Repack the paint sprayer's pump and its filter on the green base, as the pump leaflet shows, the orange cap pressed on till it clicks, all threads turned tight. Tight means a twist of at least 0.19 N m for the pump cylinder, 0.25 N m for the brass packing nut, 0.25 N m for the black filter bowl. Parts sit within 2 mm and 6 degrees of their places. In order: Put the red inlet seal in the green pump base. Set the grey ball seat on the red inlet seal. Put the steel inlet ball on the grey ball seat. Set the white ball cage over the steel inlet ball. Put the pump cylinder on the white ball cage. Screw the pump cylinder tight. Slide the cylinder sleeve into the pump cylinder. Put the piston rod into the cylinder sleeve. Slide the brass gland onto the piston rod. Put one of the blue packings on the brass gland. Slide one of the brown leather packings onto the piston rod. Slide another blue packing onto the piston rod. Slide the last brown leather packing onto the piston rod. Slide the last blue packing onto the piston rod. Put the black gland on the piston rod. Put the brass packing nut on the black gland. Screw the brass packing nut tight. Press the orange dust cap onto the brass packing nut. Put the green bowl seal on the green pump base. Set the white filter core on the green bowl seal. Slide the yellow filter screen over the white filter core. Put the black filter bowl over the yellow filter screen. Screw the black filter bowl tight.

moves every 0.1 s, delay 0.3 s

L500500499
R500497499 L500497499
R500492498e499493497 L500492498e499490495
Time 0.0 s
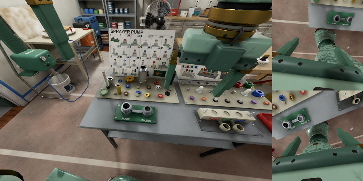C547 R534544290500600499597500476110e600498259 L454520293500600500597500475110e391500286 E514546

R499485498501500500500e498485494 L499486497501500500500e498482491
R499479497e497479493 L499479497e498477489
R500475498e496477492 L499475498e500474489
R500474500e496476491 L500474499e500473489
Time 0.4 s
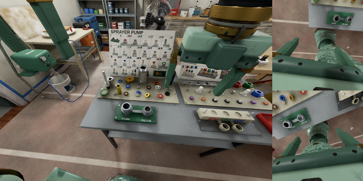C547 R535543290500600500597500476110e600498259 L455520293499600499597500475110e391500286 E514546

R500478499e496478493 L500478499e500476491
R500479499e497479493 L500479500e500478493
R500480499e497479494 L500480500e500478493
R500479500e497478494 L500479500e500477493
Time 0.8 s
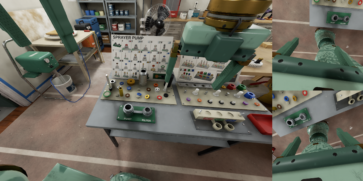C547 R535541294500600500597500476110e600497261 L455518297499600500597501475110e392498286 E514546

R500478500e496477493 L500477499e500476493
R500480500e497479494 L500480499e500478494
R500479500e497479494 L500480500e500477494
R500479500e497478494 L500479501e500477494
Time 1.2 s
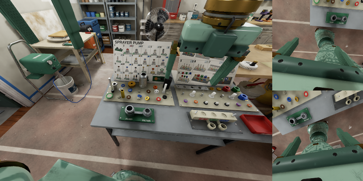C547 R537542299500600500597500476110e599497262 L456519301499600500597501475110e393497287 E514546

R500479500e497479495 L500479500e500477494
R500479500e497479495 L500479500e500475492
R500480500e497479495 L501479501e501474492
R500483500e497480496 L501482501500500500500e500476493
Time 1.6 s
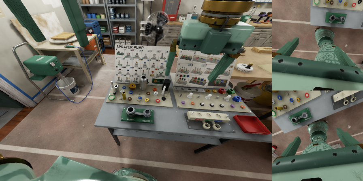C547 R538542303500600500597500476110e599497263 L457519305499600500597500475110e394496288 E514546

R501489501e499485498 L500489500e499482495
R501495501499500500500e499493499 L500496501e498491498
hold
R500500500
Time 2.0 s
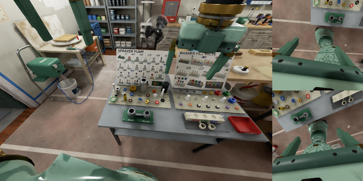C547 R538544306500600500597500476110e598497265 L459520309499600500597501475110e395495288 E514546

hold
hold
hold
R499499499500500501500
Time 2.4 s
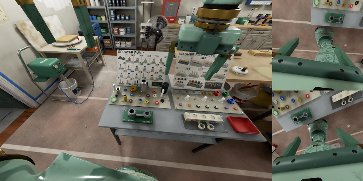C547 R539545307500600499597500476110e598497265 L459522310499600500597501475110e395494288 E514546

R497500499500500502500
R494501498500501505500
R491502498499501508500e504504500
R487502497498502511500e506505499
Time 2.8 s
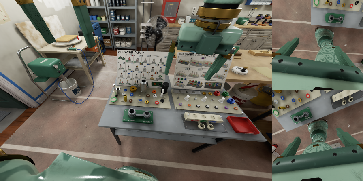C547 R538545307499600499597501476110e599497265 L459521310499600500597501475110e395494288 E514546

R484501496497503514500e508509500
R481500495496504517500e510512500
R477497494495506520500e512513499
R474494494494507522500e514516499
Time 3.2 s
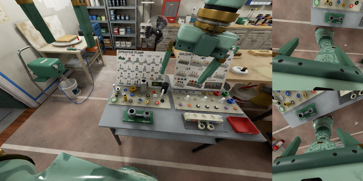C547 R534546306486599497596513473110e600499265 L459521310499600500597501475110e395494288 E514546

R473489494493509525500e515518498
R473483495490512528500e517520496
R474476496488514530500e517521495
R476468499485516533500e517524495
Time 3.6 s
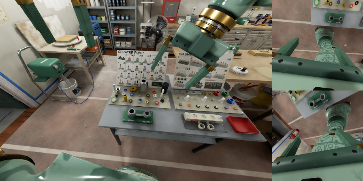C547 R523544304456590493585538463110e605505265 L459521310499600500597501475110e395494288 E514546

R481462504482518534500e518525493
R488455510479521536500e519525490
R498452516475523537500e519528489
R510451524471524538500e519527486
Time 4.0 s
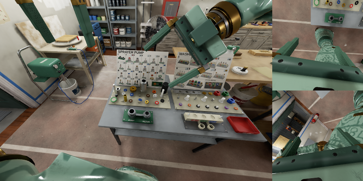C547 R512532303420559492550559437110e612513263 L459521310499600500597500475110e395494288 E514546

R523454532468525539500e518527484
R536459538466525539500e517526482
R548469543463526539500e516527481
R559483546461526538500e515526479
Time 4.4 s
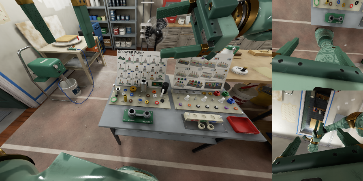C547 R513512312401509511493540409110e619524259 L459521310499600500597500475110e395494288 E514546

R567499546460526538500
R574515543458526538500
R577532536458526537500e512521474
R576546525459526535500e510519474
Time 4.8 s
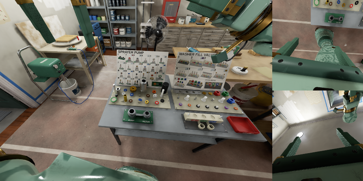C547 R536502331419475554454471416110e626534250 L459521310499600500597500475110e395494288 E514546

R574560515458527533500e509515473
R568568502459527530500e508511473
R561574488460526527500e507508472
R553576475461525524500e505506474
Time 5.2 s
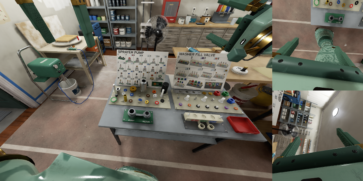C547 R568518344460488591465410473110e632542239 L459521310499600500597500475110e395494288 E514546

R546574464462525521500e504503476
R538570455463524518500e504501476
R532564448464523517500e502499479
R524555445467521516500e501498481
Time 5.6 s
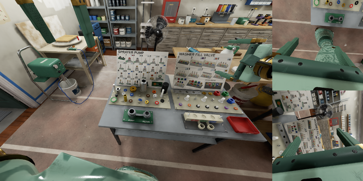C547 R594550337492536593506407536110e634546226 L459521310499600500597500475110e395494288 E514546

R518548443468520514500e501498483
R514539443470518511500e501497484
R510530446473515509500e500496487
R507523450476513507500e500496488
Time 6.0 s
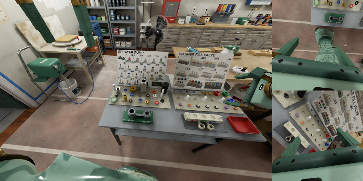C547 R606576315504576564544441568110e636546216 L459521310499600500597500475110e395494288 E514546

R505518453478512506500e500495489
R503512458481510505500e500495489
R503508463483508503500e500496491
R502505469486506502500e499497495
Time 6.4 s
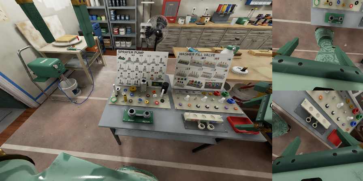C547 R610588292504595531565474571110e636544209 L459521310499600500597500475110e395494288 E514546

R501503475488505502500
R500502480491504502500
R501501486494502501500
R500501492496501500500
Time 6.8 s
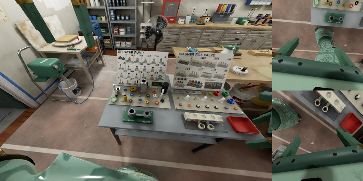C547 R611591277501600508574494567110e636541205 L459521310499600500597501475110e395494288 E514546

hold
R500500499
hold
hold
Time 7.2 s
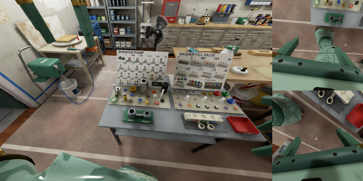C547 R611592272500600500576500565110e635540203 L459521310499600500597501475110e395494288 E514546

hold
B502505502
B506515505
B510527509
B514537513
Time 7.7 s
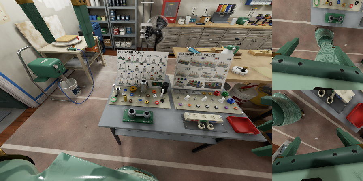C547 R611592272500600500576500565110e635541203 L459521310499600500597501475110e395494288 E514546

B517546516
B519554519
B521558520
B522560521
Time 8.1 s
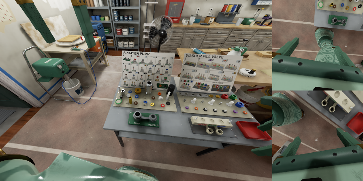C547 R611592272500600500576500565110e635541203 L459521310499600500597501475110e395494289 E514546

B521559521
B521557520
B519550517
B516543515
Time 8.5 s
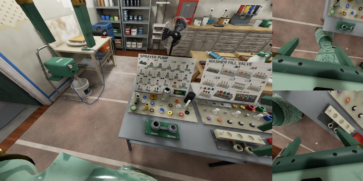C547 R611592272500600500576500565110e636540203 L459521310499600500597500475110e396494288 E514546

B512535512
B509524508
B505511504
hold
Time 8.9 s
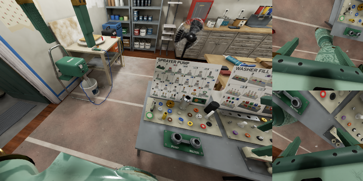C547 R611592272500600500576500565110e636541203 L459521310500600500597500475110e396494288 E514546

hold
hold
hold
hold
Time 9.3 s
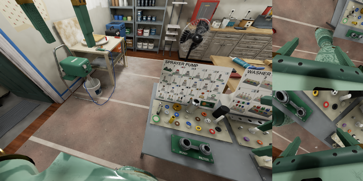C547 R611592272500600500576500565110e636541203 L459521310500600500597500475110e395494288 E514546

hold
hold
hold
hold
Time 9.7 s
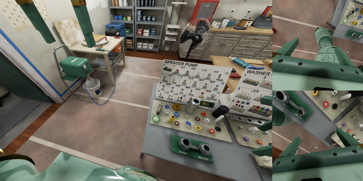C547 R611592272500600500576500565110e636541203 L459521310499600500597500475110e396494288 E514546

E496501
E477503
E446507
E412511
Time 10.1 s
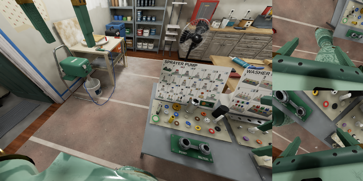C547 R611592272500600500576500565110e636541203 L459521310499600500597501475110e395494288 E514546

E388514
E379516
E387515
E411511
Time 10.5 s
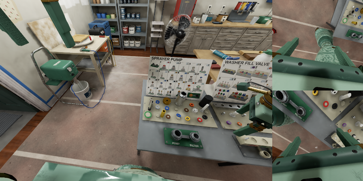C548 R601591292500600500562500578110e638540229 L444521301499600500600501494110e386493268 E503548

E446507
hold
hold
hold
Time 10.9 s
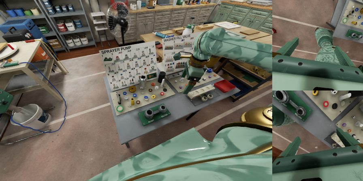C552 R559590334500600500518500598110e621539295 L416519268500600499591501541110e380492211 E475551

hold
hold
hold
R497506503500499500500
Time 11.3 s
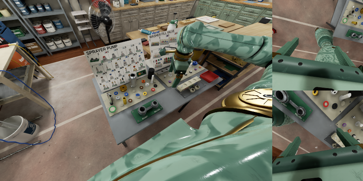C553 R550590339500600500509500600110e615538306 L413519260500600499587501549110e383492201 E470552

R493514508500497500482
R488526513500491500500
R485535516500484500467
R484541518501480500500
R483544518501479500483
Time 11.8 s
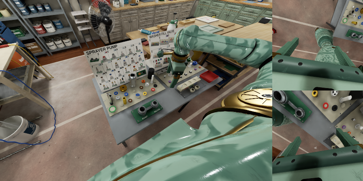C553 R548594341500600500506500600093e613541308 L413519260500600500587501549110e383492201 E470552

R482545518501479500500
R482544519501479500486
R484541518501480500500
R486538516501483500500
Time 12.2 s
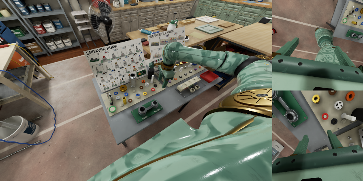C553 R540613348500600499477501597058e606552314 L413519260500600500587501549110e383492201 E470552

R489528512501490500500
R493518507
R497508503
hold
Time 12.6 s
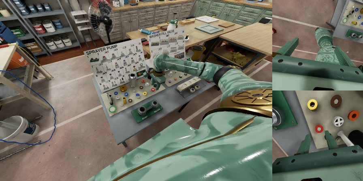C553 R534630355501600499452501588044e596565317 L413519260500600499587501549110e383492201 E470552

R500499500501500501500
hold
hold
R500503498
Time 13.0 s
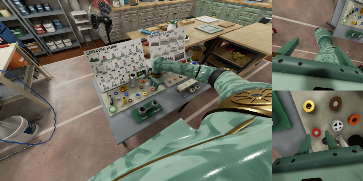C553 R533634357500600500451501587044e593569318 L413519260500600499587501549110e383492201 E470552

R500507496
R500508497
R500506499
R500503500
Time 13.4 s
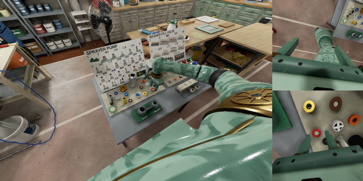C553 R533635356500600500451500587044e593569317 L413519260500600499587501549110e383492201 E470552

R500501500
hold
R500500500500500500460
R500499500500500500460
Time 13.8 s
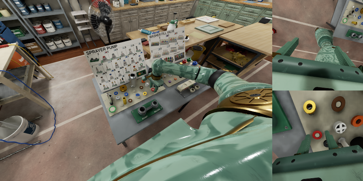C553 R533637356500600500451500587044e593570317 L413519260500600499587501549110e383492201 E470552

R500499499500500500460
R501499499500500500490
R501500500500500500490
R500500500500500500490
hold
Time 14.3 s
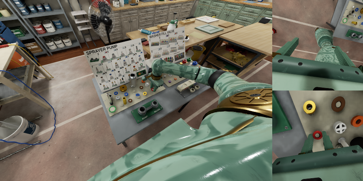C553 R532637356500600500451500587028e593570317 L413519260500600499587501549110e383492201 E470552

hold
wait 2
R500493500
R499487498
R496484490
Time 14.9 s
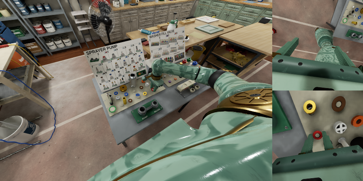C553 R533637356500600500451500587028e593570317 L413519260500600499587501549110e383492201 E470552

R492484481
R486481470500501500500
R482479461499502500500
R479479456499503500500
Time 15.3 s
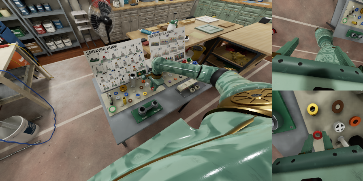C553 R531632353500600500451500587028e594568317 L413519260500600499587501549110e383492201 E470552

R478481454499503499500
R477485452499503499500
R477489452499503500500
R478496455499503500500
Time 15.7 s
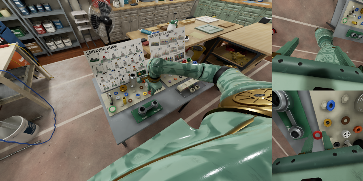C553 R523623337500600501454499589028e594566318 L413519260500600499587501549110e383492201 E470552

R480502458499502500500
R485505469
R491506481
R496504490
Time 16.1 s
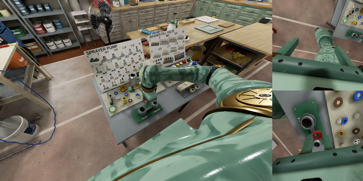C553 R513619317500600500458500591028e587568322 L413519260500600499587501549110e383492201 E470552

hold
hold
R500500500
R500501500
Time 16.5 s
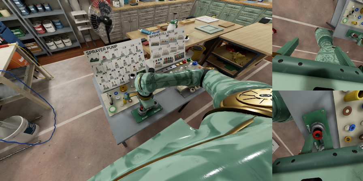C553 R509621309500600500458500591028e581572323 L413519260500600499587501549110e383492201 E470552

R499504500
R498506500
R499507500
R500506500501500500510
R500503500
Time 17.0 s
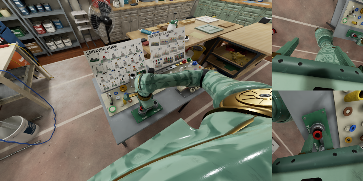C553 R509622309500600500458500591028e581572322 L413519260500600499587501549110e383492201 E470552

R500501500500500500500
hold
hold
hold
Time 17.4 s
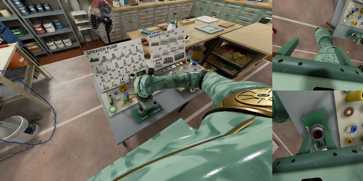C553 R509625309500600500458500591038e581574322 L413519260500600499587501549110e383492201 E470552

hold
R499495500
R496490502
R487487507500498500500
R478487513499494501500e479500508
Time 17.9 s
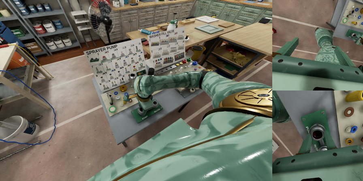C553 R509625309500600500458500591038e581574322 L413519260500600499587501549110e383492201 E470552

R467486520498488502500e472502508
R460487525497483503503
R457489527496480503500
R456491527497479504500
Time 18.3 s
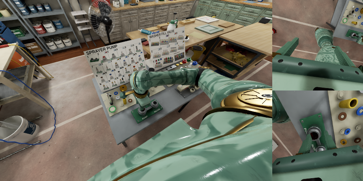C553 R503620313500600499454500589038e575572325 L413519260500600499587501549110e383492201 E470552

R455495527497478505500
R456501527498479505500e457510496
R460511525499483504500e459513491
R467520521499488503500e465514488
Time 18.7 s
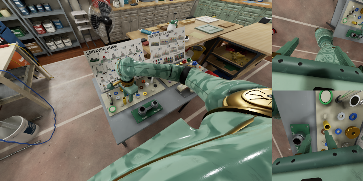C553 R485615324496600493431503572041e559573328 L413519260500600499587501549110e383492201 E470552

R478529514500494502500
R490534507
R497530503502500501500
R500521501
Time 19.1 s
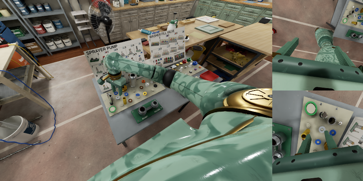C553 R468619335494599487415502552041e541577325 L413519260500600499587501549110e383492201 E470552

R500511500501500501500
hold
hold
R501500500
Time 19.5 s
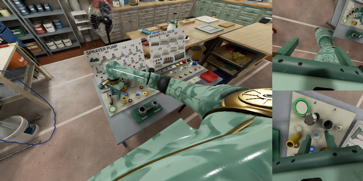C553 R465631336494599488414501551041e538582321 L413519260500600499587501549110e383492201 E470552

hold
hold
R503503499
R505507497
R504508498
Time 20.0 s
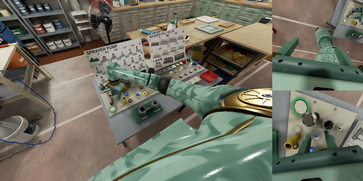C553 R465633336493599488414500551041e538583320 L413519260500600499587501549110e383492201 E470552

R502507499
R500504499
hold
hold
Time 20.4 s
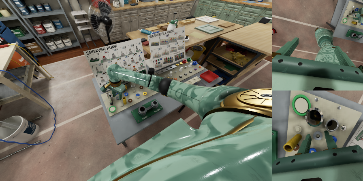C553 R467635336493599488414500551041e539584320 L413519260500600499587501549110e383492201 E470552

R501500500500500500460
hold
hold
R500499500
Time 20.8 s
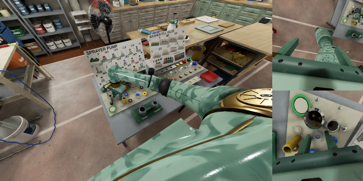C553 R467636336493599488414500551041e539585319 L413519260500600499587501549110e383492201 E470552

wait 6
R500499499
hold
hold
hold
R501490500
R501479499
R505467496
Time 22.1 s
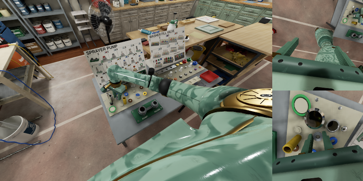C553 R467636336493599488414500551028e539585319 L413519260500600499587501549110e383492201 E470552

R511459492500501500500
R521461485500507500500
R531469479499513499500
R540482474499518499500e543491506
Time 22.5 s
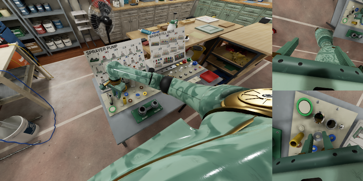C553 R468628335493599488414499551028e541581322 L413519260500600499587501549110e383492201 E470552

R545494471499521499500e548497499
R546504469498522499500e549499493
R546509469498523499500e549500489
R543512471499521500500
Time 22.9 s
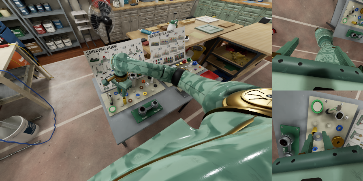C553 R480614327490599491424498565028e556576327 L413519260500600499587500549110e383492201 E470552

R538512475499518500500
R529510481499512500500
R519507487
R509503493
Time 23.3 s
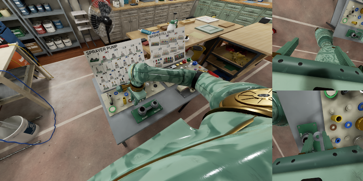C553 R499617315488599494449499586028e577576322 L413519260500600499587500549110e382492201 E470552

R503501498
hold
hold
R501503499
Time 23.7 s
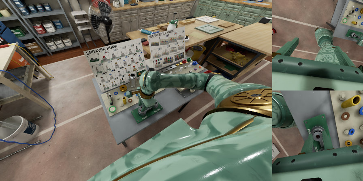C553 R507620309487599495459499591028e586575318 L413519260500600499587500549110e382492201 E470552

R502507499
R501508500
R500506501500500500510
R500503500
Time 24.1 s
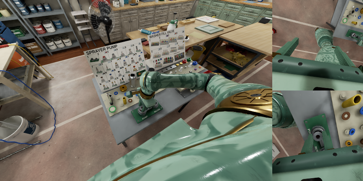C553 R508621309487599494458500591028e587575317 L413519260500600499587501549110e383492201 E470552

hold
hold
hold
hold
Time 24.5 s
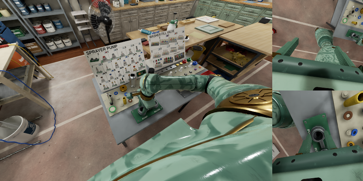C553 R508624309487599494459500591038e587576316 L413519260500600499587501549110e383492201 E470552

R499491501
R495481502500501500500
R485474508499506499500
R474470515499513498500
R465470521498527497500
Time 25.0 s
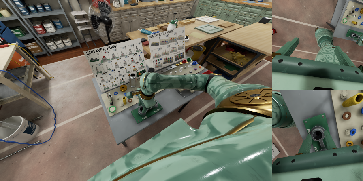C553 R508621309487599494459500591038e587576317 L413519260500600499587501549110e382492201 E470552

R461474523497538496497
R460478524497543496500e455480519
R460481524497545496500e456481514
R460486524498545496500
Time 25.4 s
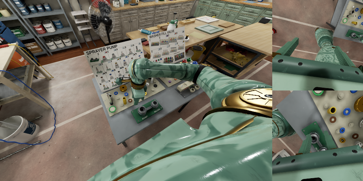C553 R495609316490599495488503599037e575570326 L413519260500600499587501549110e383492201 E470552

R460491524499545497500
R460496524500545497500
R460501524500545497497
R460509525501545498497e457496494
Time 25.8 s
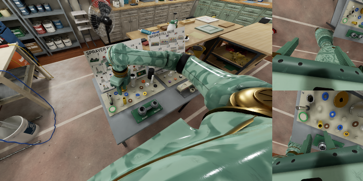C553 R478602327495600497552506585035e555560333 L413519260500600499587501549110e383492201 E470552

R461518524501542499500
R466531521501532499500
R473540517502520500500
R481546512502510501500
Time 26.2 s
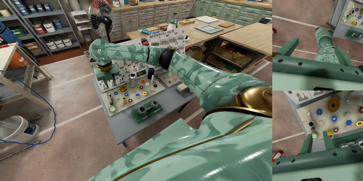C553 R460605338499600498594501534032e536554333 L413519260500600499587501549110e383492201 E470552

R489546507
R495537503
R499525501501499501500
R500512500
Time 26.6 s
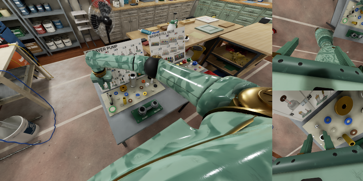C553 R450622344501600499600499507032e520560326 L413519260500600499587501549110e383492201 E470552

R501505500
hold
hold
R502507498
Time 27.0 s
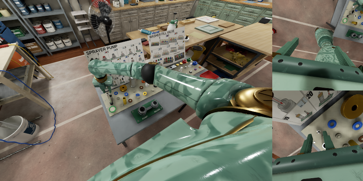C553 R449630345500600500600500508032e517565323 L413519260500600499587501549110e383492201 E470552

R503515497
R502517498
R501514499
R500507499
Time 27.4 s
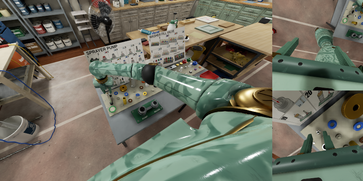C553 R449633344500600500600500508032e518566323 L413519260500600499587501549110e383492201 E470552

R500502499
hold
R500500500500500500468
hold
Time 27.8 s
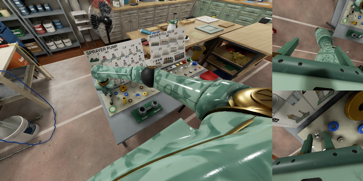C553 R449638344500600500600500508032e517569321 L413519260500600499587501549110e383492201 E470552

hold
hold
hold
hold
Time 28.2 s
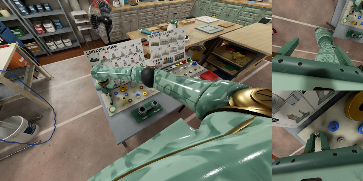C553 R449638344500600500600500508017e517569321 L413519260500600499587501549110e383492201 E470552

R501489499
R501478499
R503464499
R506455496
R515452490499499500500
R525455485499496499500
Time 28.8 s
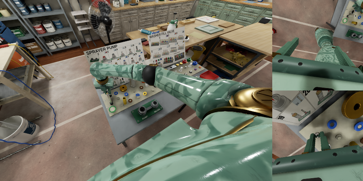C553 R450632344500600500600500508017e519567323 L413519260500600499587501549110e383492201 E470552

R536466479499492499500
R543477475499489499500
R547488473499487498500
R549497471499485498500
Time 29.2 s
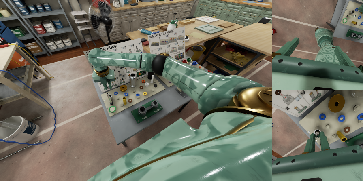C553 R457612339499600501599501512016e528559330 L413519260500600499587500549110e383492201 E470552

R549505471499485499500
R548509472498486499500
R549514472499486498500
R547517472499486499500
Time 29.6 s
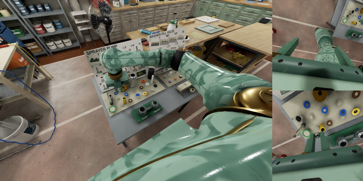C553 R477608328499600501595500532016e548557334 L413519260500600499587500549110e383492201 E470552

R544520473499488499500e540514488
R540520477499490499500e536514486
R530517483
R519512489
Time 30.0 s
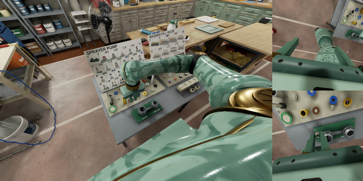C553 R498614316499600500586501551016e567560332 L413519260500600499587500549110e383492201 E470552

R508506495
hold
hold
hold
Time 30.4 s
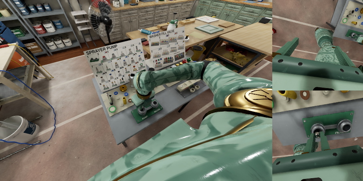C553 R509620309500600500583500556016e579564327 L413519260500600499587500549110e383492201 E470552

R501504499
R502508498
R501509498
R500508500500499500510
R500505500
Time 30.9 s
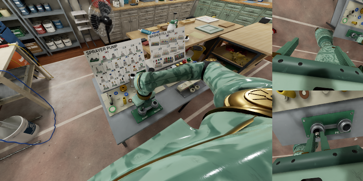C553 R509621309500600500583500557016e580564327 L413519260500600499587501549110e383492201 E470552

hold
hold
hold
hold
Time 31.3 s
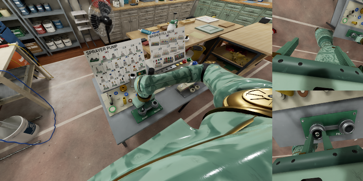C553 R509624309500600499582500557026e580566326 L413519260500600499587501549110e383492201 E470552

R500493500
R501487502
R502486510
R504488520500498500504
R508492533500492500500
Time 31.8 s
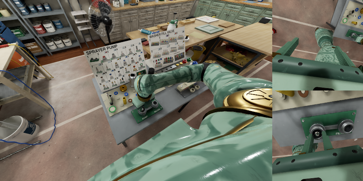C553 R509622309500600500582500557026e580566326 L413519260500600499587501549110e383492201 E470552

R510495544500485500504
R511499549501481500500
R510503550501480500503
R510506550501480500500
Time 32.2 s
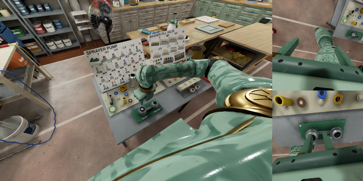C553 R512618320500600500577500564035e584561326 L413519260500600499587501549110e383492201 E470552

R511509550501480500504
R511513550501480500500
R510516548501481500500
R509518544501484500500
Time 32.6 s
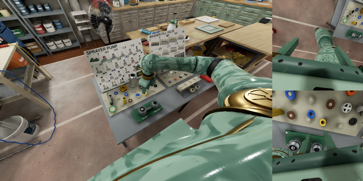C553 R516620342500600500554500584042e587560325 L413519260500600500587501549110e383492201 E470552

R509518538501487500500
R506515528
R504511518501498500503
R501505508
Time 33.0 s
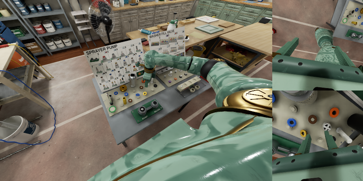C553 R521627362500600499531501595042e584563325 L413519260500600500587501549110e383492201 E470552

R500501502
R500500499501500500500
R500500499
hold
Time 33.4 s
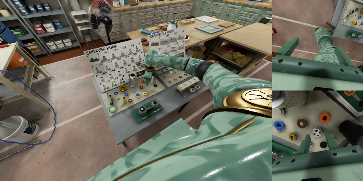C553 R522631369500600499527501596045e580565326 L413519260500600499587501549110e383492201 E470552

hold
R500504499
R501509498
R501510498
R500508499
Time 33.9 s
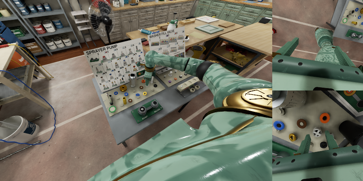C553 R522631369500600500527500596045e580565326 L413519260500600499587501549110e383492201 E470552

R500504500
hold
hold
R501500500500500500460
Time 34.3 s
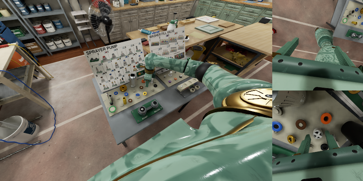C553 R522635368500600500527500596045e580567325 L413519260500600499587501549110e383492201 E470552

R500500500500500500460
R500499500500500500470
hold
hold
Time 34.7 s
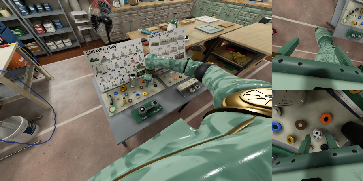C553 R523636368500600500527500596030e580567325 L413519260500600499587501549110e383492201 E470552

hold
R500495498
R499490494
R497484485
R494480476
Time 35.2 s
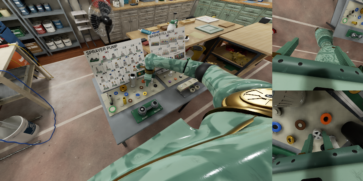C553 R522636368500600500527500596028e580567325 L413519260500600499587501549110e383492201 E470552

R493478466500501500500
R491477459
R491479455499501500500
R490481454499502500500
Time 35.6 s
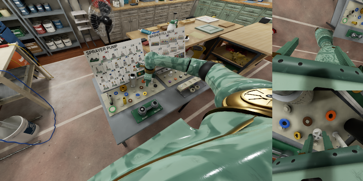C553 R521629363500600501527499596028e583564325 L413519260500600499587501549110e383492201 E470552

R490484453498502500500
R490487452498502499500
R489492451499502499500
R489495450
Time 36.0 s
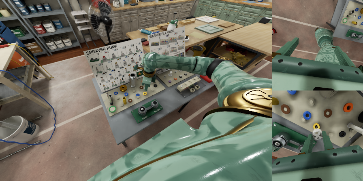C553 R517620344499600502529499596028e588560325 L413519260500600499587501549110e383492201 E470552

R490499454499501500500
R491502459499502500500
R493504469
R496503480
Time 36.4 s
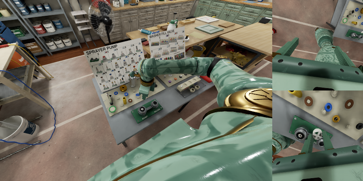C553 R512616324500600501531499595028e585560326 L413519260500600499587501549110e383492201 E470552

R498502490
hold
R500500499
hold
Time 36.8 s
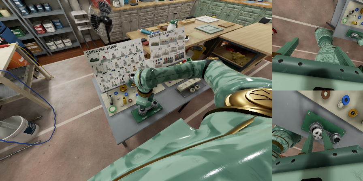C553 R509617310500600500533500594028e580563327 L413519260500600499587501549110e383492201 E470552

hold
R501504500
R501509500
R501510500e502510495
R500510499
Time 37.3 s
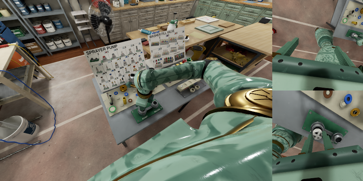C553 R509617309500600500533500594028e580563327 L413519260500600499587501549110e383492201 E470552

R500510499
R500508500500500500510
R500504500
hold
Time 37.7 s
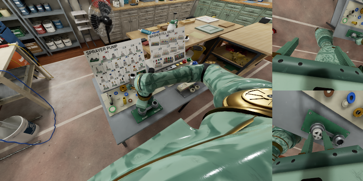C553 R509622309500600500533500594028e580566326 L413519260500600499587501549110e383492201 E470552

hold
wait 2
R500494500
R500488501
R498486508
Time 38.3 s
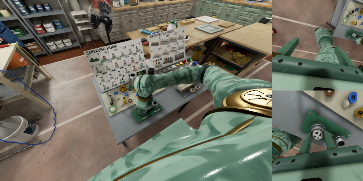C553 R509624309500600500533500594038e580568325 L413519260500600499587501549110e383492201 E470552

R495485518500498500505
R492483530500487500500
R490481540500476500507
R489481545500470500500
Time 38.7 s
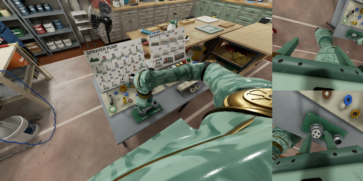C553 R508619312500600500533500595040e580565326 L413519260500600499587501549110e383492201 E470552

R488482547501467500506
R488484548501466500500
R488486549501466500507
R487489550501465500500e478505504
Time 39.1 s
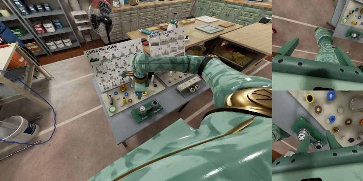C553 R504611329500600500496500600056e578561329 L413519260500600499587501549110e383492201 E470552

R487492550501466500505
R489498547501470500500
R490502543501475500500
R492505531502485500500
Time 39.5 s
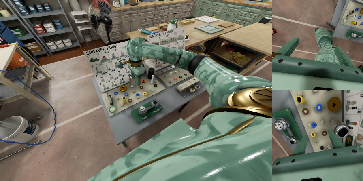C553 R498606351500600499446501584068e569560331 L413519260500600499587501549110e383492201 E470552

R495506520
R498505509
hold
hold
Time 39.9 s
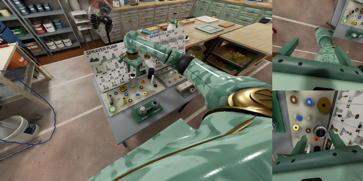C553 R495607367500600499423501564068e558562332 L413519260500600499587501549110e383492201 E470552

hold
R500508500
R499517501
R499523501
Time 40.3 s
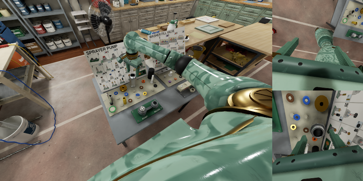C553 R494608369500600500424500565068e556563332 L413519260500600499587501549110e383492201 E470552

R500526500
R500523499
R500515500
R501507500
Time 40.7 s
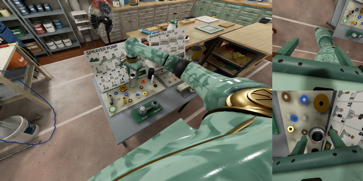C553 R494616369500600500424500565068e556566331 L413519260500600499587501549110e383492201 E470552

hold
hold
R500500500500500500460
R500500500500500500460
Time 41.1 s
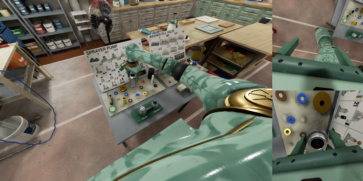C553 R494622369500600500424500565068e555570330 L413519260500600499587501549110e383492201 E470552

R500499499500500500460
R500499499500500500490
R500499500500500501490
R500499499500500501490
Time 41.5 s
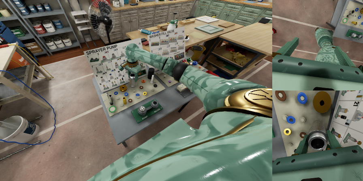C553 R494622369500600500424500565053e555570330 L413519260500600499587501549110e383492201 E470552

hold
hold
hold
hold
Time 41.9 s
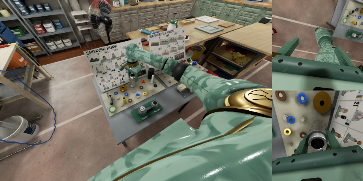C553 R494622369500600500424500565053e555570330 L413519260500600499587501549110e383492201 E470552

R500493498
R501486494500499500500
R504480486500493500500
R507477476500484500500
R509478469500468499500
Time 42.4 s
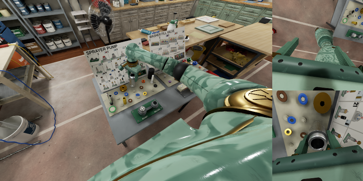C553 R494620368500600500424500565053e556570329 L413519260500600499587501549110e383492201 E470552

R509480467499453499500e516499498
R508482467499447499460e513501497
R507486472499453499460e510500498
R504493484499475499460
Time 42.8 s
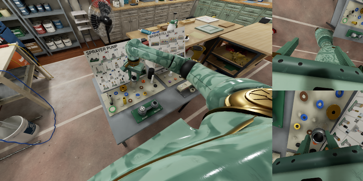C553 R497611358499600501406499534043e563567330 L413519260500600499587501549110e383492201 E470552

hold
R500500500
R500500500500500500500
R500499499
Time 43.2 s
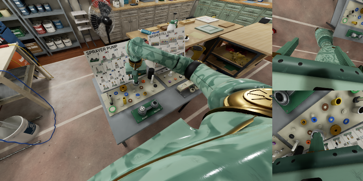C553 R499606349499600501402500483000e567567329 L413519260500600499587501549110e382492201 E470552

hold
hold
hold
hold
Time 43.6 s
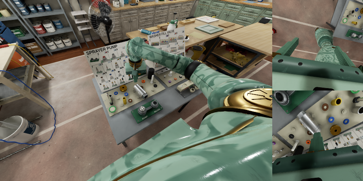C553 R499606349499600501402500482000e567567329 L413519260500600499587501549110e383492201 E470552

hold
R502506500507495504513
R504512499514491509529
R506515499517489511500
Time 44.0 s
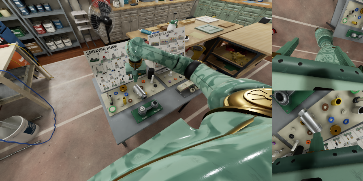C553 R499606349500600500402500483000e567567329 L413519260500600499587501549110e383492201 E470552

R506515499519488510540
R506515499521487510540
R505514499522487509529
R505513499522489508500
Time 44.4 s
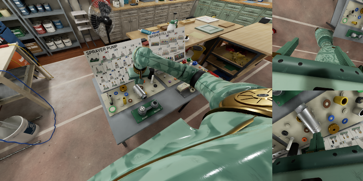C553 R500611349486597519405492469016e575575323 L413519260500600499587500549110e382492201 E470552

R506513499522489508512
R506512499521490507500
R505510499518492505500e522502478
R502506499510496503500
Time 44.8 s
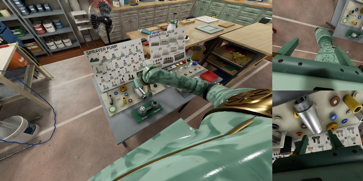C553 R503617348469584545413494451072e588583310 L413519260500600499587500549110e383492201 E470552

hold
R500500500
R501500499500500500500
hold
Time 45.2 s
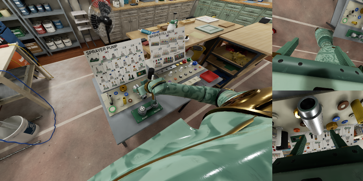C553 R505621348459571557419500442072e598583302 L413519260500600499587501549110e382492201 E470552

R500501500
R500507501
R500513501500501500500
R501518501
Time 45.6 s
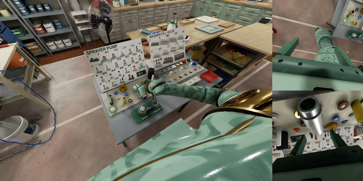C553 R505621348459571557419500442072e598583301 L413519260500600499587501549110e383492201 E470552

R501519501
R501516500
R500513500
R500511500
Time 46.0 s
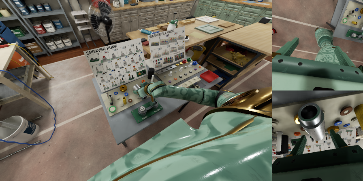C553 R505627348460571558418500443072e598585300 L413519260500600499587501549110e383492201 E470552

R500509500
hold
R500501499
hold
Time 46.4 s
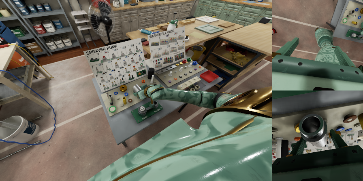C553 R505633349460571558418500443072e597587299 L413519260500600499587501549110e383492201 E470552

R500500500500500500460
R500499500500500500460
R500499500500500500460
R500499500500500500490
R500499500500500500490
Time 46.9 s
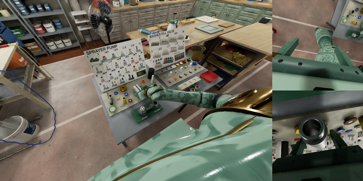C553 R505634348460571558418500443066e597587298 L413519260500600499587501549110e383492201 E470552

R500499500500500500490
hold
hold
hold
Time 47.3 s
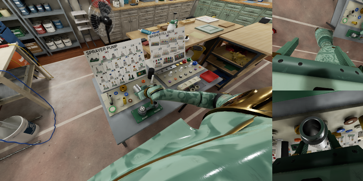C553 R505634348460571558418500443053e597587298 L413519260500600499587501549110e383492201 E470552

hold
hold
R500490500499501502500
R499480500498503504500
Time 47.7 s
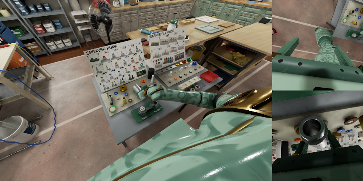C553 R505634349460571558418500443053e597587298 L413519260500600499587501549110e383492201 E470552

R498471502494507507500
R497468504489511511500
R495474507484516517500e497499503
R493484509480520522500e495505499
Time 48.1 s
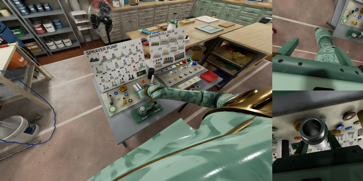C553 R505630349459571557417497444053e597586299 L413519260500600499587501549110e383492201 E470552

R493491510477522523500e493507498
R493494509476522522500
R493495509476522520500
R493497510475523520500
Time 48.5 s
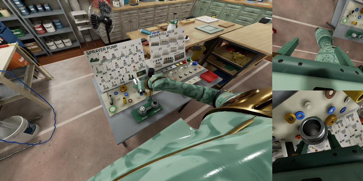C553 R503620352454573551411466469053e596586301 L413519260500600499587501549110e383492201 E470552

R494498510474523519500
R494498509474522518500
R493497509473522517500e487508502
R493497510472522516500
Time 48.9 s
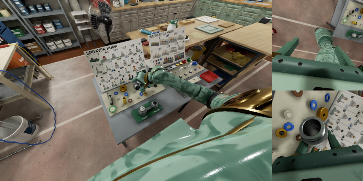C553 R499619356446574540425436517053e592589301 L413519260500600499587501549110e382492201 E470552

R494498509472522515500
R494497510472522515500
R494499510471522514500
R494501509470521512500
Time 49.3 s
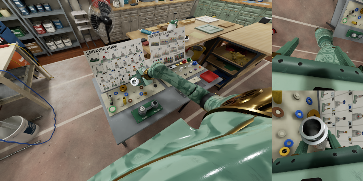C553 R496619360438573529457438566053e587592302 L413519260500600499587501549110e383492201 E470552

R494507509471520511500e485504504
R495511508474518509500
R497514505482512506500
R499513502490507503500
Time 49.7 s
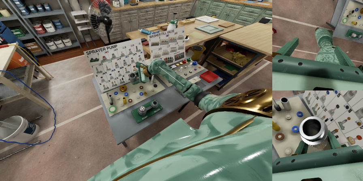C553 R493619365431570518495470595053e582593305 L413519260500600499587501549110e383492201 E470552

R500508501
R500502500
hold
hold
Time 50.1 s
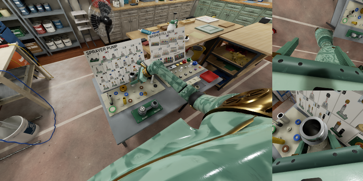C553 R492625367427568512516499599053e577595305 L413519260500600499587501549110e383492201 E470552

R501501499500500501500
R501505499
R500506499
R500506500500500500521
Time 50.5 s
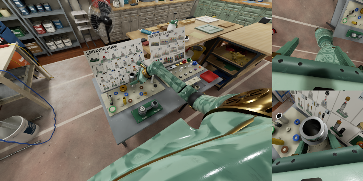C553 R491626368428568512516500599053e576595305 L413519260500600499587501549110e383492201 E470552

hold
R501500499
R501501499
R500500500500499499500
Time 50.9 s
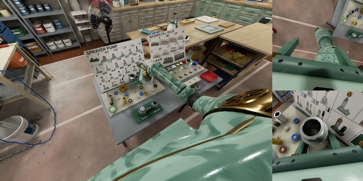C553 R491629367427567512516500599053e576596304 L413519260500600499587501549110e383492201 E470552

R500493499499497493500
R500486499498493486500
R501483499499487481500
R503482499500482478500
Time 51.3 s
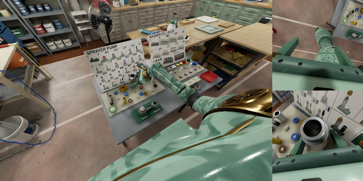C553 R491629367427568512516500599074e576596304 L413519260500600499587501549110e382492201 E470552

R504482499501478478500
R504483499502475479500
R503484499504474480500
R503484499506473481500
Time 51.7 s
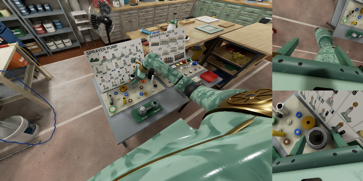C553 R492623367446584499498499600074e571586316 L413519260500600499587501549110e383492201 E470552

R502484500508472483500
R502484500509472484500
R502485500510473486500
R501488501509477490500e489494503
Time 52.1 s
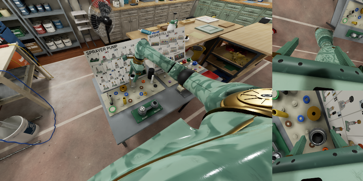C553 R493616367476596489459500591074e561575326 L413519260500600499587501549110e383492201 E470552

R501493500506486494500
R500497499502495498500
R501499500
hold
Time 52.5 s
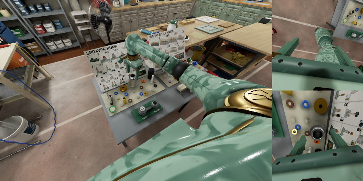C553 R494610367498600498427500568074e555569330 L413519260500600499587501549110e383492201 E470552

hold
hold
R500508500
R500516500
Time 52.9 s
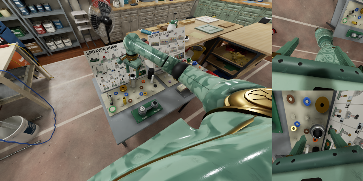C553 R494609367500600500424500565074e554569330 L413519260500600499587501549110e382492201 E470552

R500522500
R500524500
R500521500
R500514500
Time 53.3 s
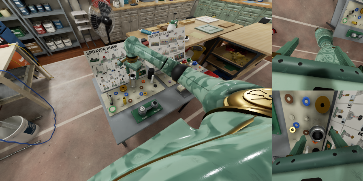C553 R494614367500600500424500565074e554571329 L413519260500600499587501549110e382492201 E470552

R500507500
hold
hold
R500499499500500500460
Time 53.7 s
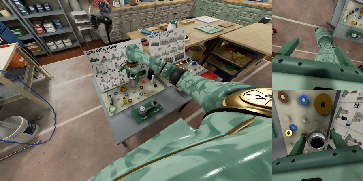C553 R494622368500600500424500565074e553576327 L413519260500600499587501549110e382492201 E470552

R500500499500500500460
R500500500500500500460
R500500500500500500490
R500500500500500500490
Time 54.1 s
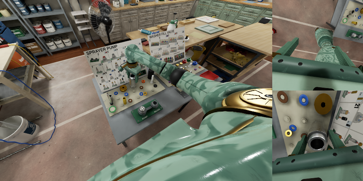C553 R494622367500600500424500565053e553576327 L413519260500600499587501549110e382492201 E470552

R500500500500500500490
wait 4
R501491498
R502482495500498500500
R504474486500492500500
R506470475500483500500
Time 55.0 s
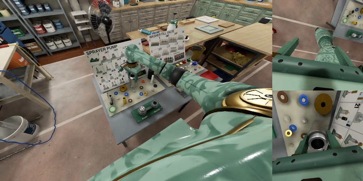C553 R494622367500600499424501565052e553576327 L413519260500600499587501549110e382492201 E470552

R508472469500467500500e518495502
R508477468500454499500
R508482469500448499500
R508484469499446500500e517493501
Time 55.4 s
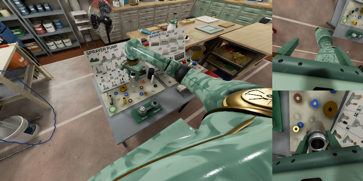C553 R496612360500600500413500549052e558572328 L413519260500600499587501549110e382492201 E470552

R509487468499445500500e517489502
R509488468500446499500e515490501
R509490467500446499500e513492500
R508492468499446499500e513491501
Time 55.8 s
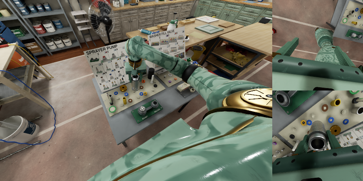C553 R499604346500600500404500474052e565571328 L413519260500600499587501549110e383492201 E470552

R508494468499446500500e511494500
R508495468499446500500e510496499
R509497468500446500500e508497499
R509498468500446499500e506499499
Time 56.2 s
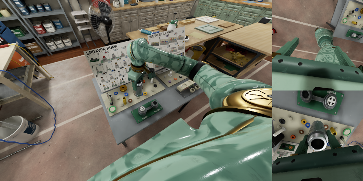C553 R503601333500600500453500412052e571567328 L413519260500600499587501549110e383492201 E470552

R509501468500449499500
R508502470499456499500
R506503475499474500500
R505502481
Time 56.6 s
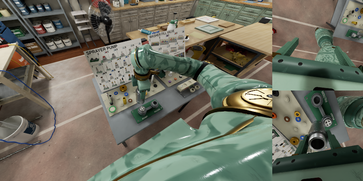C553 R506601319500600501531501405052e575567327 L413519260500600499587501549110e383492201 E470552

R503500490500499500500
R501499497
hold
hold
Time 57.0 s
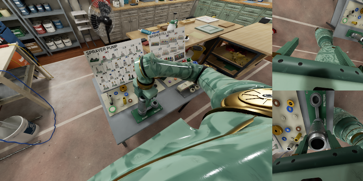C553 R509602309500600500560500420052e576570325 L413519260500600499587501549110e383492201 E470552

R500503499
R500507499
R500508500
R500507500
R500507500
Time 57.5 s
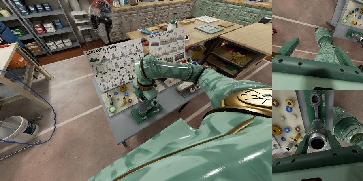C553 R509604309500600500560500420052e576571325 L413519260500600499587501549110e383492201 E470552

R500507499
R500506499
R500506499
hold
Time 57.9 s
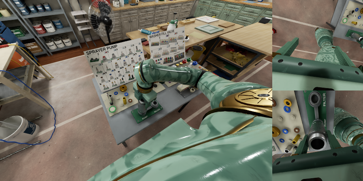C553 R509607309500600500560500420052e577574323 L413519260500600499587501549110e383492201 E470552

R500501499500504500500
R500501499500524500500e501499500
R500501499500545500500
R500501499500555501500
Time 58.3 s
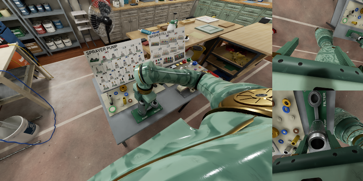C553 R509609309500600500559500419052e577576322 L413519260500600499587501549110e382492201 E470552

R500501499501557501500
R501501499501557500500e502491505
R501501499501558500500
R501501499501558500500
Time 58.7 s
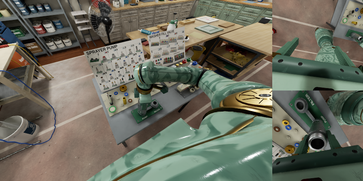C553 R509610309500600500497500400052e578573323 L413519260500600499587501549110e382492201 E470552

R500501499501558500500
R500501499501558500500
R500501498501558500500e500493503
R500501498500557500500
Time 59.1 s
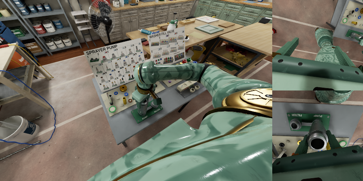C553 R509609310500600500422500438052e578567326 L413519260500600499587501549110e382492201 E470552

R500501498500557500500
R500501498500557500500
R499501498500558500500
R499501498500557500500
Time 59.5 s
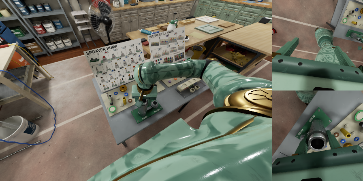C553 R509610310500600500402500519052e579563327 L413519260500600499587501549110e382492201 E470552

R499501498500557500500e499496502
R499501498500558500500
R499501499500558501500
R499501499500558501500
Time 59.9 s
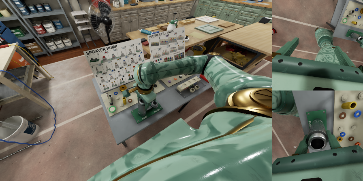C553 R509610310500600500451500587052e579558329 L413519260500600499587501549110e382492201 E470552

R499501499501558500500
R498501499501558500500
R499501499501558500500
R499501500501558500500e499497501
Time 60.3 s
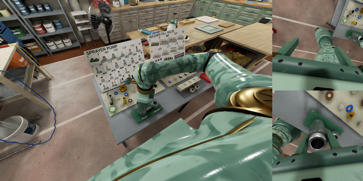C553 R509610309500600500534500594052e579555330 L413519260500600499587501549110e382492201 E470552

R499501500501558500500
R499501500501557500500
R499501500501554500500
R499501500501533500500
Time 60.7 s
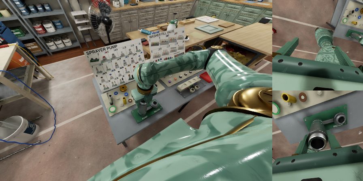C553 R509610309500600499594500535052e579552331 L413519260500600499587501549110e382492201 E470552

R500501500501512500500
hold
hold
R500502500501500500512
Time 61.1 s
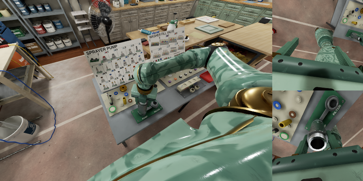C553 R509610309500600499597500475052e578550331 L413519260500600499587501549110e382492201 E470552

hold
hold
hold
R500499499500487500500
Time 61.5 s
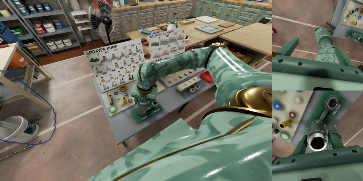C553 R509610309500600500597500474064e578550331 L413519260500600499587501549110e382492201 E470552

R500499500500464500500
R500500500500448500500
R500500500500442500500
R501500500500441499500e501510498
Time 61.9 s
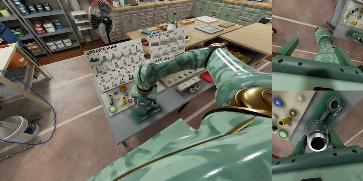C553 R509610309500600500599500489064e578550331 L413519260500600499587501549110e382492201 E470552

R500500500500441500500
R500500499500441500500
R501500500501442500500
R500500500500442499500
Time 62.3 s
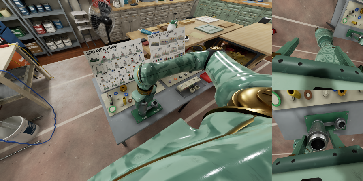C553 R509610309500600500572500569064e579553331 L413519260500600499587501549110e382492201 E470552

R500499500500442499500
R500499499500441500500e500511497
R501500500500441500500
R501500500500441500500
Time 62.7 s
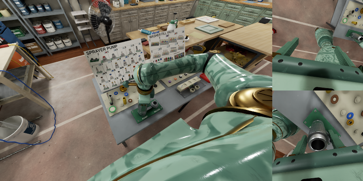C553 R508610309500600500493500600064e579556330 L413519260500600499587501549110e382492201 E470552

R500500500501442500500
R500500499501442500500
R500500499500442500500e498511495
R500500500500442500500
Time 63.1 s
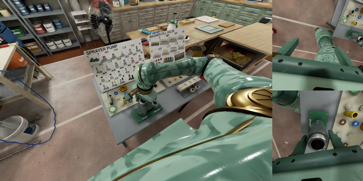C553 R509610309500600500418500557064e579560328 L413519260500600499587501549110e383492201 E470552

R500500500500441500500
R500500500500442499500e498511496
R500500500500443499500
R500500499500442500500
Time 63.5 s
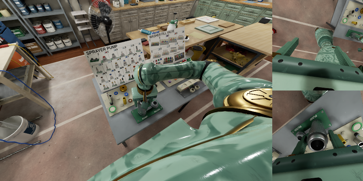C553 R509610309500600500404500472064e579565327 L413519260500600499587501549110e383492201 E470552

R500500500500441500500e499513494
R501499500500455500460
R501499500500478500460
R500500499500495500490
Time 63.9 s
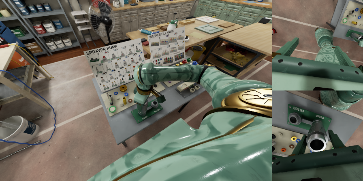C553 R509610309500600500460500408064e578569325 L413519260500600499587501549110e383492201 E470552

R500500499500500500490
R500500499500514500490
R500500499500537500500
R500500499501554500500e501490505
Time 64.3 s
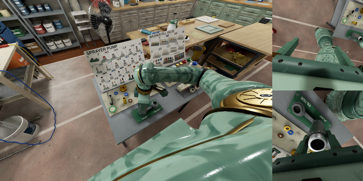C553 R509610309500600500490500401053e578572324 L413519260500600499587501549110e382492201 E470552

R500500499501558500500
R500500499501558500500
R500500499501558500500
R500500499501559500500e500492504
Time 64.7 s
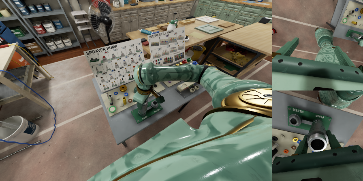C553 R509611309500600500436500423053e578569325 L413519260500600499587501549110e382492201 E470552

R500500499500559500500
R500500499500558500500
R500500498500558500500
R499500499500558500500
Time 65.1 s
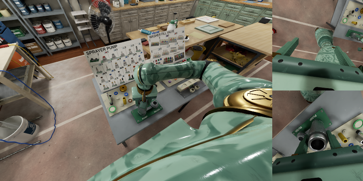C553 R509610309500600500400500501053e579564327 L413519260500600499587501549110e382492201 E470552

R499500499500558500500e499494503
R499499499500558500500
R499499499500558500500
R499499499500559501500
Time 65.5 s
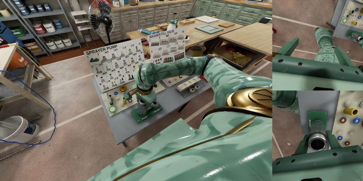C553 R509611309500600500437500578053e579560329 L413519260500600499587501549110e382492201 E470552

R499499499500558501500
R499499499501558500500e499496502
R499499499501559500500
R499499499501559500500
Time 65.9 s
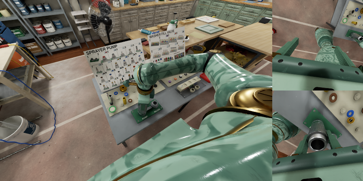C553 R509610309500600500521500598053e579556330 L413519260500600499587501549110e382492201 E470552

R499499499501559500500
R499499499501557500500
R499499499501558500500
R499499499501545500500
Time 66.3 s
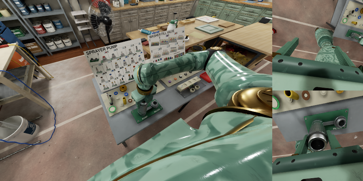C553 R509611309500600499589500546053e578553330 L413519260500600499587501549110e382492201 E470552

R499499499500522500500
hold
R500499499500500500500
hold
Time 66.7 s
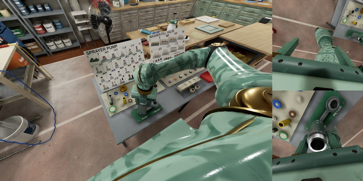C553 R509611309500600500597500475053e578550331 L413519260500600499587501549110e382492201 E470552

R499499499500500500511
hold
hold
hold
R501500500500486500500
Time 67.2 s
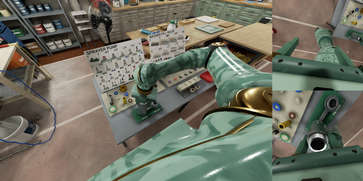C553 R509611309500600500596500473058e578550331 L413519260500600499587501549110e382492201 E470552

R501500500500463500500
R500500500500447500500e502508498
R500499500500442500500
R500500500500441500500
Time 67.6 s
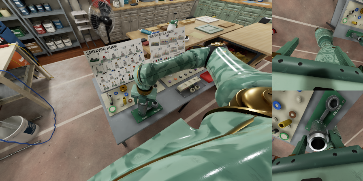C553 R509611309500600500598500481064e578550331 L413519260500600499587501549110e383492201 E470552

R501500500500442500500
R501500500501442500500e500509497
R500499499501441500500
R500500499500442499500
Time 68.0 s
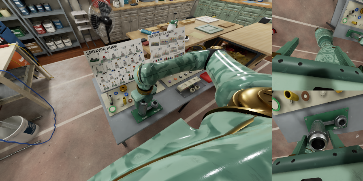C553 R509611309500600500579500561064e579553331 L413519260500600499587501549110e383492201 E470552

R500500500500442499500
R500500500500442500500e500510497
R500500500500441500500
R501500500500442500500
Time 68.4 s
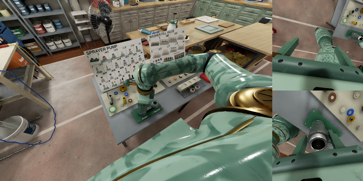C553 R509611309500600500503500600064e579556330 L413519260500600499587501549110e382492201 E470552

R500499500500441500500
R500499499501441500500e499511496
R500500499501443500500
R500500500500442500500
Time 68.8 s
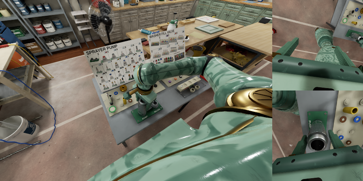C553 R509610309500600499425500566064e579560329 L413519260500600499587501549110e383492201 E470552

R500500500500442499500
R501500500500441499500e499512495
R500500500500441500500
R500500499500441500500
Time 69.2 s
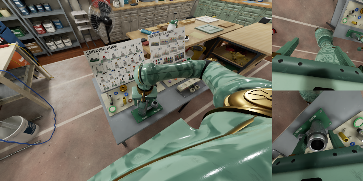C553 R509610309500600500401500484064e579564327 L413519260500600499587501549110e383492201 E470552

R500500499500441500500
R500499500500455500460
R501500500500479500460
R500500499500495500460
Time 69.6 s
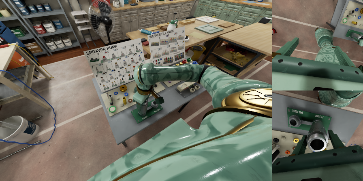C553 R509611309500600500451500413064e578569325 L413519260500600499587501549110e382492201 E470552

R500499499500500500490
R500500499500514500490e500501500
R500500499500537500490
R500500499500553500500
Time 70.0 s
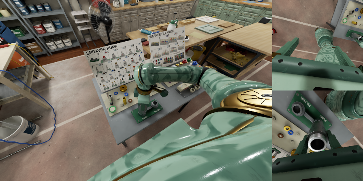C553 R509611309500600500490500401053e578571324 L413519260500600499587501549110e383492201 E470552

R500500499500558500500
R500500499500559500500e501491504
R500500499500559500500
R500499498501559500500
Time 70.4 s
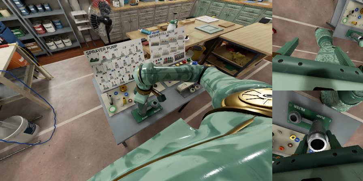C553 R509611309500600500446500416053e578569325 L413519260500600499587501549110e382492201 E470552

R500499498501559500500
R500499498500559500500e500492503
R500499498500559500500
R499499498500559500500
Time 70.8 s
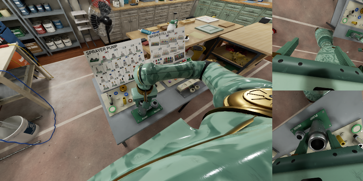C553 R509611309500600500401500489053e579564327 L413519260500600499587501549110e382492201 E470552

R499499498500559501500
R499499499500559501500
R499499499500558501500
R499499499501558501500e499495502
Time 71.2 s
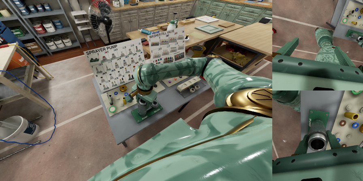C553 R509611309500600500429500570053e579560328 L413519260500600499587501549110e382492201 E470552

R499499499501559501500
R499499499501559501500
R499499499501558500500
R499499500501558500500
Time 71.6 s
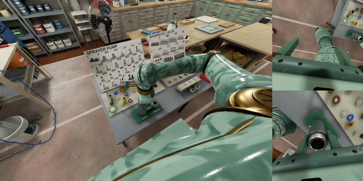C553 R509611309500600499509501600053e579556330 L413519260500600499587501549110e382492201 E470552

R499499500501559500500
R499499500501559500500e499496501
R499499500501559500500
R499499500501544500500
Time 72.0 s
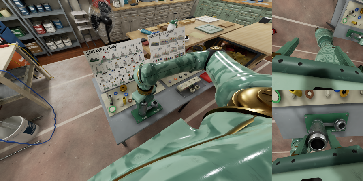C553 R509611309500600499583500556053e578553331 L413519260500600499587501549110e382492201 E470552

R500499500501522500500
hold
hold
hold
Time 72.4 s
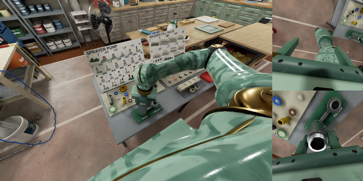C553 R509611309500600499598500479053e578551331 L413519260500600499587501549110e382492201 E470552

R500499500501500500510
hold
hold
R500500500500499500500
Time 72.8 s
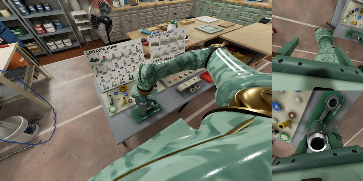C553 R509611309500600500596500473053e578551331 L413519260500600499587501549110e382492201 E470552

R500500500500486500500
R500500499500464500500
R500499499500448500500
R500499500500443499500
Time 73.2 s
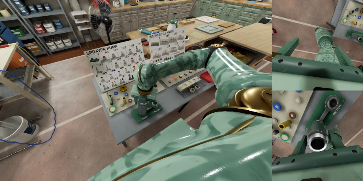C553 R509611309500600500596500473063e578551331 L413519260500600499587501549110e382492201 E470552

R501500500500443499500
R500500500500443500500
R500500500500443500500e502509498
R501500500500443500500
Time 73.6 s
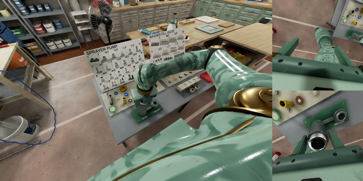C553 R509611309500600500591500541063e578552331 L413519260500600499587501549110e382492201 E470552

R501500500500443500500
R500500499500443500500
R500499499501443500500e499510497
R500500500501442500500
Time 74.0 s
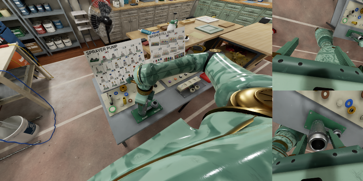C553 R509611309500600500528500596063e579556330 L413519260500600499587501549110e383492201 E470552

R500500500500443499500
R500500500500443499500
R500499500500442500500
R501500499500443500500e501511495
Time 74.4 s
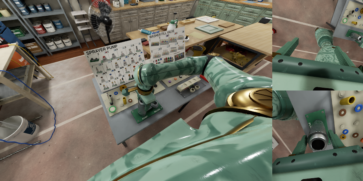C553 R509611309500600500444500583063e579559329 L413519260500600499587501549110e383492201 E470552

R501500499500443500500
R500500500500442500500
R500500500500443500500
R500500500500444500500e499512495
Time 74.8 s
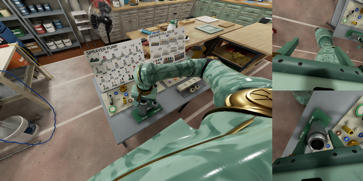C553 R509611309500600500401500512063e579563328 L413519260500600499587501549110e383492201 E470552

R500499500500443500500
R500500500500442500500
R500500499500442500500
R500500499500443500500e498514494
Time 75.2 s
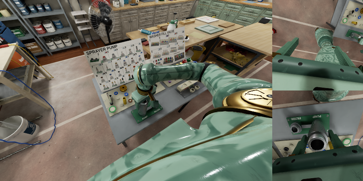C553 R509611309500600500427500432063e579567326 L413519260500600499587501549110e383492201 E470552

R500499500501456500460
R500500500501479500460
R500499499500494500490
R500499499500500500490
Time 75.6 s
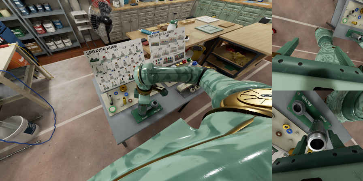C553 R509611309500600500506500400063e578572324 L413519260500600499587501549110e383492201 E470552

R500500499500514500490
R500500499500537500500
R500500499500553500500e502490504
R501500499500558500500
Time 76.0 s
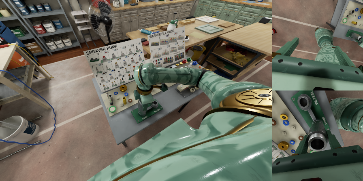C553 R509611309500600500524500403053e578573323 L413519260500600499587501549110e383492201 E470552

R501500499501558500500
R500500499501559500500
R500500499500559500500e500491505
R500500499500559500500
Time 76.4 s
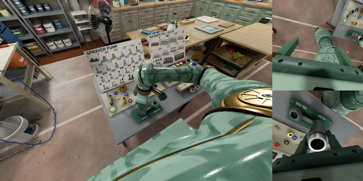C553 R509611309500600500457500410053e578569325 L413519260500600499587501549110e382492201 E470552

R500499498500558500500
R500499498500558500500
R500499498500559500500e499493503
R499499498500559500500
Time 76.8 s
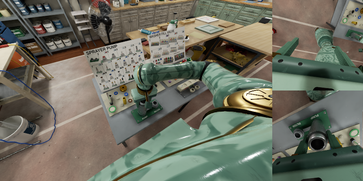C553 R509611310500600500403500477053e579564327 L413519260500600499587501549110e382492201 E470552

R499499498500559500500
R499499499500559500500
R499499499500559500500
R499499499500559500500e499494502
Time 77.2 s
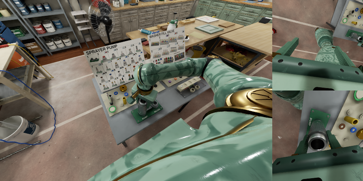C553 R509611309500600500420500560053e579561328 L413519260500600499587501549110e382492201 E470552

R499499499500559500500
R499499499501559500500
R500499499501559501500
R500499499501559501500
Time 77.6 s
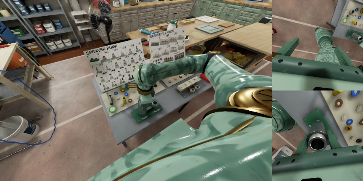C553 R509611309500600500497500600053e579557329 L413519260500600499587501549110e383492201 E470552

R499499499500561500490
R499499499500562500490e498495502
R499499499500549500490
R499499499500525500500
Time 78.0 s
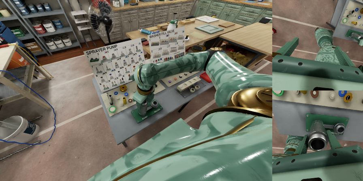C553 R509611309500600500573500568053e579554330 L413519260500600499587501549110e383492201 E470552

hold
hold
hold
hold
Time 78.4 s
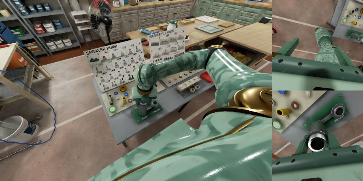C553 R509611309500600500600500509052e578552331 L413519260500600499587501549110e382492201 E470552

R499499500501508500500
R499499500501515500500
R499499500500513500500
hold
R500499499500505500500
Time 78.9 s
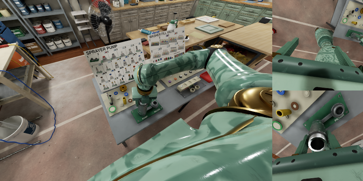C553 R509611309500600500600500506052e578552331 L413519260500600499587501549110e382492201 E470552

hold
hold
R499499499500503500511
hold
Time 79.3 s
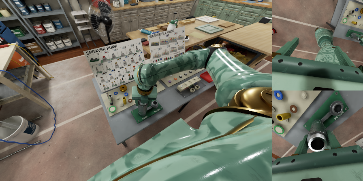C553 R509611309500600500600500497053e578551331 L413519260500600499587501549110e382492201 E470552

hold
R500500500
hold
R501500500
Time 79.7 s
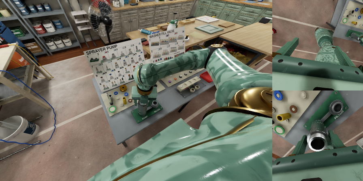C553 R509611309500600500600500495064e578551331 L413519260500600499587501549110e382492201 E470552

hold
hold
R500491500
R500481500
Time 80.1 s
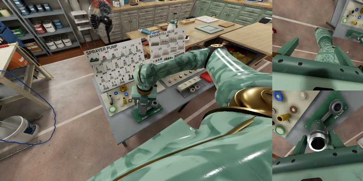C553 R509611309500600500600500494064e578551331 L413519260500600499587501549110e383492201 E470552

R500473500
R500470499
R497476501
R491484504500499500497
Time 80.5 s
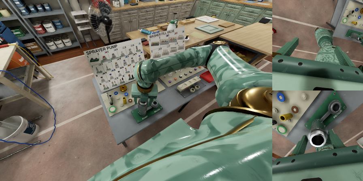C553 R509606309500600500600500494064e578549332 L413519260500600499587501549110e383492201 E470552

R480487509500498500500
R469487515500496500496
R461487519500493500500
R456489521500491500495e460500506
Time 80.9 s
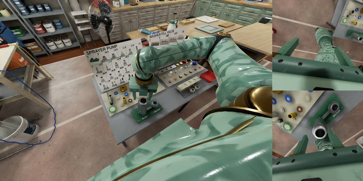C553 R506596311500600500600500495061e576542333 L413519260500600499587501549110e382492201 E470552

R453494522501491500500e458504504
R452499523501491501496e457507501
R453506523501491501500
R455513522500491501496
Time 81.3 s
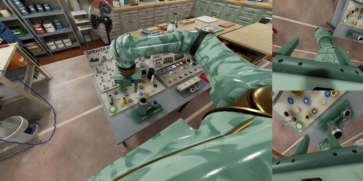C553 R488591319501600499600499505052e561540337 L413519260500600499587501549110e383492201 E470552

R459521520501491501500
R463530519501492501500
R470539515501495501500
R477545512501497501500
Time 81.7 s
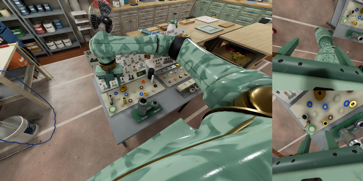C553 R468595329501600499598500519044e543544336 L413519260500600499587501549110e383492201 E470552

R486546508
R492544504e492530489
R497534502
R500522501
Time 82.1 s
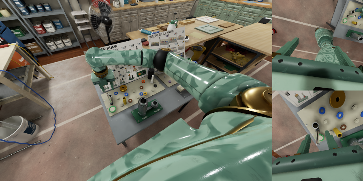C553 R456613335501600499597499526044e529555332 L413519260500600499587501549110e383492201 E470552

R500511500
hold
hold
hold
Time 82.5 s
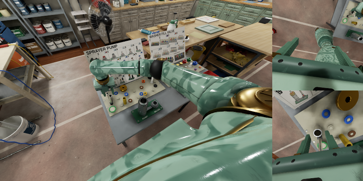C553 R455625335500600499597500526044e527564328 L413519260500600499587501549110e383492201 E470552

R501506500
R501511499
R501511499
R501509500
R500506500
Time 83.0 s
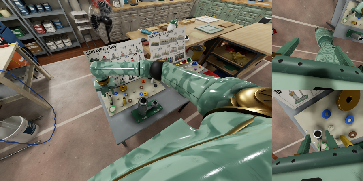C553 R455626335500600500597500526044e527565327 L413519260500600499587501549110e383492201 E470552

hold
hold
R501499499501500500460
R501499500501500500460
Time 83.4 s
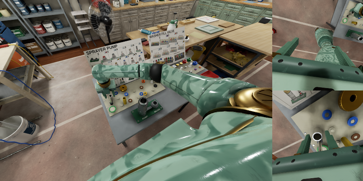C553 R455631335500600500597500526044e527567326 L413519260500600499587501549110e383492201 E470552

R500499500500500500460
R500500500500500500490
R500499500500500500490
R501499500500500500490
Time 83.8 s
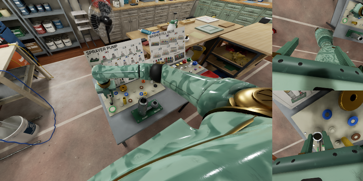C553 R455631335500600501597500526028e527567326 L413519260500600499587501549110e383492201 E470552

hold
R500500499
hold
hold
hold
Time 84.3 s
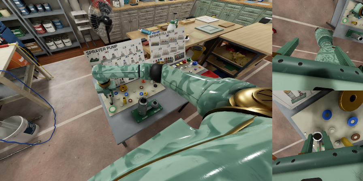C553 R455631335500600500597500526029e527567326 L413519260500600499587501549110e383492201 E470552

R500491500
R500480499
R501467499
R501458499
R502451499
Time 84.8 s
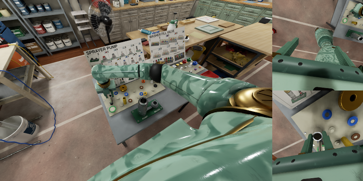C553 R455629335500600500597500526029e527566327 L413519260500600499587501549110e383492201 E470552

R504448498
R507447495
R512449493
R519452490499498500500
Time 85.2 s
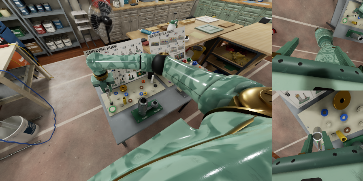C553 R455613335500600501597500526029e528557331 L413519260500600499587501549110e383492201 E470552

R527457487499496500500
R535467484499493499500e530480507
R541476480499491499500e533486505
R545486478499490499500e539491504
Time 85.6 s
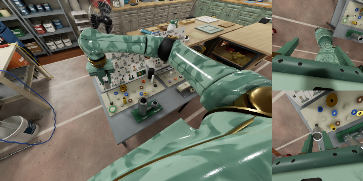C553 R460591332499600501596501527029e534543335 L413519260500600499587500549110e383492201 E470552

R547493477500490499500e540495502
R547498477499490499500
R548500477499490499500
R548501477499490499500
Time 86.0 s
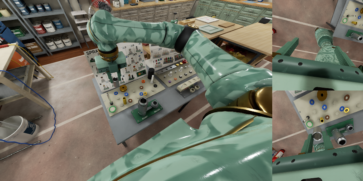C553 R477580325499600501592501539029e549536337 L413519260500600499587500549110e383492201 E470552

R547502477499490499500
R537509482
R524516488500498499500e520513494
R512518494
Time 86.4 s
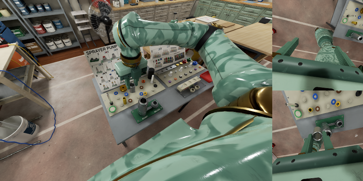C553 R497579315499600501585501552029e567535336 L413519260500600499587500549110e383492201 E470552

R504516498
R501509499
hold
hold
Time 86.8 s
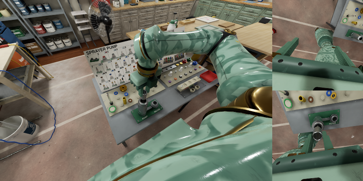C553 R509585309499600501582500557029e577540333 L413519260500600499587500549110e383492201 E470552

hold
R500504500
R500509500
R501511500
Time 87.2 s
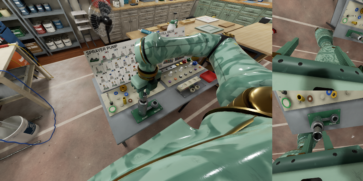C553 R509588309499600500582500557029e578541333 L413519260500600499587501549110e383492201 E470552

R501512500
R500516499
R500518499
R500515500
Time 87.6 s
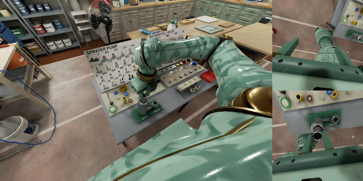C553 R509591309500600500582500557029e578544332 L413519260500600499587501549110e383492201 E470552

R500510500500500500510
R500504499500500500509
R500501499
hold
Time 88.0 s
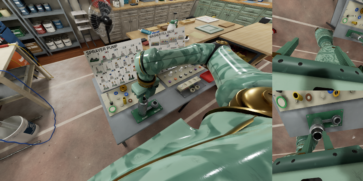C553 R509598309500600500582500557029e579549332 L413519260500600499587501549110e383492201 E470552

hold
hold
R499494500
R496489501
R486488505500498500500
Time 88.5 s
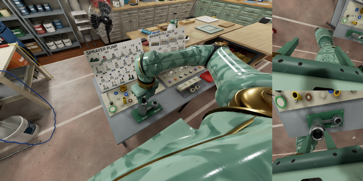C553 R509600309500600500582500557038e578549331 L413519260500600499587501549110e383492201 E470552

R474490508500496499496e473499508
R461493512500493499500
R453496515500490500497
R450500516500489501500
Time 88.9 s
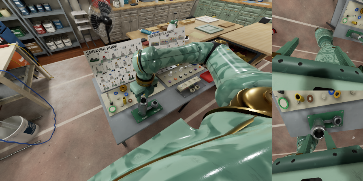C553 R506596310499600500582500558038e575547333 L413519260500600499587501549110e382492201 E470552

R450503517500489501497
R450508517501488501500e455515497
R451513516501488501500e456519493
R455517514501490501500e460519490
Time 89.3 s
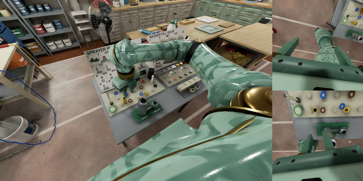C553 R487595316501600499573500568031e557549336 L413520260500600499587501549110e383492201 E470552

R460518513501492501500e465518488
R472516510
R482512506501498501497
R492506503
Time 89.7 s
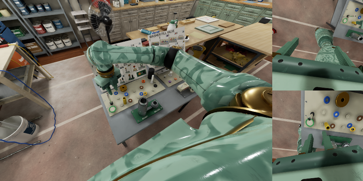C553 R466600323501600499561500579028e537555333 L413519260500600499587501549110e383492201 E470552

R498502501
hold
hold
hold
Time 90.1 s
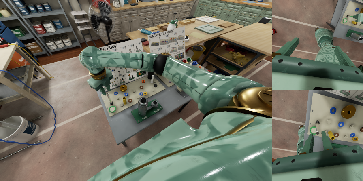C553 R457605326501600500557500582025e529559330 L413519260500600499587501549110e383492201 E470552

hold
R501505500
R501512500
R500517500
R500520499
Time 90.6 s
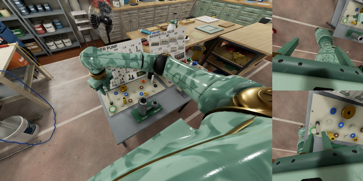C553 R457605326500600500557500582025e529559330 L413519260500600499587501549110e383492201 E470552

R500517499
R501510500
R500505500
hold
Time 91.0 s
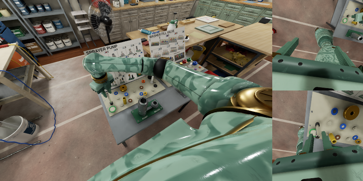C553 R457612326500600500557500582025e530564329 L413519260500600499587501549110e383492201 E470552

hold
R501499500500501500475
hold
hold
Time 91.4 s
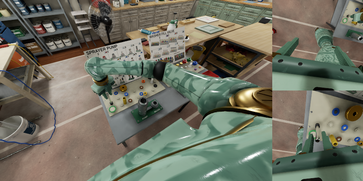C553 R457616326500600500557500582025e530566328 L413519260500600499587501549110e383492201 E470552

hold
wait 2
R501491499
R504480498
R511468495
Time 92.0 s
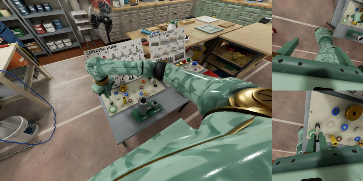C553 R457615326500600500558500581011e530566328 L413519260500600499587501549110e383492201 E470552

R519461493e515476512
R526457492e521472513
R530456490e523469512
R534458488
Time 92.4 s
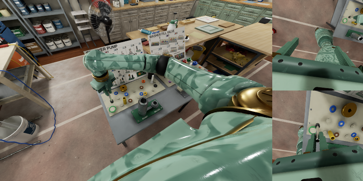C553 R461606325500600500558500581011e532560331 L413519260500600499587500549110e383492201 E470552

R536460487
R538464487
R541466487
R544470486
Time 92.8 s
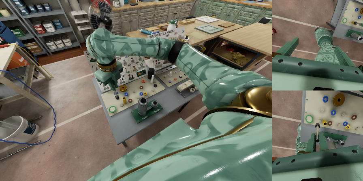C553 R474588321499600501558500581011e543548336 L413519260500600499587500549110e383492201 E470552

R546476485
R546486484e540489494
R542496485e538499493
R532503489
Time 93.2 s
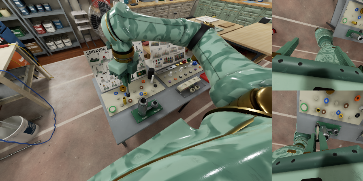C553 R492574315499600501558500582011e558535337 L413519260500600499587500549110e383492201 E470552

R520505493
R509503496
R503501499
hold
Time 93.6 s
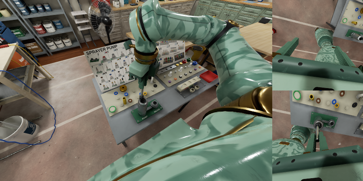C553 R507573310500600501558500582011e574533334 L413519260500600499587501549110e382492201 E470552

hold
R500505500
R499511499
R500515499
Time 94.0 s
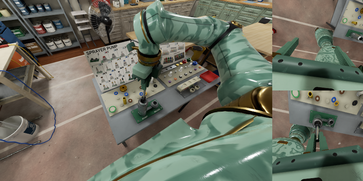C553 R509574310500600500558500581011e576533333 L413519260500600499587501549110e382492201 E470552

R500517500
R500518500
R500519500
R500520500
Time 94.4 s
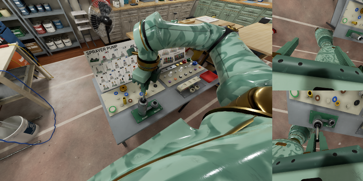C553 R509579309500600500558500581011e576536333 L413519260500600499587501549110e383492201 E470552

R501519499
R501519499e503518498
R500519500
R500515500
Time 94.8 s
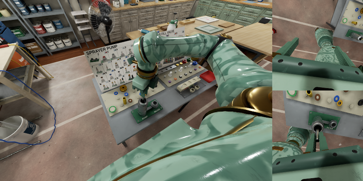C553 R509588310500600500558500581011e577543333 L413519260500600499587501549110e382492201 E470552

R500511500500500500510
R500506499500500500509
hold
hold
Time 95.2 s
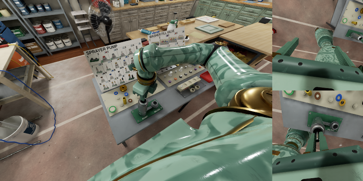C553 R509595309500600500558500581016e577549332 L413519260500600499587501549110e383492201 E470552

hold
hold
hold
R500490500
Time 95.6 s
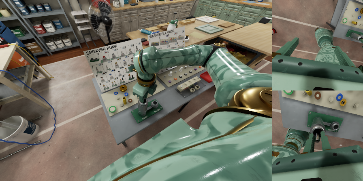C553 R509597309500600500558500581020e577550332 L413519260500600499587501549110e383492201 E470552

R500480500
R501474501
R501473504500498500504
R503479515502490499500
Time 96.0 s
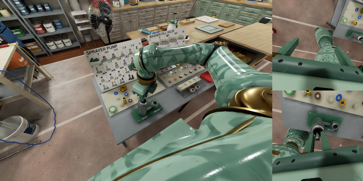C553 R509594309500600500558500581020e577549332 L413519260500600499587501549110e383492201 E470552

R506487528504479498506
R507500538505468497500e509512495
R508512543506460495507e508524494
R508524544507457494500e507533492
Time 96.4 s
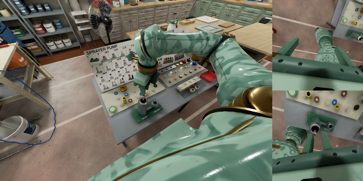C553 R510584314501600502549498587030e578541333 L413519260500600499587501549110e383492201 E470552

R507534541507460493504
R506542536507465493500
R505548529506472494500
R505552521504482496500
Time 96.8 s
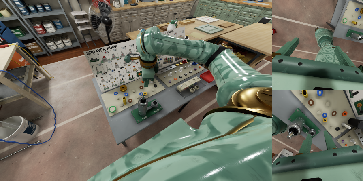C553 R513591332503599511492489599041e582550330 L413519260500600499587500549110e382492201 E470552

R503553515502490498500e501540480
R502552510e500537480
R501548506502499500500
R500536503
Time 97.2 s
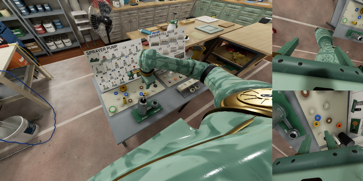C553 R515612344506598518457486589041e583568324 L413519260500600500587500549110e382492201 E470552

R500524500
R500513499
hold
hold
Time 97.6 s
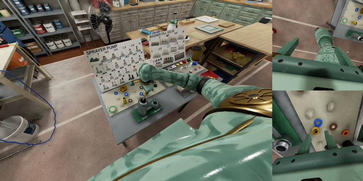C553 R516630346506598519455485588041e582580317 L413519260500600499587501549110e383492201 E470552

hold
R501502500502502495500
R501504500504505489500
R501504500505506486500
R501504500506506486500
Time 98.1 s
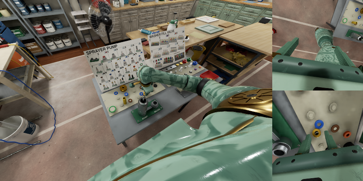C553 R516632346506598520455485588041e583581315 L413519260500600499587501549110e383492201 E470552

R501504500506506486500
R501504500506506486500
R501505501505504489500e481496507
R500506501504502494500e489496505
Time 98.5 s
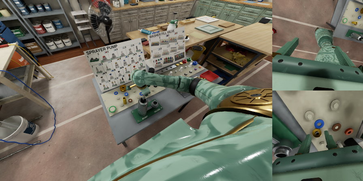C553 R516634346525593525459486590041e574583318 L413519260500600499587501549110e383492201 E470552

R501504500e495498502
hold
R500500499500500500500
R500500499500500500460
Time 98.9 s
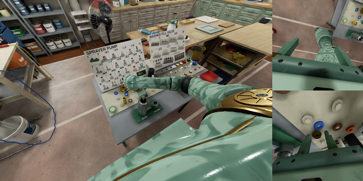C553 R517637347541586530463486592041e566582321 L413519260500600499587501549110e383492201 E470552

hold
hold
hold
hold
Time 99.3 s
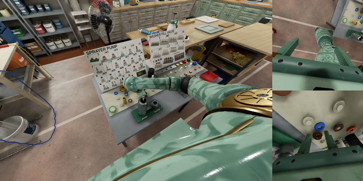C553 R517637346542586530463485592041e566582321 L413519260500600499587501549110e383492201 E470552

hold
R500491500e500490507
R500480499e501478515
R500467498e501463522
R500458496499501500500e499450525
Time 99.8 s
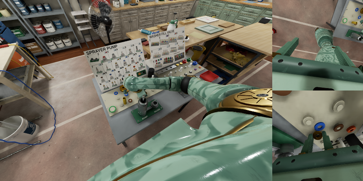C553 R517637346542586530463486592028e566582321 L413519260500600499587501549110e383492201 E470552

R500450493e497440525
R500448490498501500500e497439520
R499449486496501502500e501446513
R498450481494501506500e507456506
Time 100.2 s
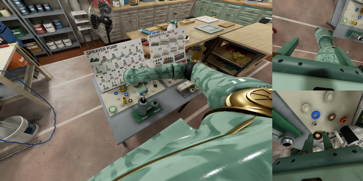C553 R516622345541586531463485591028e566567330 L413519260500600499587501549110e382492201 E470552

R496453475493501509500e510468501
R494455470491500511500
R493462464489500514500
R491469457487500517500
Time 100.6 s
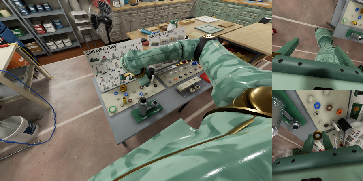C553 R515599339535590526464487592028e567544335 L413519260500600499587501549110e383492201 E470552

R490482454486500518500
R491494455487500517500
R494502465491500512500
R496505478495500505500
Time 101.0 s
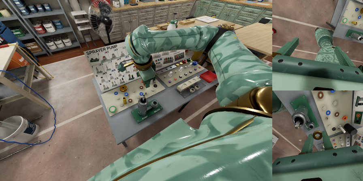C553 R512584323514598511466494594028e574536334 L413519260500600499587501549110e382492201 E470552

R498504489
hold
hold
hold
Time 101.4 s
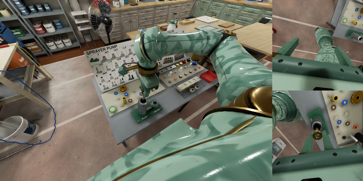C553 R509585310500600500466500594028e578540333 L413519260500600499587501549110e382492201 E470552

R500505500
R499510500
R499513500
R500517500e500516498
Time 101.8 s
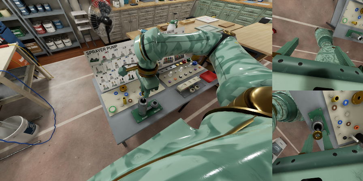C553 R509586310500600500466500594028e577540333 L413519260500600499587501549110e382492201 E470552

R500521500
R500522499
R500518499
R501511500501500501510
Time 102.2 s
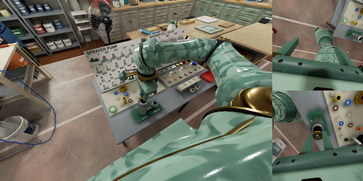C553 R509593310501600499466501594028e577545333 L413519260500600499587501549110e382492201 E470552

R501505500
R500501499500500500500
hold
hold
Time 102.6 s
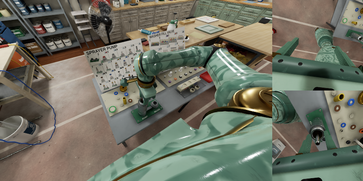C553 R509600310500600500466500594038e578551331 L413519260500600499587501549110e383492201 E470552

hold
hold
R501491500
R500480500
R500468502
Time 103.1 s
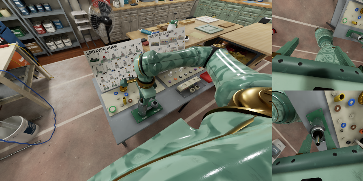C553 R509600309500600500466500594038e578551331 L413519260500600499587501549110e383492201 E470552

R500460505
R500463511
R500472516500499500500
R501490523500498500500
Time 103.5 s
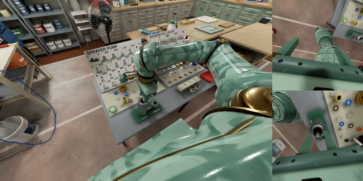C553 R509592310500600500466500594038e578545332 L413519260500600499587501549110e382492201 E470552

R501507529500498500503
R501524532500498500500e506524496
R501536532500497500500
R501543531
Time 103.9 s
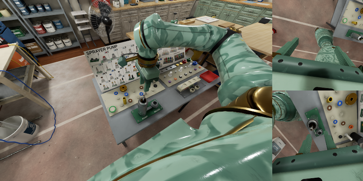C553 R509580317500600500465500594038e579538332 L413519260500600499587501549110e383492201 E470552

R501545528501498500500
R501546526
R501547524501498501503
R500547522501498501500
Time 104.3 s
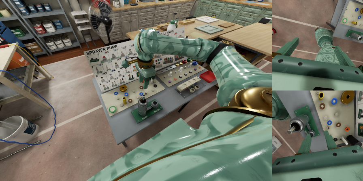C553 R509595331500600499462501592041e581549330 L413520260500600499587501549110e382492201 E470552

R500548520502498500500
R500547517
R500543513
R500533507
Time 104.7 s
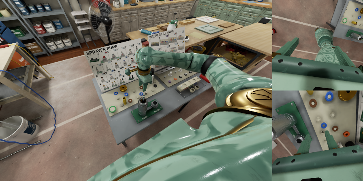C553 R510615341500600498459501591044e581561327 L413520260500600500587501549110e382492201 E470552

R500521503
R500511501
hold
hold
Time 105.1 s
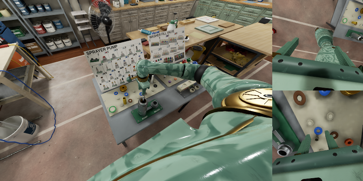C553 R510633347500600499458501591044e578569325 L413520260500600499587501549110e382492201 E470552

hold
R500503500
R501507500
R501508500
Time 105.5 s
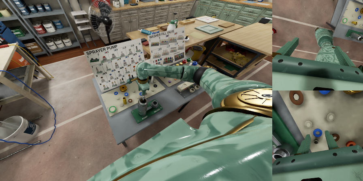C553 R510636347500600500458500591044e578571324 L413520260500600499587501549110e382492201 E470552

R500506500
hold
hold
R500500499500500500460
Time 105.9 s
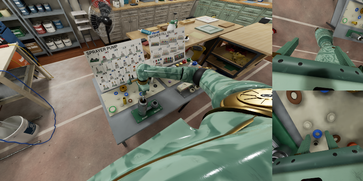C553 R510639347500600500458500591044e578572324 L413520260500600499587501549110e382492201 E470552

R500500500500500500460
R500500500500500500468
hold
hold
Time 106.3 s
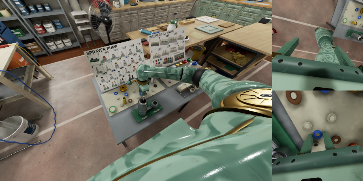C553 R510639347500600500458500591027e578572324 L413520260500600499587501549110e382492201 E470552

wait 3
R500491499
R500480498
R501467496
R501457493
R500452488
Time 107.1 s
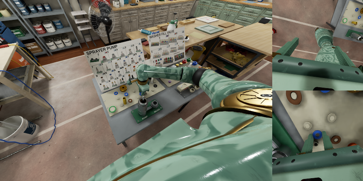C553 R510638347500600500459500591027e578572324 L413520260500600499587501549110e382492201 E470552

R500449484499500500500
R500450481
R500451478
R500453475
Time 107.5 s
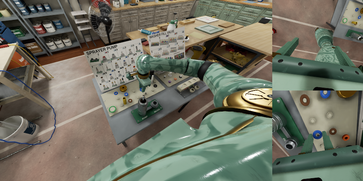C553 R510621345500600501458499591028e581564327 L413520260500600499587501549110e382492201 E470552

R500454470
R499459465
R499465460
R500478458e492486505
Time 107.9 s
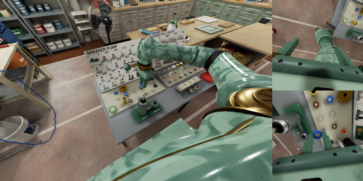C553 R510599336499600501458499591027e582552329 L413520260500600499587501549110e382492201 E470552

R500492460
R500501468
R500505479
R500504489
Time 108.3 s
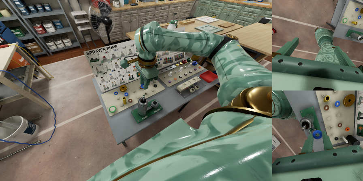C553 R509585320499600501458499591027e580542332 L413519260500600499587501549110e382492201 E470552

hold
R500500499
hold
R500501500
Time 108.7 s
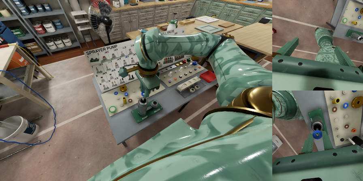C553 R509586310500600500458500591027e578542333 L413519260500600499587501549110e383492201 E470552

R500505500
R500509500
R500513500
R500516500
R500520500
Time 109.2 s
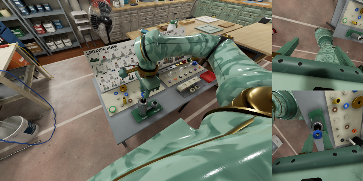C553 R509587310500600500458500591027e578543333 L413519260500600499587501549110e383492201 E470552

R500523500
R500518499
R500511499500500500510
R500505500
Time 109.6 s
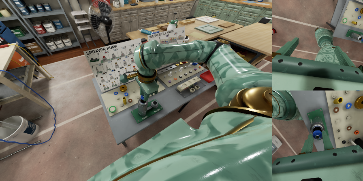C553 R509594310500600500458500591027e578548332 L413519260500600499587501549110e382492201 E470552

hold
hold
hold
hold
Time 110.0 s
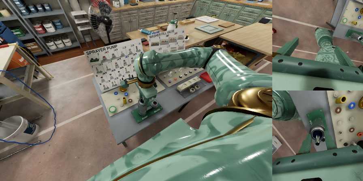C553 R509600310500600500458500591037e578552331 L413519260500600499587501549110e382492201 E470552

R500491499
R500481500
R499469501
R496461503
R491460508500503500500
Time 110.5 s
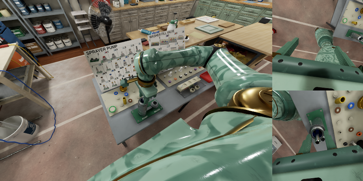C553 R509597310500600500458500591037e578551331 L413519260500600499587501549110e382492201 E470552

R487466514500506500503e488479505
R484483518500509500500
R481500522500512500503
R480518524500512500500
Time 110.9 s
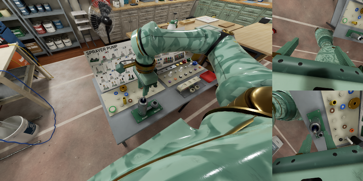C553 R506581313500600500461499592037e576540334 L413519260500600499587501549110e382492201 E470552

R480533523500512500500
R482542520500511500500
R485546517501509501500
R489549513501507501500e493537495
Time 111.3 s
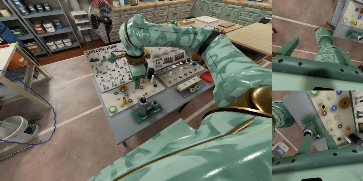C553 R498584322500600500477500597042e570539335 L413519260500600499587501549110e383492201 E470552

R491550510501506501500e494537493
R493551508e496535491
R495551507e497533489
R497549504e497531488
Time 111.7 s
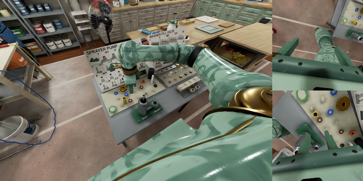C553 R492604329500600499490501599042e565552334 L413519260500600499587501549110e383492201 E470552

R498544502
R499533501
R500522500
R501511499
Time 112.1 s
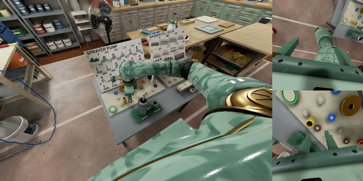C553 R490625332500600499492501600042e563567330 L413519260500600499587501549110e383492201 E470552

hold
hold
hold
R500503499
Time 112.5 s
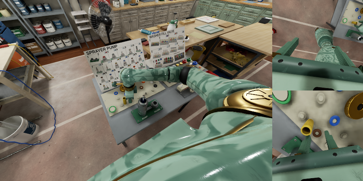C553 R489634332500600500492500600042e562572328 L413519260500600499587501549110e382492201 E470552

R500507499
R500508499
R500506499
hold
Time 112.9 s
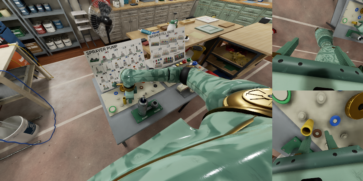C553 R489635331500600500492500600042e562573328 L413519260500600499587501549110e382492201 E470552

hold
R501500500500500499460
R501500500500500499460
R500500499500500500470
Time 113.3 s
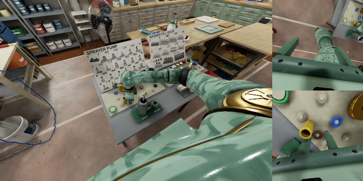C553 R489637331499600500492500600042e562574327 L413519260500600499587501549110e383492201 E470552

hold
hold
hold
R500491500
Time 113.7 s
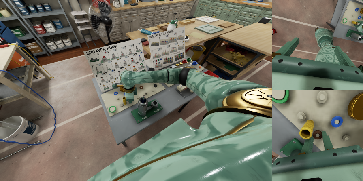C553 R489637331500600500492500600028e562574327 L413519260500600499587501549110e383492201 E470552

R500481500
R501469499
R502460498
R503452497
R504450495
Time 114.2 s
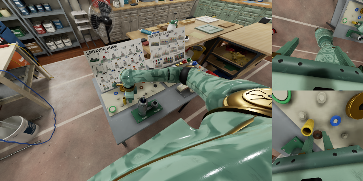C553 R489633331500600500492500600028e562572328 L413519260500600499587501549110e382492201 E470552

R506450492
R509450490
R512452487
R515454483
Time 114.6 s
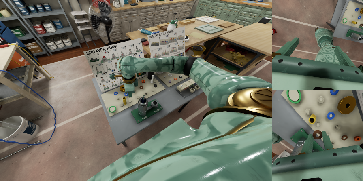C553 R491614330499600501492499600028e564561332 L413519260500600499587501549110e382492201 E470552

R519460478e513472501
R523467474e516477499
R525482472
R525495472
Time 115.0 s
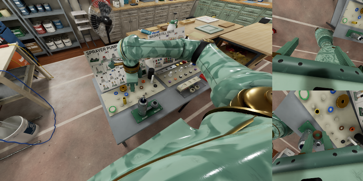C553 R495593325499600501492499600028e567546335 L413519260500600499587501549110e382492201 E470552

R520503478
R513506486
R506505493
hold
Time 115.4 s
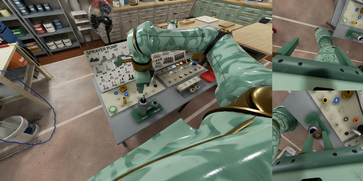C553 R506584313500600501492499600028e575539334 L413519260500600499587501549110e383492201 E470552

R500500499
hold
hold
R500504500
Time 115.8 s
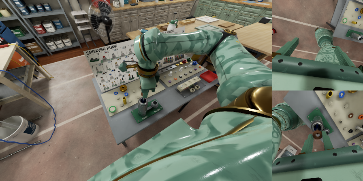C553 R509586310500600500492500600028e577539333 L413519260500600499587501549110e383492201 E470552

R501510500
R501514500
R500516500
R500520499
R500523499
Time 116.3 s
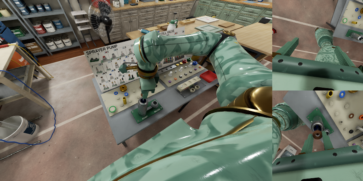C553 R509588310500600500492500600028e578541333 L413519260500600499587501549110e383492201 E470552

R500518500
R500511500500500500510
hold
R500501499
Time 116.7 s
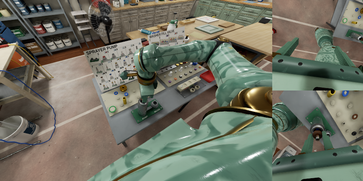C553 R509596309500600500492500600028e578547332 L413519260500600499587501549110e383492201 E470552

hold
hold
hold
R501491500
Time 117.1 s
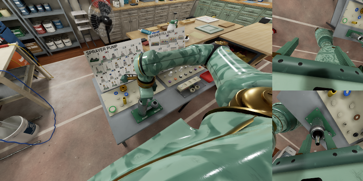C553 R509599309500600500492500600038e578549332 L413519260500600499587501549110e383492201 E470552

R500480500e500490502
R498467502
R496460504500501500500
R492464510500503500500
R488474516500506500500
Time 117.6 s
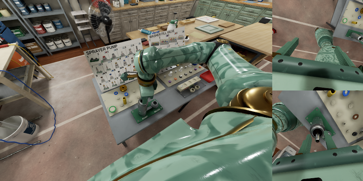C553 R509595310500600500492500600038e578547332 L413519260500600499587501549110e383492201 E470552

R483492522500512500500
R479508527500517500503
R478523530500519500500
R478533530500519501500e485524502
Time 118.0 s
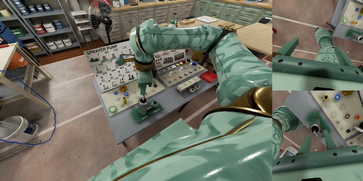C553 R506581314500600500496500600038e575536334 L413519260500600499587501549110e383492201 E470552

R479540528501519501500e485529501
R481542525501518501500e485527500
R482544524501516500500e485528498
R483545523501515500500
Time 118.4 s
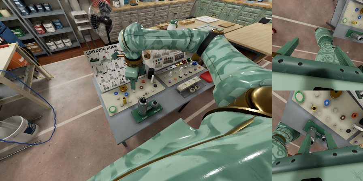C553 R496589326500600499523501597041e568542335 L413519260500600499587501549110e383492201 E470552

R484546521501514501503
R485548520501513501500
R487546518502508501500
R490541514502504501500
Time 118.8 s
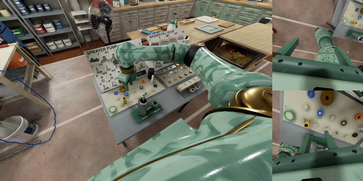C553 R488608337501600499546500589041e561553335 L413519260500600499587501549110e383492201 E470552

R494531509
R497521504
R499511501
hold
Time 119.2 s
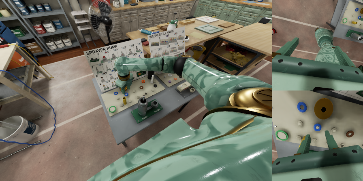C553 R482628345501600500558500582044e553564332 L413519260500600499587501549110e383492201 E470552

hold
hold
R501504499
R501507498
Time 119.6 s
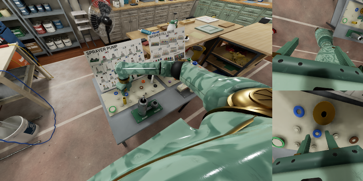C553 R481634346500600500558500581044e552567331 L413519260500600499587501549110e382492201 E470552

R501508498
R500506499
R500503499
hold
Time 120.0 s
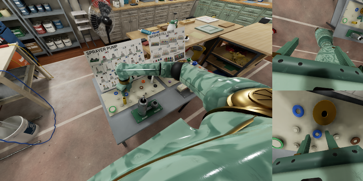C553 R482636345500600500558500581044e552568331 L413519260500600499587501549110e382492201 E470552

hold
R500500500500500500460
R500500500500500500460
R500500500500500500468
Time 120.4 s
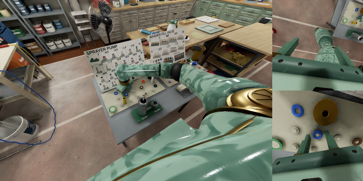C553 R482637345500600500558500581044e552569330 L413519260500600499587501549110e382492201 E470552

hold
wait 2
R501491499
R501480499
R503467495
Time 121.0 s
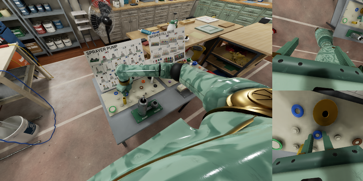C553 R482637345500600500558500581028e552569330 L413519260500600499587501549110e382492201 E470552

R507459490
R512454485
R515453481
R517454478
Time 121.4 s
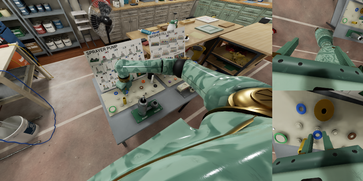C553 R483627344500600501558499581028e554565332 L413519260500600499587501549110e383492201 E470552

R519455476
R520458473
R522460471498500499500
R524463468
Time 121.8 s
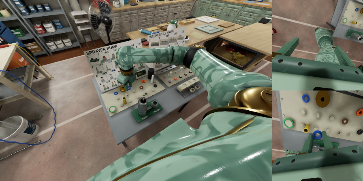C553 R489607336499600501558499581028e561553335 L413519260500600499587501549110e382492201 E470552

R526468466
R527477465
R526486466e519490496
R520497474
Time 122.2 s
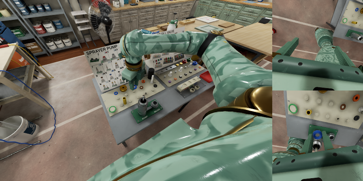C553 R498590323499600501558500582028e570541335 L413519260500600499587500549110e382492201 E470552

R513503484
R507503492
R502501497
hold
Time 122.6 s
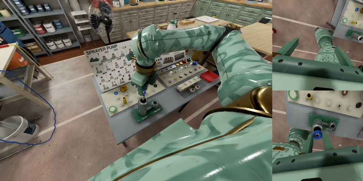C553 R508585311500600501558500582028e577535333 L413519260500600499587501549110e383492201 E470552

hold
R500505499
R500510499
R500514500
R500517500
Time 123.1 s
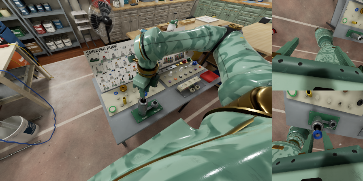C553 R509585310500600500558500582028e578535333 L413519260500600499587501549110e383492201 E470552

R501521500
R501522499
R500518499
R500511500500500501510
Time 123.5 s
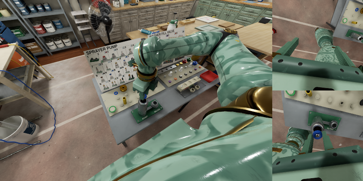C553 R509591310500600500558500581028e578539333 L413519260500600499587501549110e383492201 E470552

R500504500
hold
hold
hold
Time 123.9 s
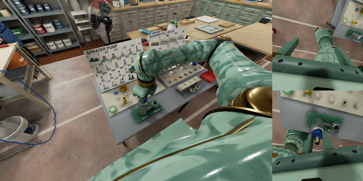C553 R509599309500600500558500582036e579545332 L413519260500600499587501549110e383492201 E470552

hold
R500491500
R500480500
R500469503
R500462507
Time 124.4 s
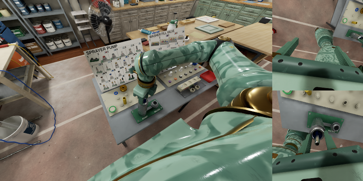C553 R509599309500600500558501582038e579545332 L413519260500600499587501549110e383492201 E470552

R501467515
R501479523500498499500
R501497531500497499500
R501513538500496500503e507516497
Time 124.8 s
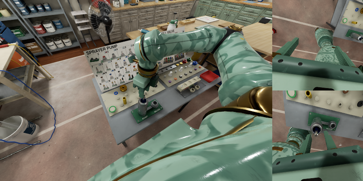C553 R509585312499600500558500582038e579536332 L413519260500600499587501549110e383492201 E470552

R501527540501496500500e507525497
R501534539501496500500
R501539537501496500500
R501541535501496500500
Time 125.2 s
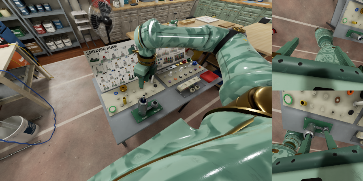C553 R509586326500600499554501584041e582537331 L413519260500600499587501549110e383492201 E470552

R501542533501496500500
R501542532501496501503
R501543530501496501500
R501544530502497500500
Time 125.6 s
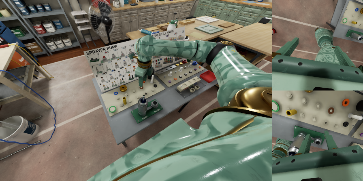C553 R510604342500600499549501587041e582548330 L413519260500600499587501549110e382492201 E470552

R501542528502498500500
R501538524501498500500
R500529518
R500519511
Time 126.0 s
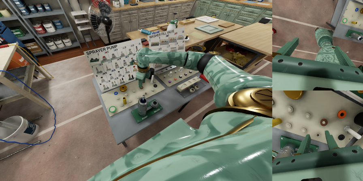C553 R510622355500600499544501590044e578558330 L413519260500600500587501549110e382492201 E470552

R500510505
hold
hold
hold
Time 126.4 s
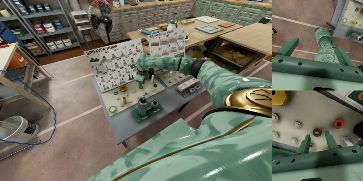C553 R510634362501600499543501590044e574564329 L413519260500600499587501549110e382492201 E470552

R501504498
R501507497
R500508497
R500506499
R500503500501500501500
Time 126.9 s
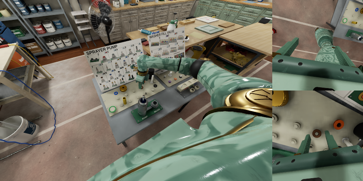C553 R510635362500600500543500590044e573565329 L413519260500600499587501549110e382492201 E470552

hold
R501500499500500500500
R501500499500500500460
R500500500500500500460
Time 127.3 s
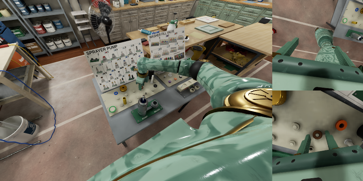C553 R510637362500600500543500590044e574566328 L413519260500600499587501549110e382492201 E470552

R500499500500500500462
hold
hold
hold
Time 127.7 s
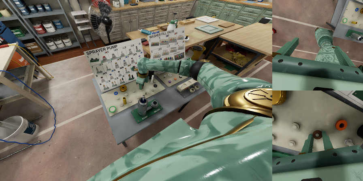C553 R511637361500600500543500590027e574566328 L413519260500600499587501549110e382492201 E470552

R500492499
R500482498
R500470494
R500461489
R500456483
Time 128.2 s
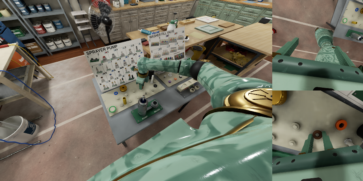C553 R510636361500600500543500590028e574565328 L413519260500600499587501549110e382492201 E470552

R500455478
R500457473
R499458470
R499460469
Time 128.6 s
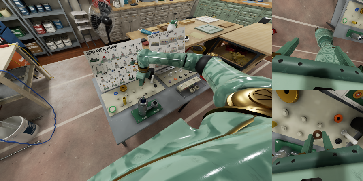C553 R510621357499600501543499590028e578558329 L413519260500600499587501549110e382492201 E470552

R499462466
R499465463498500499500
R499467461
R499471458
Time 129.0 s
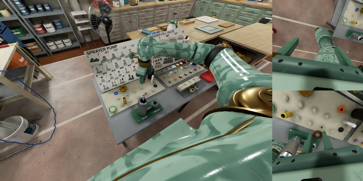C553 R510602345499600502543499590028e582549330 L413519260500600499587501549110e382492201 E470552

R499477455
R499486455
R499496458
R499503469
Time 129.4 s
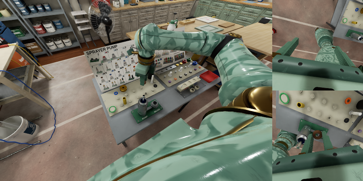C553 R509588329500600501543499590028e582540331 L413520260500600499587501549110e382492201 E470552

R500505481
R500503490
hold
R500500499
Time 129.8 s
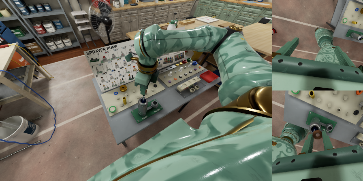C553 R509585312500600501543499590028e579536333 L413519260500600499587501549110e382492201 E470552

hold
R500501500
R501505500
R501509499
R501513499
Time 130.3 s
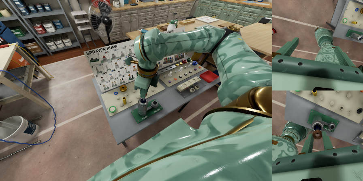C553 R509586310500600500543500590028e578537333 L413519260500600499587501549110e382492201 E470552

R500517500
R500521500
R500522500
R500517499
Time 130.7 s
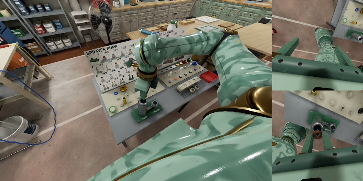C553 R509590310500600500543500590028e578539333 L413519260500600499587501549110e382492201 E470552

R500511499500500500510e500512499
R500505499
hold
hold
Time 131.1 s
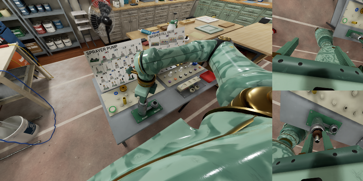C553 R509599309500600500543500590028e579545332 L413519260500600499587501549110e382492201 E470552

hold
hold
hold
hold
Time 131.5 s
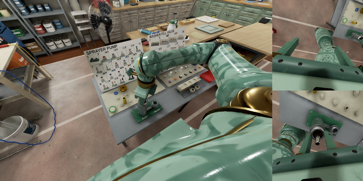C553 R509600309500600500543500590038e578547332 L413519260500600499587501549110e383492201 E470552

R500491500
R500481501
R496471503
R492467506500501500500
R485476511500505500500
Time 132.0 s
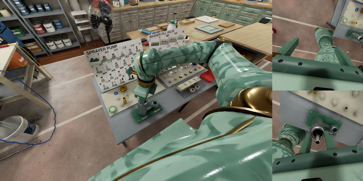C553 R509597309500600500543500590038e578546332 L413519260500600499587501549110e383492201 E470552

R479490517500511500500
R473507522500520500500
R469520526500527500503
R468529527501529500500
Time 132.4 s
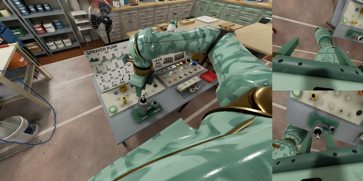C553 R504586313500600500548500588038e575538334 L413519260500600499587501549110e383492201 E470552

R469533526501528501500
R470536524501526501500e475523501
R471537524501525501500e475525499
R471539524501526501500
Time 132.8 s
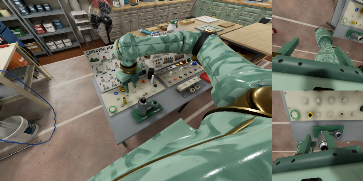C553 R491595324501600500578499563041e564540336 L413519260500600499587501549110e383492201 E470552

R472539523501526501503
R473539523501525501500
R472539523501524501500
R473536522501521501500
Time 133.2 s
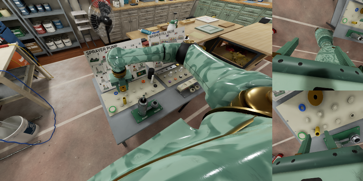C553 R478612335501600499596499529041e552549336 L413519260500600499587501549110e383492201 E470552

R476532520501517501500
R482523515502509501500
R488515510
R494507505
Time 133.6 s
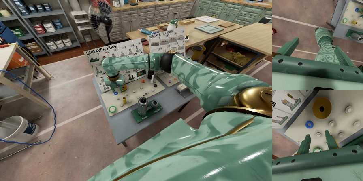C553 R466628344501600499600499496044e538558333 L413519260500600499587501549110e383492201 E470552

hold
hold
R501500500500500501500
hold
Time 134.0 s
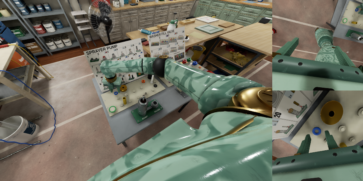C553 R462633348501600500600499491044e530562330 L413519260500600499587501549110e383492201 E470552

R500501500
R499506500
R499511501
R500512501
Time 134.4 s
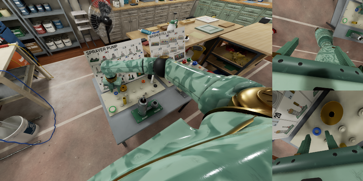C553 R462634348500600500600500491044e531562330 L413519260500600499587501549110e383492201 E470552

R500510500
R500505500
hold
R500500500
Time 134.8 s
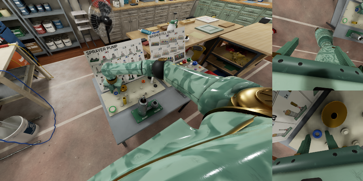C553 R462638348500600500600500491044e530564329 L413519260500600499587501549110e383492201 E470552

R500500500500500500460
R500500500500500500460
R500499499500500500471
hold
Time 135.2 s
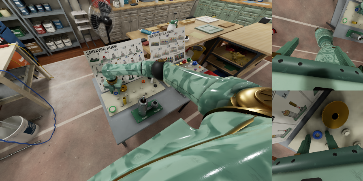C553 R462639348500600500600500491042e529565328 L413519260500600499587501549110e383492201 E470552

R501500500
hold
hold
hold
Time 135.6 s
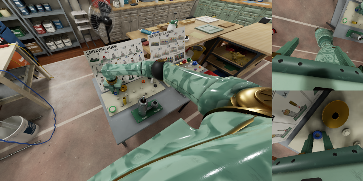C553 R461639348500600500600500491028e529565328 L413519260500600499587501549110e383492201 E470552

R501494499
R503486497
R509476492
R516469487500499500500
R521463482500494500500
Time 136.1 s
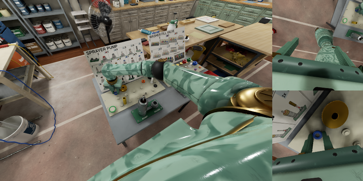C553 R462638348500600500600500491028e530564328 L413519260500600499587501549110e383492201 E470552

R525458479499489499500
R527456477499487499500
R528458477499487499500
R529459476499486498500
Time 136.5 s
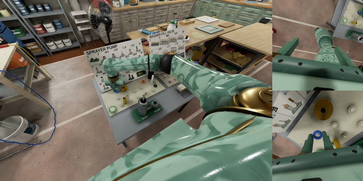C553 R468625343499600501600501495028e540558333 L413519260500600499587500549110e383492201 E470552

R529460476499485498500
R530461474499485499500
R532463473499484499500
R534466472499483499500
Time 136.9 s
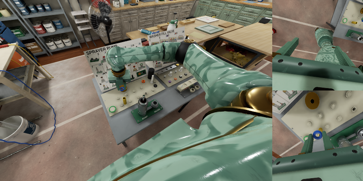C553 R479607334499600501599501515028e553547336 L413519260500600499587500549110e382492201 E470552

R535470471499483499500
R537478470499483498500
R535488471499484498500e527495494
R527498478499490499500e520502494
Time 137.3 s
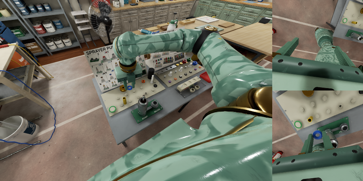C553 R493591323499600501593501538028e565537336 L413519260500600499587500549110e383492201 E470552

R518504485
R509503492
R502501497
hold
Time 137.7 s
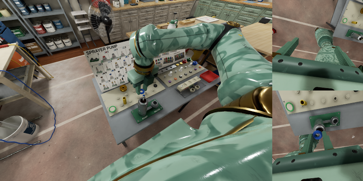C553 R507585312499600501583500556028e577534333 L413519260500600499587500549110e382492201 E470552

hold
R500505500
R500510500
R500513500
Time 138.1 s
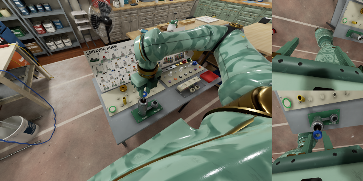C553 R509586310500600500582500557028e578535333 L413519260500600499587501549110e383492201 E470552

R500516500
R501521500
R501523499
R500518499
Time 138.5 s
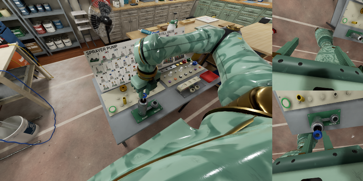C553 R509590310500600500582500557028e578537333 L413519260500600499587501549110e383492201 E470552

R500510500500500500510
R500505500
hold
hold
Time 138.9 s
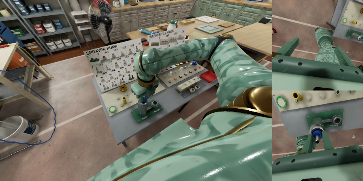C553 R509598309500600500582500557028e578543332 L413519260500600499587501549110e382492201 E470552

hold
hold
R500489500
R501478500
R503466504
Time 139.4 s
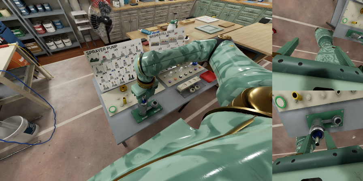C553 R509600310500600500582500557038e578544332 L413519260500600499587501549110e383492201 E470552

R505459509
R509467517500502500500
R514481526500505500500
R518500535500509500500
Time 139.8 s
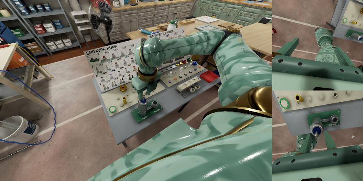C553 R510589311500600500582500557038e579538332 L413519260500600499587501549110e383492201 E470552

R521515541500513500503
R522526541500513500500
R521532539501512500500
R520537537501512499500
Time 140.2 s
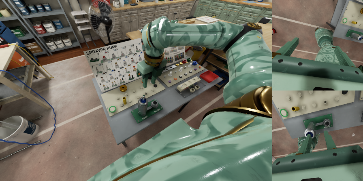C553 R516584324500600500588500548038e588533329 L413519260500600499587500549110e382492201 E470552

R519539536501512499500
R518540536501511500500
R518541535501511501503
R518542533501510500500
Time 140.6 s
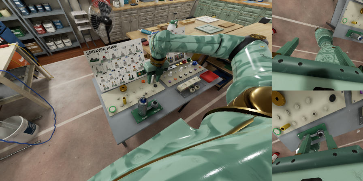C553 R525598340500600499595500531041e596540324 L413519260500600500587500549110e382492201 E470552

R517543532501510500500
R515542530501508500500
R514538527502506500500
R510529521
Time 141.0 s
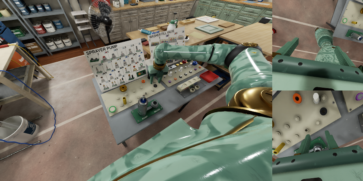C553 R533617355500600499599500515044e597546323 L413519260500600500587501549110e382492201 E470552

R506520513
R503510506
hold
hold
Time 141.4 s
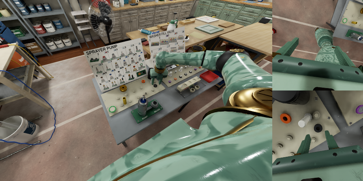C553 R538631365500600500600500508044e593552324 L413519260500600499587501549110e382492201 E470552

hold
R500506501
R500512502
R501513501
R501510501
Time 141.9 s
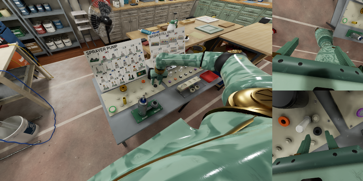C553 R539633366500600500600500508044e593553324 L413519260500600499587501549110e382492201 E470552

R500506500
hold
hold
R500499499500500500460
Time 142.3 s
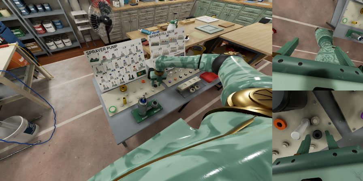C553 R539638367500600500600500508044e591555324 L413519260500600499587501549110e382492201 E470552

R500499499500500500460
R500500500500500500468
hold
hold
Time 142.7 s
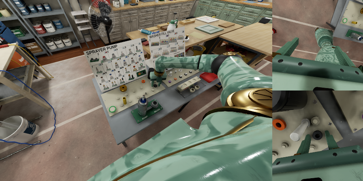C553 R539639367500600500600500508032e591556324 L413519260500600499587501549110e383492201 E470552

hold
R500490498
R498479495
R494468488
R491460481499499500500
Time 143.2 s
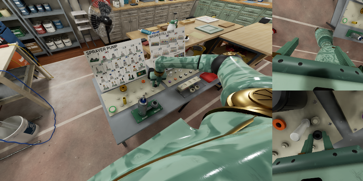C553 R539638367500600500600500508028e591556324 L413519260500600499587501549110e382492201 E470552

R488457475499495500500
R486457471499492500500
R484458467499491500500
R483459466499490500500
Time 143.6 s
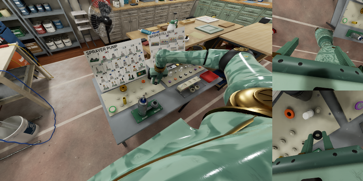C553 R536623361500600501600500510028e595550323 L413519260500600499587501549110e382492201 E470552

R483460465499489499500
R482461463499488499500
R480464461499488500500
R480467460499488500500
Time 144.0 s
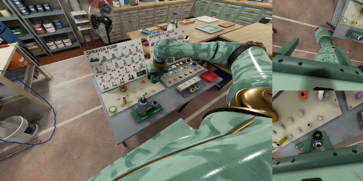C553 R529605348499600501597500524028e598544322 L413519260500600499587501549110e383492201 E470552

R479470458499487499500
R478475457499487499500
R478484457499487500500
R479493459499489500500
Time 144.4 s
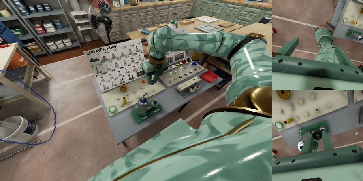C553 R520590331500600501591500541028e594539325 L413519260500600499587501549110e382492201 E470552

R484500468499493500500
R490504479
R495504490
hold
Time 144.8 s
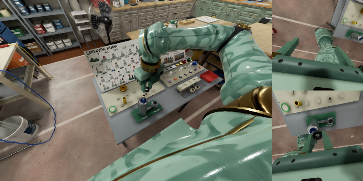C553 R511584313500600501583499556028e583535331 L413519260500600499587501549110e383492201 E470552

hold
hold
R500505499
R500510499
R501514500
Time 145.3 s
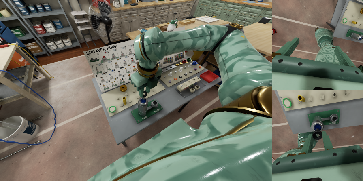C553 R509585310500600500582500557028e578535333 L413519260500600499587501549110e382492201 E470552

R501517500
R500521500
R500523500
R500518499
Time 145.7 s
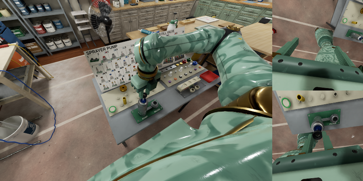C553 R509589309500600500582500557028e578537333 L413519260500600499587501549110e383492201 E470552

R500512499500500500510
hold
R500501500
hold
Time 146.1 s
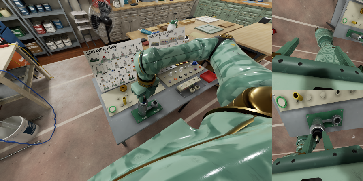C553 R509598309500600500582500557028e579543332 L413519260500600499587501549110e383492201 E470552

hold
hold
R500490500
R500481500
R497471503
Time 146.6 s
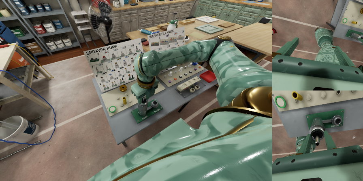C553 R509600309500600500582500557038e578544332 L413519260500600499587501549110e383492201 E470552

R494467508500498500503
R489475516500491500500
R484489523500481500505
R481505528500469500500e485517504
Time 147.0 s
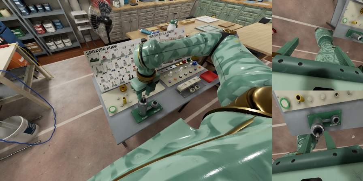C553 R508590311500600500582500557038e578539333 L413519260500600499587501549110e382492201 E470552

R479516531501461500506e484527504
R478525533501457500500e481533502
R478530533501457500505e480534500
R479534532501457500500e480537497
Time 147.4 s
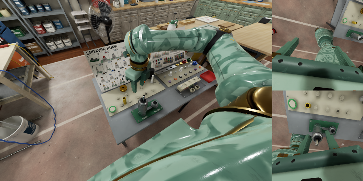C553 R501588321500600499557501582052e574538334 L413519260500600499587501549110e383492201 E470552

R479536532501458500506e479538494
R479538532502459501500
R479539531502459501505
R479539530502459500500
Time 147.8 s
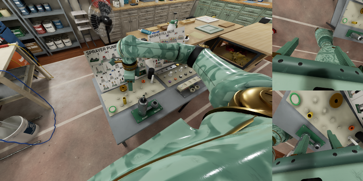C553 R491601335500600499496501600063e565553334 L413519260500600499587501549110e383492201 E470552

R480538529502462500503
R482537528502468501500
R484533526502475501500
R487524520502486501500
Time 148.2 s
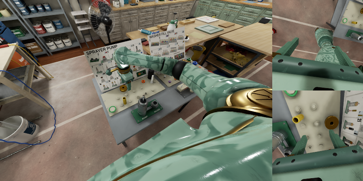C553 R482618348501600499440501580071e554568331 L413519260500600499587501549110e382492201 E470552

R491515513
R496507506
R499502502501500500500
hold
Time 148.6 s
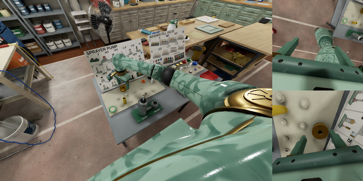C553 R476630358500600499419501558071e542574327 L413519260500600499587501549110e383492201 E470552

hold
R500508500
R500515500
R500515500
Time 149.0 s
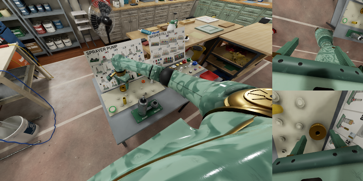C553 R475632359500600500418500558071e540574326 L413519260500600499587501549110e382492201 E470552

R500512500
R500507499
hold
hold
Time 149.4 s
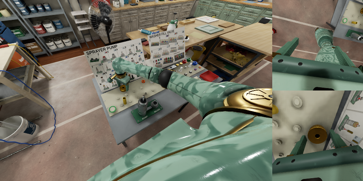C553 R475637359500600500419500558071e539576325 L413519260500600499587501549110e382492201 E470552

R501500500500500500460
R501500500500500500460
R500499500500500500460
R500499500500500500490
R500499500501500500490
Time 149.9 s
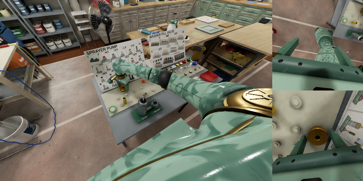C553 R475639359500600500419500558071e539577325 L413519260500600499587501549110e382492201 E470552

R500499499501500500490
hold
hold
R501493499
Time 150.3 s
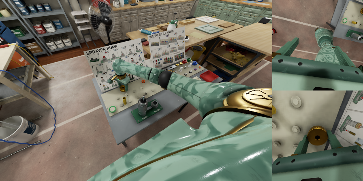C553 R475639359500600500419500558055e539577325 L413519260500600499587501549110e382492201 E470552

R502485497
R506475492
R510466486499497500500
R513458480499481500500
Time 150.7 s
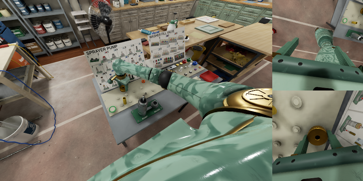C553 R475638359500600500419500558055e539577325 L413519260500600499587501549110e383492201 E470552

R516455476499463499500
R518453474499452499500
R519454473499449499500
R519455472499446499500e518482508
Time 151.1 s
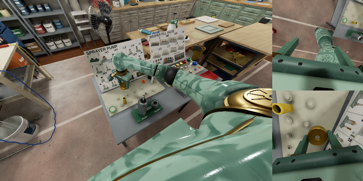C553 R479624353499600501412499548055e547573328 L413519260500600499587501549110e382492201 E470552

R520457471499444498500e516483506
R521460470499443498500e516479506
R521463470499442499500e519471507
R520470470499443499500e519471506
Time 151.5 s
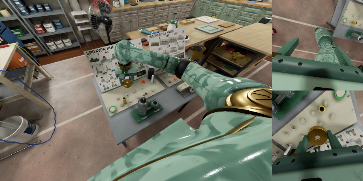C553 R487604342499600501403499475055e557566331 L413519260500600499587500549110e382492201 E470552

R520474470499443499500e518472504
R521479470499442499500e517476502
R521485470499443499500e516483500
R521493470499446499500e514491498
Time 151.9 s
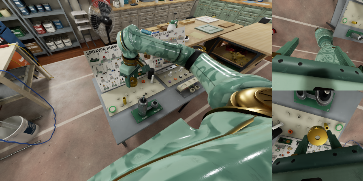C553 R495589330500600501455500411055e565555334 L413519260500600499587501549110e382492201 E470552

R519500472499453499500e512500497
R516505477499471500500
R511506484
R506504491
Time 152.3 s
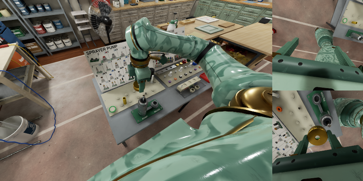C553 R504583317500600501537501407055e572548334 L413519260500600499587501549110e382492201 E470552

R502501497500500499500
hold
hold
R499504499
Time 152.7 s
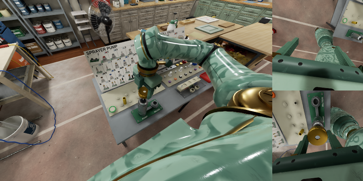C553 R509585310500600500559500420055e575550332 L413519260500600499587501549110e382492201 E470552

R499510499
R499514499
R500516500
R500517500
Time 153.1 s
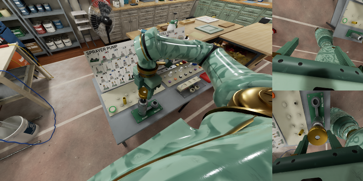C553 R509586310500600500559500420055e575551332 L413519260500600499587501549110e382492201 E470552

R500517499
R500515499
R500514499
R501511500
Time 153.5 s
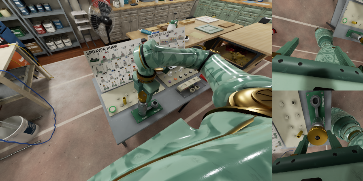C553 R509593310500600500559500420055e576557331 L413519260500600499587501549110e382492201 E470552

R501508500
hold
R500501500501504500500
R500501500501524500500
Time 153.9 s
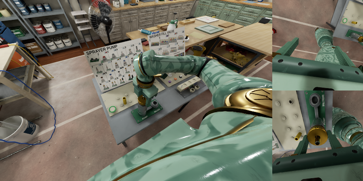C553 R509600310500600500559500420055e576562329 L413519260500600499587501549110e382492201 E470552

R500501500500545500500
R500501500501555501500e503491503
R500501500501557501500
R500501500501558500500
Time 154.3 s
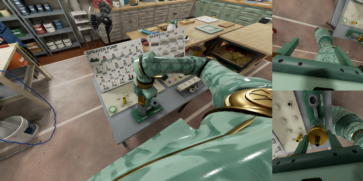C553 R509601309500600500546500411055e577562329 L413519260500600499587501549110e382492201 E470552

R500501500500557500500
R500501500500558500500
R500501499500558500500
R500501499500558500500
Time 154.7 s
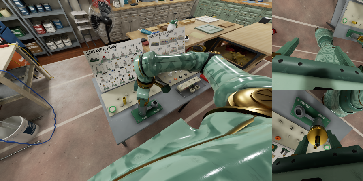C553 R509600309500600500466500406055e577556330 L413519260500600499587501549110e382492201 E470552

R500501499500558500500e500493501
R500501499500557500500
R500501499500558500500
R499501499500558500500
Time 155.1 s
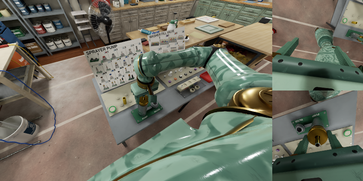C553 R509600310500600500406500466055e578550331 L413519260500600499587501549110e382492201 E470552

R499501499500557500500
R499501499500557500500
R499501499500557500500
R499501499500558501500
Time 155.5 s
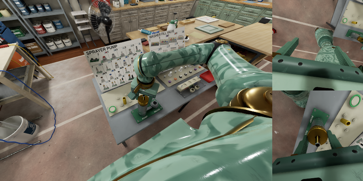C553 R509601310500600500413500549055e578547332 L413519260500600499587501549110e382492201 E470552

R499501499500558501500
R499501499500557500500
R499501500500558500500
R499501500500557500500e499494501
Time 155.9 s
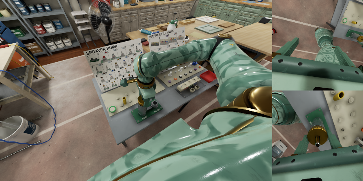C553 R509601310500600500481500598055e578542333 L413519260500600499587501549110e382492201 E470552

R499501500500557500500
R499501500500558500500
R499501500500557500500
R499501500500558500500
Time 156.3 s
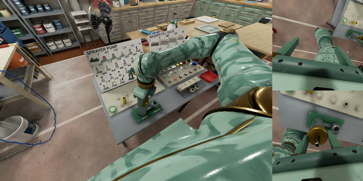C552 R509601310500600500562500579055e578538333 L413519260500600500587501549110e382492201 E470552

R499501500500554500500
R499501500500534500500
R499501500500513500500
hold
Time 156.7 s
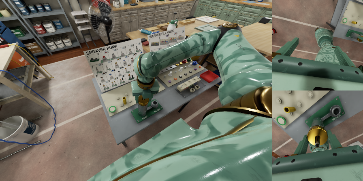C553 R509601309500600500600500504055e577534333 L413519260500600500587501549110e382492201 E470552

hold
R499501500500500500511
hold
hold
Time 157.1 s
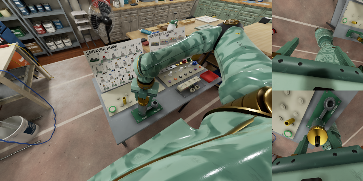C553 R509601309500600500596500474055e576533333 L413519260500600499587501549110e382492201 E470552

hold
R501499500500496500500
R501500500500476500500
R500500500500454500500
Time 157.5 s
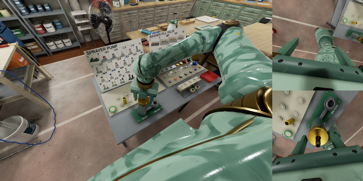C553 R509601309500600500596500474066e576533333 L413519260500600499587501549110e383492201 E470552

R500500500500443500500e501513499
R500500500500441500500
R501500499500442500500
R501500499500441500500
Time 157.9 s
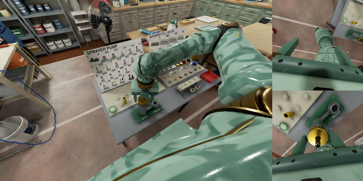C553 R509601309500600500600500509066e577534333 L413519260500600499587501549110e383492201 E470552

R500500500501442500500
R500500500500441500500
R500499499500441500500
R500499500500441500500
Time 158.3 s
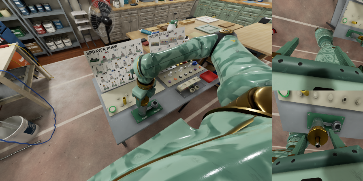C553 R509602310500600500556500583066e578540333 L413520260500600499587501549110e382492201 E470552

R500500500500442500500
R500500500501442500500
R501500500501442500500e500513498
R501500499500442500500
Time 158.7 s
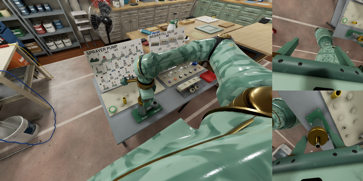C553 R509601310500600500470500596066e578543333 L413519260500600499587501549110e382492201 E470552

R500500499500442500500
R500500500500442500500
R500500500500442499500
R500500500500441500500
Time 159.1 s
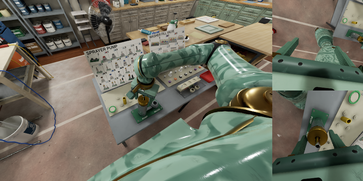C553 R509601309500600500407500537066e578548332 L413519260500600499587501549110e382492201 E470552

R500500500500441500500
R501500500501442500500e499514497
R501499499500442500500
R500500499500446500460
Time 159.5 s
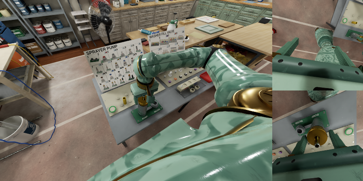C553 R508601310500600499412500452066e578552331 L413519260500600499587501549110e383492201 E470552

R500500500500466500460
R500500500500488500460
R500500500500498500490
R500500500500505500490
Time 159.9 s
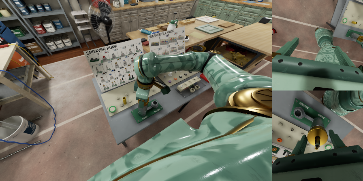C553 R509601309500600500480500402064e578557330 L413519260500600499587501549110e383492201 E470552

R500500500500525500490
R500500500500547500500
R500500499500557500500
R500500499500558500500e501491502
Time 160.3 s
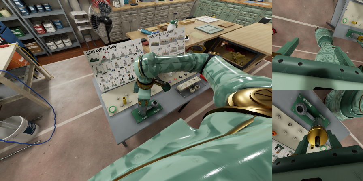C553 R509601310500600500488500401055e577558330 L413519260500600499587501549110e383492201 E470552

R500500499500558501500
R500500499500558501500
R500500499500559500500
R500500499500559501500
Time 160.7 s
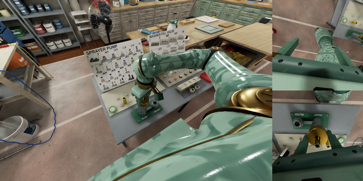C553 R509601310500600500421500438055e578553331 L413519260500600499587501549110e382492201 E470552

R499499499500558501500
R499499499500558501500
R499499499500558501500
R499499499500558501500
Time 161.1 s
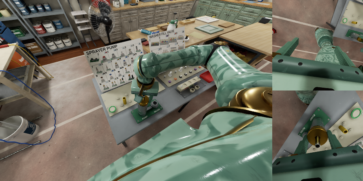C553 R509602310500600500403500522055e578548332 L413519260500600499587501549110e382492201 E470552

R499499499501558501500
R499499499501559501500
R498499499501559501500e499494501
R498499500501559500500
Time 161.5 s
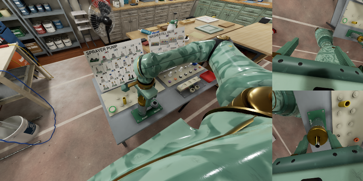C553 R509602310501600500455501589055e578544332 L413519260500600499587501549110e382492201 E470552

R498499500501559500500
R498499500501559500500
R499499500501558500500
R499499500501559500500
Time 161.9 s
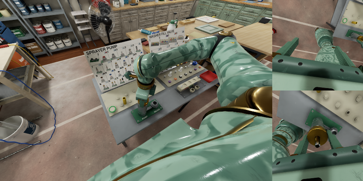C553 R509602309500600499541500591055e577540333 L413519260500600499587501549110e382492201 E470552

R499499500501558500500
R499499500500554500500
R499499500500534500500
R499499500500512500500
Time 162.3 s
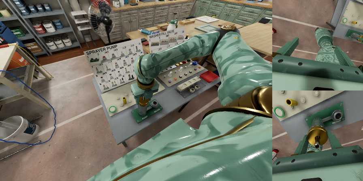C553 R509602309500600500597500525055e577536333 L413519260500600499587501549110e382492201 E470552

hold
hold
R499499500500499500511
hold
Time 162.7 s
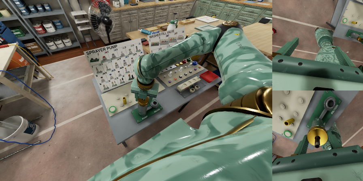C553 R509602309500600500596500473055e577534333 L413519260500600499587501549110e382492201 E470552

hold
hold
R501500500500496500500
R501500500500476500500
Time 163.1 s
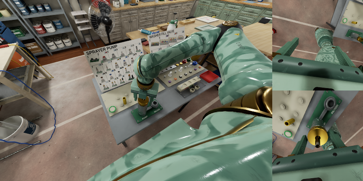C553 R509602309500600500596500473066e577533333 L413519260500600499587501549110e382492201 E470552

R500500500500453500500
R500499499501443500500e502511500
R501499499501442500500
R501500500500442499500
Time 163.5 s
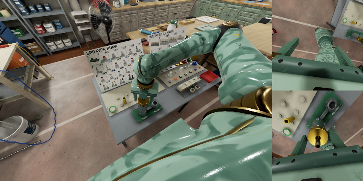C553 R509602310500600500599500489066e577534333 L413519260500600499587501549110e382492201 E470552

R500500500500442499500
R500500500500442500500
R500500500500441500500
R500500500500442500500
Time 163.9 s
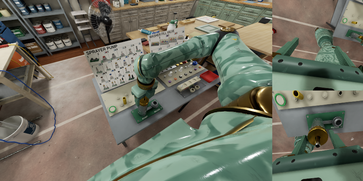C553 R509601309500600500572500569066e577538333 L413519260500600499587501549110e382492201 E470552

R500500499500441500500
R500500500501441500500
R500500500501441500500e499513498
R501500499500442500500
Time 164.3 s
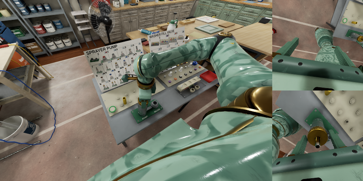C553 R509602310500600500493500600066e578542333 L413519260500600499587501549110e383492201 E470552

R501500499500442500500
R500499500500442500500
R500499500500442500500
R500500500500442500500
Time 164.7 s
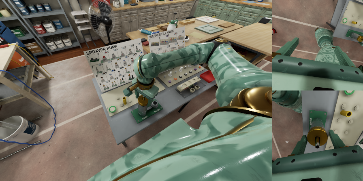C553 R509602309500600500418500557066e578547332 L413519260500600499587501549110e382492201 E470552

R500500500501441500500
R500500500501442500500e499513498
R501500499500442500500
R501500499500441499500
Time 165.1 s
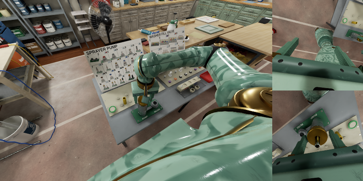C553 R509602310500600499404500472066e578551331 L413519260500600499587501549110e383492201 E470552

R500500500500446500460
R500500500500467500460
R500499500500489500460
R500499500500499500490
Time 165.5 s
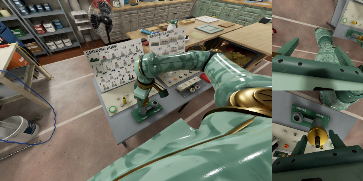C553 R509601309500600500461500408066e578556330 L413519260500600499587501549110e383492201 E470552

R500499500500504500490
R500500500500525500490
R500500500500547500500e501493502
R500500500500557500500
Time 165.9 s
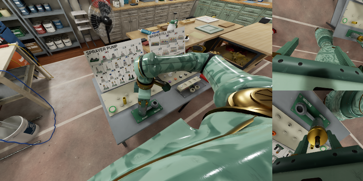C553 R509601309500600500490500401055e578557330 L413519260500600499587501549110e383492201 E470552

R500500499500559500500
R500500499500559500500
R500499499500558500500
R500499499500559500500
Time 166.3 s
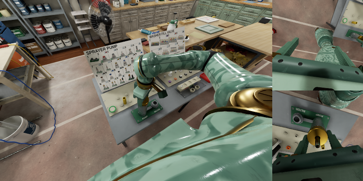C553 R509601310500600500437500422055e578554331 L413519260500600499587501549110e383492201 E470552

R500499499500558500500
R499499499500559500500e499493501
R499499499500558500500
R499499499501557500500
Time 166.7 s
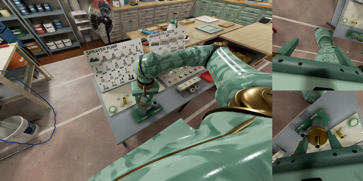C553 R509602309500600500400500500055e578549332 L413519260500600499587501549110e383492201 E470552

R499499499501558500500
R499499499500559501500
R499499499500559501500
R499499499501558501500
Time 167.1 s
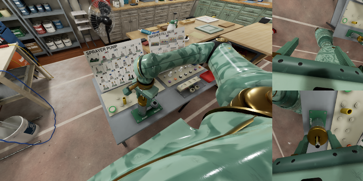C553 R509602310500600500436500577055e578546332 L413519260500600499587501549110e382492201 E470552

R499499500501558500500
R499499500500558500500
R499499500500558500500
R499499500500558500500
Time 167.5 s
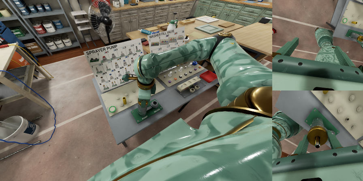C553 R509602309500600500521500598055e578541333 L413519260500600499587501549110e382492201 E470552

R499499500500559500500
R499499500500558500500
R499499500500554500500e497495500
R499499500500534500500
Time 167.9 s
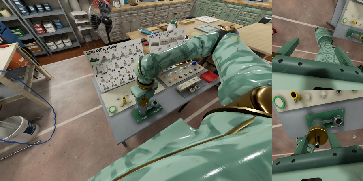C553 R509602309500600500589500546055e577537333 L413519260500600499587501549110e382492201 E470552

R499499500500512500500
hold
hold
R499499500500499500511
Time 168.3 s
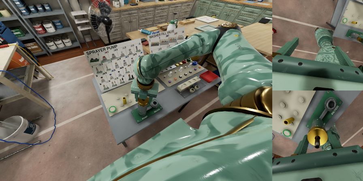C553 R509602309500600500597500475055e577535333 L413520260500600499587501549110e382492201 E470552

hold
hold
R500499500500500500500
R501499500500496500500
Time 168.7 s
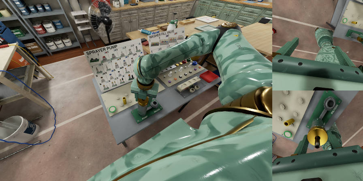C553 R509602310500600500596500473066e576535333 L413520260500600499587501549110e382492201 E470552

R501500500500476500500
R500500499500454500500
R500500499500445500500
R501500500501443500500
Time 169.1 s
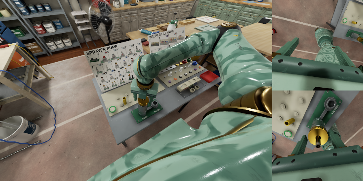C553 R509602310500600500597500476066e577534333 L413520260500600499587501549110e382492201 E470552

R501500500500442500500
R500500500500442500500
R500500500500442500500
R500500500501443500500
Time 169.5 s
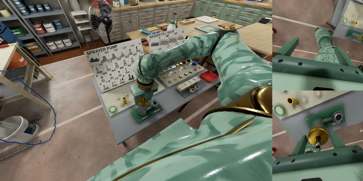C553 R509602310500600500587500550066e577538333 L413520260500600499587501549110e382492201 E470552

R500499499501444500500
R500499499500443499500e500512500
R500500500500442499500
R500500500500443500500
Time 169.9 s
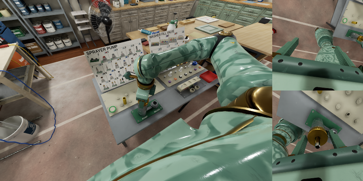C553 R509602310500600500517500599066e578541333 L413520260500600499587501549110e382492201 E470552

R501500500500443500500
R501500499500443500500
R500500500501443500500
R500500500501443500500
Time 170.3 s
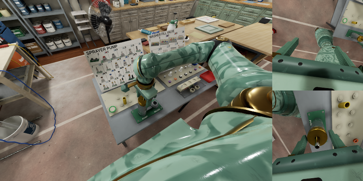C553 R509602310500600500436500577066e578546332 L413519260500600499587501549110e383492201 E470552

R500500500500443500500
R500500499500442500500
R501500499500442500500
R501499500500442500500e500514497
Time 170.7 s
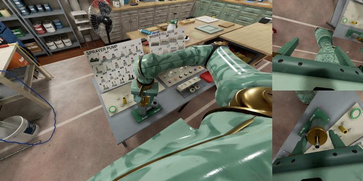C553 R509602310500600500400500501066e578550332 L413519260500600499587501549110e382492201 E470552

R500499500500443500500
R500500500500443500500
R500500500500442500500
R500500500500446499460
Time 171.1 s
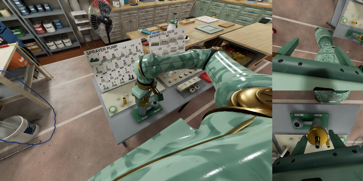C553 R509602309500600500435500424066e578554331 L413519260500600499587501549110e383492201 E470552

R500500499500467499460
R500500500500489500460
R500500500500498500490
R500500500500504500490
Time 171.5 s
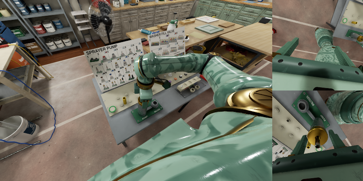C553 R509602309500600500515499401055e577559329 L413519260500600499587501549110e383492201 E470552

R500500500500525501490
R500500500501547501500e502492501
R500500500501557500500
R500500500501559500500
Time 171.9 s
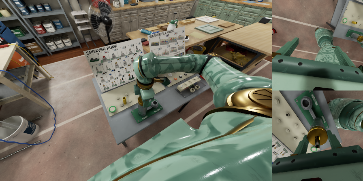C553 R509602309501600500523500403055e577559329 L413519260500600499587501549110e383492201 E470552

R500500500500558500500
R500500499500558500500
R500500499500558500500
R500500499500558500500
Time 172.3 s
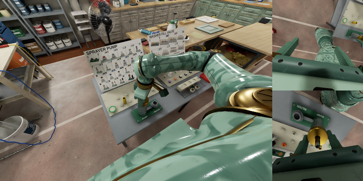C553 R508602310500600500447500415055e578555330 L413519260500600499587501549110e382492201 E470552

R500500499500559500500e500492502
R500500499500559500500
R499500499500558500500
R499500499500558500500
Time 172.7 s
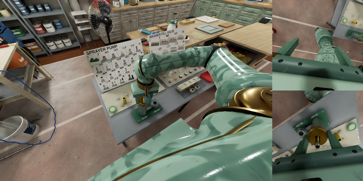C553 R509602310500600500401500487055e578550331 L413519260500600499587501549110e382492201 E470552

R499500499500558500500
R499500499500558501500
R499500499500559501500
R499500499500559500500
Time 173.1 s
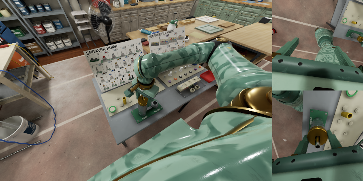C553 R509602310500600500428500569055e578545332 L413519260500600499587501549110e382492201 E470552

R499500499500558500500e498494501
R499500500500558500500
R499500500500559500500
R499500500500560500500
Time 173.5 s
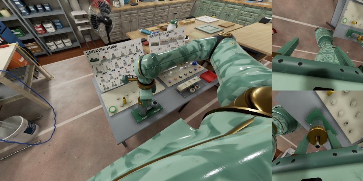C553 R509602309500600500508500600055e578541333 L413519260500600499587501549110e382492201 E470552

R499499500500561500500
R499499499500556501500
R499499499500536501490
R499499499500515501460
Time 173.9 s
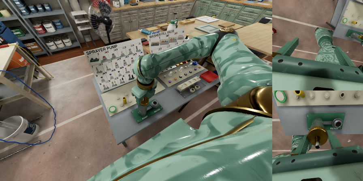C553 R509602310501600500581499558055e577538333 L413519260500600499587501549110e383492201 E470552

R499500499500504501490
R499500499500502500490
R499500499499502500490
hold
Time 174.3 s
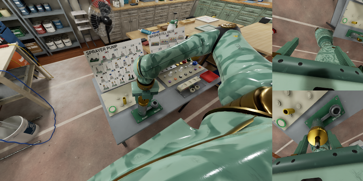C553 R509602310500600500599499510056e577535333 L413519260500600499587501549110e382492201 E470552

hold
R499500499500509501500
R499500499500515501500
R499499499500512500500
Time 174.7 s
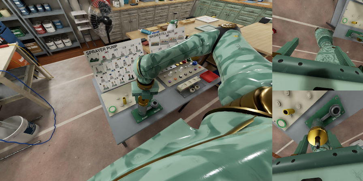C553 R509602310501600500600499509055e576535333 L413519260500600499587501549110e382492201 E470552

R499499499500506500500
hold
hold
R499499500500509500500
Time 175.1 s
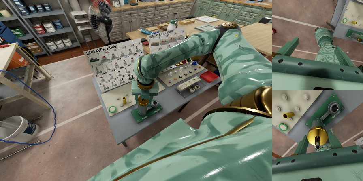C553 R509602310500600500600500497056e577535333 L413519260500600499587501549110e382492201 E470552

R499499500500515500500
R499499500500512501500
hold
hold
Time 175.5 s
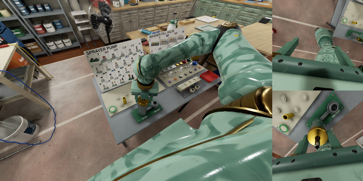C553 R509602309501600500600499491056e576534333 L413519260500600499587501549110e382492201 E470552

R499500499500508500500
R499500499500514500500
R499500499500513500500
hold
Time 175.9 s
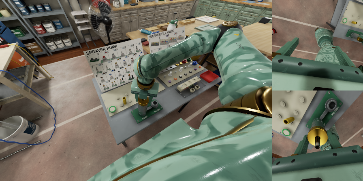C553 R509602310500600500598500480055e576534333 L413519260500600499587501549110e382492201 E470552

hold
R499500500500503500511
hold
hold
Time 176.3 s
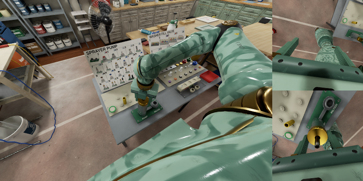C553 R509602309500600500595500469055e576533333 L413519260500600499587501549110e382492201 E470552

R500499500
hold
hold
hold
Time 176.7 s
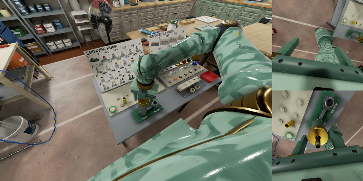C553 R509602309501600500594500467066e576533333 L413519260500600499587501549110e383492201 E470552

R500491500
R501482500
R501481503
R501485509500498500497
R502489522500489500500
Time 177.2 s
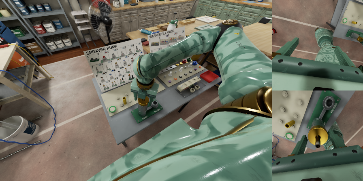C553 R509601309500600500594500467066e576532333 L413519260500600499587501549110e383492201 E470552

R504494536500479500497
R504500544500468500500
R504505546500459500496
R505510547500454500500
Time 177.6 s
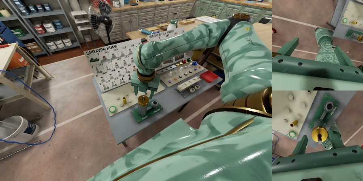C553 R509594315500600500596500474063e579529332 L413519260500600499587501549110e383492201 E470552

R505514548501454500496
R505520548501455500500
R505525548501455500496
R504529546501456500500
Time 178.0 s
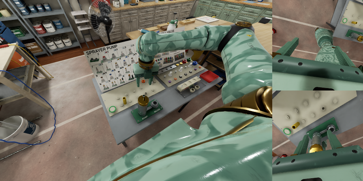C553 R511596334500600499595500531056e584534330 L413519260500600500587501549110e383492201 E470552

R504532544501458500497
R504536541502461501500
R503539538502465501500
R503541535502473500500
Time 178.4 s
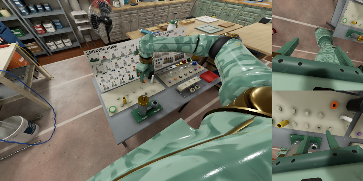C553 R513606355500600498556501583048e581543331 L413519260500600500587501549110e382492201 E470552

R502538530502483500500
R501529521502492500500
R501519512
R500510505
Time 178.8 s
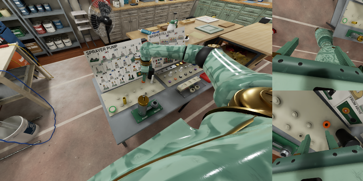C553 R515623372500600498508502600045e574553332 L413519260500600500587501549110e382492201 E470552

hold
hold
hold
R500506502
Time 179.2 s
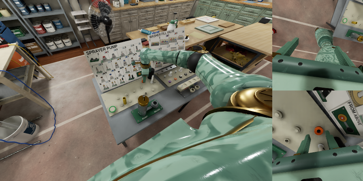C553 R515632378500600499500501600045e569558332 L413519260500600499587501549110e383492201 E470552

R500513503
R500514502
R500510501
R500505500
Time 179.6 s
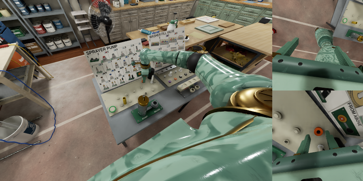C553 R515634378500600500501500600045e568559332 L413519260500600499587501549110e383492201 E470552

R500502500
hold
R500499500500500500460
R500499499500500500460
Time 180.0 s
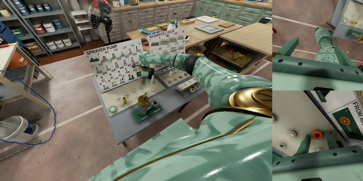C553 R515638379500600500501500600045e566561332 L413519260500600499587501549110e383492201 E470552

R500499499500500500466
hold
hold
hold
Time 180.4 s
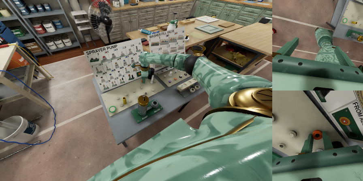C553 R515639379500600500501500600028e566561332 L413519260500600499587501549110e383492201 E470552

R500494499
R500488496
R499480489
R499474481
R498468473
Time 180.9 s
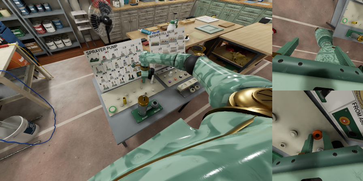C553 R515637378500600500501500600028e567561332 L413519260500600499587501549110e383492201 E470552

R498464467
R498461464
R497462463
R497463462
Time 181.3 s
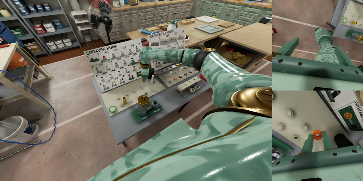C553 R514625370500600501501499600028e574555332 L413519260500600499587501549110e383492201 E470552

R497463462
R497464460
R497466460498500500500
R497467458
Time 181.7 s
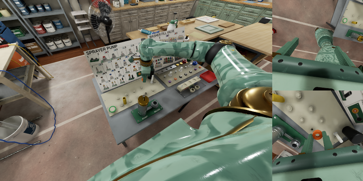C553 R513608354500600501501499600028e582547330 L413519260500600499587501549110e383492201 E470552

R497469457
R497471455
R496476454
R496484454
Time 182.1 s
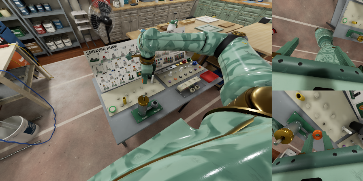C553 R512593336500600501501499600028e585540330 L413519260500600499587501549110e383492201 E470552

R497492457
R498499467
R498504478
R499504489
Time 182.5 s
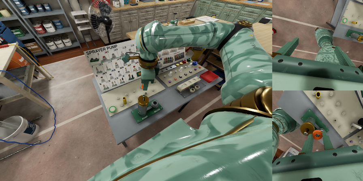C553 R510584317500600501501499600028e582533331 L413519260500600499587501549110e383492201 E470552

R500501497
hold
hold
R500505500
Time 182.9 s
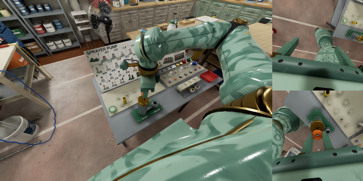C553 R509585310500600500501500600028e579532332 L413519260500600499587501549110e383492201 E470552

R500511500
R501517499
R500520499
R500520500
R500517500
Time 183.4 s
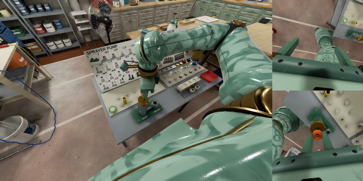C553 R509588310500600500501500600028e579533332 L413519260500600499587501549110e383492201 E470552

R500513500
R500509499
R501507500
hold
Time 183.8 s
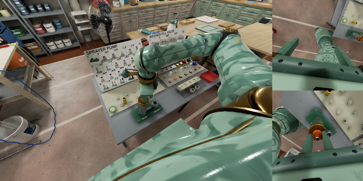C553 R509596310500600499501501600028e579539332 L413519260500600499587501549110e383492201 E470552

hold
hold
R501502500
R501498500
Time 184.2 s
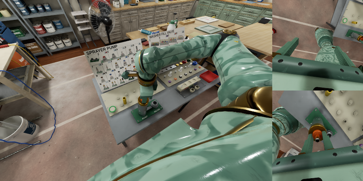C552 R509597310499600500501500600028e579540333 L413519260500600500587500549110e382492201 E470552

hold
R501497499
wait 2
R500497500500500500511
hold
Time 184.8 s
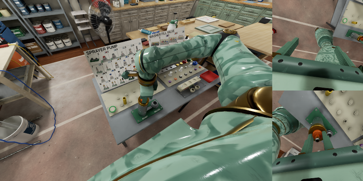C553 R509597309500600500501500600028e579539332 L413519260500600499587501549110e383492201 E470552

R501498499
hold
R500500500
hold
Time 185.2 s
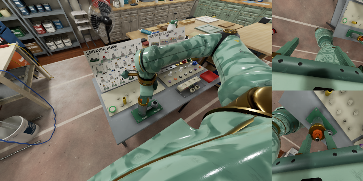C553 R509596310500600499501501600039e579539332 L413519260500600499587501549110e382492201 E470552

hold
R500491500
R499481500
R495475500
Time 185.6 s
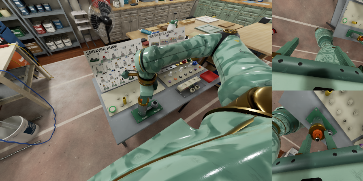C553 R509596310500600499501501600039e579539332 L413519260500600499587501549110e383492201 E470552

R488476500500500499503
R479489502
R471504503500501500507
R465519504500502500500
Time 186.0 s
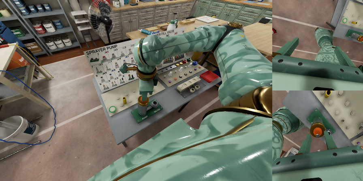C553 R508588310500600500501500600039e578534333 L413519260500600499587501549110e382492201 E470552

R462529505500503500504
R462536505
R463539504501502501504
R465540504501502501500
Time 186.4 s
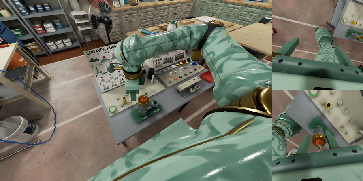C553 R494592311501600499503501600052e565534336 L413519260500600499587501549110e383492201 E470552

R466541504501502501504
R467543504501502501500
R468542504501502501500e473534489
R470540504501502501500
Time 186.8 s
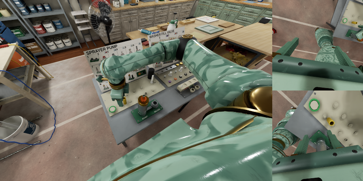C553 R478609313501600499506500600060e549545337 L413519260500600499587501549110e383492201 E470552

R474537503
R481529502
R488519502501500502503
R495509501
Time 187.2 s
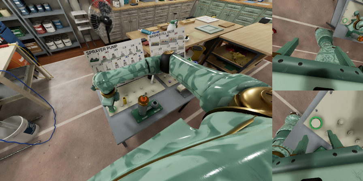C553 R465626315502600500509500600059e536558332 L413519260500600499587501549110e383492201 E470552

hold
R500500500500500500500
hold
hold
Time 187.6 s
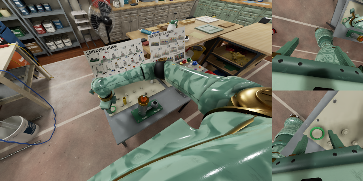C553 R460634315500600500509500600062e531564329 L413519260500600499587501549110e383492201 E470552

hold
R501503499
R502507498
R501508498
R501506499
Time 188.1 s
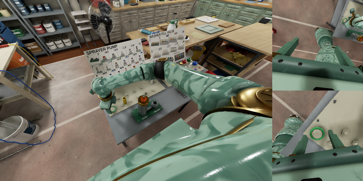C553 R460634315501600500509500600062e530564329 L413519260500600499587501549110e383492201 E470552

R501503500
hold
hold
R500500499500500500460
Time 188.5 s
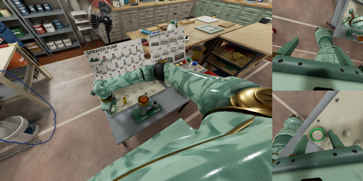C553 R461637315501600500509500600062e531566328 L413519260500600499587501549110e383492201 E470552

R500500499500500500460
R500500499500500500460
R500499500500500500490
R500499500500500500490
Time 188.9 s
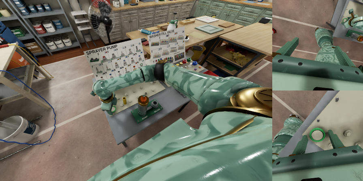C553 R461637315501600500509500600057e531566328 L413519260500600499587501549110e383492201 E470552

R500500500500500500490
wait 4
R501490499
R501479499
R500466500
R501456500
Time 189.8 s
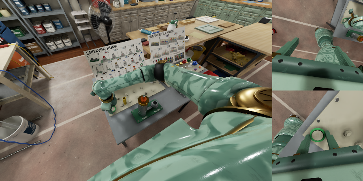C553 R461637315501600500509500600046e530566328 L413519260500600499587501549110e383492201 E470552

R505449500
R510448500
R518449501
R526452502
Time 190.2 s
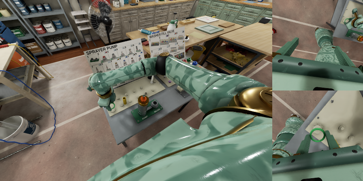C553 R461623315500600501509499600046e531558331 L413519260500600499587501549110e383492201 E470552

R533456502499498500500
R538460503499497500500
R543466504500496499500
R546471504500496499500e545485500
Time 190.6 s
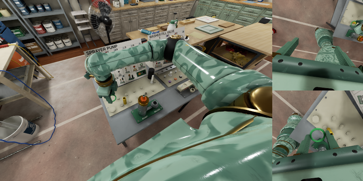C553 R468602316500600501509499600046e538543336 L413519260500600499587500549110e383492201 E470552

R549477504499496499500e548489496
R551484504499496499500e551491492
R553492504500496499500e555498488
R554500505500495499500e555505483
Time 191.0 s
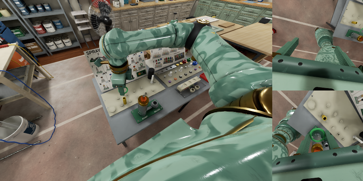C553 R486586317499600501503499600046e557533337 L413519260500600499587500549110e383492201 E470552

R552511505499495499500e554512479
R548521505499496499500
R540532504500498499500
R532541503501499499500
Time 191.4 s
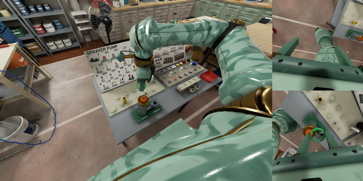C553 R509583320499600501497499600046e581533332 L413520260500600499587500549110e382492201 E470552

R523547502
R514550502500499500500
R507550501
R502545501
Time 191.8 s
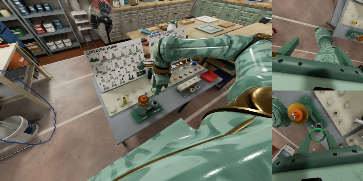C553 R526596321500600500493500600046e599540321 L413519260500600500587500549110e382492201 E470552

R501534500
R500521500
R500510500
R500503499
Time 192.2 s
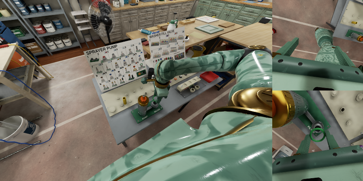C553 R530617322501600499492501600046e601547319 L413519260500600499587501549110e383492201 E470552

hold
hold
R500504500
R500508500
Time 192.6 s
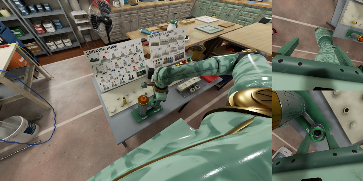C553 R530623322500600500492500600046e601550319 L413519260500600499587501549110e383492201 E470552

R500509500
R500508499
R500507499
R500507500
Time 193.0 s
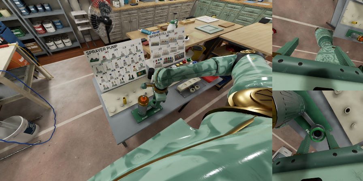C553 R530626322500600500492500600046e601550319 L413519260500600499587501549110e383492201 E470552

R500508500
R500507500500500500510
hold
hold
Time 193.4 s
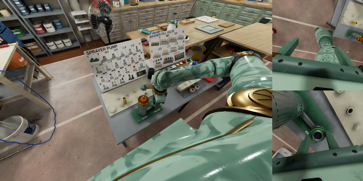C553 R530629321500600500492500600046e600552319 L413519260500600499587501549110e383492201 E470552

hold
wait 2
R500492499
R500483500
R501474504
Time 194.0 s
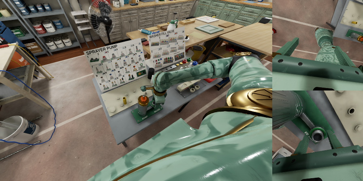C553 R530631321500600500492500600056e600553319 L413519260500600499587501549110e383492201 E470552

R501470509500501500496
R501472522500506500500
R502477535500512500494
R502484543500518500500
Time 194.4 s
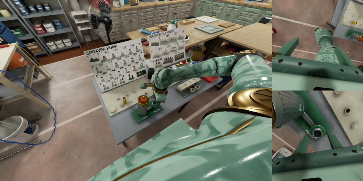C553 R530624322500600500492500600056e601550319 L413519260500600499587501549110e383492201 E470552

R502491548500523500493
R503497549500524500500
R503500550500524500494
R503503550501524500500e484499511
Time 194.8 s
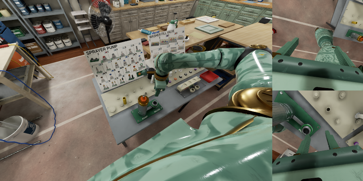C553 R531614336500600500509500600046e601546319 L413519260500600499587501549110e382492201 E470552

R502505549501524500495
R502506546501521500500
R503507541501517500500
R502506530501510500500
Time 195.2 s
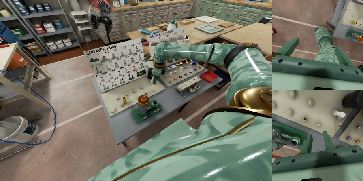C553 R532614357500600499543501590033e595546323 L413519260500600500587501549110e382492201 E470552

R501505519
R500502509
hold
hold
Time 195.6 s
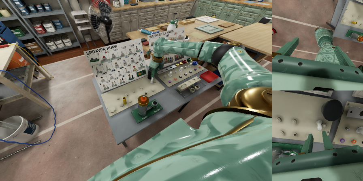C553 R533617375500600499565501576028e587548328 L413519260500600499587501549110e382492201 E470552

hold
R499509500
R498518501
R498519501
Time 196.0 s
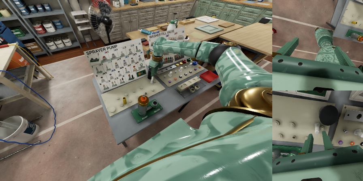C553 R533618377500600499565500576028e586548329 L413519260500600499587501549110e382492201 E470552

R499515500501500500500
R500509500
hold
hold
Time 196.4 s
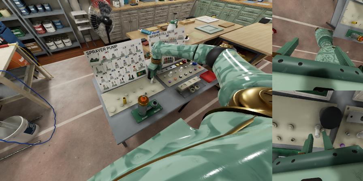C553 R533624377500600499565500576028e584551329 L413519260500600499587501549110e382492201 E470552

R500499499500500500472
hold
hold
hold
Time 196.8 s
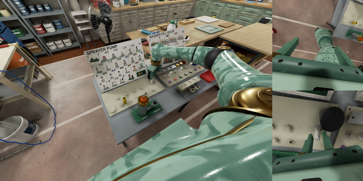C553 R533626377500600500565500576028e584552329 L413519260500600499587501549110e382492201 E470552

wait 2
R500493500
R500487499
R500485493
R500487486
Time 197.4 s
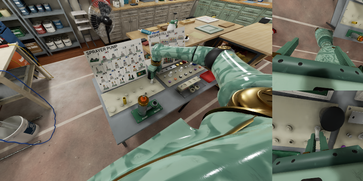C553 R533626377500600500565500576012e584552329 L413519260500600499587501549110e382492201 E470552

R500485474500501500500
R499483464499502500500
R499482457499502500500
R499483453499502500500
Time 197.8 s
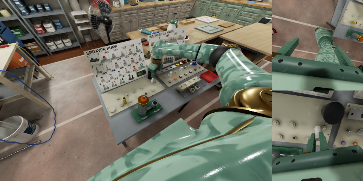C553 R532619373500600501565499576012e587549328 L413519260500600499587501549110e382492201 E470552

R498485451499503500500
R498487450498503500500
R499491450498502500500
R499494450499502499500
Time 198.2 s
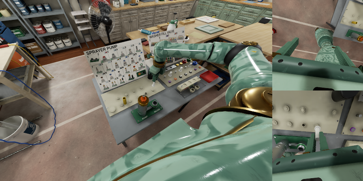C553 R532612355500600502567499574012e596545323 L413519260500600499587501549110e382492201 E470552

R499499453499503499500
R499504458
R499507469499501500500
R499507481
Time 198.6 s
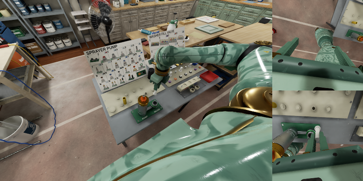C553 R531608333500600501570499571012e602543319 L413519260500600499587501549110e382492201 E470552

R499504491
R500501497
hold
hold
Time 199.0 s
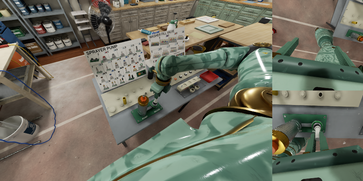C553 R530611322500600500571499570012e602544318 L413519260500600499587501549110e382492201 E470552

R500504500
R499508500
R499509500
R500508500
R500507500
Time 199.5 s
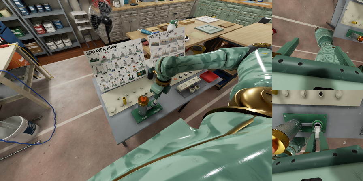C553 R530611322500600500571500570012e602545318 L413519260500600499587501549110e382492201 E470552

R500507500500500500510
R500504500
hold
hold
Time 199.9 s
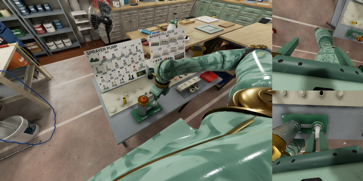C553 R530615322500600500571500570012e602546319 L413519260500600499587501549110e382492201 E470552

hold
hold
R500491500
R500480500
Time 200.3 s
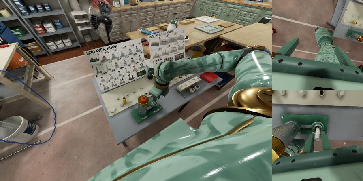C553 R530616322501600500571500570022e601546319 L413519260500600499587501549110e382492201 E470552

R499467499
R496458499
R487454501e491481510
R478458502500501500504
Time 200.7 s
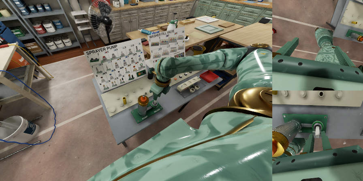C553 R530610322500600500571500570022e602545319 L413519260500600499587501549110e382492201 E470552

R466469504499502500500
R457483505499502500503
R452498506500503500500
R450510506500503500503
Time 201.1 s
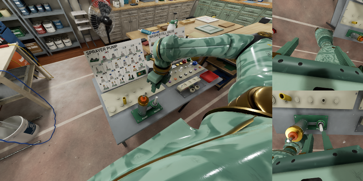C553 R523592322500600501572500569026e598538322 L413519260500600499587501549110e382492201 E470552

R452520505500503500500
R454528505500503501503
R459534505501502501500
R463538504501502501500
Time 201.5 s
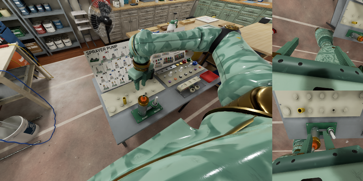C553 R502593325501600500575500566032e578536333 L413519260500600499587501549110e383492201 E470552

R471540503
R479540502
R488532502
R495522501
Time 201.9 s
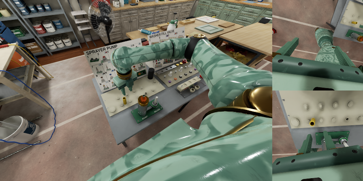C553 R485608327501600500577499564035e559544336 L413519260500600499587501549110e383492201 E470552

R499511500
hold
hold
R500509499
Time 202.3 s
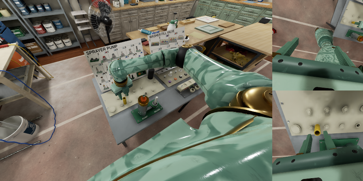C553 R481620327500600500577500564035e552553335 L413519260500600499587501549110e383492201 E470552

R500517500
R500518500
R500514500
R501508499
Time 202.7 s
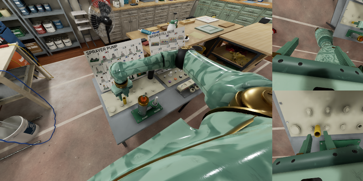C553 R480623327500600500577500564035e552555335 L413519260500600499587501549110e383492201 E470552

R500502500
hold
R500500500500500500465
hold
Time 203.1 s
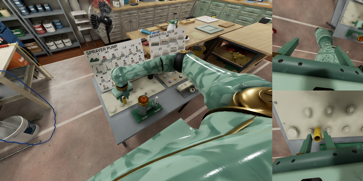C553 R480628327500600500577500564035e552558334 L413519260500600499587501549110e383492201 E470552

hold
hold
hold
hold
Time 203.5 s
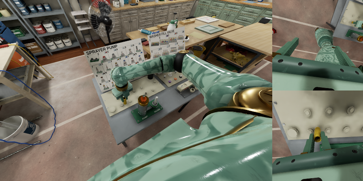C553 R480628327500600500577500564020e552558334 L413519260500600499587501549110e383492201 E470552

R501491499
R502481499
R504469499
R509459498
R516455497
R524456496
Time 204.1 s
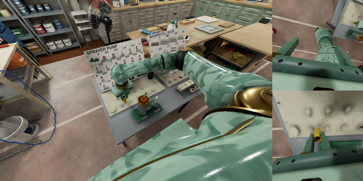C553 R481622327500600500577500564020e553556335 L413519260500600499587501549110e383492201 E470552

R532460496
R537465495e536480496
R542472494
R547479494
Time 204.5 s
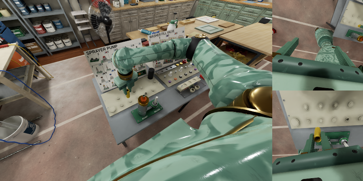C553 R489604326499600501577500564020e560544336 L413519260500600499587500549110e383492201 E470552

R550487494
R550495494
R548504494
R542510494
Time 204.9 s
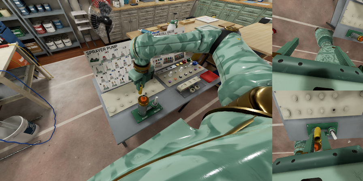C553 R508593324499600501577500564020e578537333 L413519260500600499587500549110e382492201 E470552

R531511496
R519509497
R509505499
hold
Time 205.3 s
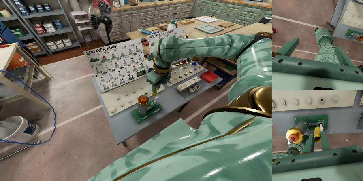C553 R527595322500600501577500564020e598538322 L413519260500600499587500549110e382492201 E470552

hold
hold
R500505500
R500510500
R500514500
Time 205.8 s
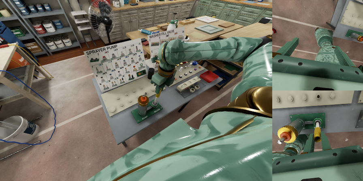C553 R530597322500600500577500564020e603538318 L413519260500600499587501549110e382492201 E470552

R500517500
R500523500
R500527500
R500527500
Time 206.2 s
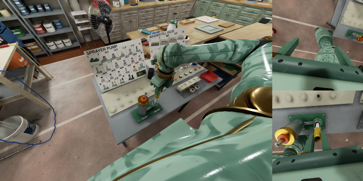C553 R530600322501600500577500564020e603540319 L413519260500600499587501549110e382492201 E470552

R500524499
R500517499
R501511500500500500510
R501505500
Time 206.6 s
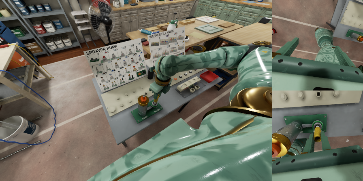C553 R530612322501600500577500564020e602544319 L413519260500600499587501549110e382492201 E470552

hold
hold
hold
hold
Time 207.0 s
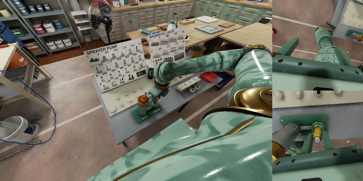C553 R530617322500600500577500564030e601546319 L413519260500600499587501549110e382492201 E470552

R500491500
R500483500
R500480499
R500480501
R500484509
R500489519500497500505
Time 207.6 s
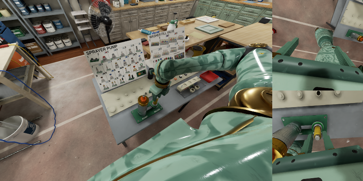C553 R530614322500600500577500564030e602545319 L413519260500600499587501549110e382492201 E470552

R500492532500484500500
R500492542500470500506
R501494547500463500500
R501496549501459500506
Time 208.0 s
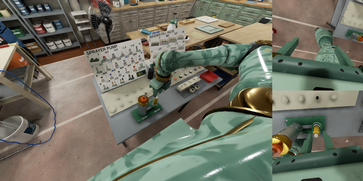C553 R530607326500600500576500565035e602542319 L413519260500600499587501549110e382492201 E470552

R501498548501458500500
R501500550501457500506
R501503549501458500500
R501505550501458500505
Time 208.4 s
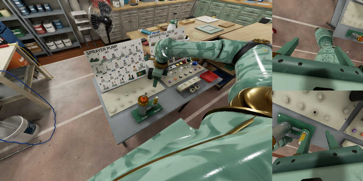C553 R530604346500600499533501594047e599542321 L413519260500600499587501549110e382492201 E470552

R501508550502458500500
R500512549502458500504
R500514545502466500500
R501516540502474500500
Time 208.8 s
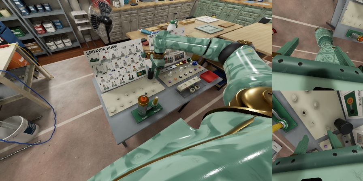C553 R531606367500600498470501595058e591546326 L413519260500600500587501549110e382492201 E470552

R501514529502486500500
R500510518
R500505509
hold
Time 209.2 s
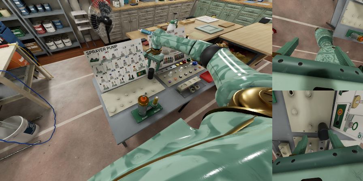C553 R531612387500600498427501568062e578551331 L413519260500600499587501549110e383492201 E470552

hold
hold
R500509500e499500500
R500518501
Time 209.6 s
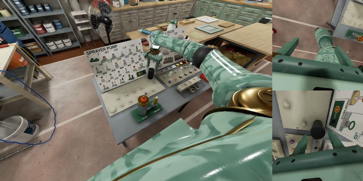C553 R531615392500600499424500565062e573553333 L413519260500600499587501549110e382492201 E470552

R500519501
R499516500
R500508499
R501502499
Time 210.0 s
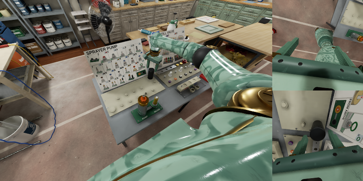C553 R531619392500600500424500565062e572553333 L413519260500600499587501549110e382492201 E470552

hold
R500500500500500500460
R500499500500500500460
R500499500500500500460
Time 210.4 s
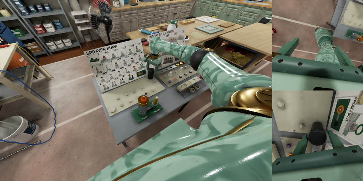C553 R531623392500600500424500565062e571555332 L413519260500600499587501549110e382492201 E470552

R500499500500500500490
R500499499500500500490
R500499499501500500490
hold
hold
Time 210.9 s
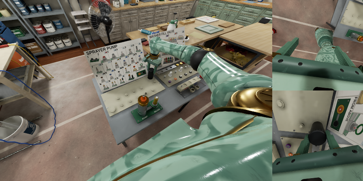C553 R531623392500600500424500565047e571555332 L413519260500600499587501549110e382492201 E470552

hold
hold
R500495499
R500489496500499500500
R500483487
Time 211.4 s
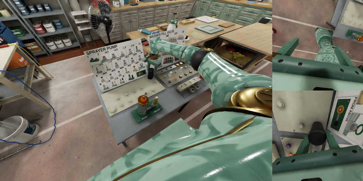C553 R531623392500600500424500565047e572555332 L413519260500600499587501549110e382492201 E470552

R500478478499495500500
R500474468499477500500
R500471461499458500500
R500471459500449499500
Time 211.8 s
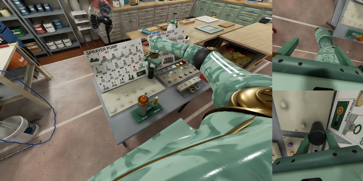C553 R531619389500600501424500564047e575554332 L413519260500600499587501549110e382492201 E470552

R500472458500447499500
R500474458499446499500
R500476459498447500500
R500477458499447500500
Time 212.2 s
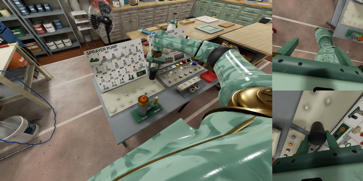C553 R531608375500600501402500518047e587550328 L413519260500600499587501549110e382492201 E470552

R500479458499447499500
R500482459499447499500
R500484459499446500500
R500487458499447500500
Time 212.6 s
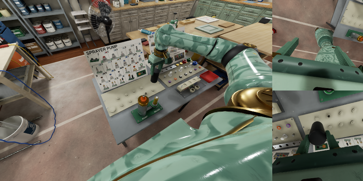C553 R531597357500600501419500441047e596546323 L413519260500600499587501549110e382492201 E470552

R500491458500448499500
R500496459500454499500
R500501462499463499500
R500505472499479500500e504499497
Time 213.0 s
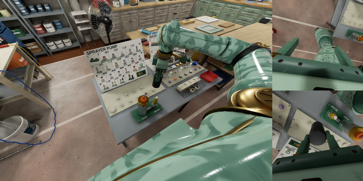C553 R531590339500600501485500401047e601544320 L413519260500600499587501549110e382492201 E470552

R500506481499492500500e501499499
R500503490e501500500
hold
hold
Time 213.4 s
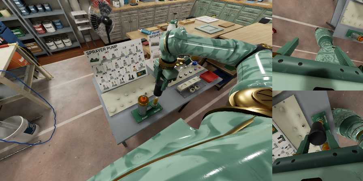C553 R531590324500600501537501407047e603544318 L413519260500600499587501549110e382492201 E470552

hold
R499505499
R499511500
R499517500
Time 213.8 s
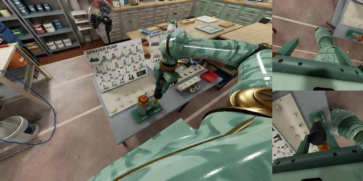C553 R531590322500600500538500408047e603544318 L413519260500600499587501549110e383492201 E470552

R499521499
R500527499
R501529500
R501525500
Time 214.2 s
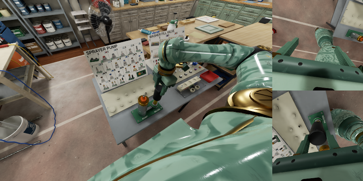C553 R530597322500600500538500408047e603546318 L413519260500600499587501549110e383492201 E470552

R500518500
R500513499
R500509499
R500504500
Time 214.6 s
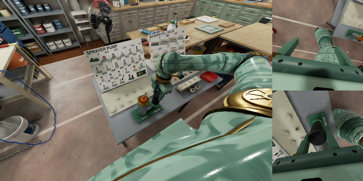C553 R530608322500600500538500408047e603551317 L413519260500600499587501549110e383492201 E470552

R500501500500504500500
R500500500500524500500
R500500500500545500500
R500500500500554501500
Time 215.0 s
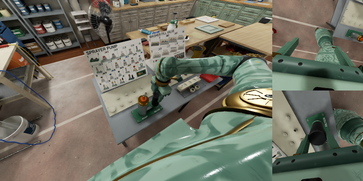C553 R530612321500600500538500407047e603553317 L413519260500600499587501549110e383492201 E470552

R500500500500557501500
R500500499500558500500
R500500499500557500500
R500500499500557500500
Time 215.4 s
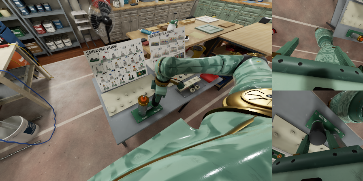C553 R530612322500600500472500404047e603552317 L413519260500600499587501549110e383492201 E470552

R500500499500557500500
R500500499500558500500
R500500498500557500500
R499500498500557500500
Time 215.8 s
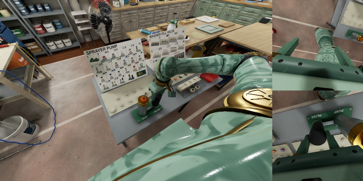C553 R530612322500600500409500458047e603551317 L413519260500600499587501549110e383492201 E470552

R499500498500557501500
R499500498500556501500
R499500499500557501500
R498500499500557501500
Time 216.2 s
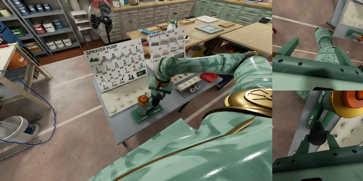C553 R530612322500600500410500543047e602550317 L413519260500600499587501549110e382492201 E470552

R498500499500558501500
R498500499500557501500
R498500499501557501500
R498500500501556501500
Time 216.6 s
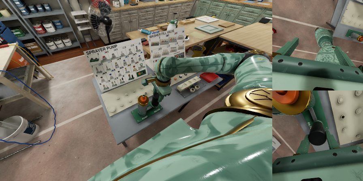C553 R530612322501600500474501597047e602550317 L413519260500600499587501549110e382492201 E470552

R498500500501557501500e499496501
R498500500501557501500
R498500500500557501500
R498500500500557501500
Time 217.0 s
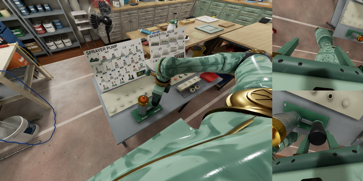C553 R530612321500600500556500583047e602549317 L413519260500600499587501549110e382492201 E470552

R499500500500556501500
R499500501500557501500
R499500501500554501500
R499500501500533501500
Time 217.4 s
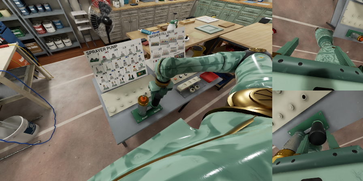C553 R530612321500600500599500511047e602548318 L413519260500600499587501549110e382492201 E470552

R499500501501511501500
hold
hold
R500501500500500500510
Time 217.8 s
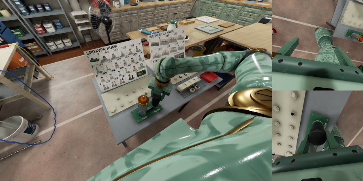C553 R530612322500600500587500451047e602548318 L413519260500600499587501549110e382492201 E470552

hold
hold
R500499500
R500499500501496501500
R500499500501475500500
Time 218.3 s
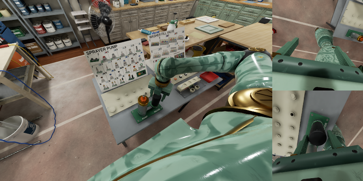C553 R530613321500600499587499451057e602548318 L413519260500600499587501549110e382492201 E470552

R500500500500453500500
R500500500500443500500
R500500500500441500500
R500499499500442499500
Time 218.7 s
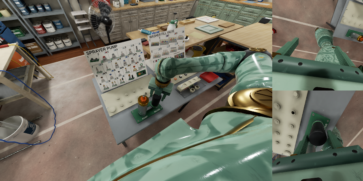C553 R530613322500600500594500465057e602548318 L413519260500600499587501549110e382492201 E470552

R500499500500442499500
R500500500500441500500
R500500500500442500500
R501500499500442500500e500499500
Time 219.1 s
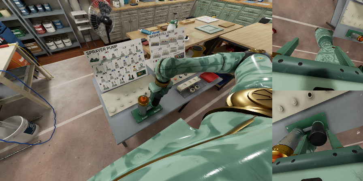C553 R530613322500600500587500549057e602549318 L413519260500600499587501549110e382492201 E470552

R500500499500441500500
R500499500501441500500
R500499500501441500500
R501500500500442499500
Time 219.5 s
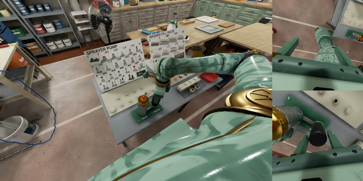C553 R530613322500600500518500598057e602550317 L413519260500600499587501549110e382492201 E470552

R500500500500441499500
R500500500500442500500
R500500499500441500500
R501499499500441500500
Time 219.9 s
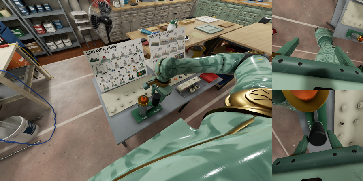C553 R530613322500600500434500575057e602550317 L413519260500600499587501549110e382492201 E470552

R500499500500442500500
R500500500500442500500
R500500500500442500500
R500499500500442500500
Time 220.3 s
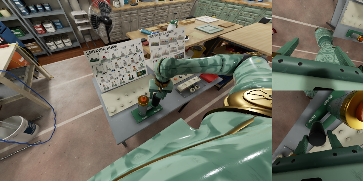C553 R530613321500600500400500496057e602551317 L413519260500600499587501549110e382492201 E470552

R500500499500446500460
R500500500501466500460
R500500499500488500460
R500500499500498500490
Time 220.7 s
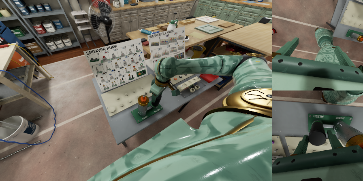C553 R530612322500600500439500421057e602552317 L413519260500600499587501549110e382492201 E470552

R500500499500504500490
R500500499500525500490
R500500499500547500500
R500500499500557501500
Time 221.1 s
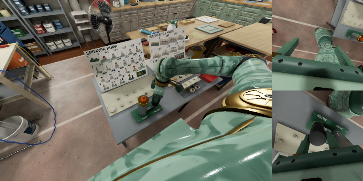C553 R530613322500600500466500406047e602553317 L413519260500600499587501549110e382492201 E470552

R500500499500560501500e500494501
R500500499500560500500
R499500499500559500500
R499500499500559501500
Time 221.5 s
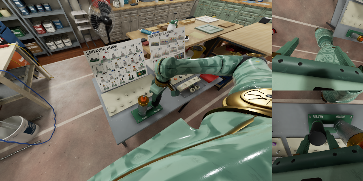C553 R530613322500600500420500440047e603552317 L413519260500600499587501549110e382492201 E470552

R499500499500558501500
R499500499500559501500
R499500499500559501500
R499500499500559501500
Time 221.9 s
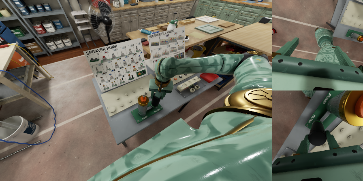C553 R530613322500600500403500524047e602550317 L413519260500600499587501549110e382492201 E470552

R498500499500559501500
R498500499500558501500
R498500499501559501500
R498500500501559501500
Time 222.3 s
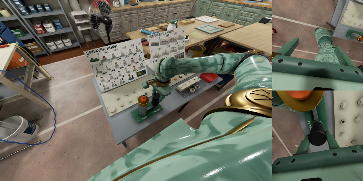C553 R530613322501600500458501591047e602550317 L413519260500600499587501549110e382492201 E470552

R498500500501559501500
R498499500501559501500
R499499500501559501500
R499499500501559501500
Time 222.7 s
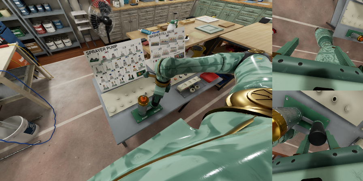C553 R530613321501600499543500590047e602549318 L413519260500600499587501549110e382492201 E470552

R499499500500560500500
R499499500500558500500
R499499500500554500500
R499499500500534500500
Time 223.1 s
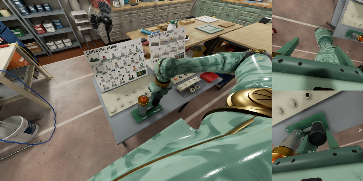C553 R530613321500600500597500523047e603549317 L413519260500600499587501549110e383492201 E470552

hold
hold
hold
R499499500500500500510
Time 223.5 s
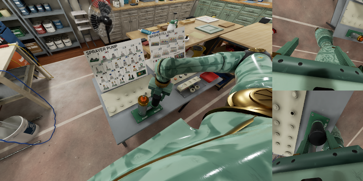C553 R530613321500600500588500452047e602548318 L413519260500600499587501549110e382492201 E470552

hold
hold
hold
R501500500500487500500
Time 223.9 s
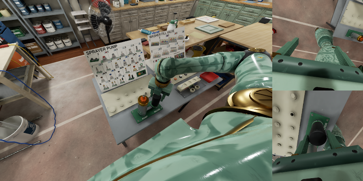C553 R530613321500600500587500451057e602548318 L413519260500600499587501549110e382492201 E470552

R501500500501463500500e501497500
R501500500501447500500
R500499500500442500500
R500500499499441500500
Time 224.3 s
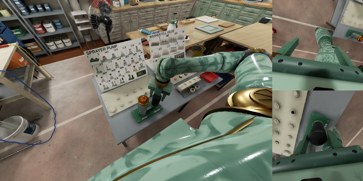C553 R530613322500600500594500465057e602548318 L413519260500600499587501549110e383492201 E470552

R500500499500441500500
R500499500501441500500
R500500500500442499500
R500500500500441499500
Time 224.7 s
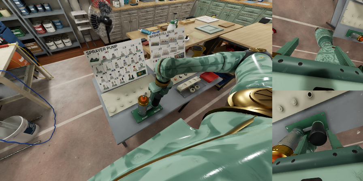C553 R530613321500600500587501549057e602548318 L413519260500600499587501549110e383492201 E470552

R500500500500442500500
R501500499500442500500
R501499499500442500500
R500499500501442500500
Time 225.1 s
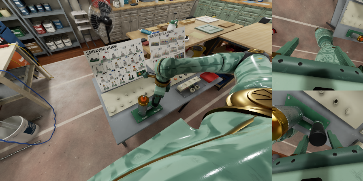C553 R530613322500600500517500599057e602549318 L413519260500600499587501549110e383492201 E470552

R500500500501442500500
R500500500500442499500
R500499500500442499500
R500500500500441500500
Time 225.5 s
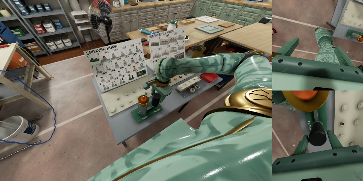C553 R530613322500600500434500575057e603550317 L413519260500600499587501549110e383492201 E470552

R501500499500442500500
R501499500500442500500
R500500500500442500500
R500500500500442500500
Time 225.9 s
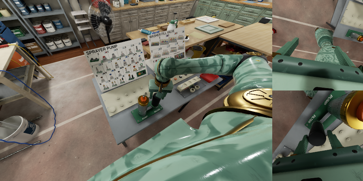C553 R530613322500600500400500497057e602551317 L413519260500600499587501549110e383492201 E470552

R500499499500442500500e500498500
R500499499500455500460
R500500500500479500460
R500500500500495500460
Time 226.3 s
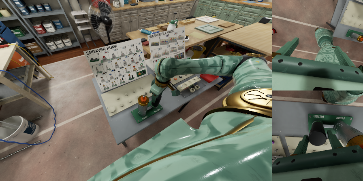C553 R530613322500600500439500420057e603552317 L413519260500600499587501549110e383492201 E470552

R500500499500500500490
R500500499500513500490
R500500499500537501490
R500500499500554501500
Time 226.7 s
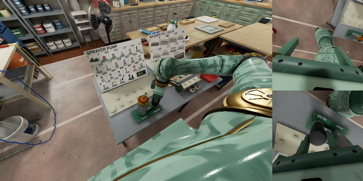C553 R530613322500600500466500406047e602552317 L413519260500600499587501549110e382492201 E470552

R500500499500558501500
R500500499500558501500
R499500499500558501500
R499500499500559501500
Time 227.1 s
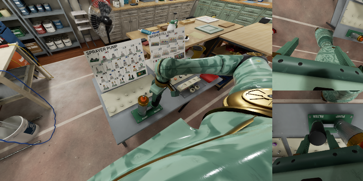C553 R530613322500600500420500440047e603552317 L413519260500600499587501549110e382492201 E470552

R499500499500558501500
R499500499500558501500
R499500499500559501500
R499500499500558501500
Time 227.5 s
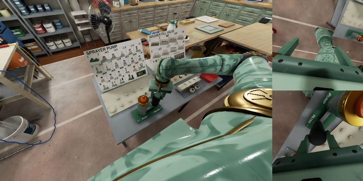C553 R530613322501600500403501524047e602551317 L413519260500600499587501549110e382492201 E470552

R499500499500559501500
R499500499501559501500
R498500499501558501500
R498500500501558501500
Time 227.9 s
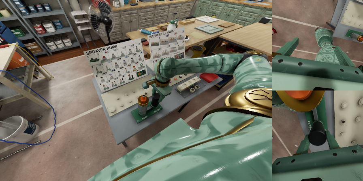C553 R530613322501600499458501591047e602550317 L413519260500600499587501549110e382492201 E470552

R498500500501558501500
R499500500501558501500
R499500500501559501500
R499500500501559500500
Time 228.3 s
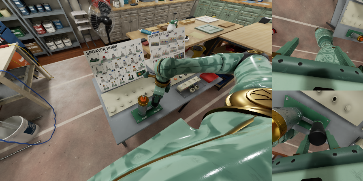C553 R530613322501600499544500590047e602550318 L413519260500600499587501549110e382492201 E470552

R499500500501558500500
R499500500500559500500
R499500500500558500500e499495502
R499500500500545500500
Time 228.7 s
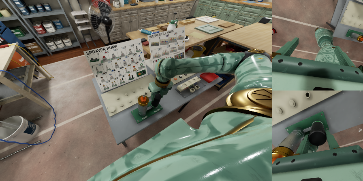C553 R530613321500600500597500523047e602549317 L413519260500600499587501549110e382492201 E470552

R499500500500522500500
R499500500500506500500
hold
hold
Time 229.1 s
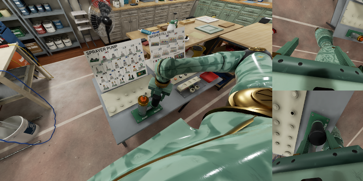C553 R530613322500600500588500453047e602548318 L413519260500600499587501549110e382492201 E470552

R499500500500499500510
hold
hold
hold
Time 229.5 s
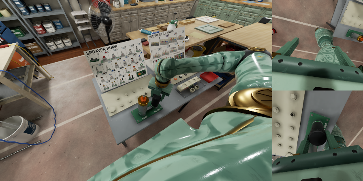C553 R530613322500600500587500451053e602548318 L413519260500600499587501549110e382492201 E470552

R501499500500487500500
R501499500500464500500
R500499500500448500500
R500500499500443500500
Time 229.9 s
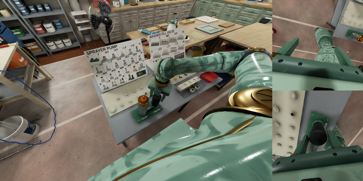C553 R530613322500600500589500453057e602548318 L413519260500600499587501549110e382492201 E470552

R500500499500442500500
R500500500501443500500
R500500500500443500500
R500499500500442500500
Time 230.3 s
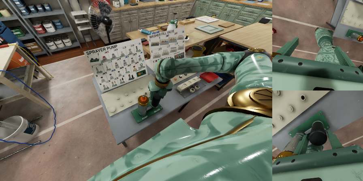C553 R530613321500600500596500528057e602549318 L413519260500600499587501549110e382492201 E470552

R501499500500442500500
R501500500500443499500
R500500500501442500500
R500500499501443500500
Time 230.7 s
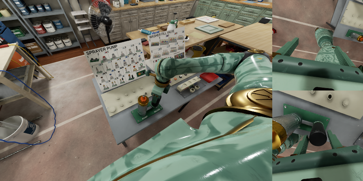C553 R530613322500600500541500591057e602549318 L413519260500600499587501549110e382492201 E470552

R500500499500443500500
R500499500500443500500
R501500500500442499500
R501500500501443499500
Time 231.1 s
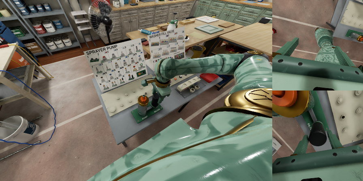C553 R530613321500600500457500590057e603550317 L413519260500600499587501549110e382492201 E470552

R500500500500443500500
R500499500500443500500
R500499500500443500500
R500500499500443500500e500497501
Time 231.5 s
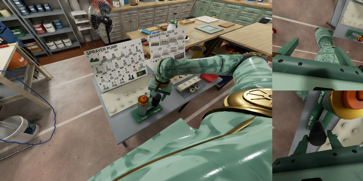C553 R530613322500600500403500524057e602551317 L413519260500600499587501549110e382492201 E470552

R500500499500443500500
R500499500500443500500
R500499500500442500500
R500500500500442500500
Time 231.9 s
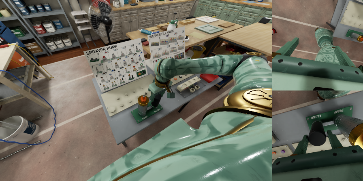C553 R530613321500600500419500442057e602551317 L413519260500600499587501549110e382492201 E470552

R500500500500456500460
R500500500500479500460
R500500500500495500460
R500500500500500500490
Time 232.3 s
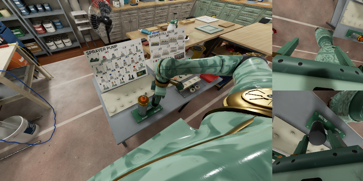C553 R530613322500600500490500401055e602552317 L413519260500600499587501549110e383492201 E470552

R500500500500514500490
R500500500500537500490
R500500500500553500500
R500500499500558500500
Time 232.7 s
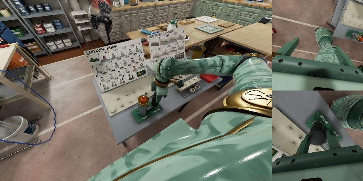C553 R530613322500600500498500400047e602552317 L413519260500600499587501549110e382492201 E470552

R500500499500559501500
R500500499500559501500
R500500499500559501500
R500500499500559501500
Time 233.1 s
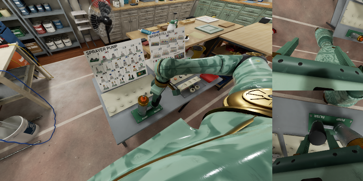C553 R530613322500600500428500430047e602552317 L413519260500600499587501549110e382492201 E470552

R499500498500558501500
R499500498500558501500
R499500498500559501500
R499500498500559501500
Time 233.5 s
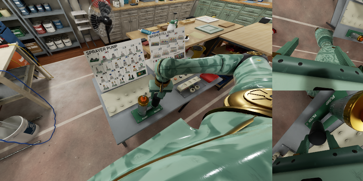C553 R530613322501600500401501512047e602551317 L413519260500600499587501549110e382492201 E470552

R498500499501559501500
R498500499501559501500
R498500499501559501500
R498499499501559501500
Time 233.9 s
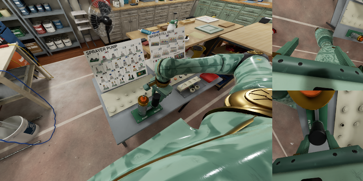C553 R530613322501600499446501584047e602550317 L413519260500600499587501549110e382492201 E470552

R498499500501558501500
R498499500501558501500
R498499500501559500500
R498499500501558500500
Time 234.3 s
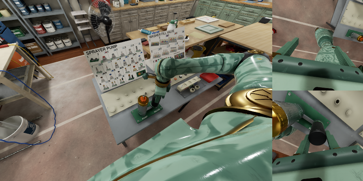C553 R530613321500600499532501595047e602550317 L413519260500600499587501549110e382492201 E470552

R498499500501560500500
R499500499500561501500
R499500499500548502500
R499499499500524500500
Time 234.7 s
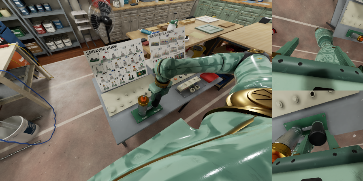C553 R530613322500600500593500538047e602549317 L413519260500600499587501549110e382492201 E470552

R499499500500508500500
hold
hold
R499499500500502500510
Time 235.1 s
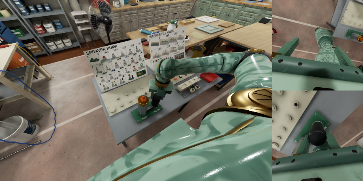C553 R530613321500600500599500486048e602549318 L413519260500600499587501549110e382492201 E470552

hold
hold
hold
hold
hold
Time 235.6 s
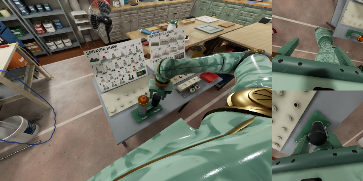C553 R530613321500600500599500485058e602549318 L413519260500600499587501549110e382492201 E470552

hold
R500492500
R500484499
R500481499
R502481500
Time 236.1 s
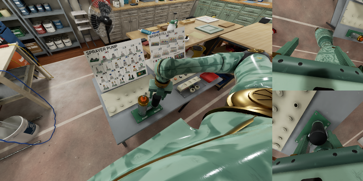C553 R530613322500600500599500484058e602549318 L413519260500600499587501549110e383492201 E470552

R506482504500499500500
R512483509500497500500
R521479516500490500500
R528476521499483500500
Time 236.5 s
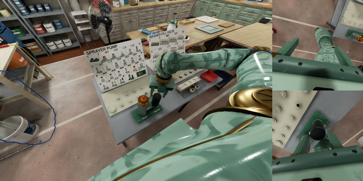C553 R530606322500600500599500484058e603546318 L413519260500600499587501549110e383492201 E470552

R531476524500479500500
R533478525500477500500
R532482524500478500500
R530486523500481500500
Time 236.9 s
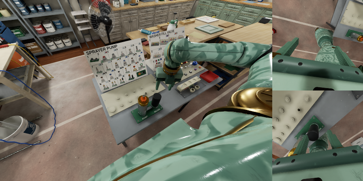C553 R539597328500600500600500499058e610541312 L413519260500600499587501549110e382492201 E470552

R522491517501488500500
R514496511501495499500
R507498505
hold
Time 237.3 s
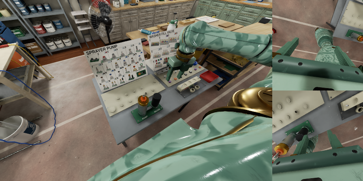C553 R552589339499600499595501530058e617536303 L413519260500600499587501549110e382492201 E470552

R500500500500500500500
hold
hold
hold
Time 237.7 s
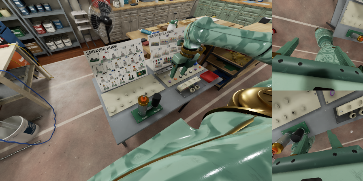C553 R556587342500600500594500535058e618535302 L413519260500600499587501549110e383492201 E470552

hold
hold
hold
hold
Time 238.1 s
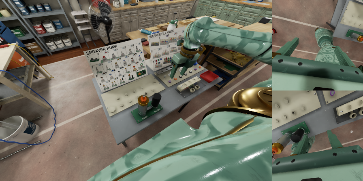C553 R556588342500600500594500535058e618535302 L413519260500600499587501549110e383492201 E470552

hold
hold
hold
hold
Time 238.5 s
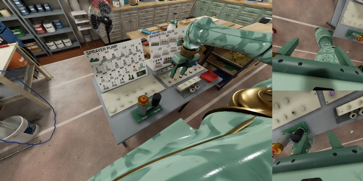C553 R556588342500600500594500535058e618535302 L413519260500600499587501549110e383492201 E470552

done
